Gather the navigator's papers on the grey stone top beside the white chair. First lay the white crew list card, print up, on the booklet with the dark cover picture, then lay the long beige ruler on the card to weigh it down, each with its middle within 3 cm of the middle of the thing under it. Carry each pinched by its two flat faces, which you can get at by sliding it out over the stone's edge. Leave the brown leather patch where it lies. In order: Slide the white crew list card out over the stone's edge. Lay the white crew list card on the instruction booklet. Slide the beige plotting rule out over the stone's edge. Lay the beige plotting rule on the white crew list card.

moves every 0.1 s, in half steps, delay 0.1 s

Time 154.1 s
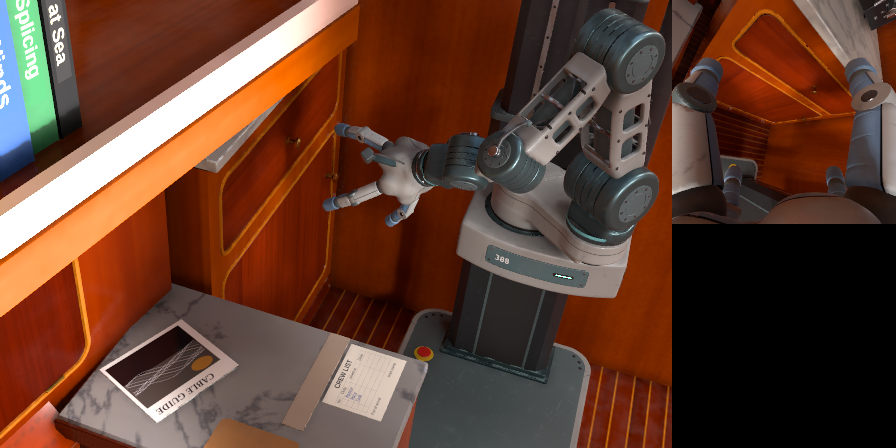C537 R522711565449557565568481570160t500407658i593500658m500593658r407500658e602630531

hold
Ri503500499r497500499
Ri511500495r489500495
Ri518500490r482500490
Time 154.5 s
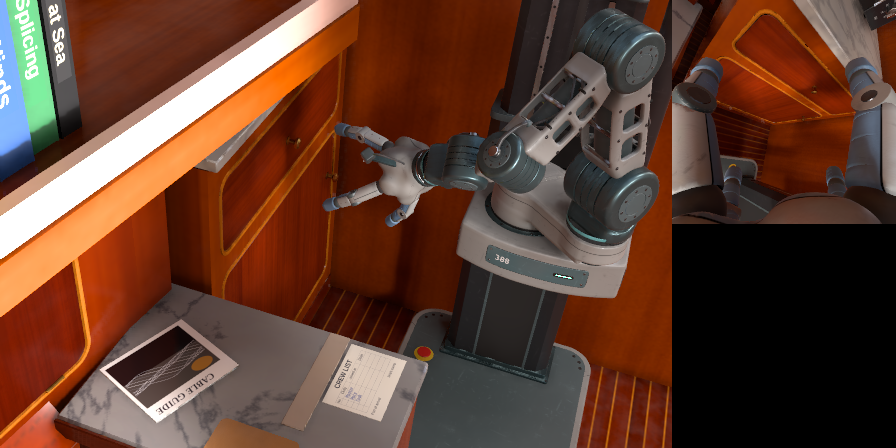C537 R522711565449557565568481570160t500407658i596500657m500593658r404500657e602630531

Ri521500487r479500487
hold
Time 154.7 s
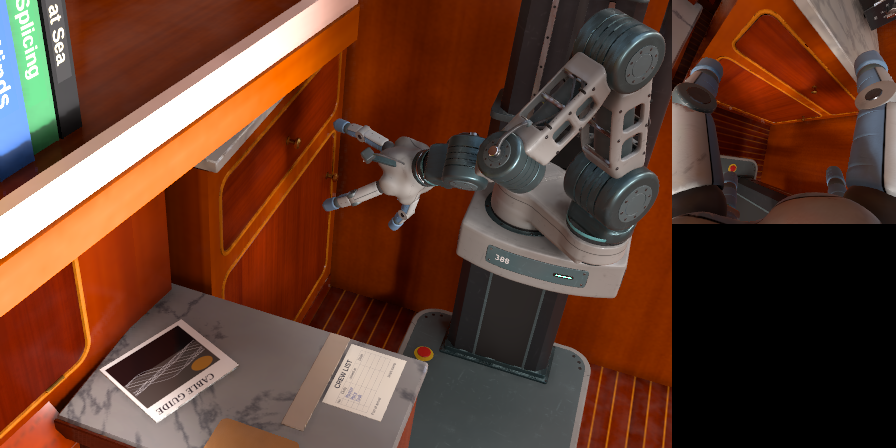C537 R522711565449557565568481570160t500407658i608500650m500593658r392500650e602630531

Ri513500491r487500491
Ri508500494r492500494
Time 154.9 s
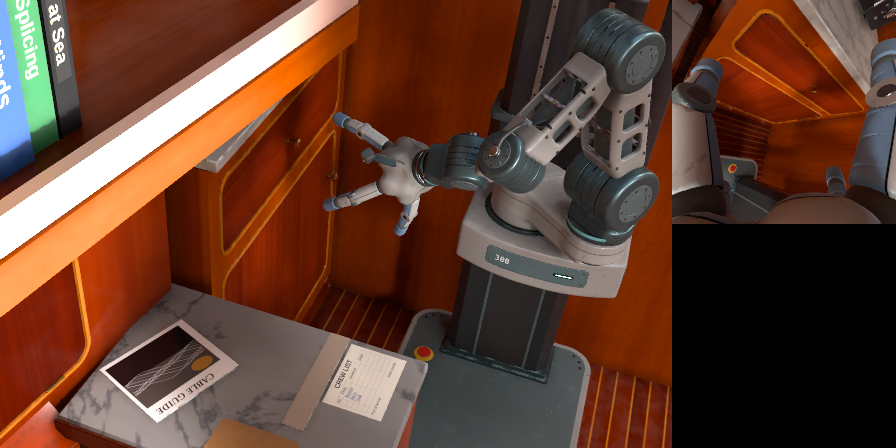C537 R522711565449557565568481570160t500407658i616500644m500593658r384500644e602630531

Ri507500494r493500494
Rt500501500m500499500
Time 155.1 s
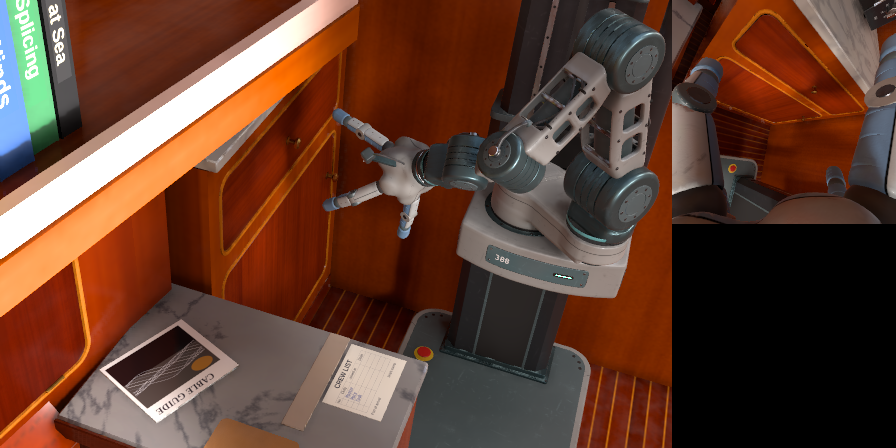C537 R522711565449557565568481570160t500407658i621500641m500593658r379500641e602630531

R500504500500496494500t500512500i503500497m500488500r497500497
R499510497504490484500
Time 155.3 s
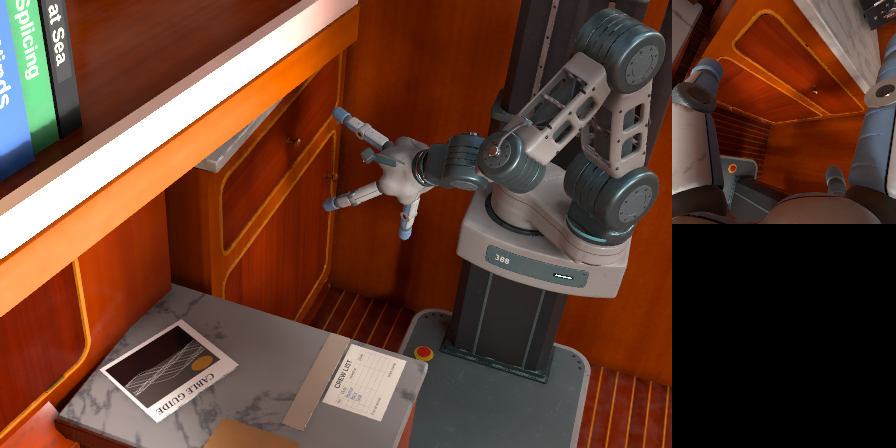C537 R522711565449558564567479571160t500410658i623500639m500591658r377500639e602630531

R499514497505486476500t500511500m500489500
R498518495504482472500t500510499m500490499
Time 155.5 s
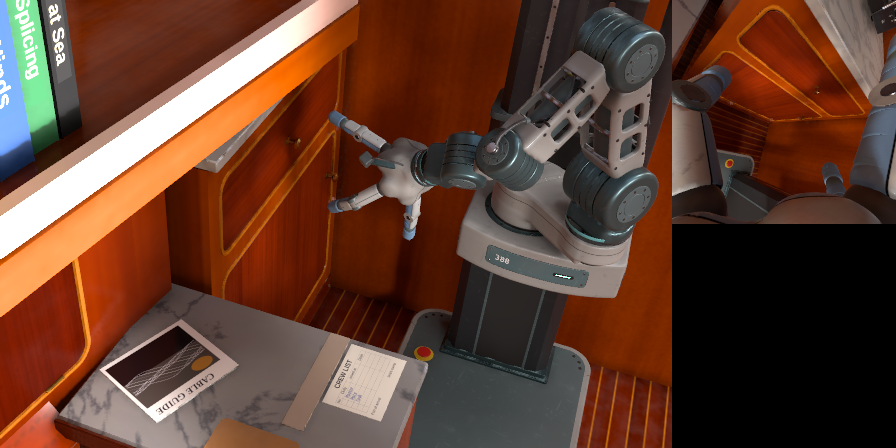C537 R521713564451561563561473574144t500419658i624500638m500582658r376500638e602630532

R500520496503478469500t500511500m500489500
R500518494503476469500t500511500m500489500
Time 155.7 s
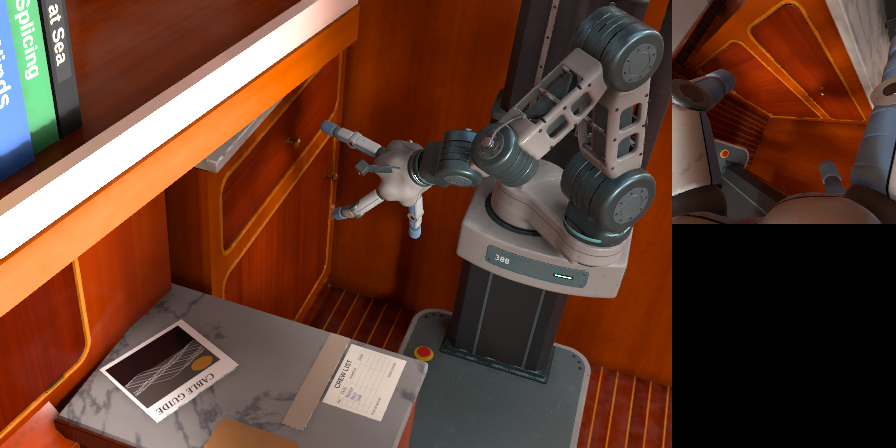C537 R521715564454565560552465578132t500425658i624500638m500576658r376500638e602629532

R501518492503476469500t500512500m500489500
R501518492503476469500t500511500m500489500
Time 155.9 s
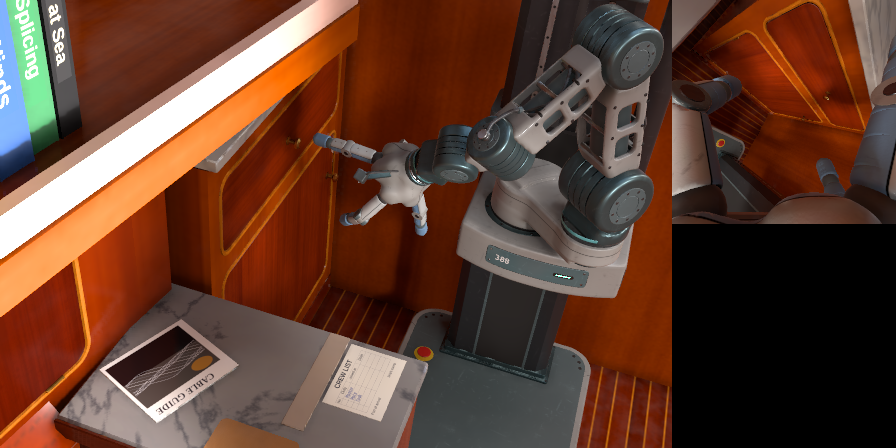C537 R522717563456570557540459582119t500432658i624500638m500570658r376500638e602629533

R501518492502476471500t500511500m500489500
R502518490501474473500t500512500m500489500
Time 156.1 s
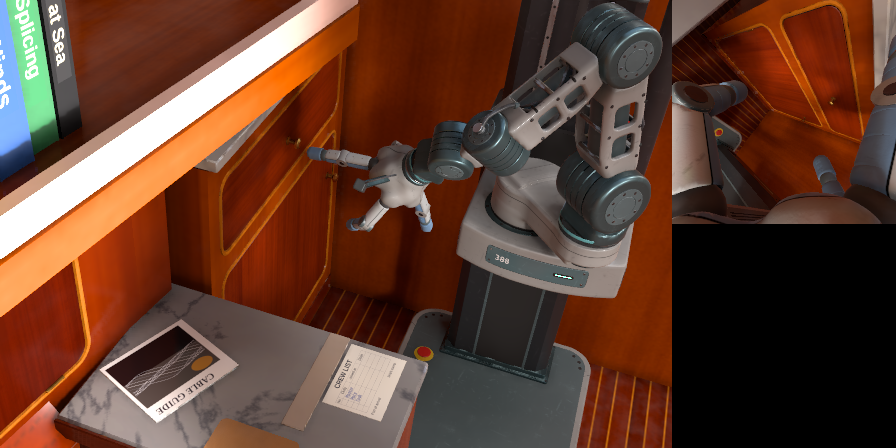C537 R522719562459574554528454584106t500439658i624500638m500564658r376500638e601629533

R502518490500474472500t500512500m500489500
R502516490500472472500t500512500m500489500
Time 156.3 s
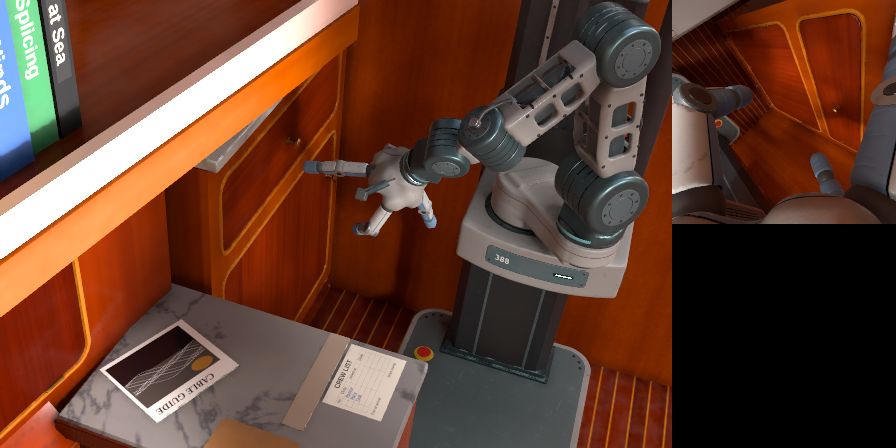C537 R522722561462578550514452586092t500446658i624500638m500557658r376500638e601629534

R500516487499472474500t500512500m500488500
R501516485498470476500t500512500m500488500
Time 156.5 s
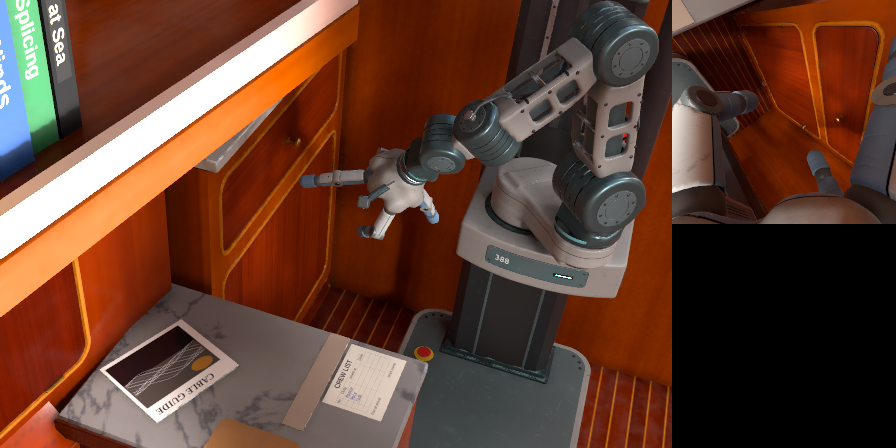C537 R522723559465582546500451587079t500453658i624500638m500551658r376500638e600628534

R503516486496470475500t500513500m500487500
R502514488496470477500t500513500m500487500
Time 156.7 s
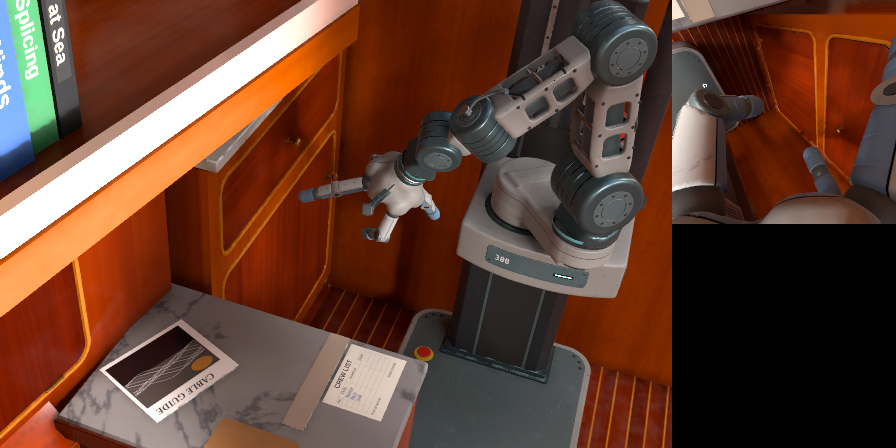C537 R523725557468585541486453587064t500461658i624500638m500544658r376500638e600628534

R503514486497468480500t500513500m500487500
R504514484497468480500t500513500m500487500
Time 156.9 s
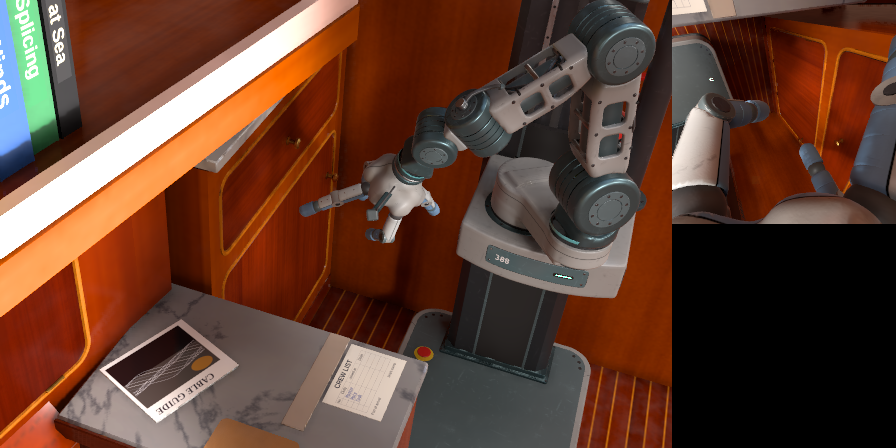C537 R523727556470588536472455585048t500469658i624500638m500536658r376500638e600628535

R504514484494468481500t500506500m500487500
R499514485494466481500t500506499m500492499
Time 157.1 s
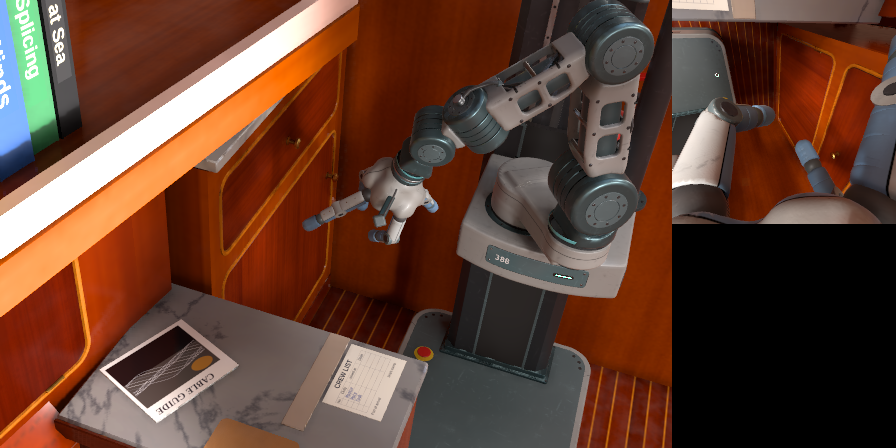C537 R523729554472591531459459581034t500476658i624500638m500529658r376500638e599628535

R502514484494466483500t500507497i498500502m500490496r502500502
R502512484493466485500t500502500i500500501m500496500r500500501
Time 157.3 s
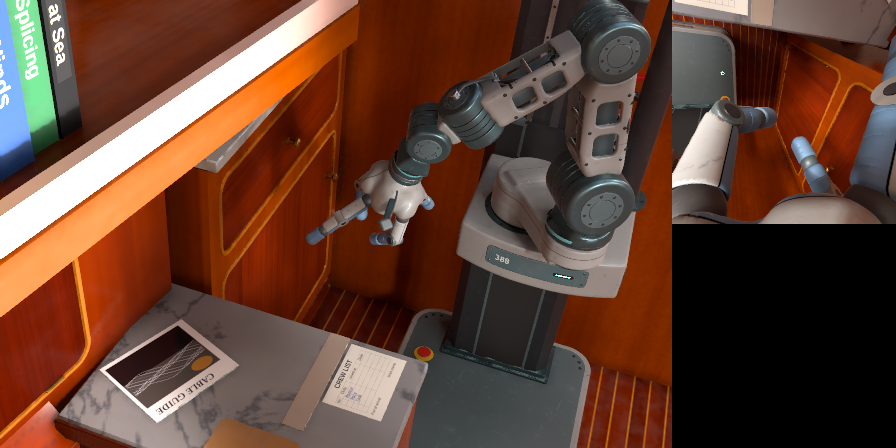C537 R523730552475593526446464576027t500478657i624500638m500524657r376500638e598628535

R502512482493464485500t500506498i497500502m500489496r503500502
R502512482494464487500t500510495i494500505m500482492r506500505
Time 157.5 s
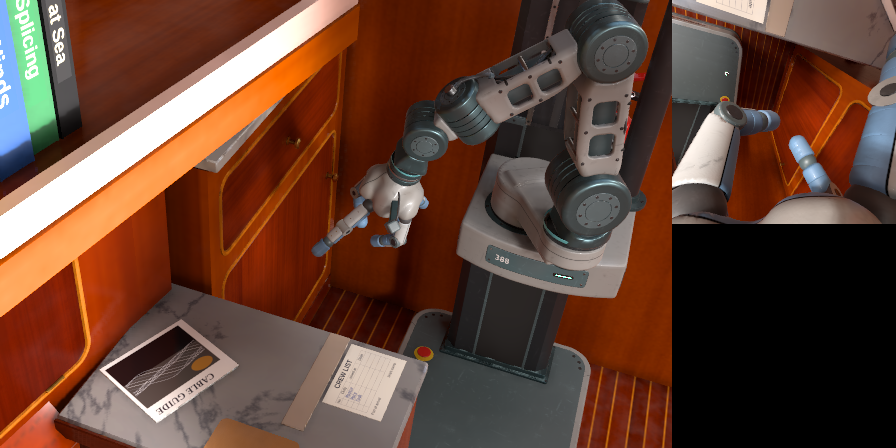C537 R524731550477595520434469569021t500480657i623500639m500521656r377500639e597628535

R502512484493464489500t500502499i500500499m500497499r500500499
R502510482492464488500t500495502i503500498m500506503r497500498
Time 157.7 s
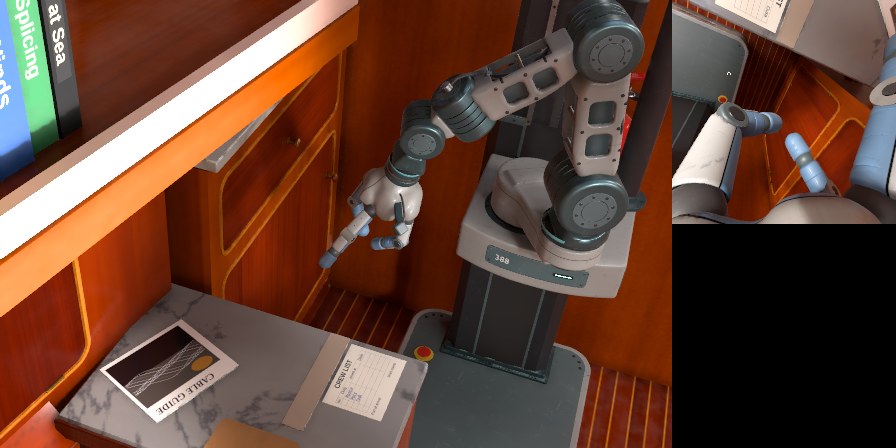C537 R524733548478596515424473560004t500487653i620500641m500511652r380500641e596628536

R501510481491464490500
R499510480490464492500
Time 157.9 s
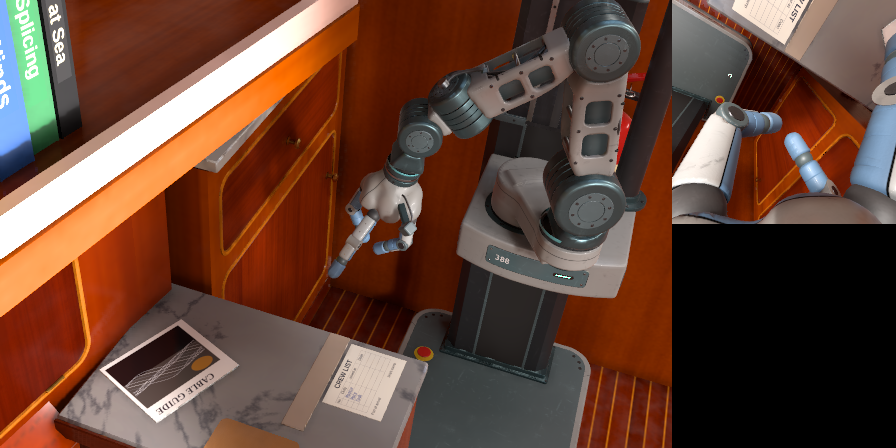C537 R524734546480598509416478550019t500480656i624500638m500518656r376500638e595628536

R501510481489464494500t500498501
R500508483491464497500
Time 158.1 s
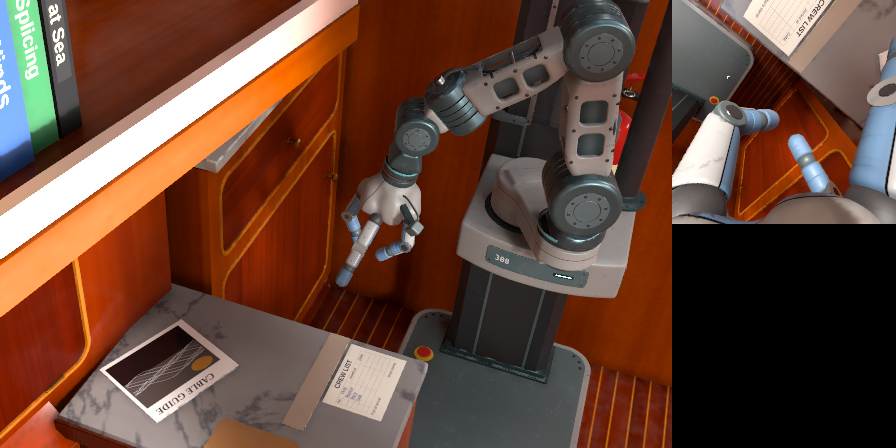C537 R524735543482598503409482538023t500479657i624500638m500521657r376500638e594628536

R501508481491462497500
R499508480490462498500
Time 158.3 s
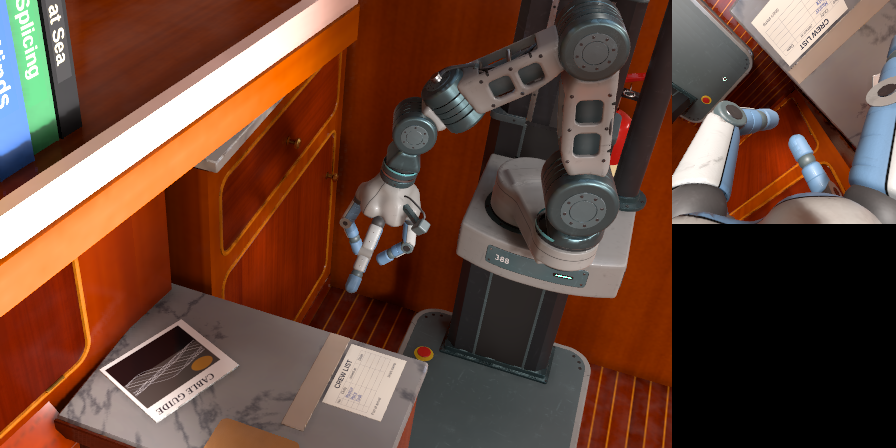C537 R524736541483599498405484526023t500479657i624500638m500521657r376500638e593628537

R496508482489464500500
R498508482489464500500
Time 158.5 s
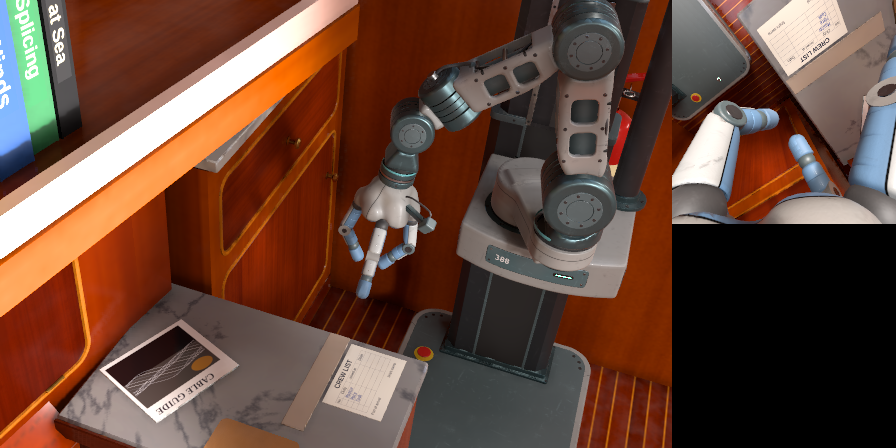C537 R524737539484598492402485513023t500479657i624500638m500521657r376500638e591628537

R498506482489462502500
R496504482490462505500
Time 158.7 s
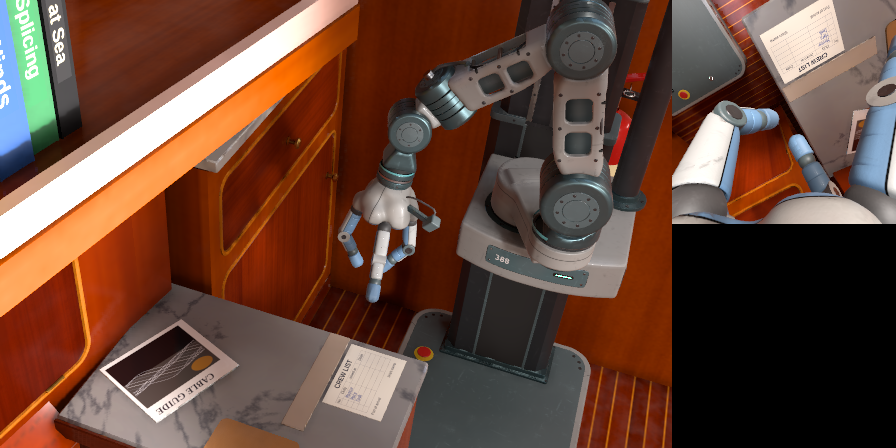C537 R524737537485598485401485499023t500479657i624500638m500521657r376500638e589629538

R496506482489464507500e489508513
R498506482489464507500e488508515
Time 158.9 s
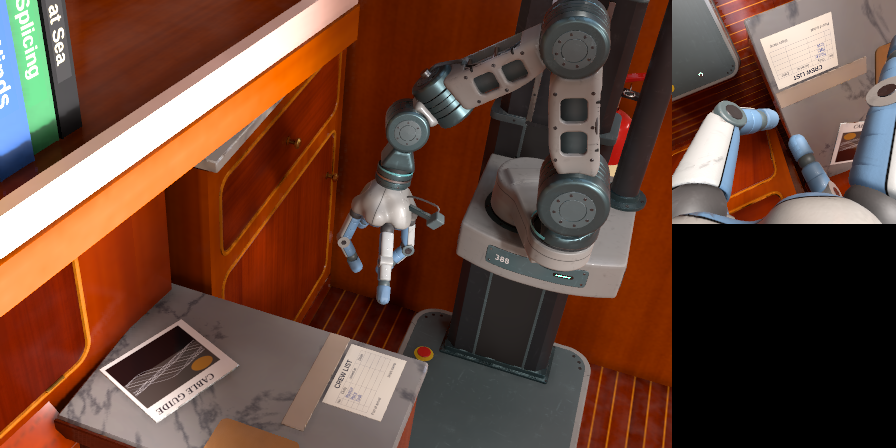C537 R523738535485597480403482487023t500479657i624500638m500521657r376500638e587629539

R499504485488464508500
R495504483490464511500
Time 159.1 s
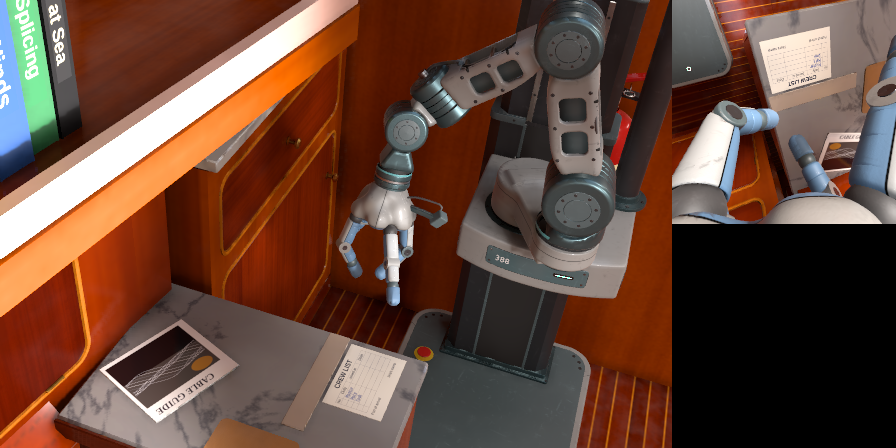C537 R523738533485595474406478474023t500479657i624500638m500521657r376500638e586630541

R495506485490466511500
R495504485490466511500
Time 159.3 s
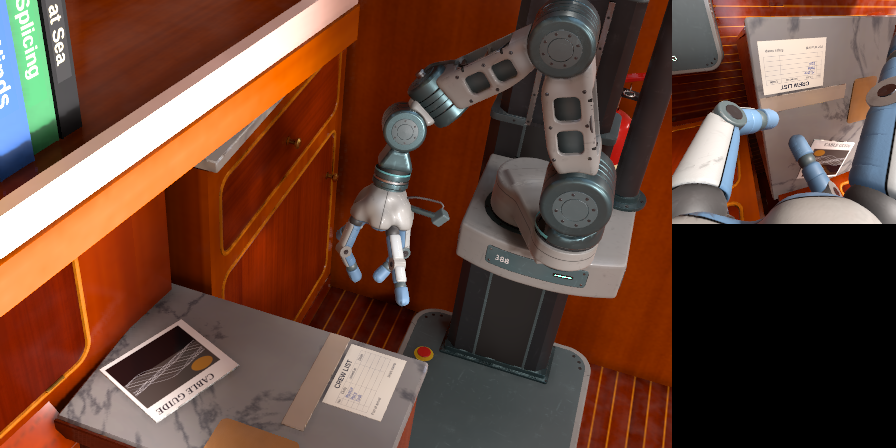C537 R523739531485594468411473463023t500479657i624500638m500521657r376500638e584631542

R494504487491466514500
R494504487490466516500
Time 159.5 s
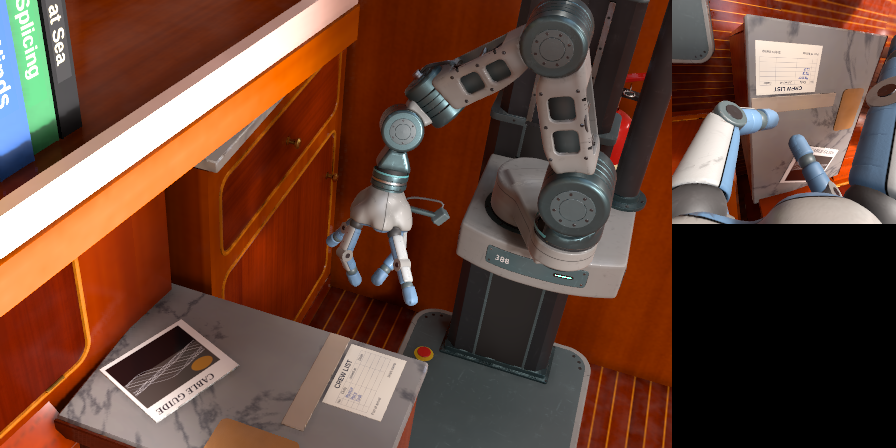C537 R522739529485592463418468453023t500479657i624500638m500521657r376500638e582631544

R496502488489468517500
R496502488489468517500e478504513
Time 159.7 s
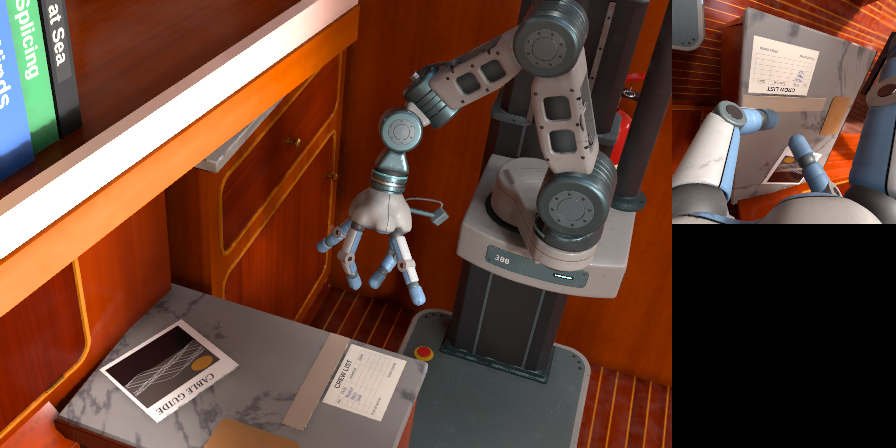C537 R521740528484589458427461444023t500479657i624500638m500521657r376500638e580632545

R496502488491468520500e476504513
R493502489491468520500e474504514
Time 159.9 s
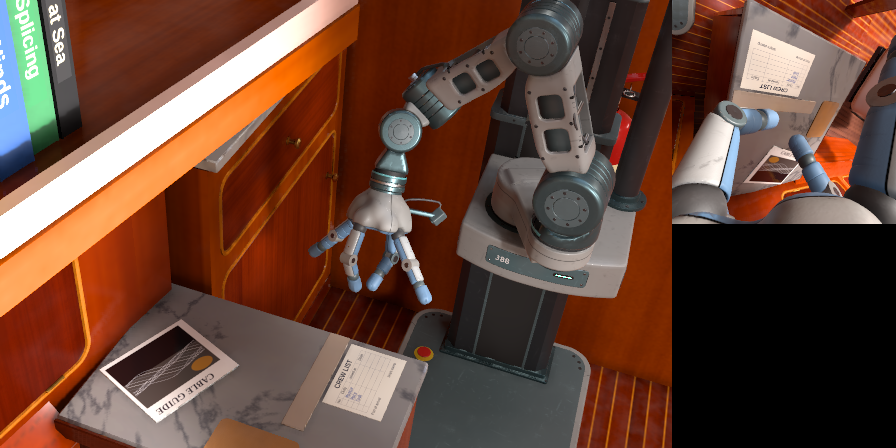C537 R521740526483587453437454438023t500479657i624500638m500521657r376500638e578632547

R495502492491470520500e475506516
R495502492492470523500
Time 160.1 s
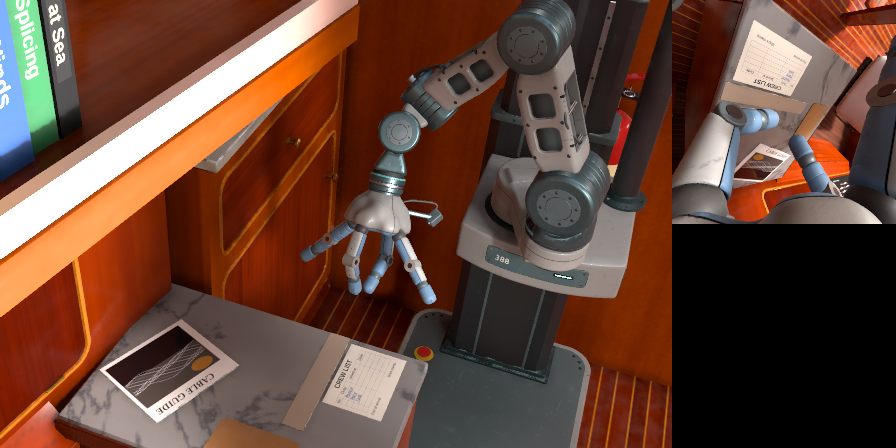C537 R520740525483584448448447433023t500479657i624500638m500521657r376500638e575633548

R496502492492472521500
R498500495494478517500
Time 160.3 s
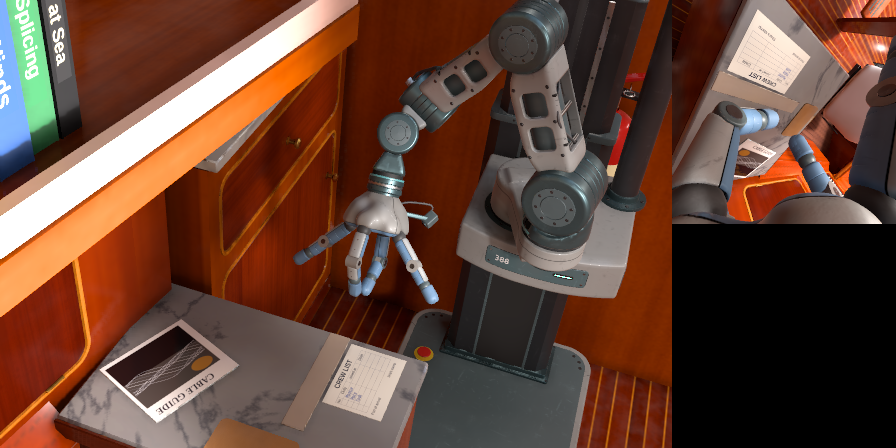C537 R520740524482581444460442429023t500479657i624500638m500521657r376500638e573634550

R497500497496488511500
hold
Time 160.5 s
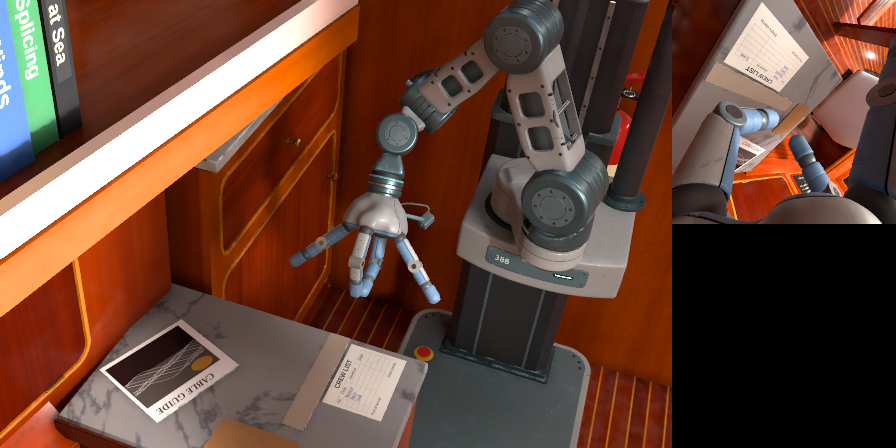C537 R519740524481579442467439428023t500479657i624500638m500521657r376500638e573635551

hold
R498502499500498500500
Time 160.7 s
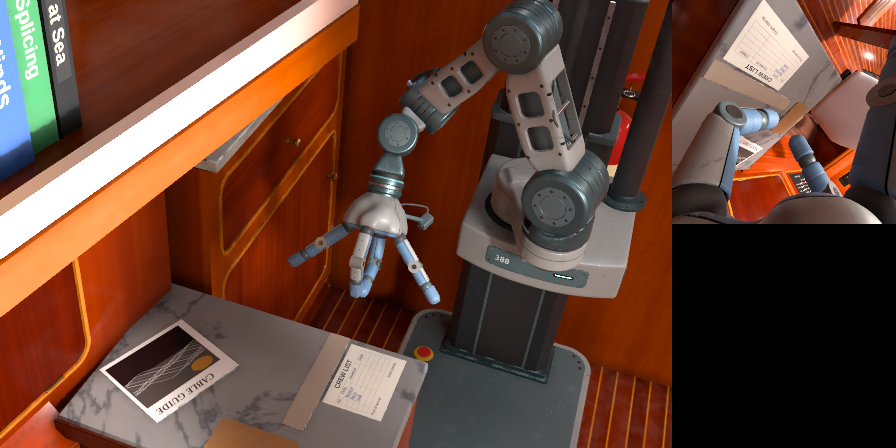C537 R519740524481579441467439428023t500479657i624500638m500521657r376500638e573635552

R491510495503494503500
R483522487507490509500
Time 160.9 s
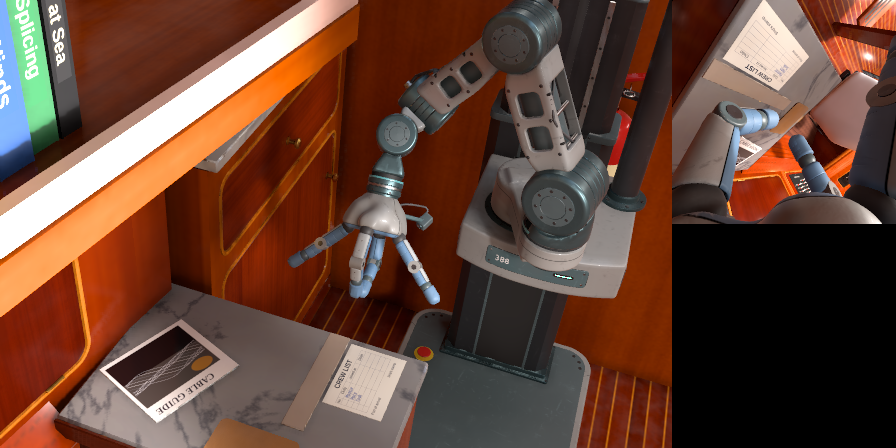C537 R519741523481579442469439427023t500479657i624500638m500521657r376500638e572635552

R472536479512484513500
R465544474515480518500
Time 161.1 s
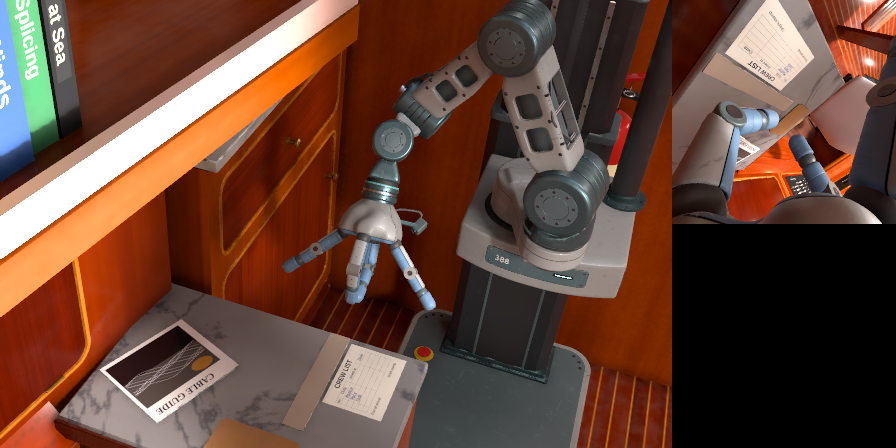C537 R516744521481581444477441423023t500479657i624500638m500521657r376500638e569637551

R459548472516476519500
R459550472516476519500
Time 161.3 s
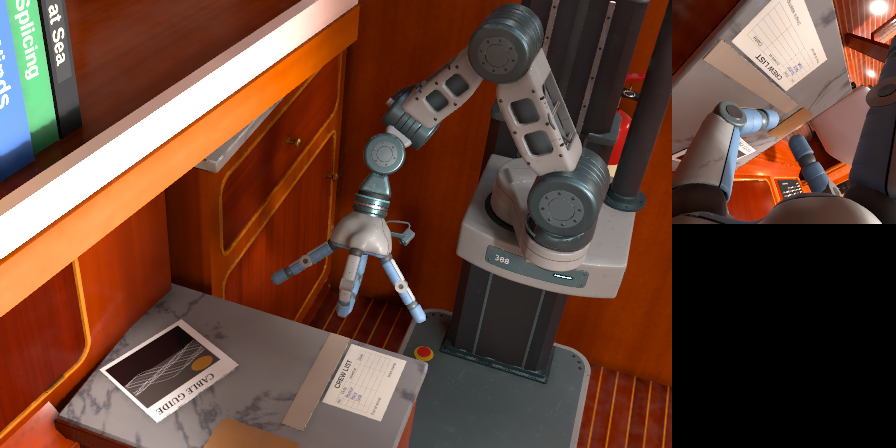C537 R511750518480582447488444418023t500479657i624500638m500521657r376500638e564640550

R458550470516476521500
R460550470518476521500
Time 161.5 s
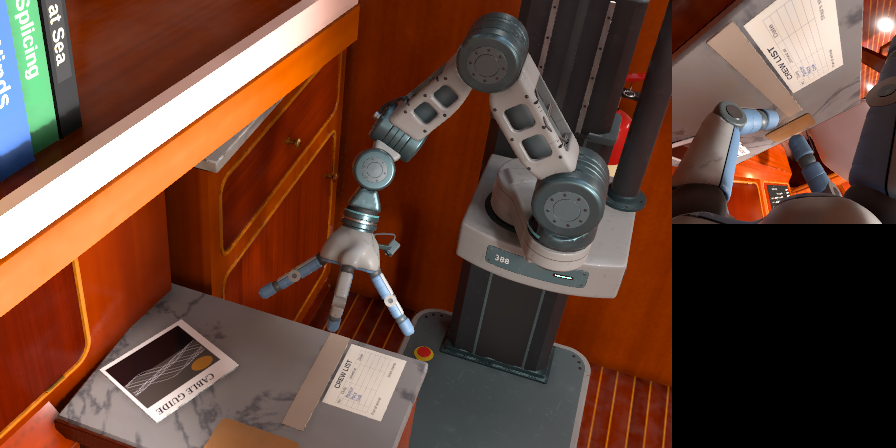C537 R507755515479584450499448414023t500479657i624500638m500521657r376500638e560643548

R459550472518478521500
R461548473516478521500
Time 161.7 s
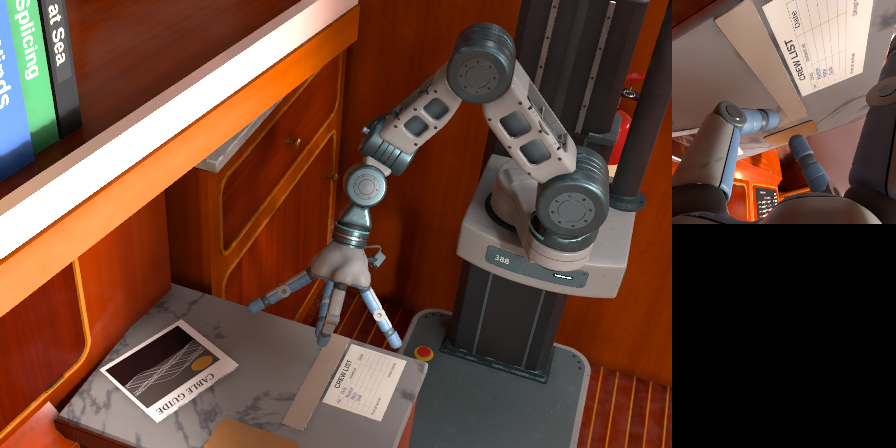C537 R502761512477585453511455412023t500479657i624500638m500521657r376500638e556647545

R468544477513482517500
R477538483510488512500
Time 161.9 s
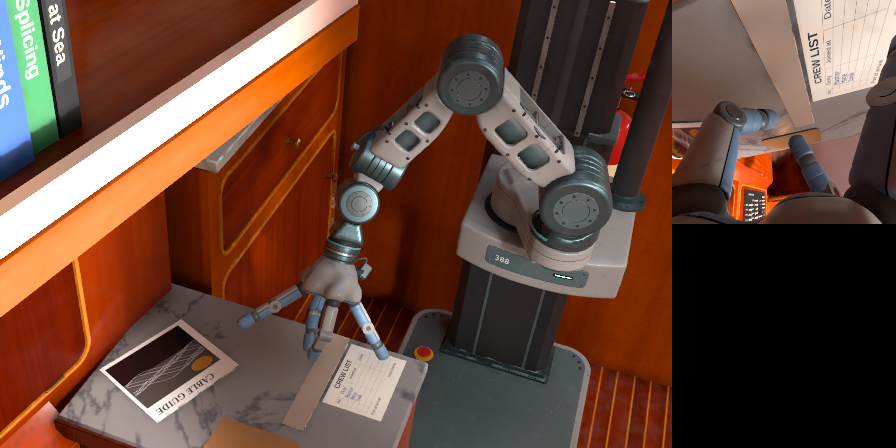C537 R499766510475586456520460411023t500479657i624500638m500521657r376500638e553650543

R486534491506494507500
R494530498
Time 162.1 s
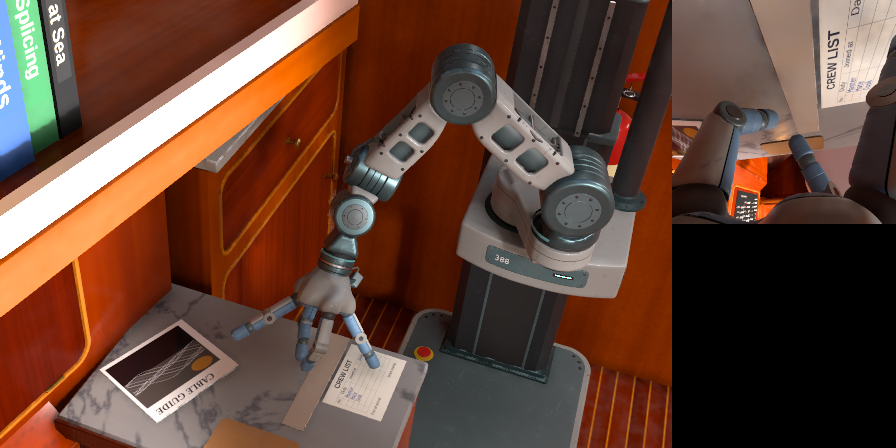C537 R497769509474587457524463410023t500479657i624500638m500521657r376500638e550653541

R499518502
R502506501500500500500i501500499
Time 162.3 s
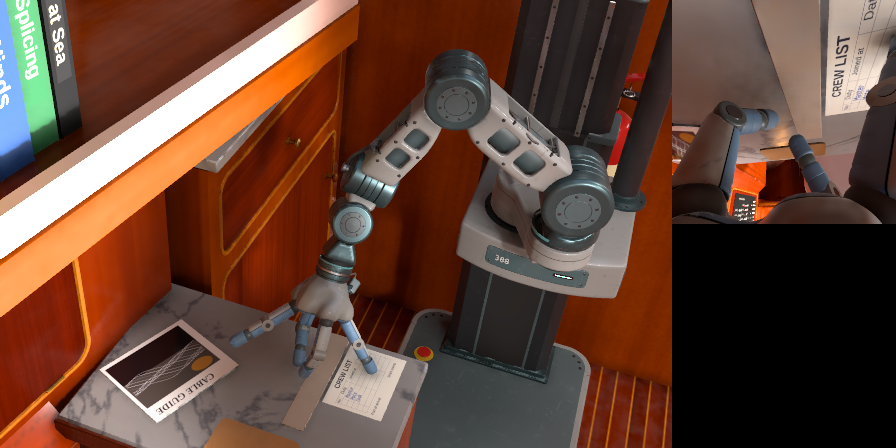C537 R497771509475587457524463410023t500479657i625500637m500521657r376500638e549654541

R502504501i501500499
hold
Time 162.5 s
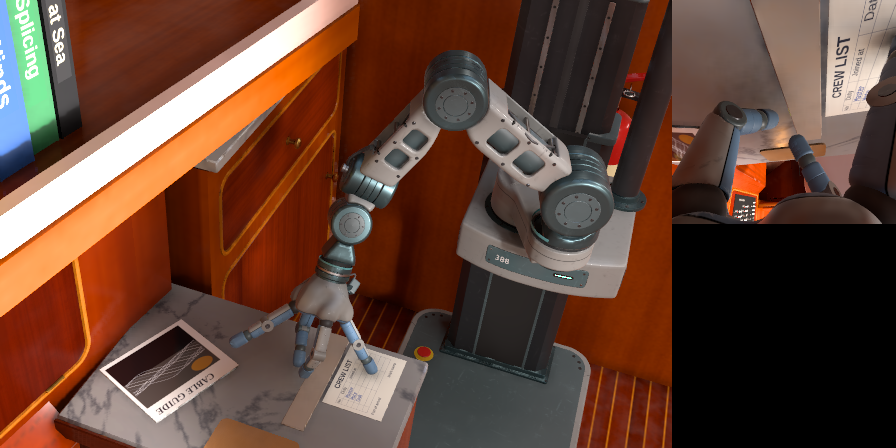C537 R497772509475587457524463410023t500479657i625500637m500521657r376500638e549654541

hold
R502508501
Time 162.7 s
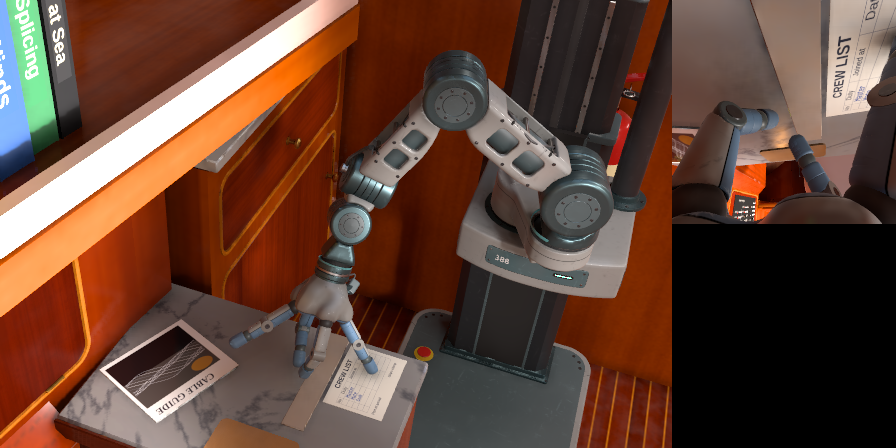C537 R497772509475587457524463410023t500479657i625500637m500521657r376500638e549654541

R502512501
hold
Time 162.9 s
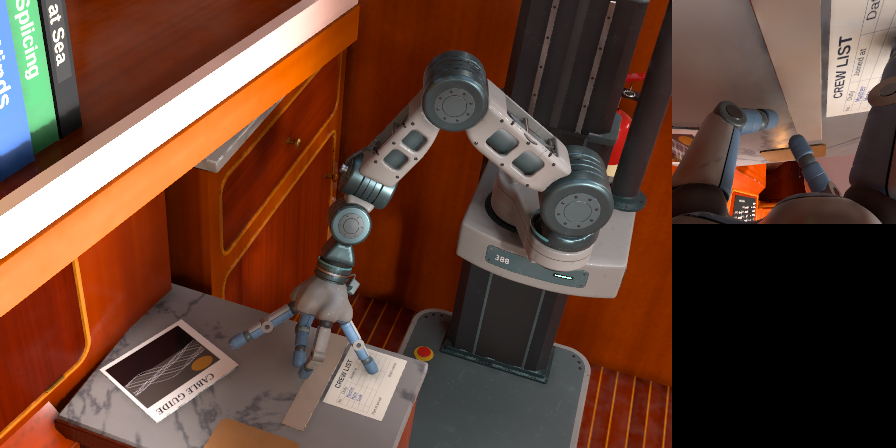C537 R497772509476587457523462410023t500479657i626500636m500521657r376500638e548655541

hold
Ri499500500
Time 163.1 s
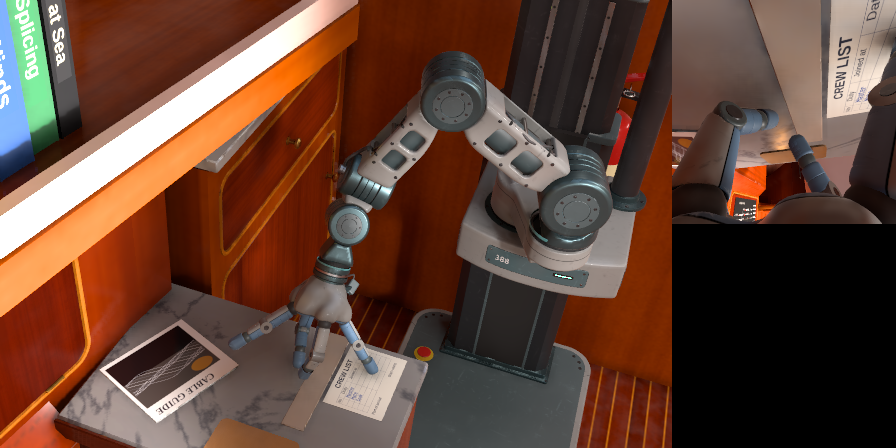C537 R497772509476587457523462410023t500479657i626500636m500521657r376500638e548655541

Ri499500501
R503506503i498500502
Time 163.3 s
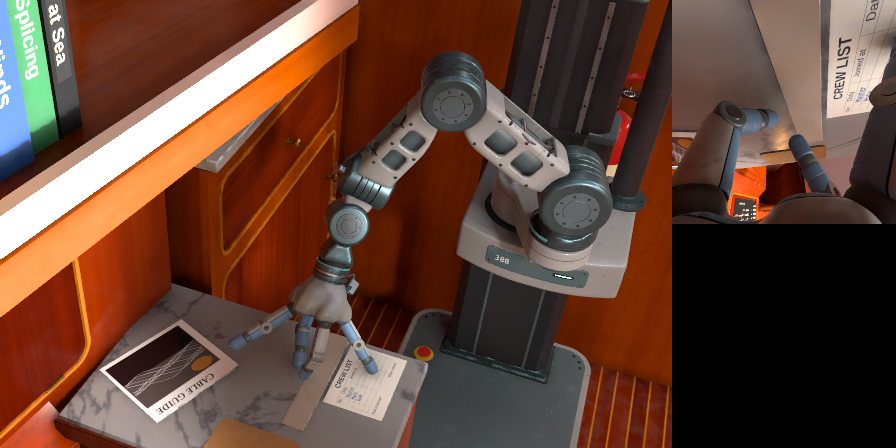C537 R497772509477587458523462410023t500479657i626500636m500521657r376500638e548655541

R509506521i497500502
R518504543i497500502
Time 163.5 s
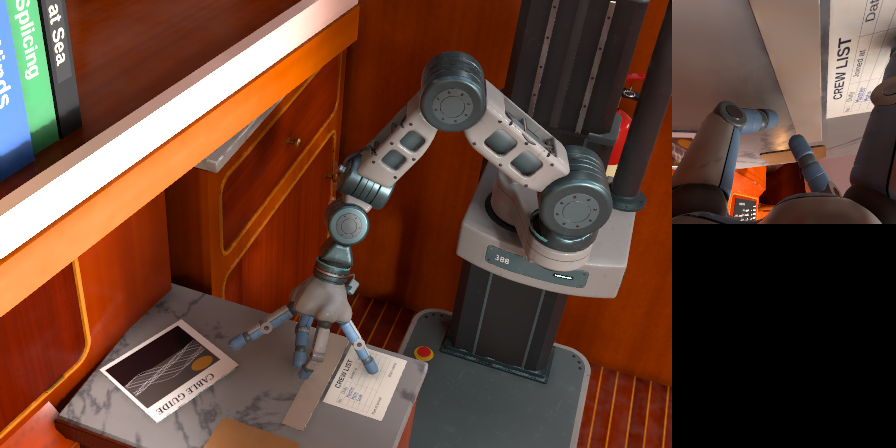C537 R498773510477588458523462410023t500479657i626500636m500521657r376500638e548655542

R519502552i496500503
R518500549
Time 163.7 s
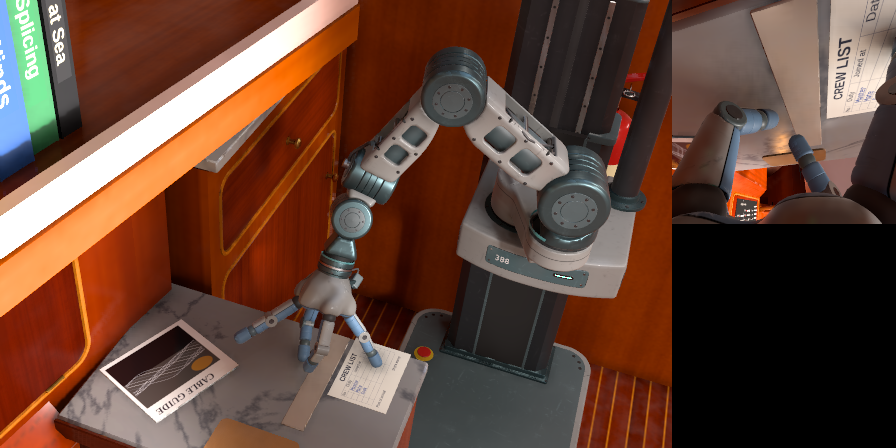C537 R500772516476587457522462410023t500479657i625500637m500521657r376500638e549654546

R515486535498498506500i495500505
R515470523494496504500
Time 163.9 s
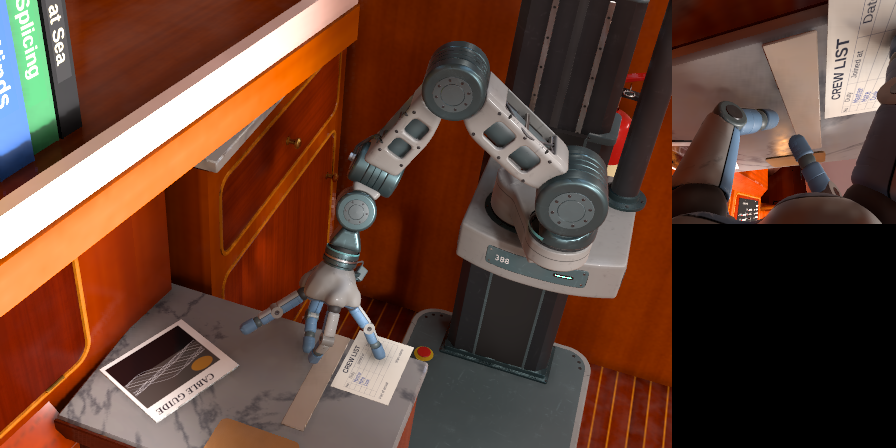C537 R501771520476587457523462410023t500479657i623500639m500521657r376500638e551653548

R532476529483490500500i498500502
R548490548474486497500i503500498
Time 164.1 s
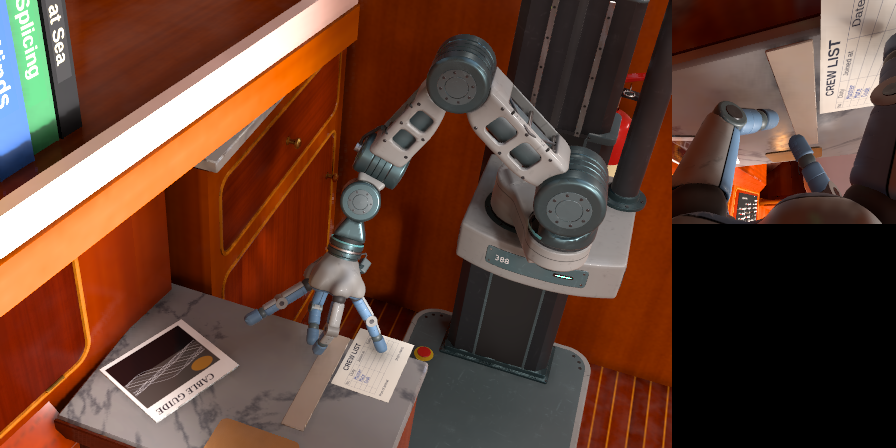C537 R504768522477585452526458413023t500479657i620500641m500521657r376500638e552651552

R560500558469482493500
R564502558467482492500e481530604
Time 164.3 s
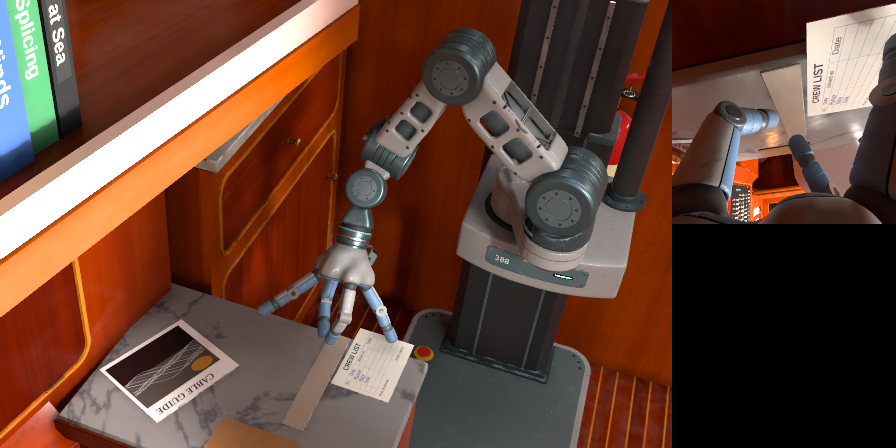C537 R511768528482580442530448420023t500479657i623500639m500521657r376500638e552654562

R565502556467482490500e473530603
R561502554467482490500e475532602
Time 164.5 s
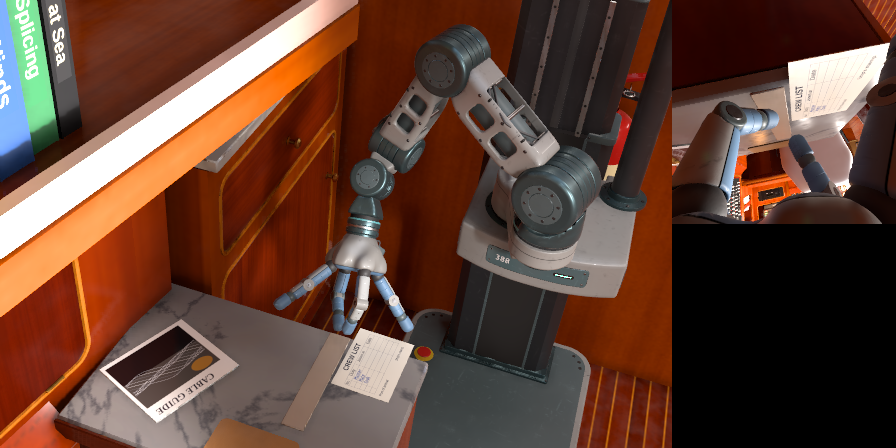C537 R518768533488573432533438428023t500479657i624500638m500521657r376500638e549657573

R556500551469484491500
R550500544473486492500
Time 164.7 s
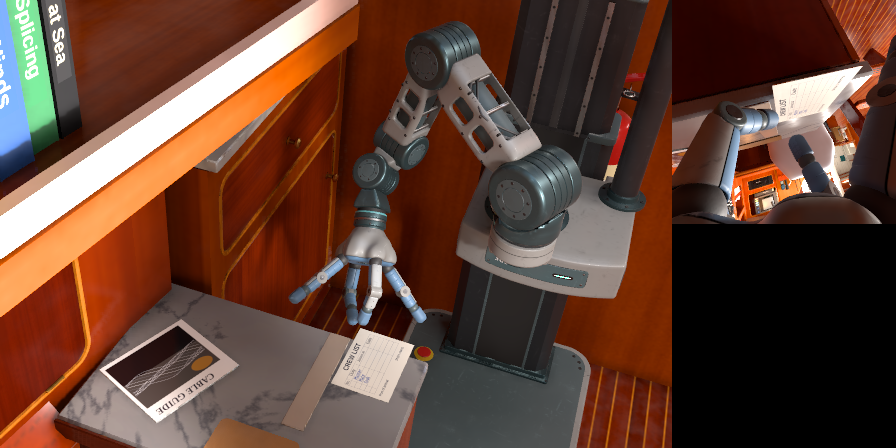C537 R524768538494565424535430438023t500479657i624500638m500521657r376500638e549661583

R536502530481490493500
R520502516489494496500
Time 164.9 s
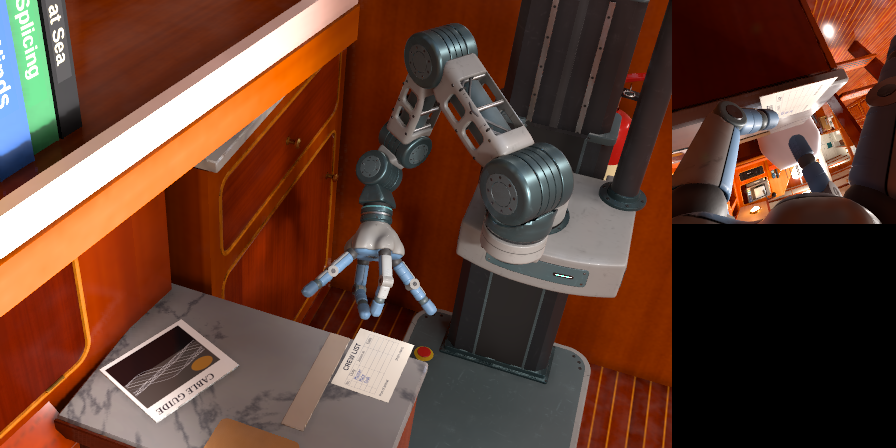C537 R528768542498559419536425445023t500479657i624500638m500521657r376500638e549664588

R508500507496496499500
hold
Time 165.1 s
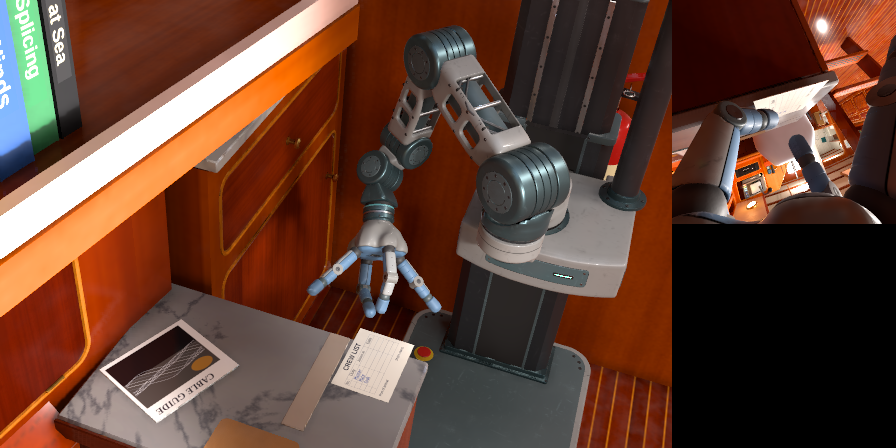C537 R529768542499557418536424447023t500479657i624500638m500521657r376500638e549665589

hold
hold
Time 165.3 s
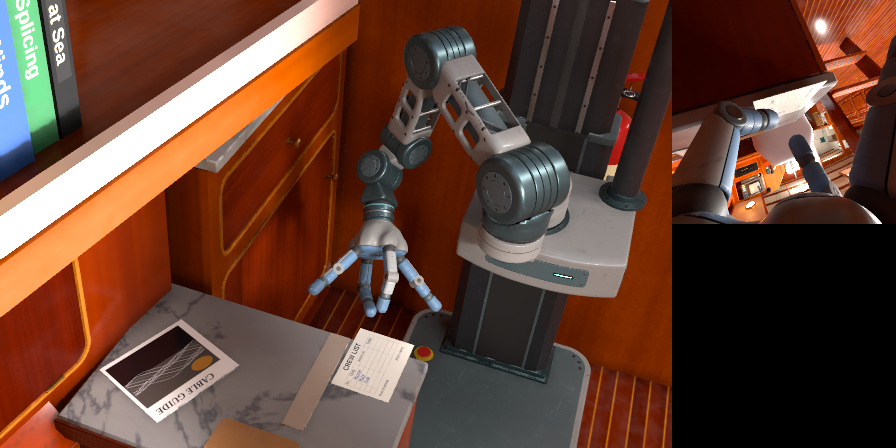C537 R529768543500557418536424446023t500479657i624500638m500521657r376500638e549665589

R500514500495502496500
R502530501488504491500
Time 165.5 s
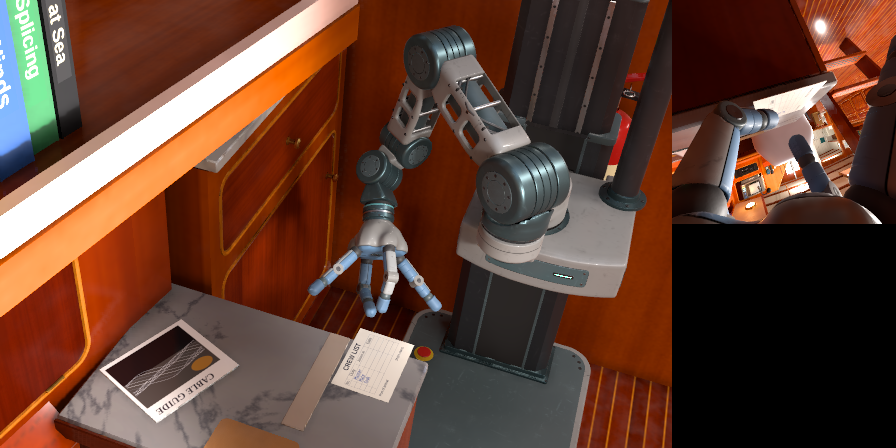C537 R529769543500556417535423447023t500479657i624500638m500521657r376500638e549667590

R502544501481506487500
R502552501478508485500
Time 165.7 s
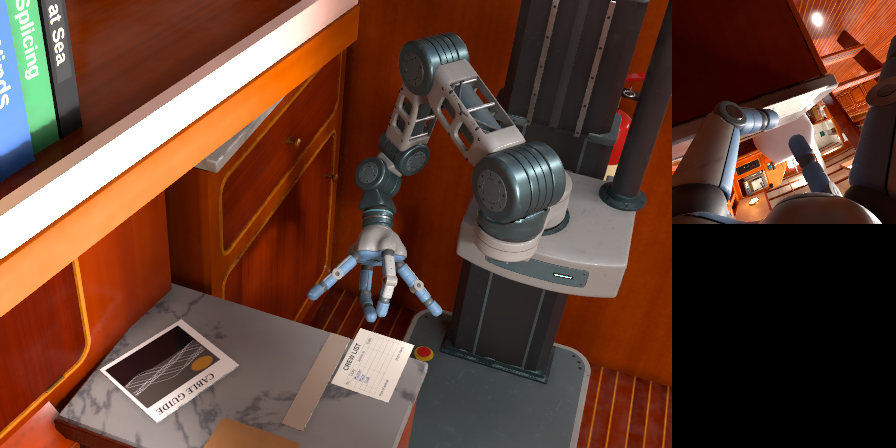C537 R530773543501551414530418452023t500479657i624500638m500521657r376500638e546674595

R502546490481508489500
R501532479486506491500t500505500m500496500
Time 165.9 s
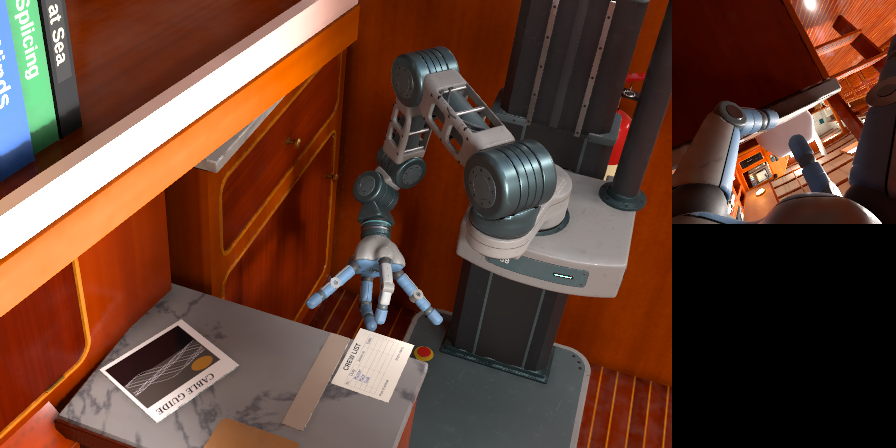C537 R530778542500543410525413458023t500479657i624500638m500521657r376500638e545683600

R500516470
R499506468t500505500m500496500
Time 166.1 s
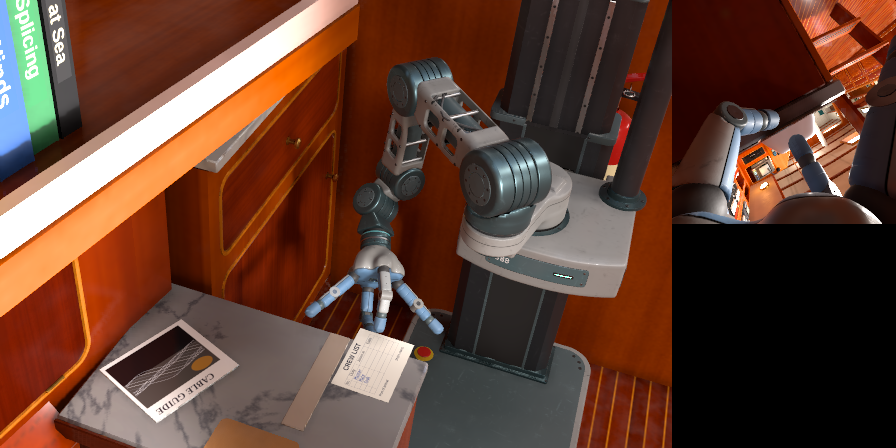C537 R530780539500541409523411461018t500482658i624500638m500519657r376500638e544687600

R500500477t500505500m500496500
R502498490500500500500t500505500m500496500
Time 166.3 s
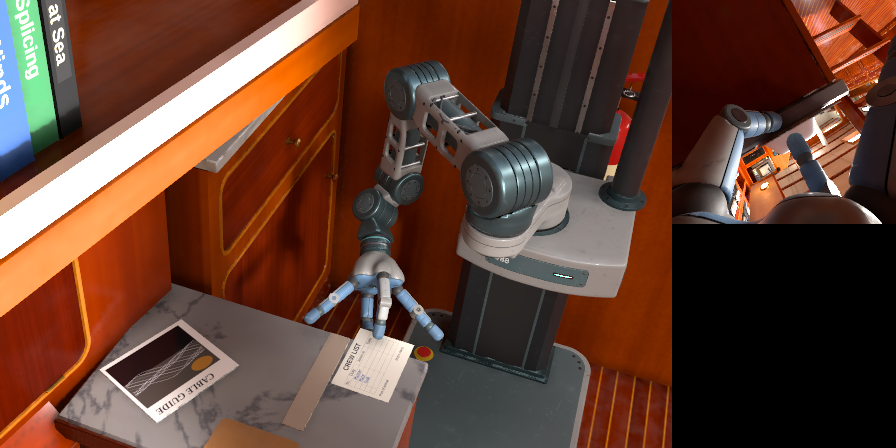C537 R530780536500541409523411460014t500484658i624500638m500517657r376500638e543687599

Rt500505500m500496500
R500500500t500505500m500496500
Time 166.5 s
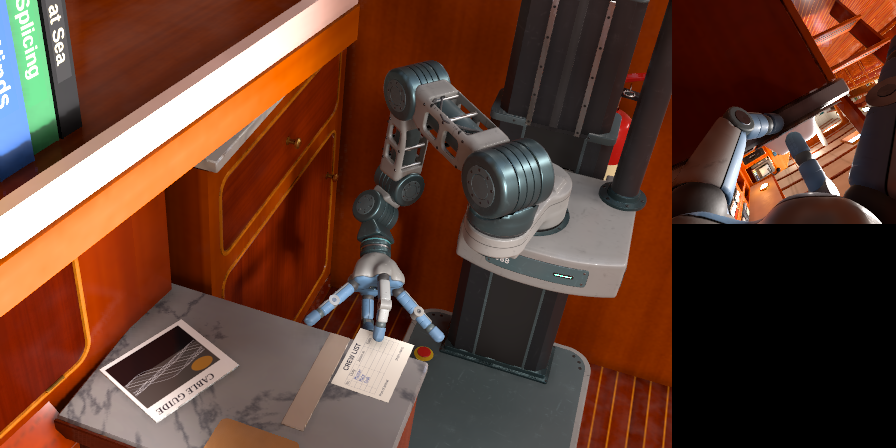C537 R530780536500541409523411460008t500488658i624500638m500515657r376500638e543687599

Rt500505500m500496500
Rt500505500m500496500
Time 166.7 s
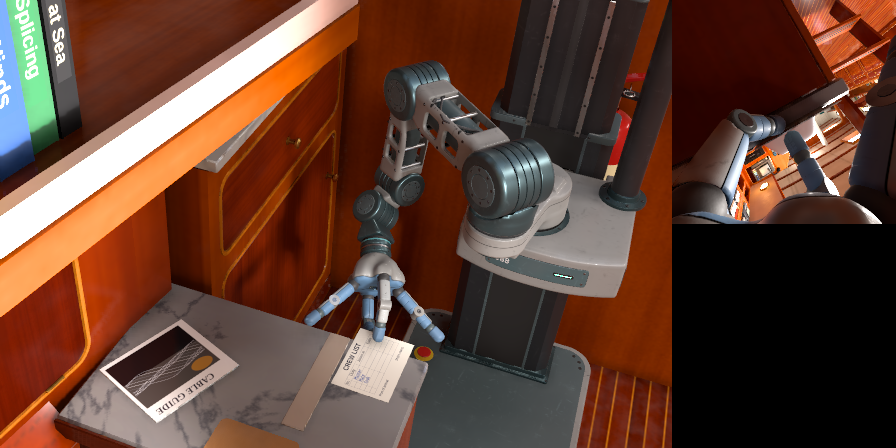C537 R530780536500541409523411460003t500490658i624500638m500513657r376500638e543687599

Rt500504500m500495500
R500496500t500501499m500499499
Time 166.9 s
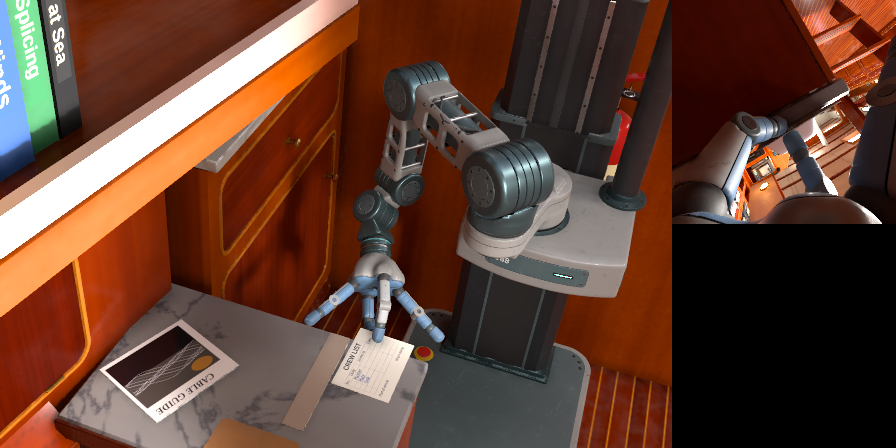C537 R530780536500541409523411460000t500492658i624500638m500512658r376500638e543687599

R501476498499504497500t500508494i498500502m500487492r502500502
R498450493495508496500t500516489i495500504m500476484r505500504
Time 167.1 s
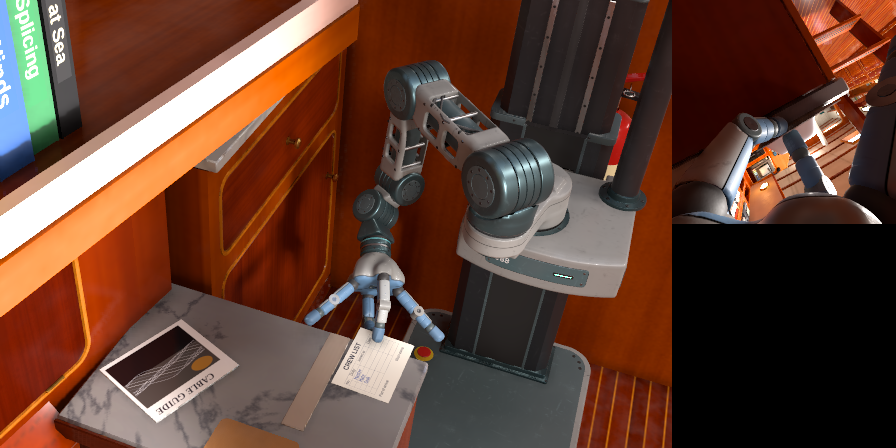C537 R530778535500540409522411461000t500493657i624500638m500511657r376500638e543685599

R486430486494512493500t500521486i493500506m500470478r507500506
R474420484491514490500t500519487i493500506r507500506
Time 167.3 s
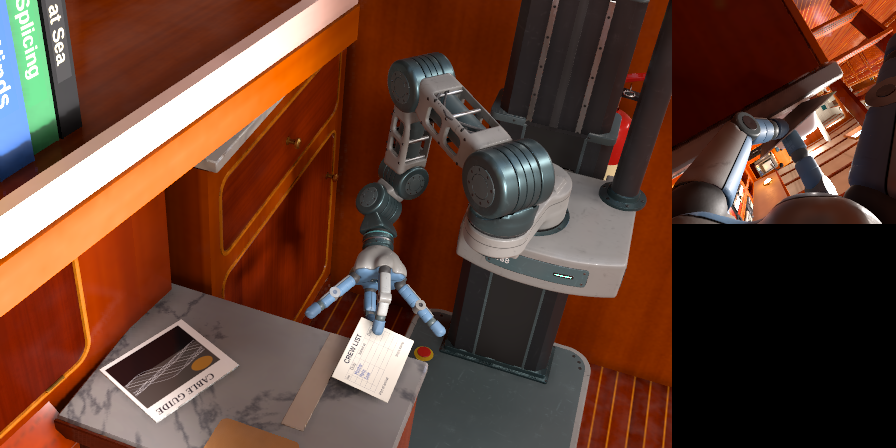C537 R528771534496539408518410461000t500495656i620500642m500509656r380500642e544680598

R468432484491512490500t500518488i493500505r507500505
R471452487492510493500i493500505r507500505
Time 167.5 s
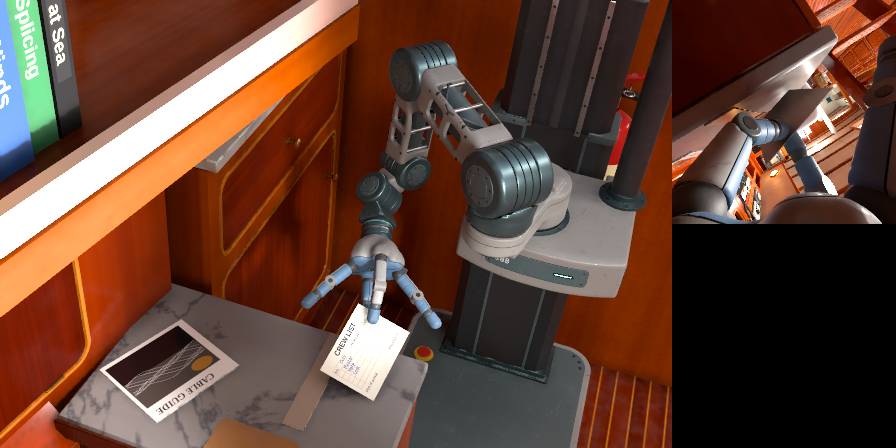C537 R525763532493536407513408463000t500495655i616500645m500509656r384500645e544674597

R482476491t500517489i493500505r507500505
Ri493500505r507500505
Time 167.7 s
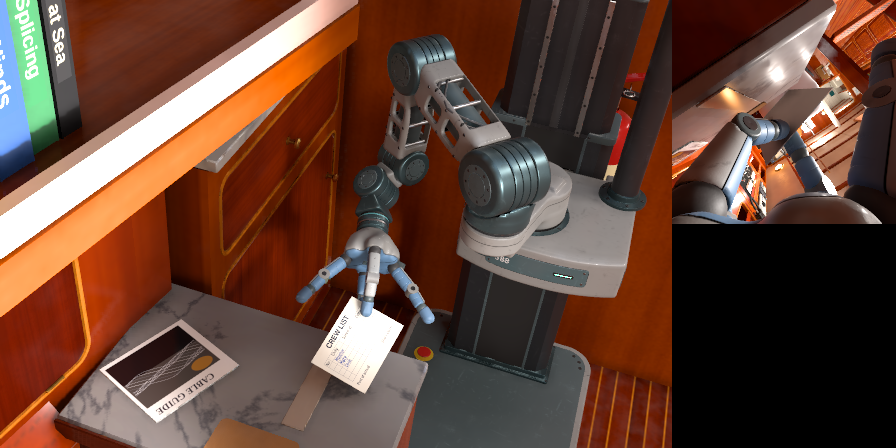C537 R523760531492535407510407464000t500495655i612500648m500509656r388500648e543673597

Ri493500505r507500505
R500500500i493500504r507500504
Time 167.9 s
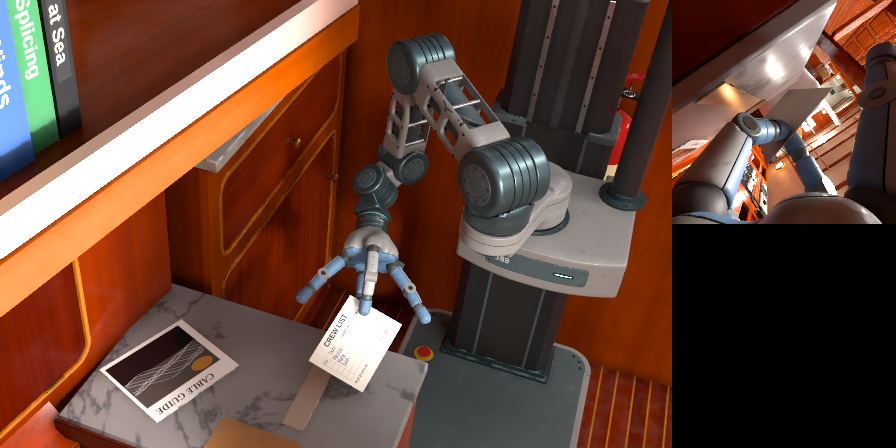C537 R523760531492534406510407465000t500495655i608500651m500509656r392500650e543673597

R496498500
R482498498500506500500
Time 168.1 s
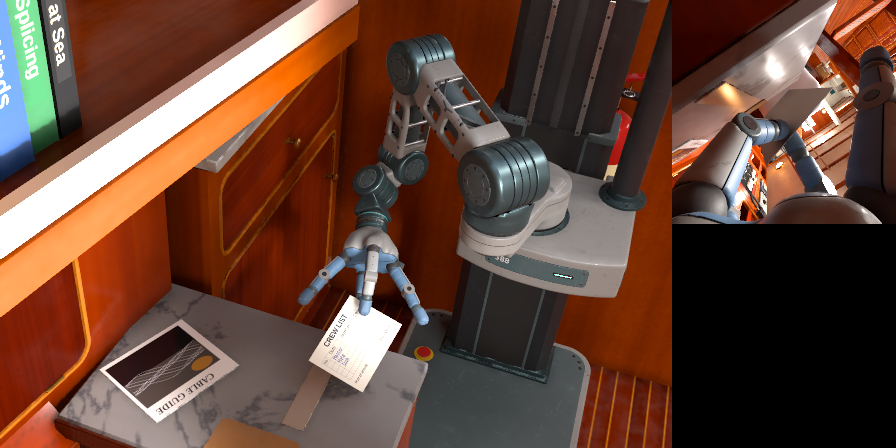C537 R522760531492534406511407465000t500495655i604500653m500509656r396500653e542673597

R463498491501514498500i497500502r504500502
R440498484502522494500i496500502r505500502
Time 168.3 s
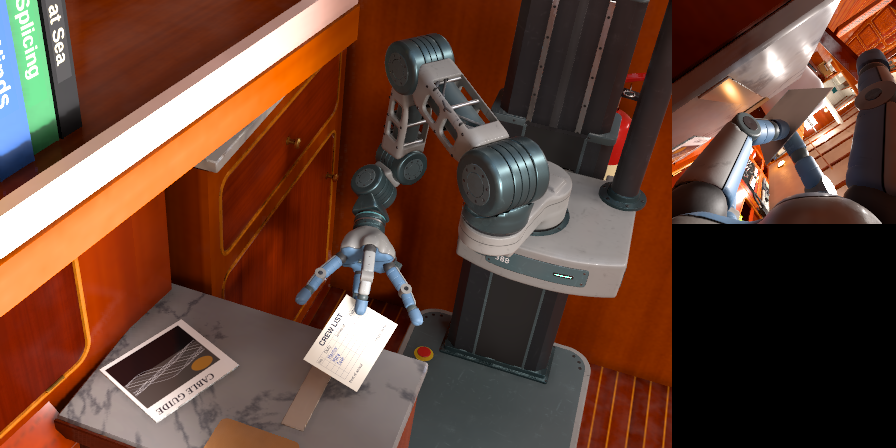C537 R518760531488535407508407464000t500495655i603500653m500509656r397500653e541673597

R418496480503528492500
R404494477503534492500i499500500r504500502
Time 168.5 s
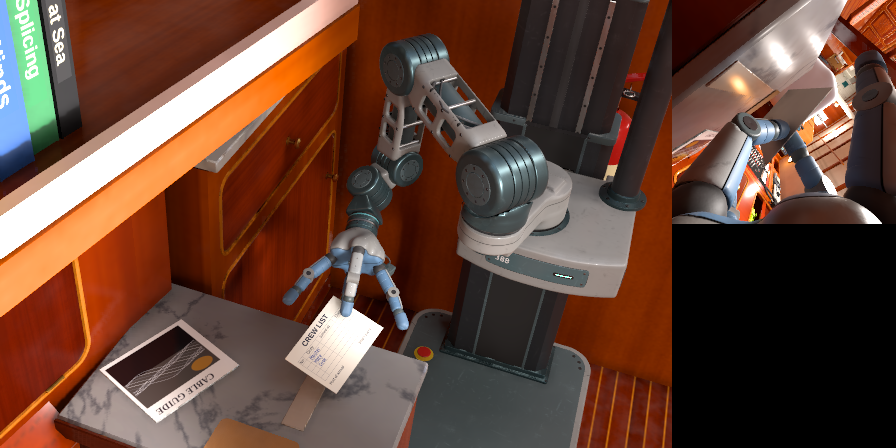C537 R510759529480536409502407463000t500495655i600500655m500509656r400500655e538673595

R400494476502536494500i498500500
R400494476502538494500
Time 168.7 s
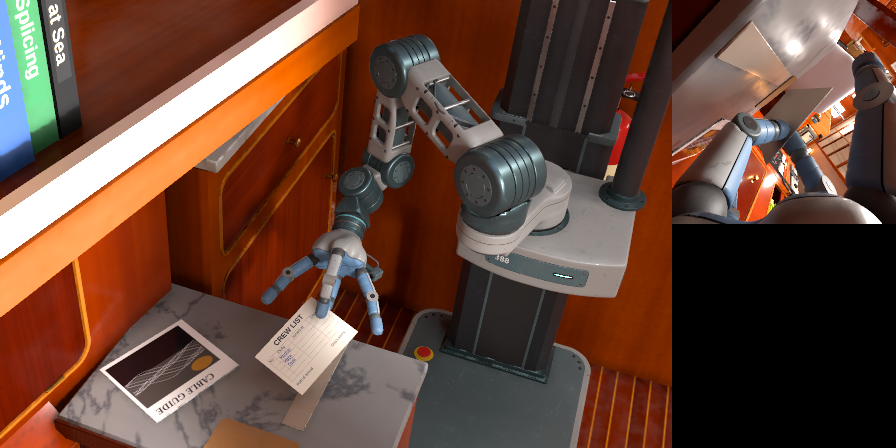C537 R499759526470538412495408462000t500495655i600500655m500509656r402500655e533672592

R398494477502538494500i497500501
R398494475503538492500
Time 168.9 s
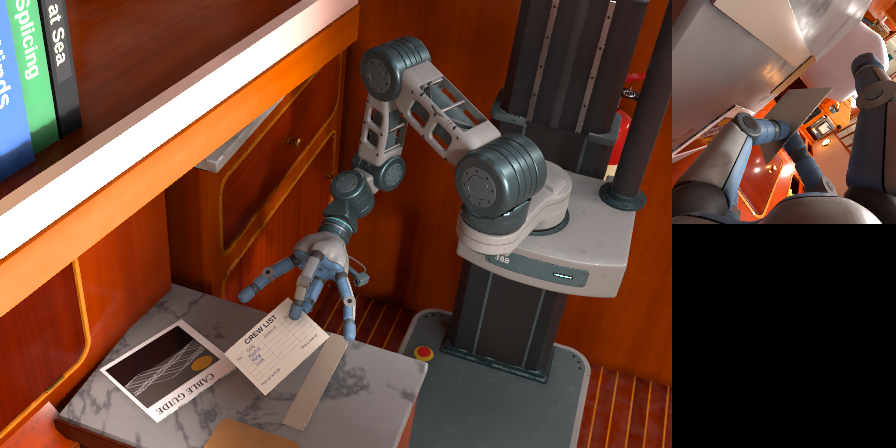C537 R488758524459539417488408463000t500495655i598500655m500509656r402500656e529671587

R398494475503536492500
R398494475505536493500
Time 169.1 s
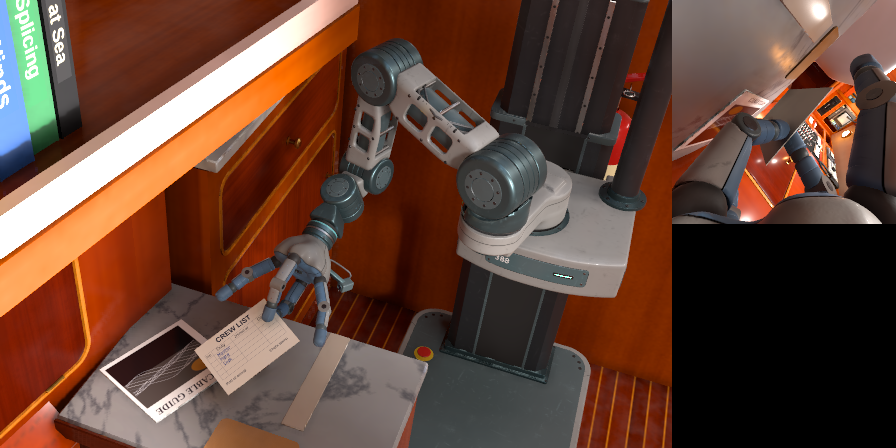C537 R477758522451541423480409464000t500495655i597500655m500509656r402500656e525670581

R398494475505538493500
R399496473505538493500
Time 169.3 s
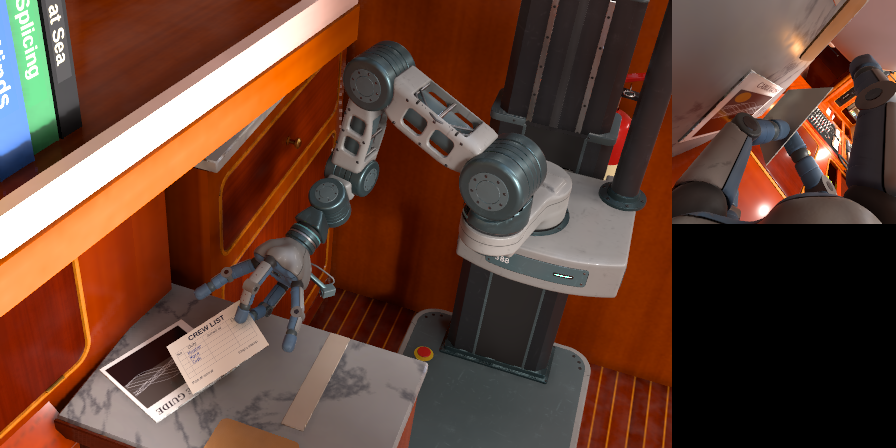C537 R465757519442544431473410465000t500495655i597500656m500509656r402500656e522668573

R405502475505536493500
R434528488508526490500
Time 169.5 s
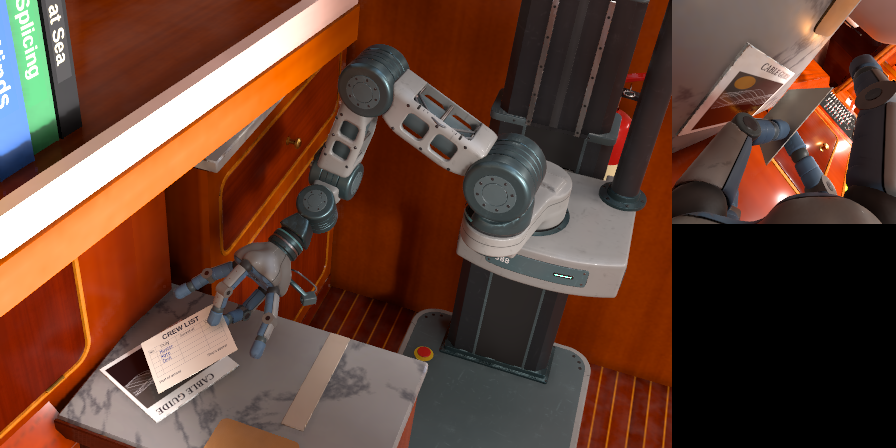C537 R455758517436547439466412468000t500495655i597500656m500509656r402500656e519666565

R468556499514516486500t500516490m500471478
R493562508517508483500
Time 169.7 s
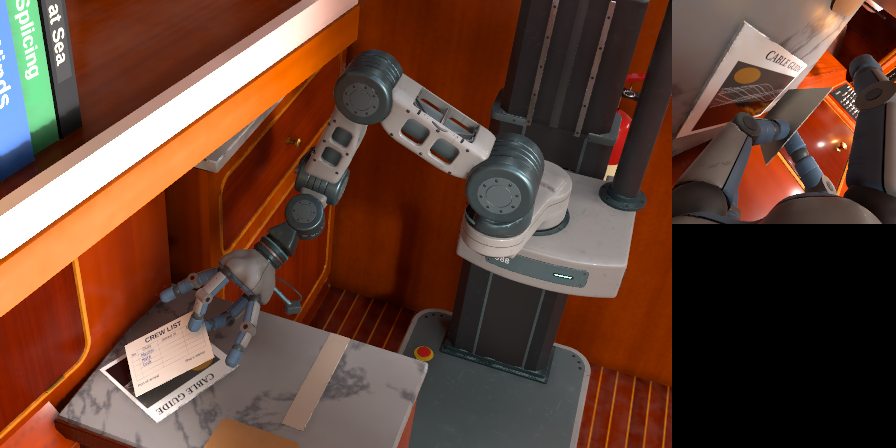C537 R451763517435552445459415467000t500495656i597500656m500509656r402500656e517667561

R504554508517502483500t500512492m500477484
R505542508517502483500t500505497m500492496
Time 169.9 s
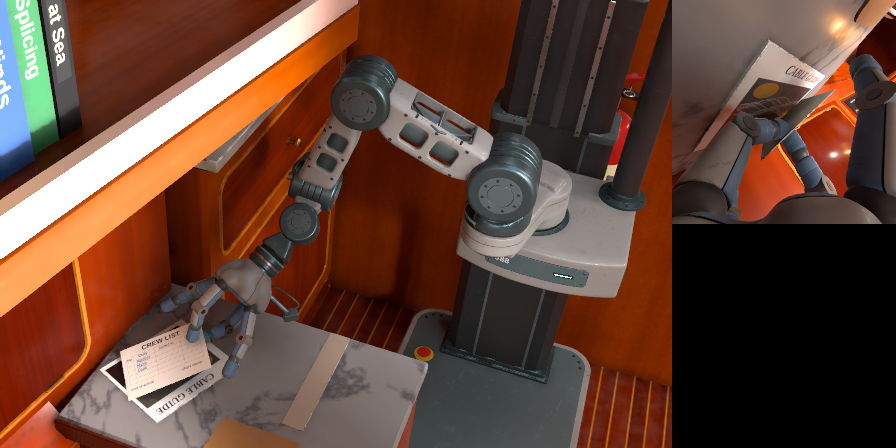C537 R451769518438559449454419463000t500494656i597500656m500508656r402500656e516667559

R504532506515502482500t500500499m500502500
R501514498518500479500t500499499m500504501
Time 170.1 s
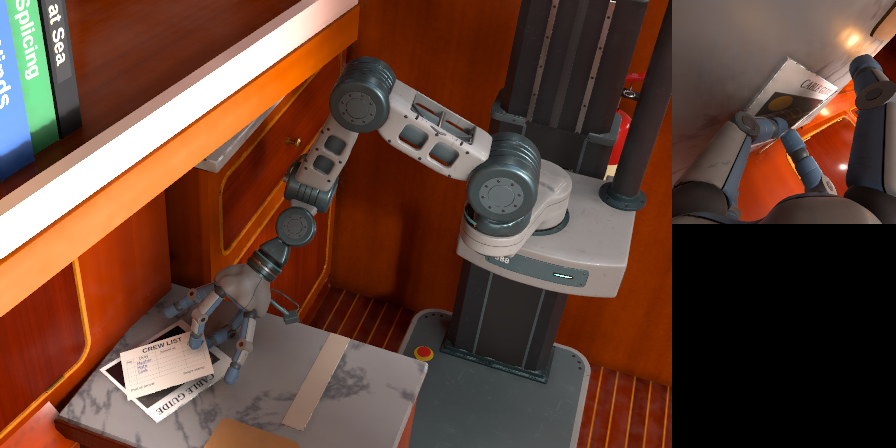C537 R452773519441566452449425459000t500492657i597500656m500509656r402500656e516667556

R497500497522498474500t500498498m500506500
R498494495526500471500t500494499i512500494m500507501r487500493
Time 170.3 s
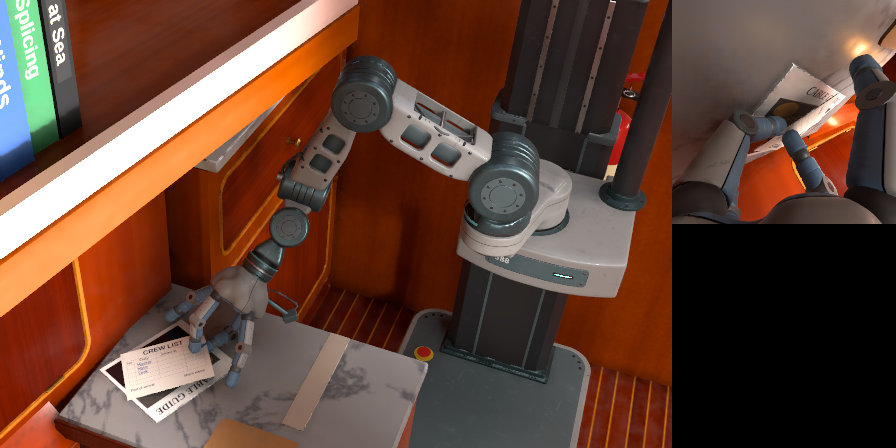C537 R452774518448574457443433453003t500490657i597500656m500512656r402500656e517663551

R501498498526502469500t500491500i518500490m500509501r485500491
R503500499526500469500t500490501i516500491m500509501r482500488
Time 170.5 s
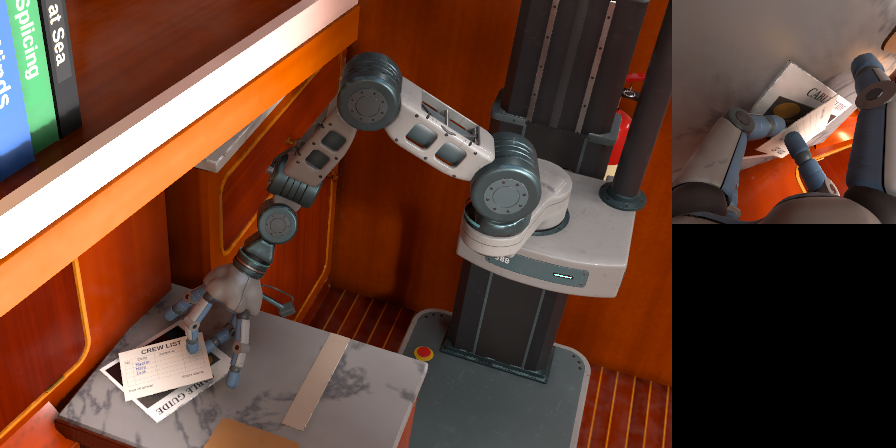C537 R452774518457583465436444448012t500486656i605500652m500516657r394500652e518660546

R503498499526500471500t500491501i514500490m500508501r486500490
R506498500522500474500t500496501i512500491m500503500r489500492
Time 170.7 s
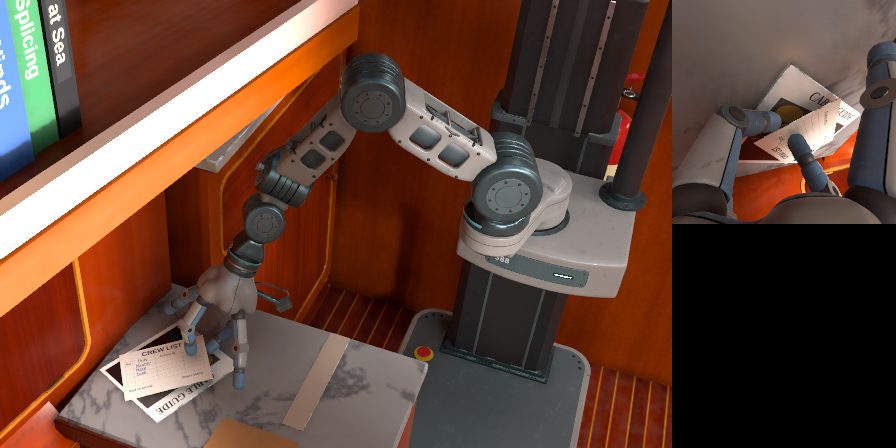C537 R453774519466590472430456443023t500480657i614500646m500522657r385500645e518658542

R510500502518500479500t500498501m500500501r493500494
R511496506511500487500i506500495m500498500r495500495
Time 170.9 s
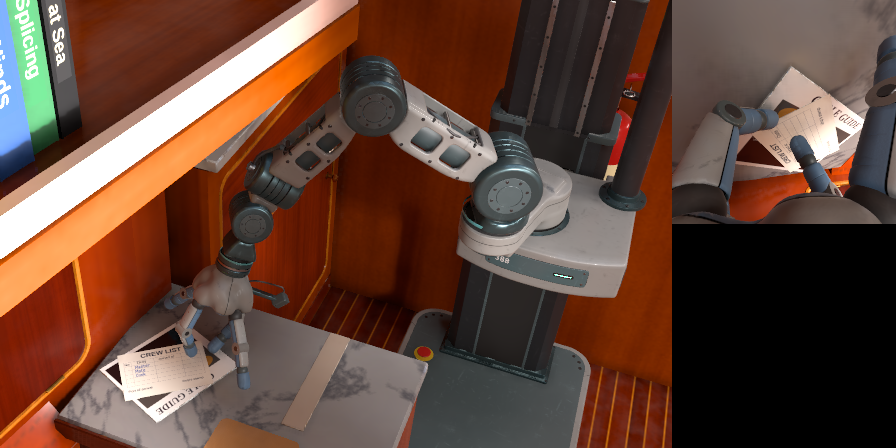C537 R454774519474594479427466441025t500478657i621500641m500523657r379500641e518658540

R512492507m500499500r497500497
hold
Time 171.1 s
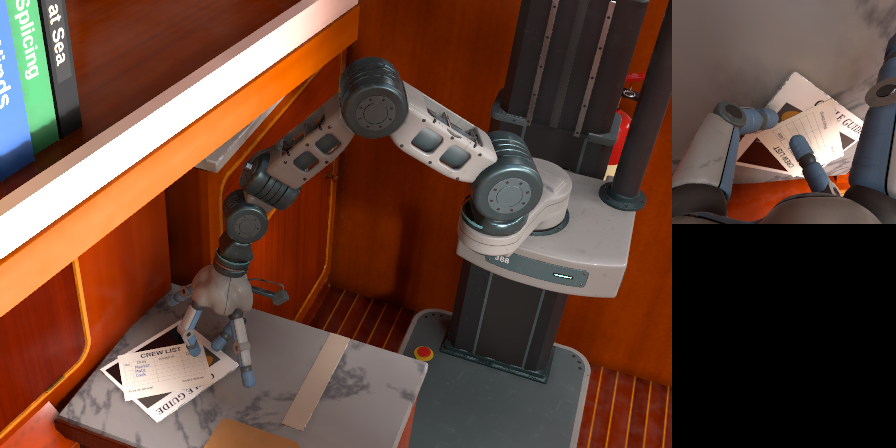C537 R455773520476595480426469440025t500478658i623500639m500522658r378500639e518657540

R504498501i501500499
Rr499500500
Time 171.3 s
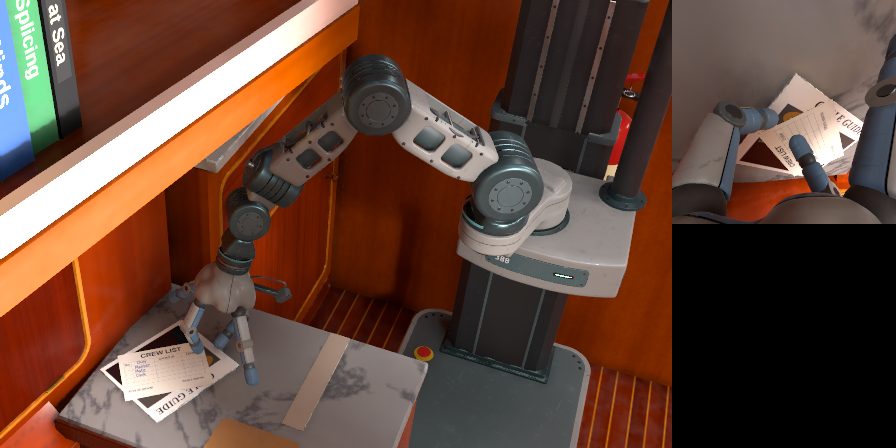C537 R456773520476595480426469440025t500478658i623500639m500522657r376500638e519657540

hold
R502496501
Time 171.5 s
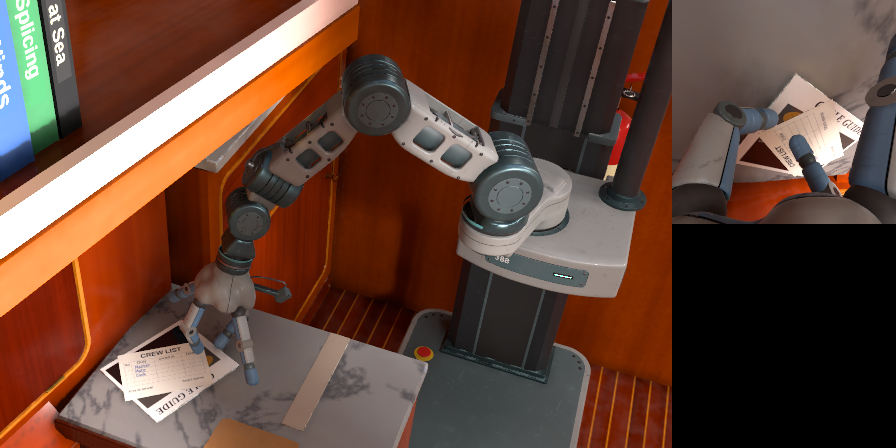C537 R456773520476595480426469440025t500478658i624500638m500522657r376500638e519657540

R504482500501496503500
R511468500500490504500
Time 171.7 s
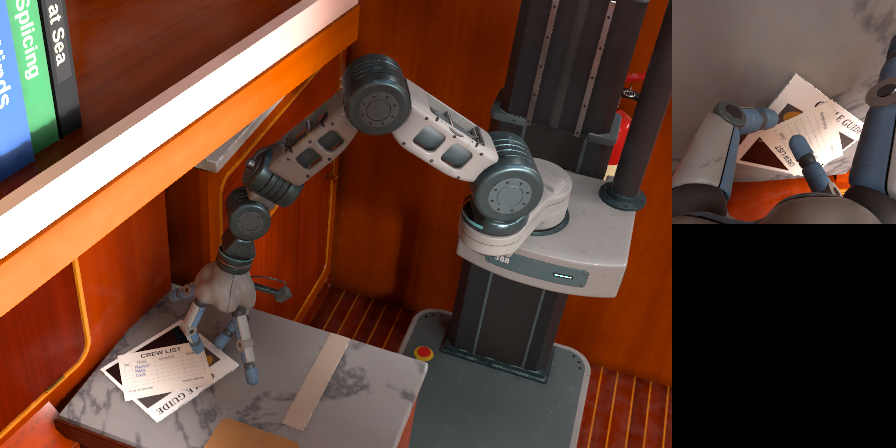C537 R456771520475595480427469439025t500478658i624500638m500522657r376500638e520656540

R521474501501478509500
R528490504504468512500
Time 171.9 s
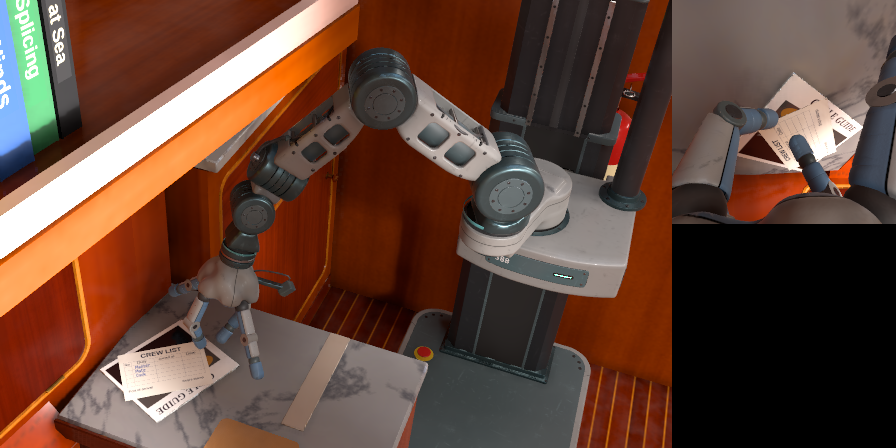C537 R458768520474594479433467434025t500478658i624500638m500522657r376500638e522653540

R532500501503464514500
R533500502503464516500
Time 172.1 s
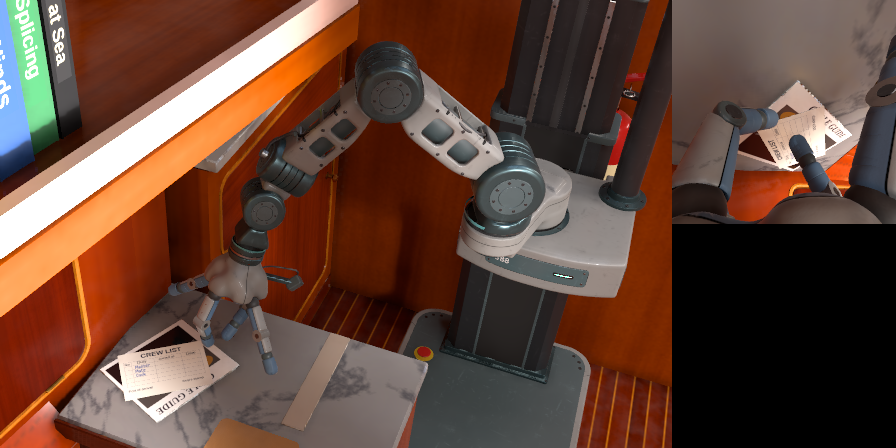C537 R462768520472593477444465425025t500478658i624500638m500522657r376500638e524651541

R533500504503464516500
R535500504503464514500
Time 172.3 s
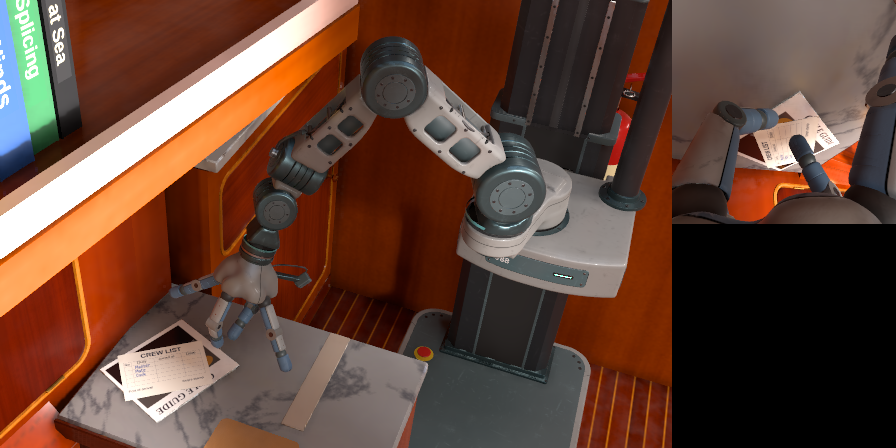C537 R465768520470592474457463418025t500478658i624500638m500522657r376500638e526650542

R533500504503464514500
R533500504503464514500
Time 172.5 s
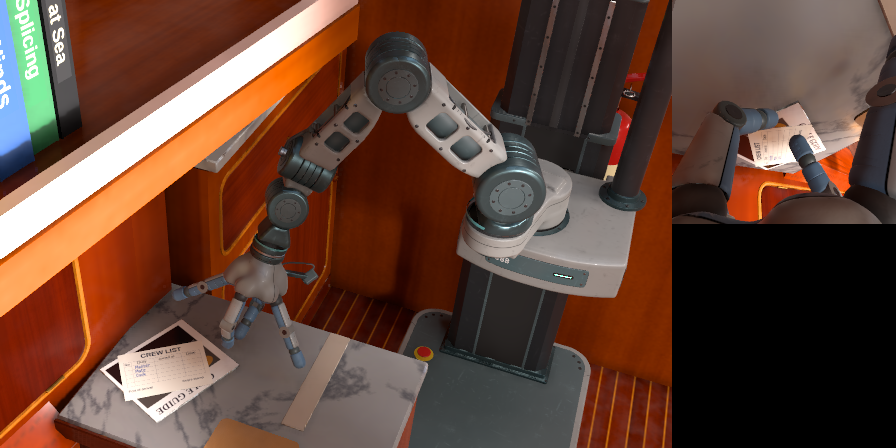C537 R469768521469590471470462412025t500478658i624500638m500522657r376500638e527648544

R535500502503464516500
R533500504503466516500
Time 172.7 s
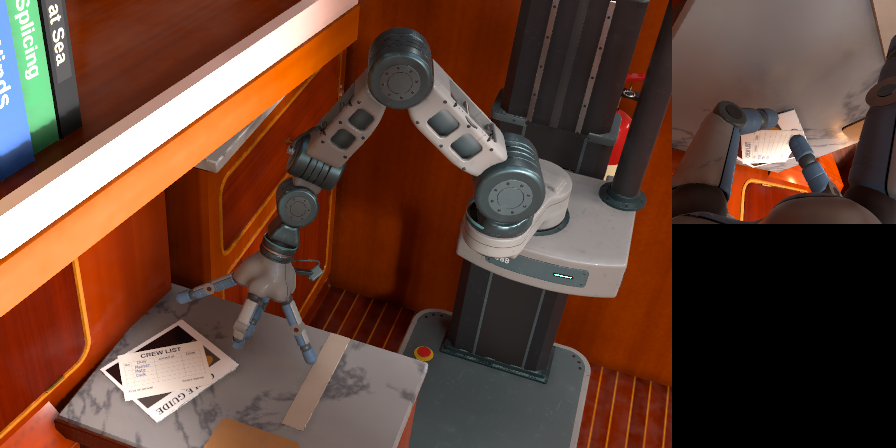C537 R472768521467589468485462409025t500478658i624500638m500522657r376500638e528648546

R533502504501466513500
R528506504502470511500
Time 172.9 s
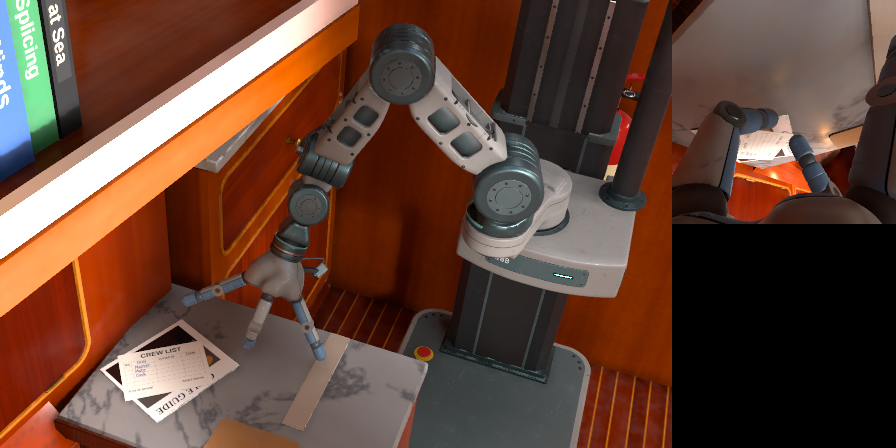C537 R476768521467588465498462407025t500478658i624500638m500522657r376500638e528647548

R518518502502480507500
R509528499501492503500
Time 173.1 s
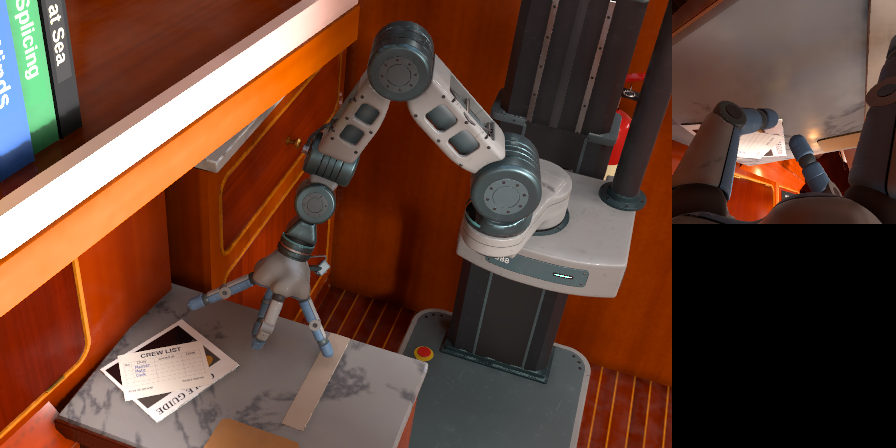C537 R478769521467587463507463407025t500478658i624500638m500522657r376500638e527648549

R501522498500498500500
R500510500
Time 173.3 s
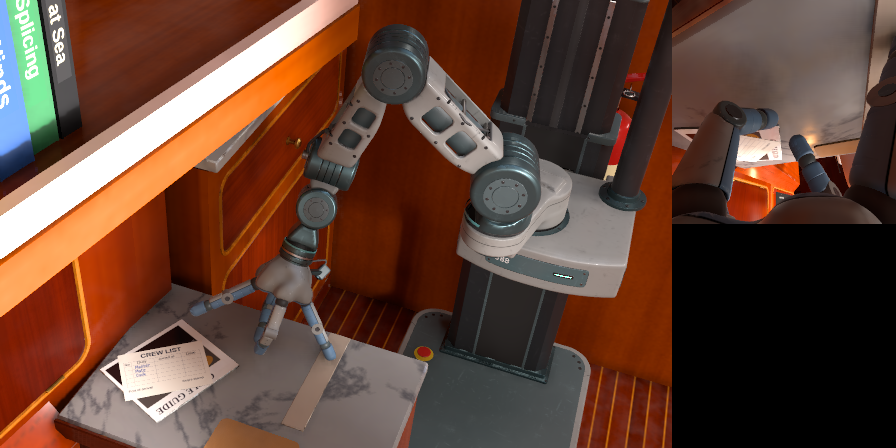C537 R478771521468587462508463408025t500478658i625500637m500522657r376500638e526649550

R502508501
hold
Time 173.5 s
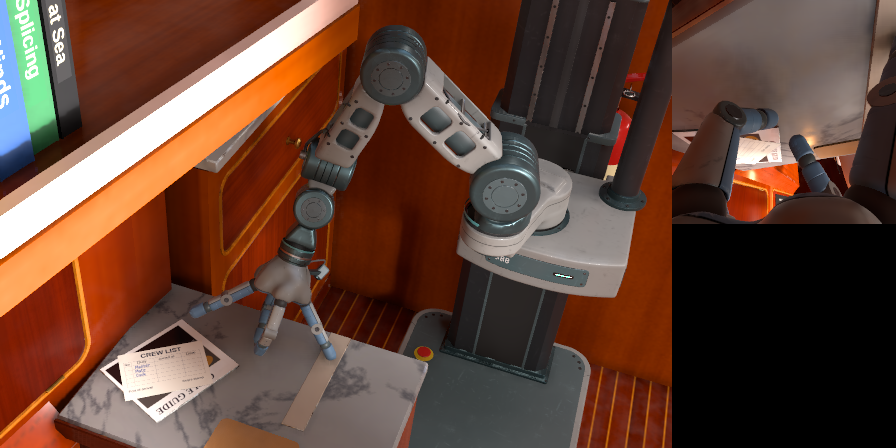C537 R478772521469587462508463408025t500478658i625500637m500522657r376500638e526650550

R500506504
R499506521
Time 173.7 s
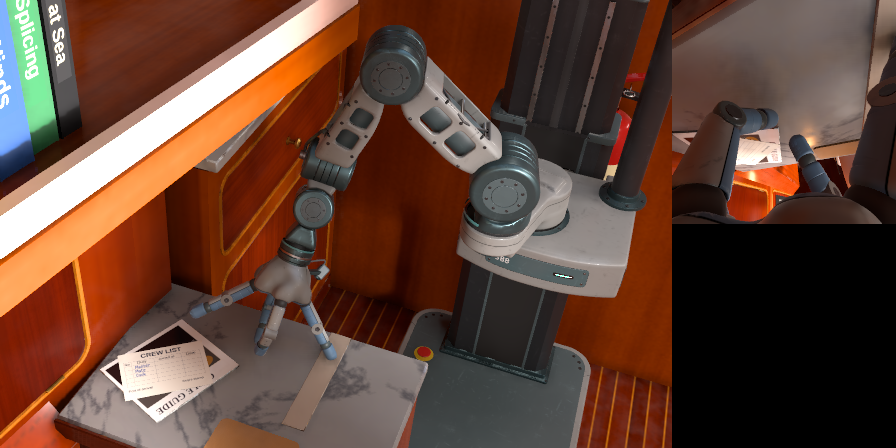C537 R478772521469587462507462408025t500478658i625500637m500522657r376500638e525650550

R498504540i498500501
R497504548
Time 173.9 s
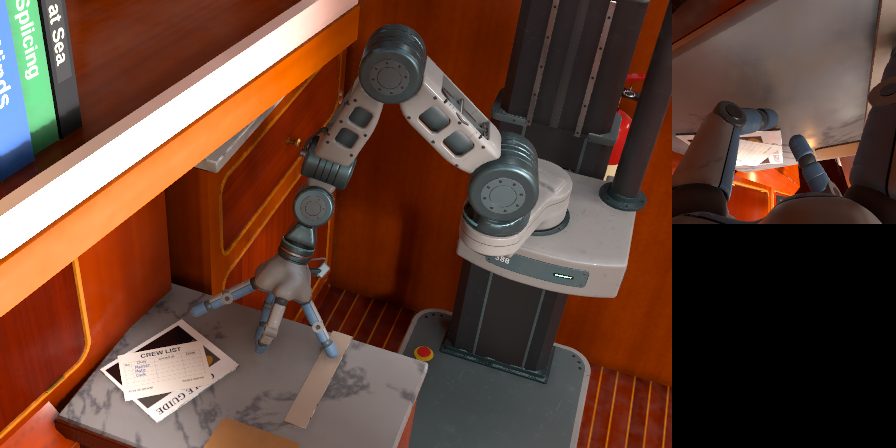C537 R478772525469587462507462408025t500478658i627500636m500522657r376500638e525650553

R497500544i497500502
R502484530498498506500
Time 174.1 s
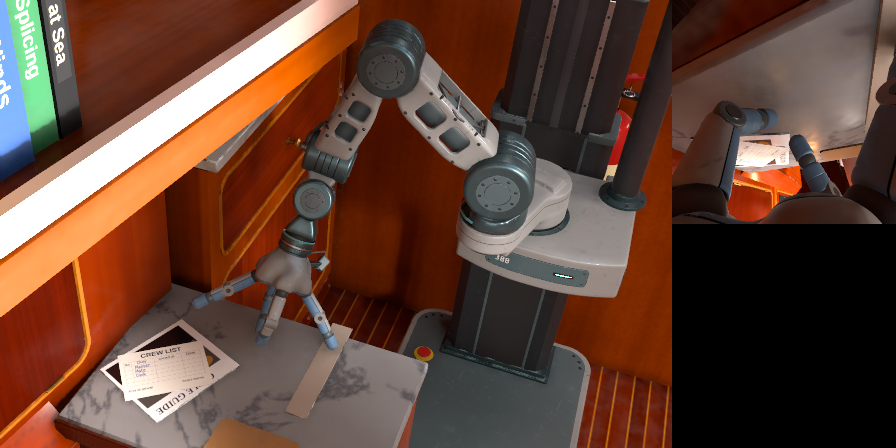C537 R478772529469587462507462408025t500478658i625500636m500522657r376500638e525649556

R512470519494498504500i500500501
R540476523483496500500i498500503e517492551
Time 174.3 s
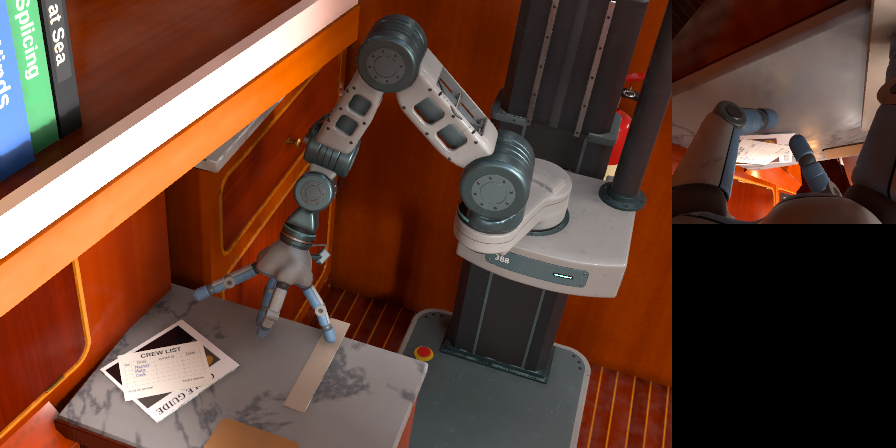C537 R479769532468586460508461408025t500478658i624500638m500522657r376500638e527647559

R566492535474494497500i499500501e506508588
R577500545465494496500i499500501e504522617
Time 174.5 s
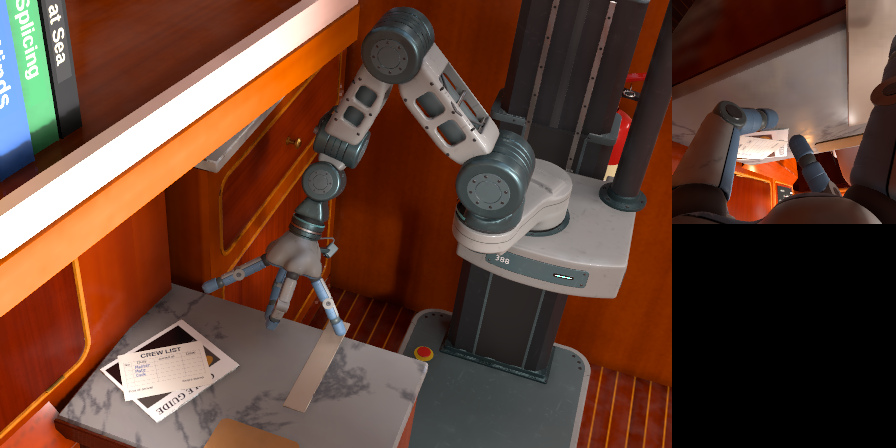C537 R486768535470583452510453412025t500478658i623500639m500522657r376500638e528648567

R583502546463494495500i501500499e514536623
R586502545462494494500e522544625
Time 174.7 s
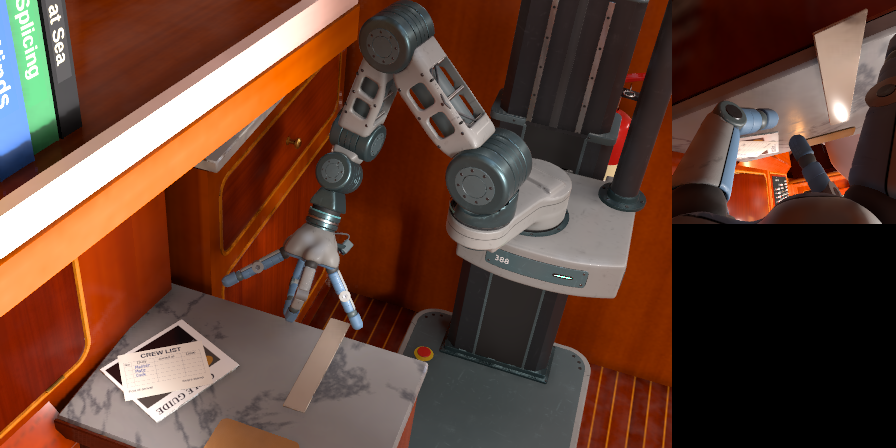C537 R495768539472576441510442419025t500478658i624500639m500522657r376500638e529651580

R582504543464494493500
R573502538466494494500
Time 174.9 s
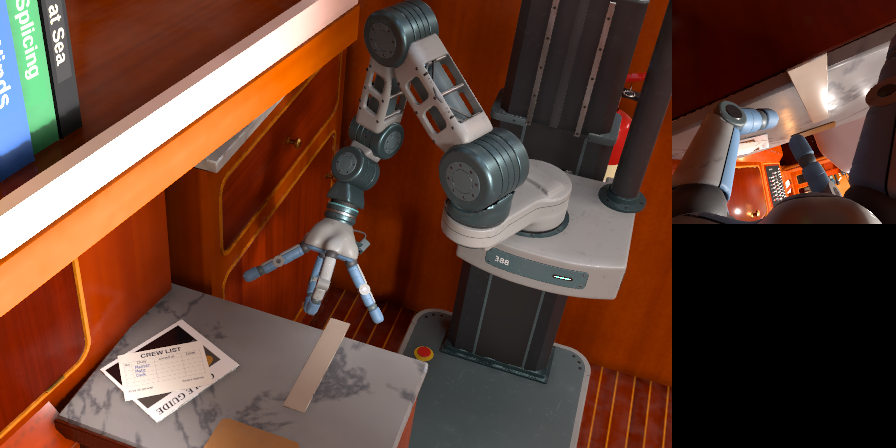C537 R504768543475568431511431428025t500478658i624500638m500522657r376500638e533656593

R563502532472494494500
R543502522482496496500
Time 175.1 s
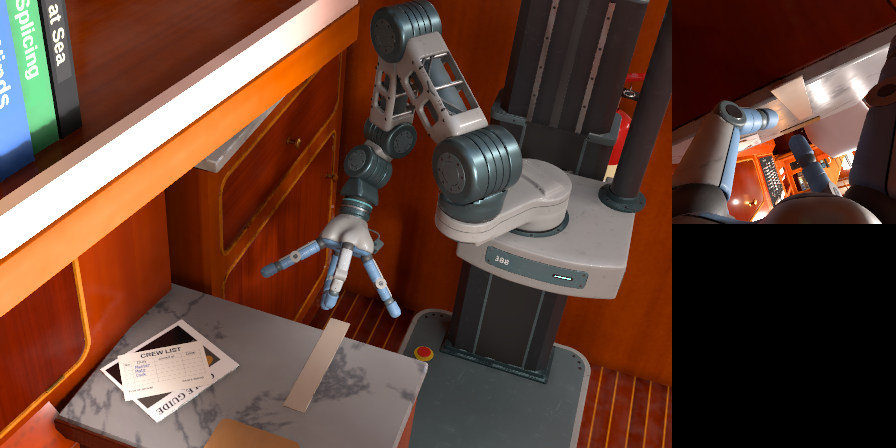C537 R511767546477561424511424436025t500478658i624500638m500522657r376500638e536660603

R524502511489498496500
R511502504
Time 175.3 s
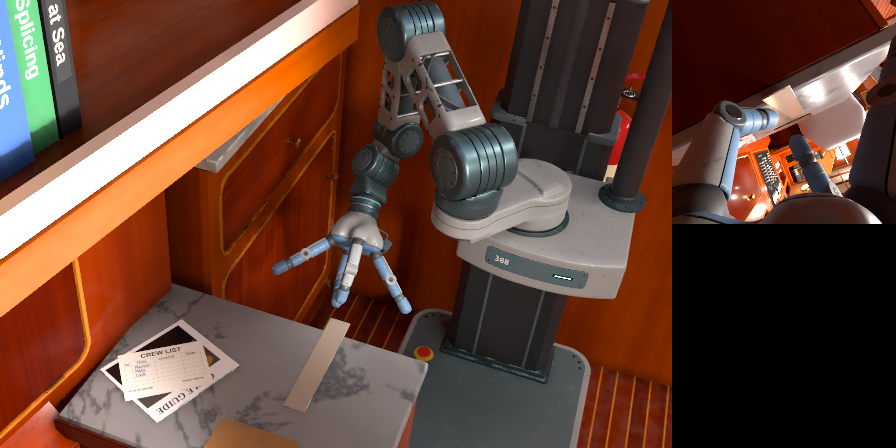C537 R514767548478558421511421439025t500478658i624500638m500522657r376500638e538662606

hold
hold
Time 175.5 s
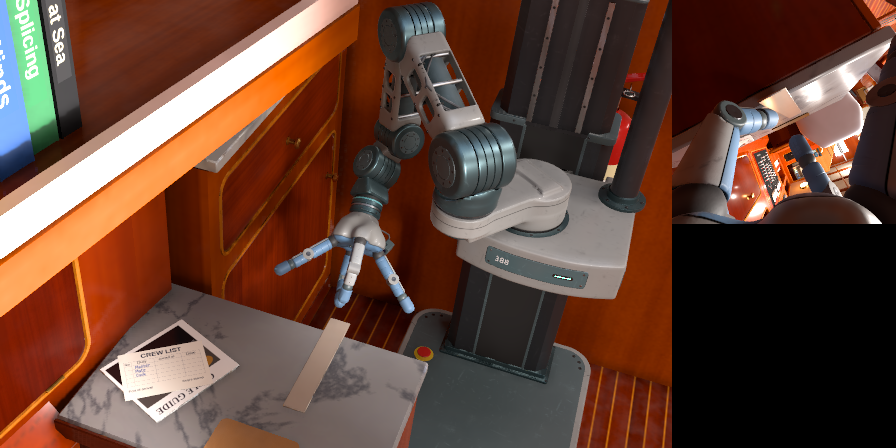C537 R514768548478557421511421440025t500478658i624500638m500522657r376500638e538662607

hold
R499520502492502497500
R501540503481504493500
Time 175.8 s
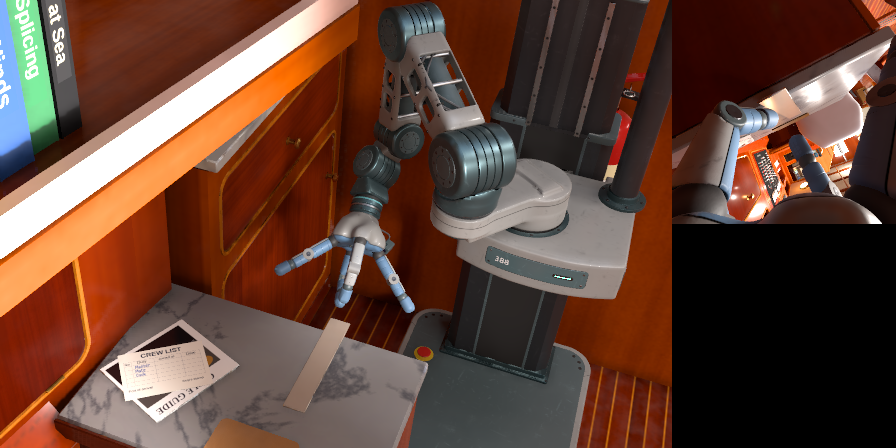C537 R514768548478557421510421440025t500478658i624500638m500522657r376500638e537665609

R500556500474508490500
R500558494472510490500t500505500m500495500
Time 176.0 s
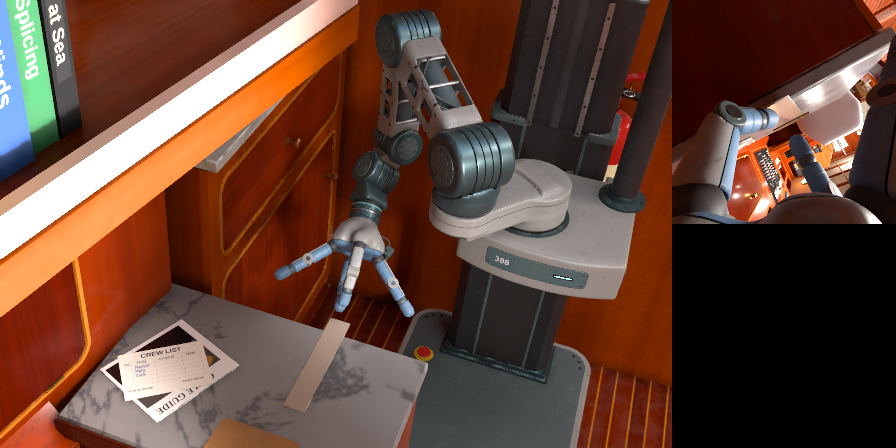C537 R514773548478550416507415447025t500478658i624500638m500522657r376500638e536676616

R496540477479508494500
R491518467t500505500m500495500
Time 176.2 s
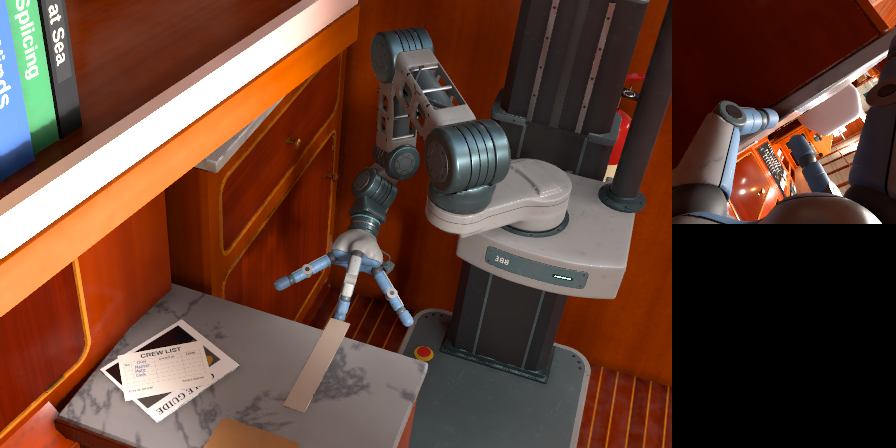C537 R514779547477542412502410456021t500480658i624500638m500520658r376500638e536686620

R493506472t500506500m500495500
Rt500505500m500495500
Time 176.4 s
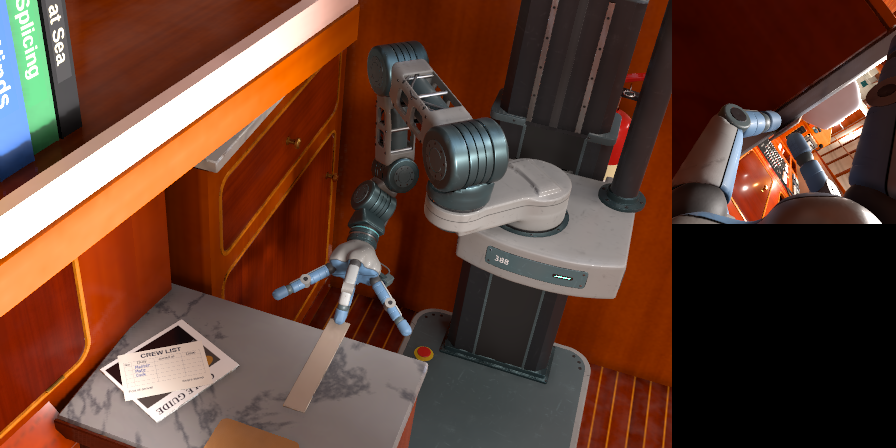C537 R513780543476540412502409458015t500483658i624500638m500517658r376500638e534688618

R501498498t500506500m500495500
Rt500506500m500495500
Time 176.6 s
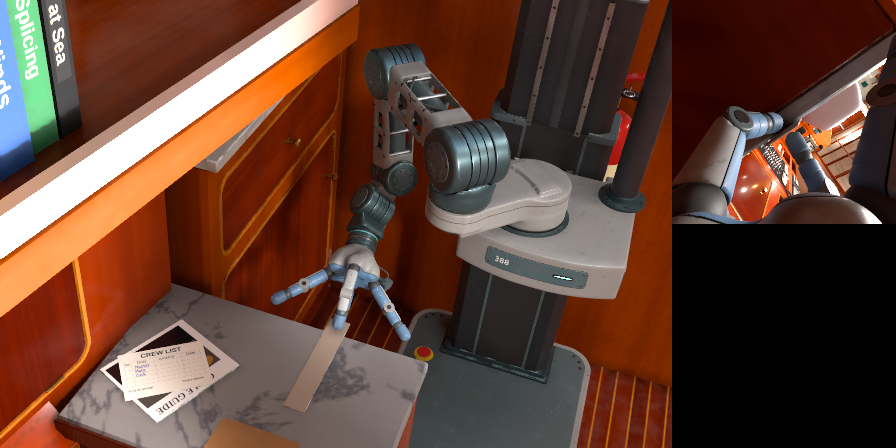C537 R513780542476541412502409458008t500487658i624500638m500514658r376500638e534688618

Rt500506500m500495500
Rt500505500m500495500
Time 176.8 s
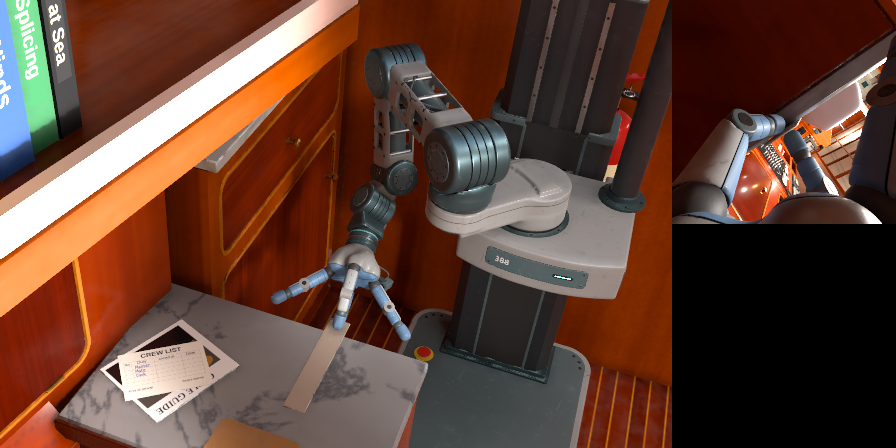C537 R513780542476541412502409458003t500490658i624500638m500512658r376500638e534688618

R500496500t500505496i499500501m500491495
R500476496498500499500t500513491i496500503m500479486r503500503
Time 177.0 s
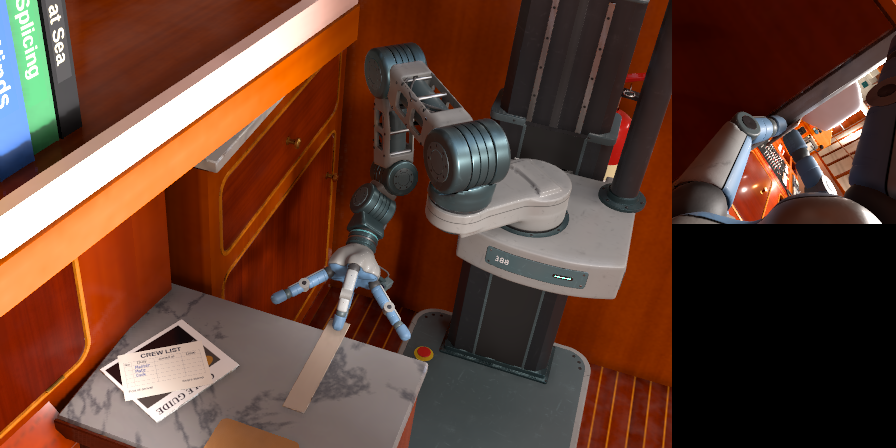C537 R513780542476541412502409458001t500491659i624500638m500512659r376500638e534687618

R498454493496500499500t500520486i493500506m500469477r507500506
R497432490496500499500t500521486m500470477r507500506
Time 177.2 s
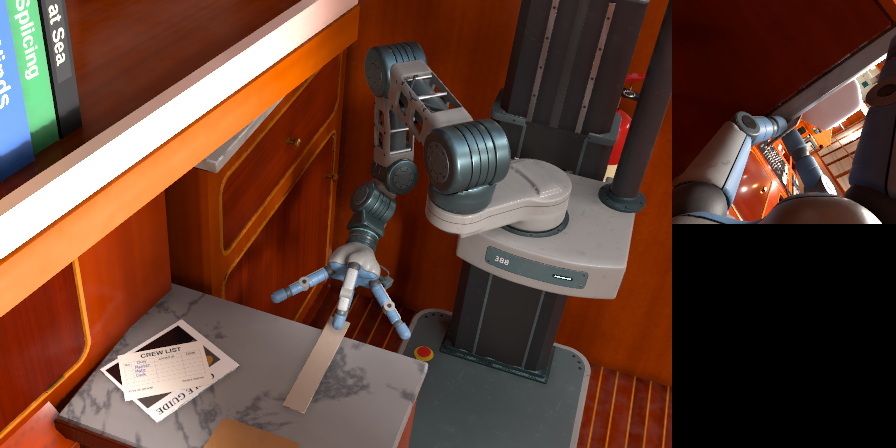C537 R513776542476540412501409458000t500492657i622500640m500509657r377500639e534683617

R497416486494502498500i493500505r507500506
R495406483492502497500i493500505m500471478r507500505
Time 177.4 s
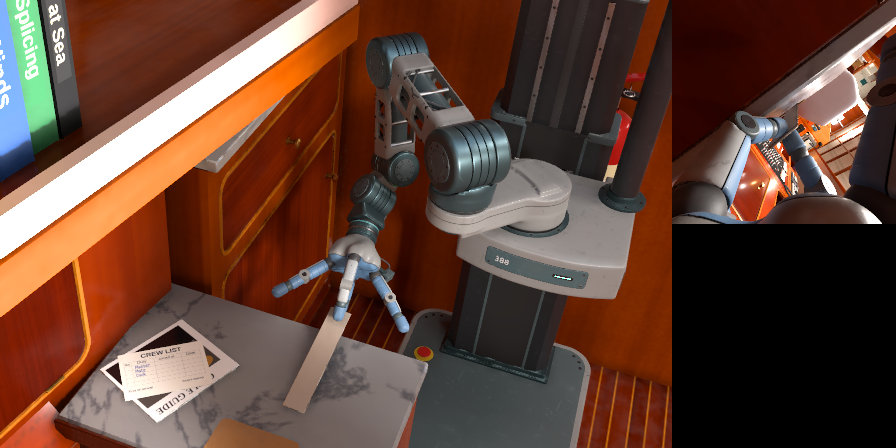C537 R512769541476539411501409460000t500493656i618500643m500509657r382500643e535675615

R495404483492502497500t500519488i493500505r507500505e518420456
R495420485492500499500i493500505r507500505e521440450
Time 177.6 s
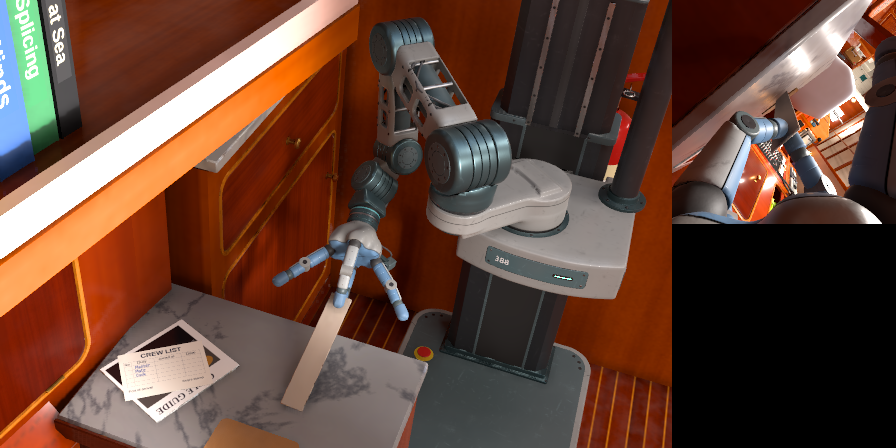C537 R512758539476537410499408462000t500494656i614500646m500509657r386500646e537666610

R499442487494500500500t500517489i493500505m500470477r507500505e519458465
R498470493i493500504m500469477r507500505e509482480
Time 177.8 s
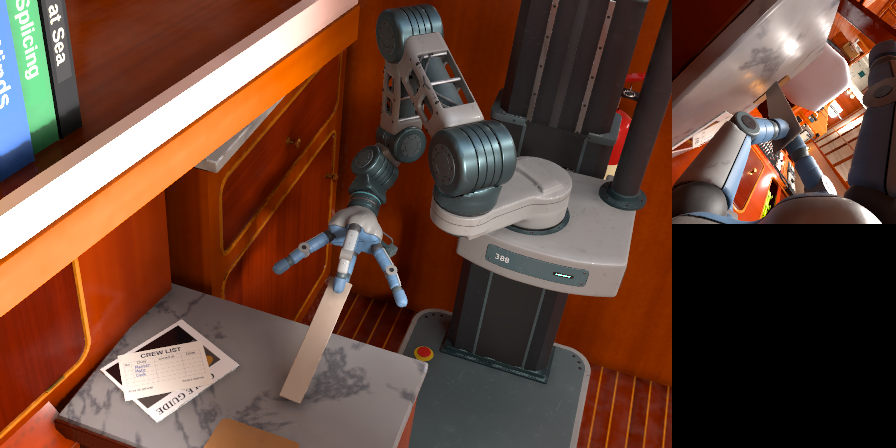C537 R511751537476536410499407463000t500494655i610500649m500510657r389500649e539661606

R499488497i493500504r505500503
Ri493500504r501500501
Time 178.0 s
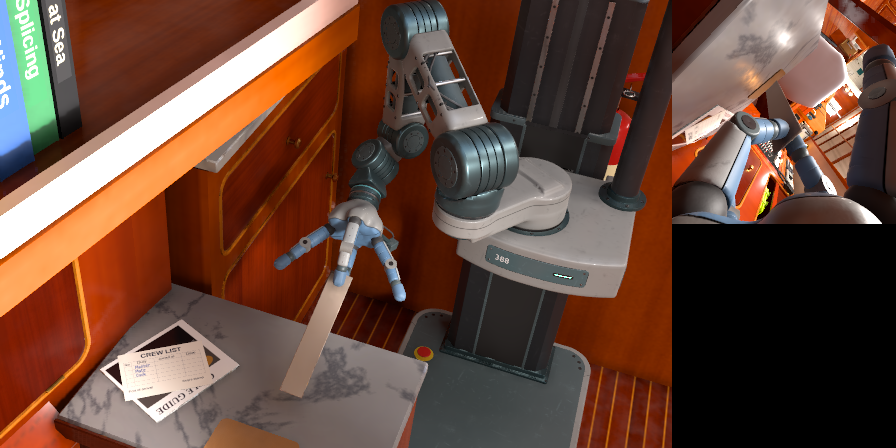C537 R511748537476535410498407464000t500494655i606500651m500509657r393500652e539660605

R499500502498500499500i493500504r498500499
Ri494500503r500500499
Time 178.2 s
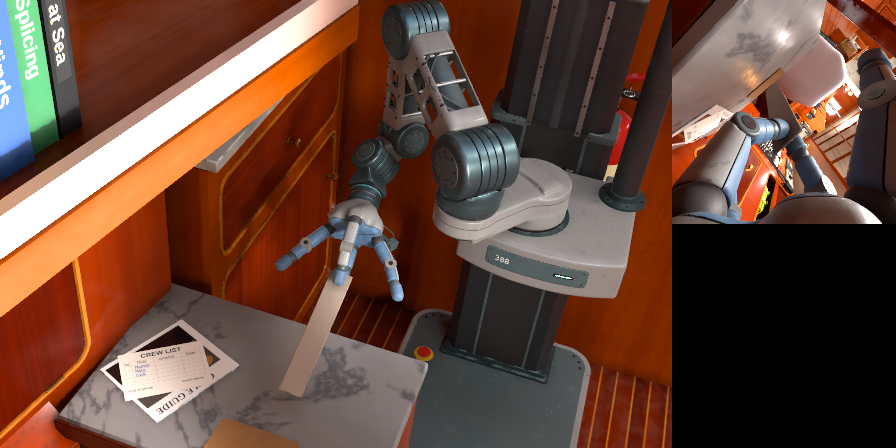C537 R511748537476535410498407464000t500494655i602500654m500509657r394500652e539660605

R500500500r498500499
R498500499
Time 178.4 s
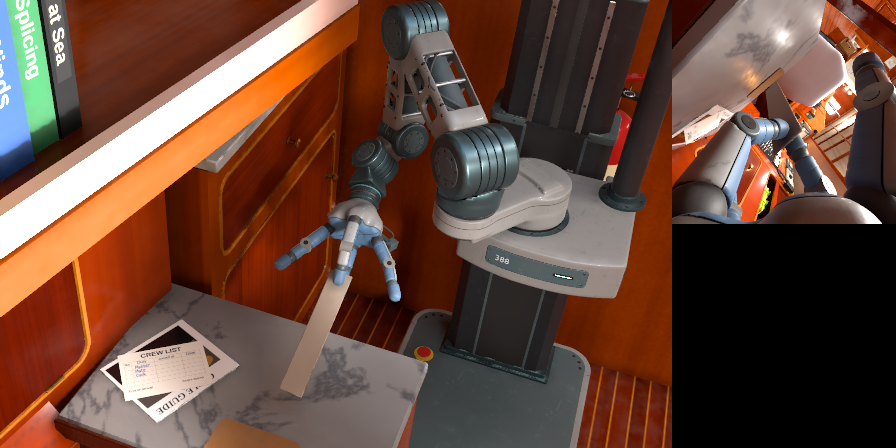C537 R511748537476535409498406465000t500494655i599500655m500509657r394500652e539661605

R483498494500506500500r503500501e499504487
R462494488501512498500t500516490m500469476r501500500e492500476
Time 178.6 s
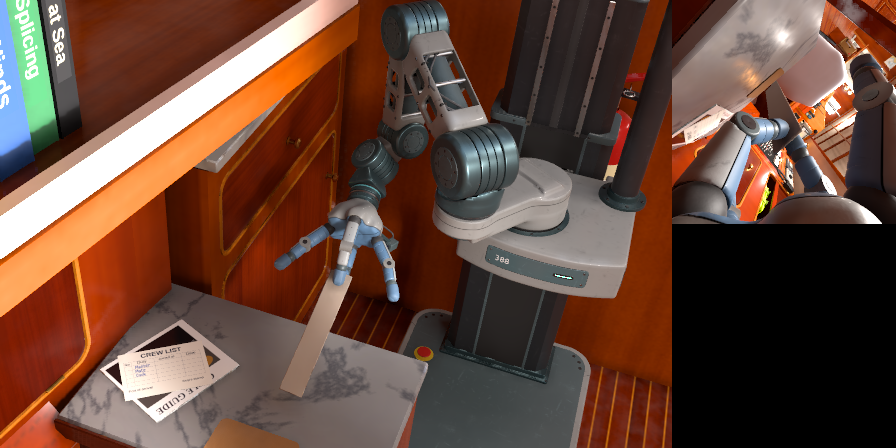C537 R511748537475535409498406465000t500494655i597500656m500509657r392500651e539661604

R438492477501518496500e481496465
R417490471504524495500r504500502e466488460
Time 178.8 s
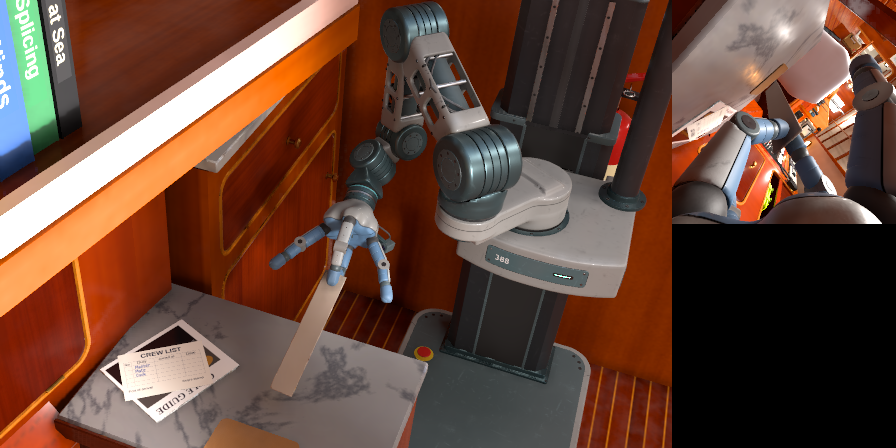C537 R505747535471535411495407464000t500494655i597500656m500509657r395500652e537660601

R405488467504530495500r506500503e461488449
R404486467504532495500
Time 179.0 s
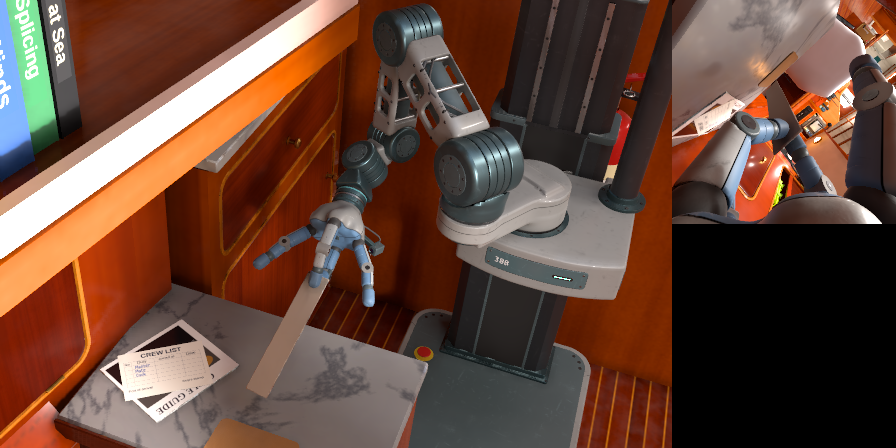C537 R496746532464538415490407464000t500494655i597500656m500509657r396500652e532659595

R401488468505532493500
R401486468505532493500m500468476r504500502
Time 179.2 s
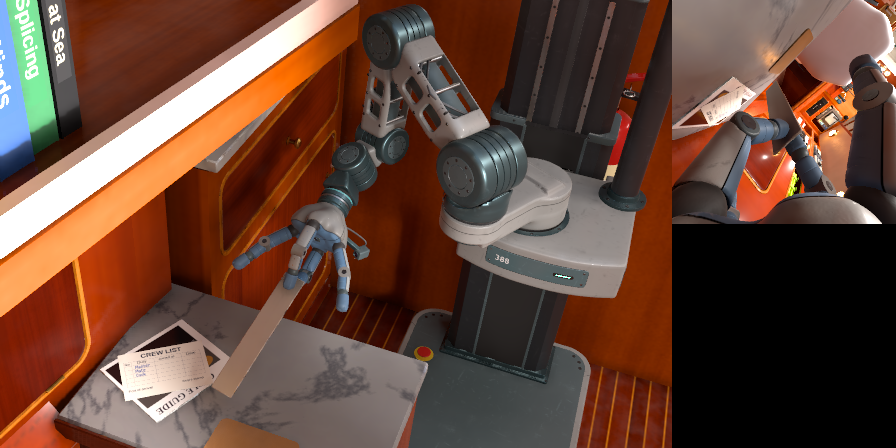C537 R485745529456540419483408464000t500494655i597500656m500509657r399500654e528657588

R401486468504532495500
R402488466504532495500
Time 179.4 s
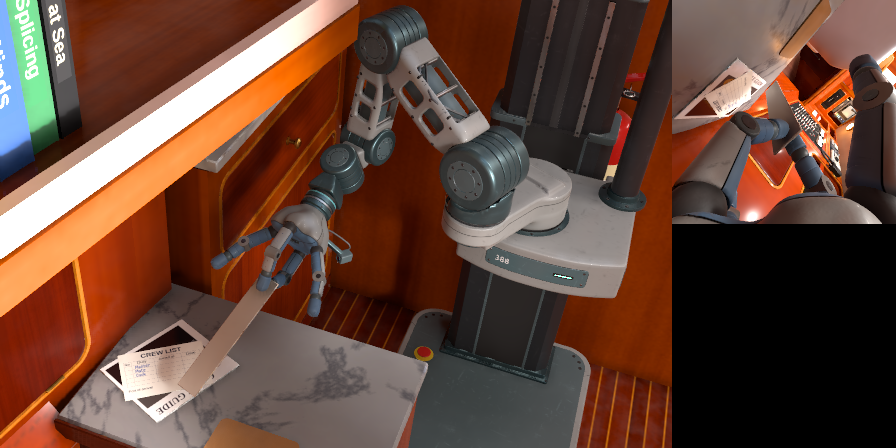C537 R474744526449542425477409464000t500494655i597500656m500509657r401500655e525655580

R402492466505532493500
R409500469507530494500
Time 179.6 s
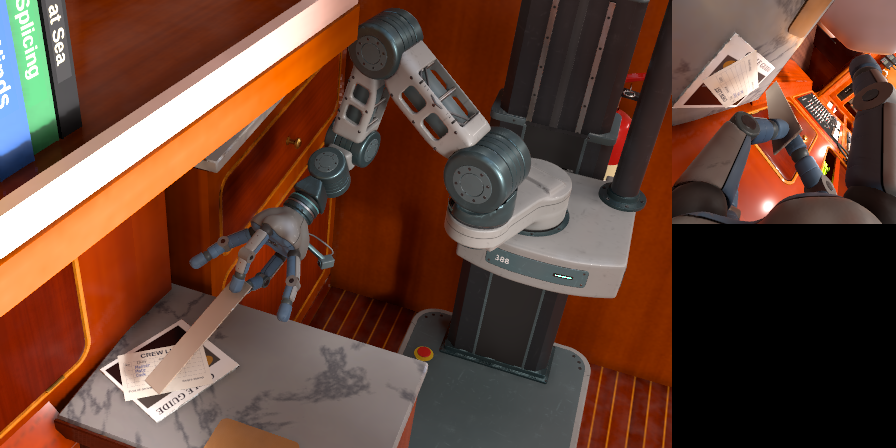C537 R464743522442545432471411466000t500494655i597500656m500509657r402500656e523653571

R445530486508522495500
R483562505509512493500
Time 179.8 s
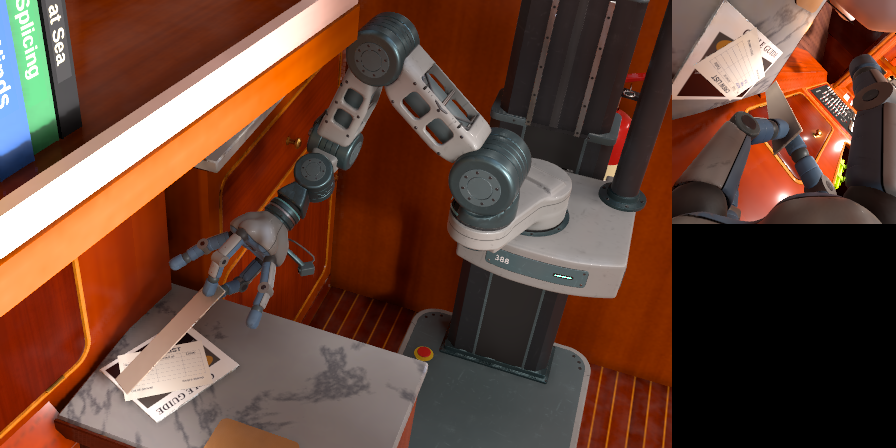C537 R455744520437548439466412467000t500494655i597500656m500509657r402500656e521653565

R507578515510506491500
R515578516510502491500
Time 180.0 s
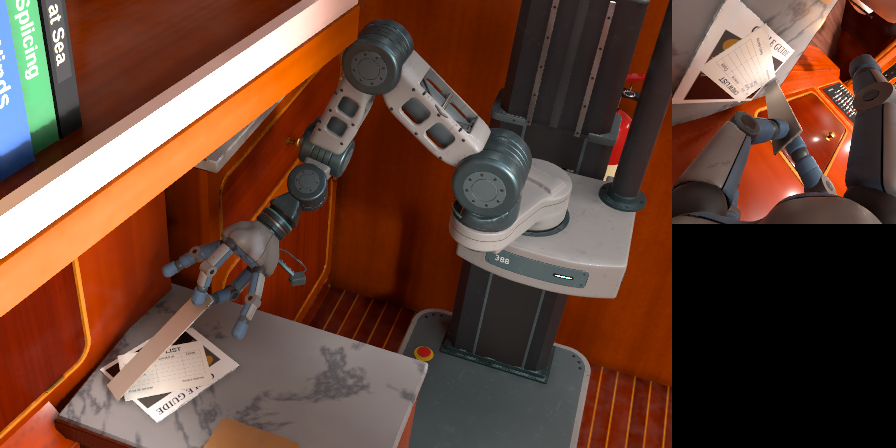C537 R454751521437552442462414466000t500494656i597500656m500509657r402500656e519657566

R515566512510500491500
R511556510510500489500
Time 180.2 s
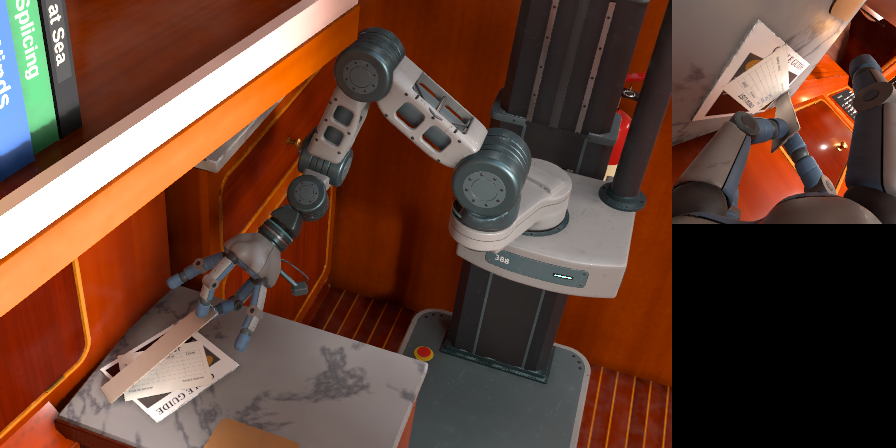C537 R456760522438555444459417463000t500493656i597500656m500509657r403500656e516661567

R511548506510500489500
R509546505510500489500t500514492m500476483
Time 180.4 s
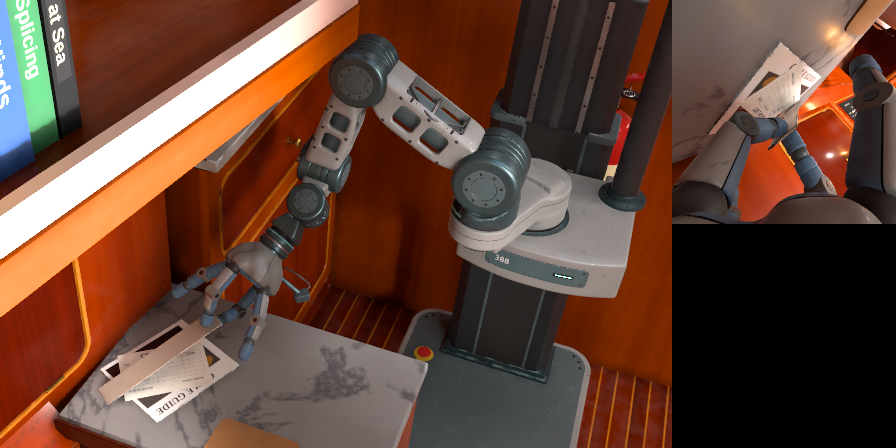C537 R457765523441560446456420460000t500492657i597500656m500508656r403500656e515663566

R506542507510500491500t500505497m500492495
R505534504510500489500t500500499m500502500
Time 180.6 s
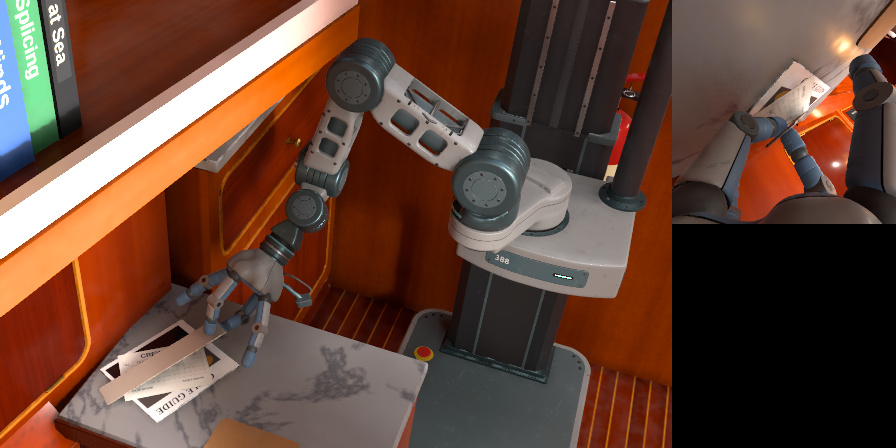C537 R458770524443563448453423458000t500491658i597500656m500508656r403500656e514665566

R502518501517500483500t500499499m500504501
R501502498524500477500t500498499m500506501
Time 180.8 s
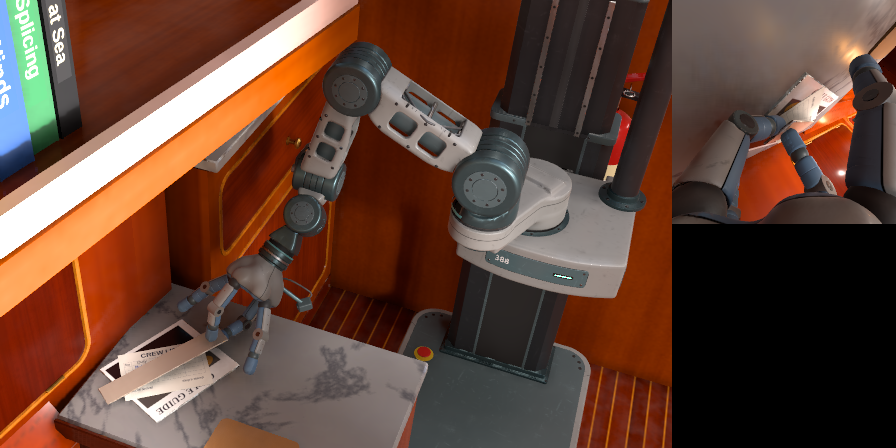C537 R458774525446568450450426455002t500488658i597500656m500509656r403500656e514663563

R503496499527500472500t500496498i513500493m500508501r487500493
R505498504527500472500t500494498i515500491m500510501r485500491
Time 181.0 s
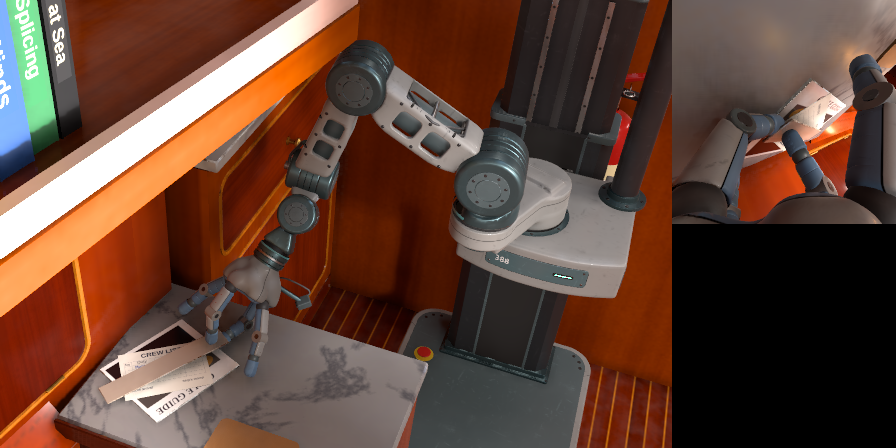C537 R459774524452576456444436448007t500486658i597500656m500512656r402500656e516658556

R504498506527502472500t500494499i515500491m500510501r482500488
R505498504527502472500t500492500i514500490m500511501r486500490
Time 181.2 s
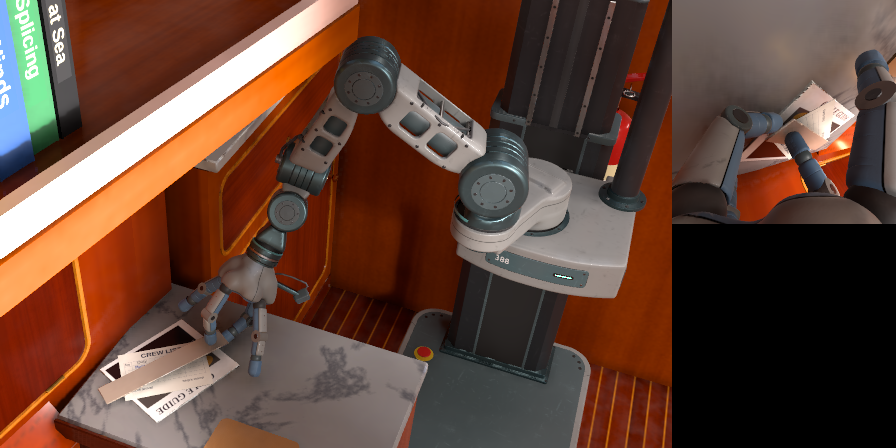C537 R460774525461585464437447443016t500483656i608500650m500518657r392500650e518655551

R506498502524500475500t500496501i511500492m500504501r489500492
R506498502521500478500t500499501i510500492m500499500r491500493
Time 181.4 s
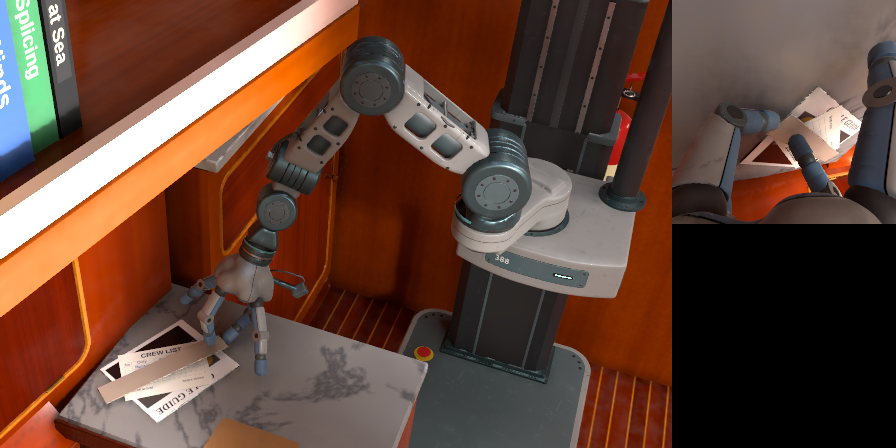C537 R460774526469591473432459439026t500478657i615500645m500524658r383500644e518654547

R507496505i507500494m500497500
R509492505504500495500
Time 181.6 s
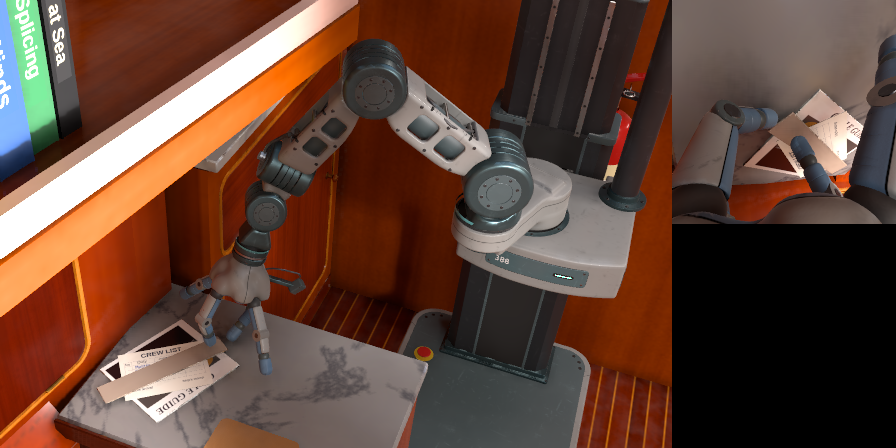C537 R461774526476595479430468436026t500478657i621500641m500523658r378500640e519654545

hold
Rr499500499
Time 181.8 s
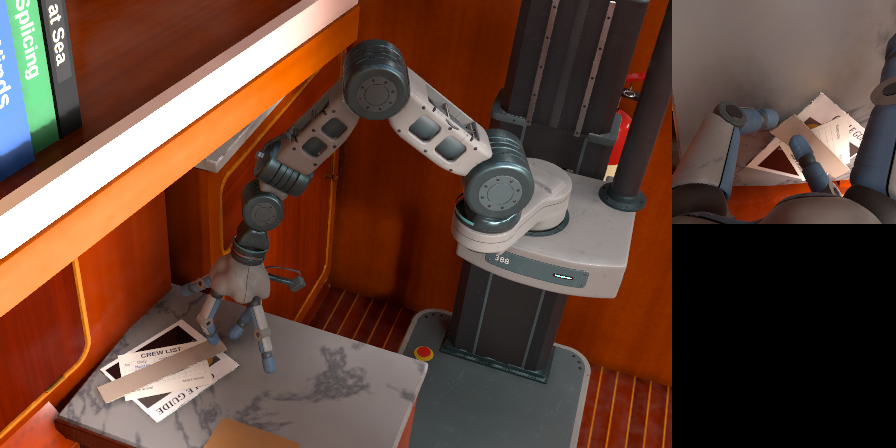C537 R462773527477595479429469436024t500478658i623500639m500522658r377500639e519653545

R500500500
hold
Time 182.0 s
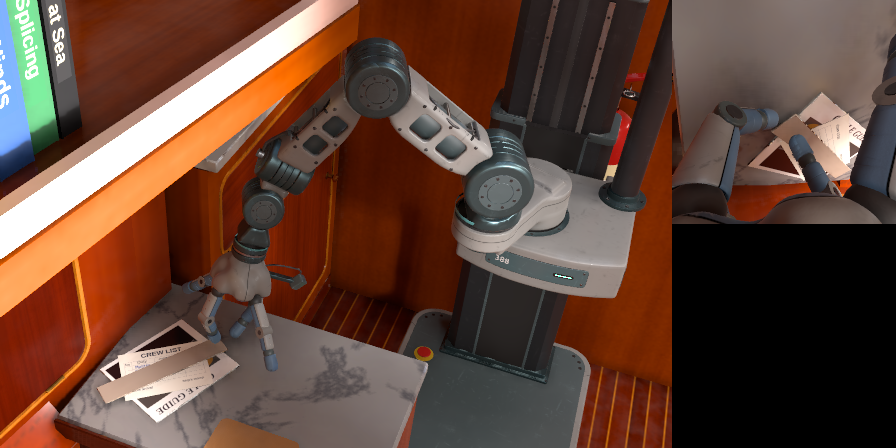C537 R462773527477595479429469436024t500478658i624500638m500522658r376500639e519653545

R500494500t500494500m500506500
R503476503499498502500t500482500m500517500
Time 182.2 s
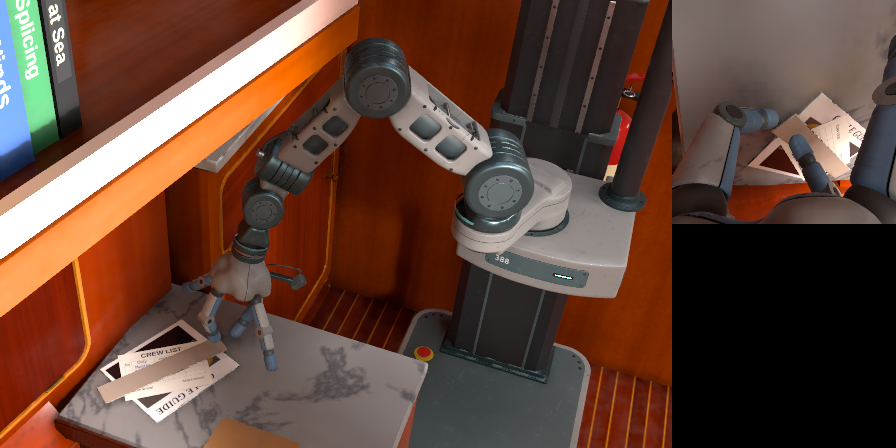C537 R462773527477595479429469436024t500478658i624500638m500522658r376500638e519653545

R508454507496496505500m500517500
R513442511491492514500
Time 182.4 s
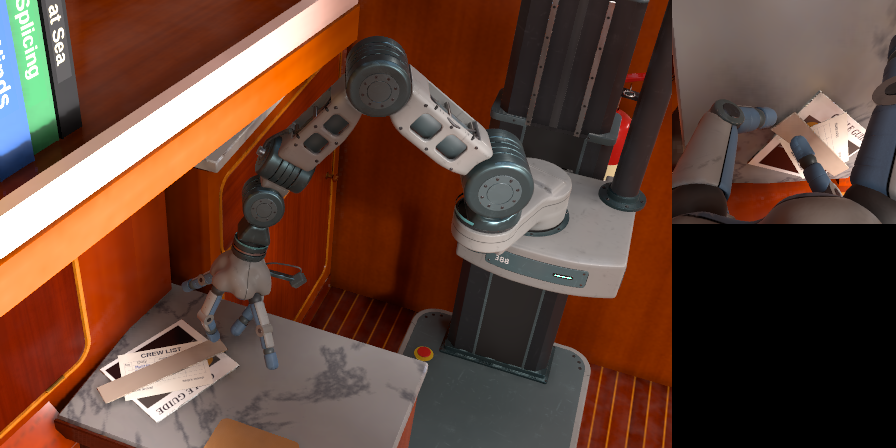C537 R463769528476595479430468436043t500468658i624500638m500530658r376500638e522649546

R515440512484486520500
R512442513480482525500
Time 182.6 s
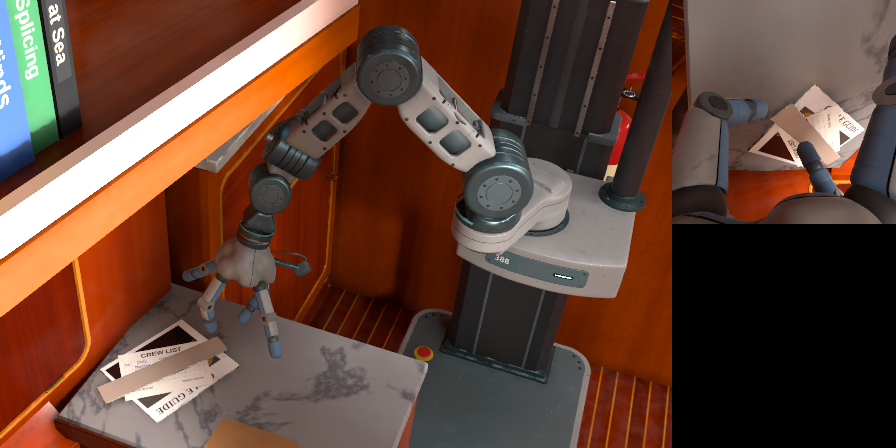C537 R464763529472592474435461435058t500461658i624500638m500538658r376500638e527645549

R512444515480480527500
R512448513480480527500
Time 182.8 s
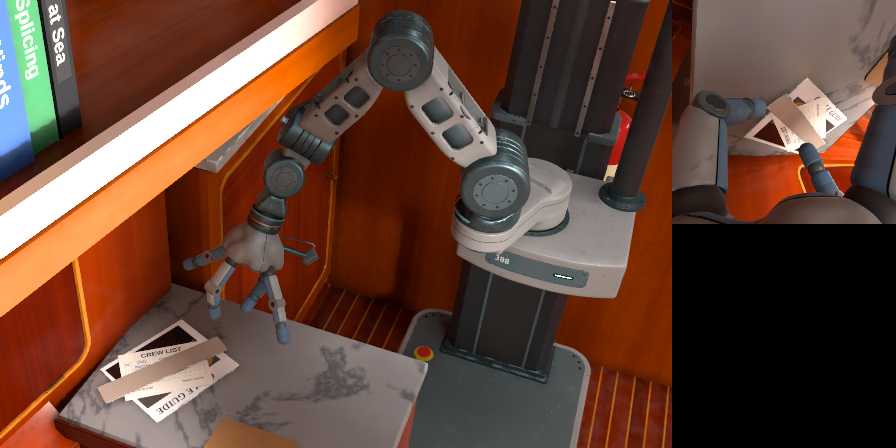C537 R465757530465587465444451434059t500461658i624500638m500539658r376500638e530642554

R510452512480482525500
R507464509485488518500
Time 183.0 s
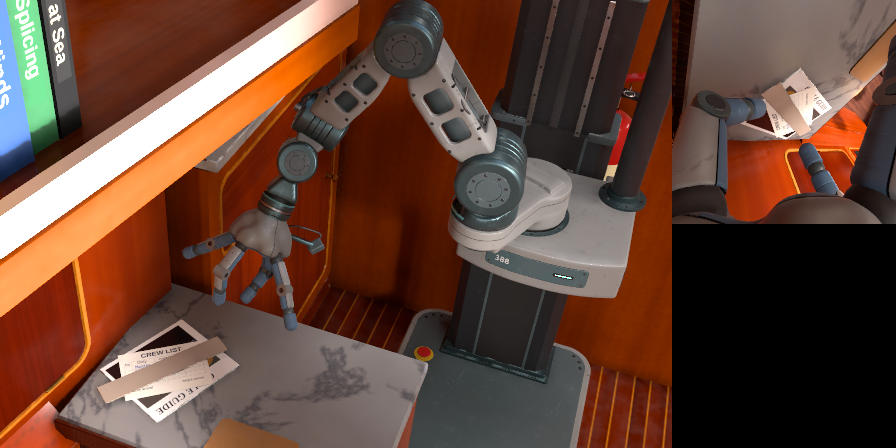C537 R466751531459581457454441434060t500461658i624500638m500539658r376500638e532640559

R504476506490492511500
R504488501
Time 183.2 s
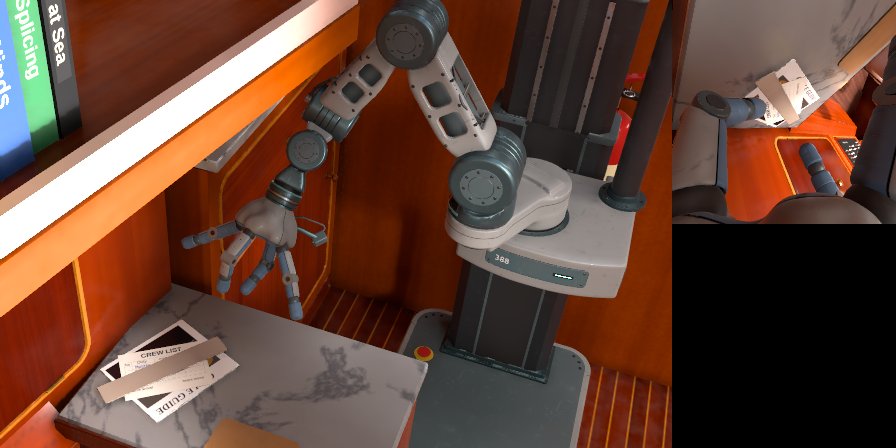C537 R467747532456576452460436435060t500460658i624500638m500539658r376500638e533639562

R500496500497498501500
R500500500
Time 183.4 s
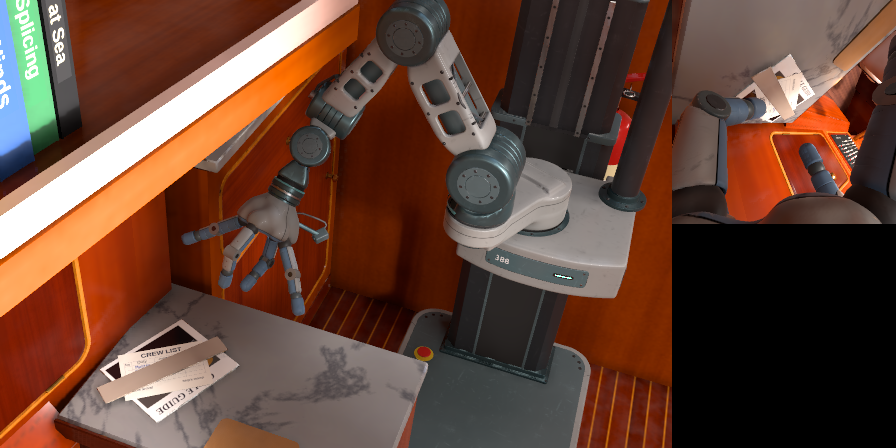C537 R467746532456575450462434435060t500460658i624500638m500539658r376500638e533639562

hold
hold
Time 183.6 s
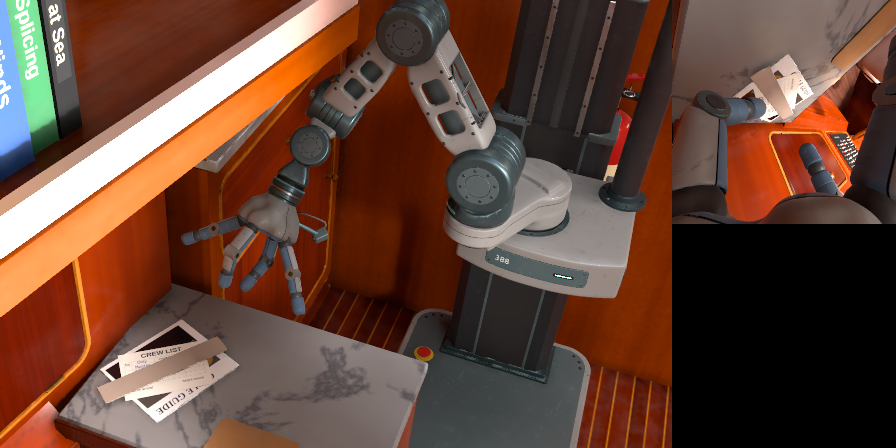C537 R467746532456574450462434435060t500460658i624500638m500539658r376500638e533639563

hold
hold
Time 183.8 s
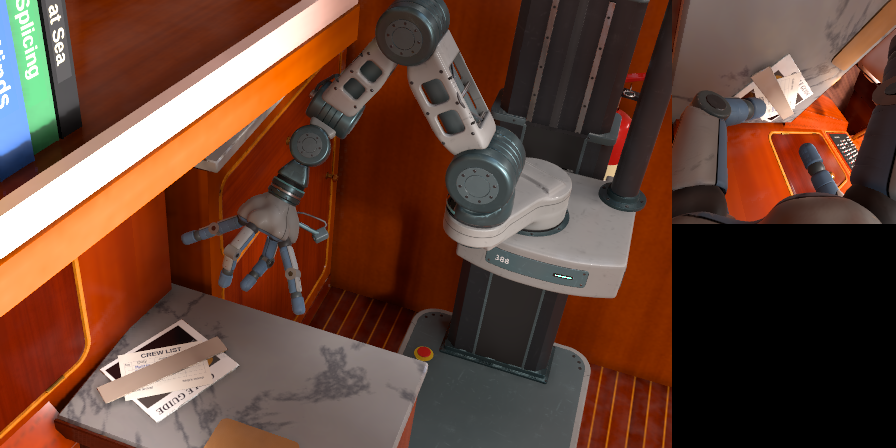C537 R467746532456574450462434435060t500460658i624500638m500539658r376500638e533640563

hold
hold
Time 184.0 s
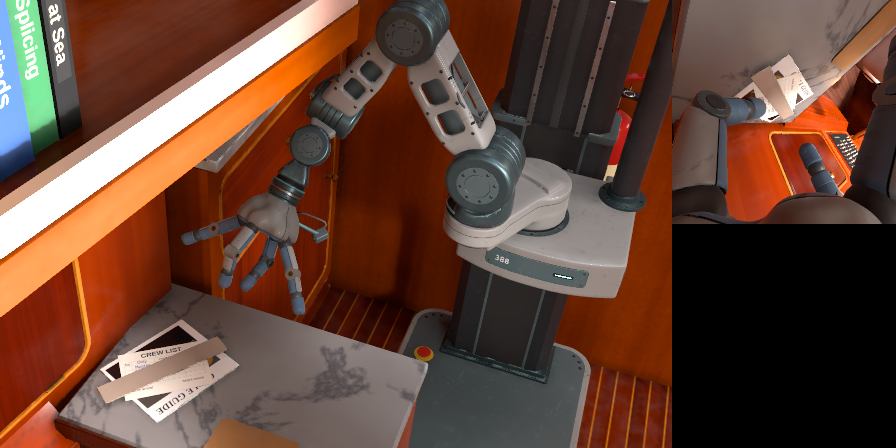C537 R467746532456574450462434435060t500460658i624500638m500539658r376500638e533640563

hold
hold
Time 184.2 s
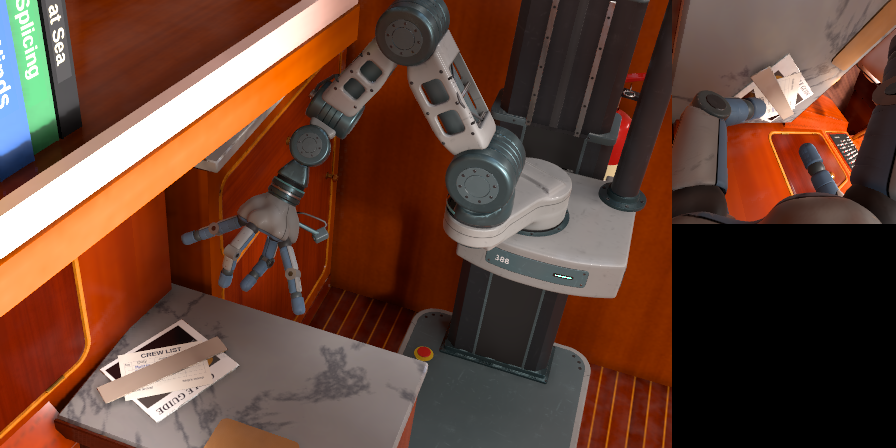C537 R467746532456574450462434435060t500460658i624500638m500539658r376500638e533640563

hold
hold
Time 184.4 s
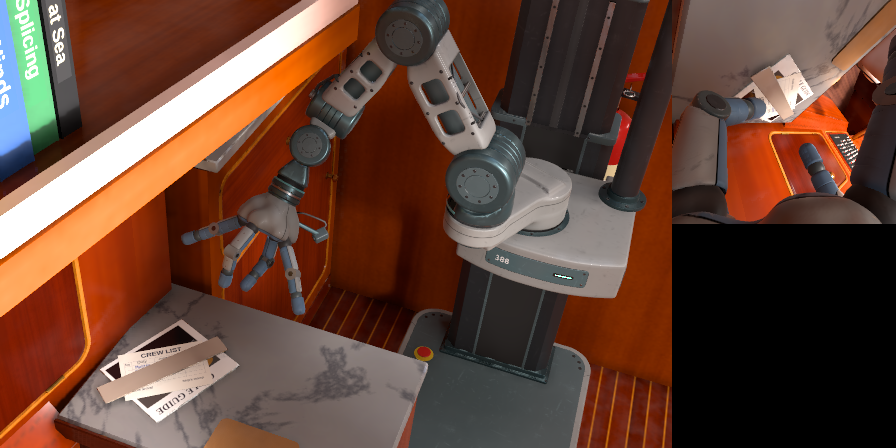C537 R467746532456574450462434435060t500460658i624500638m500539658r376500638e533640563

done
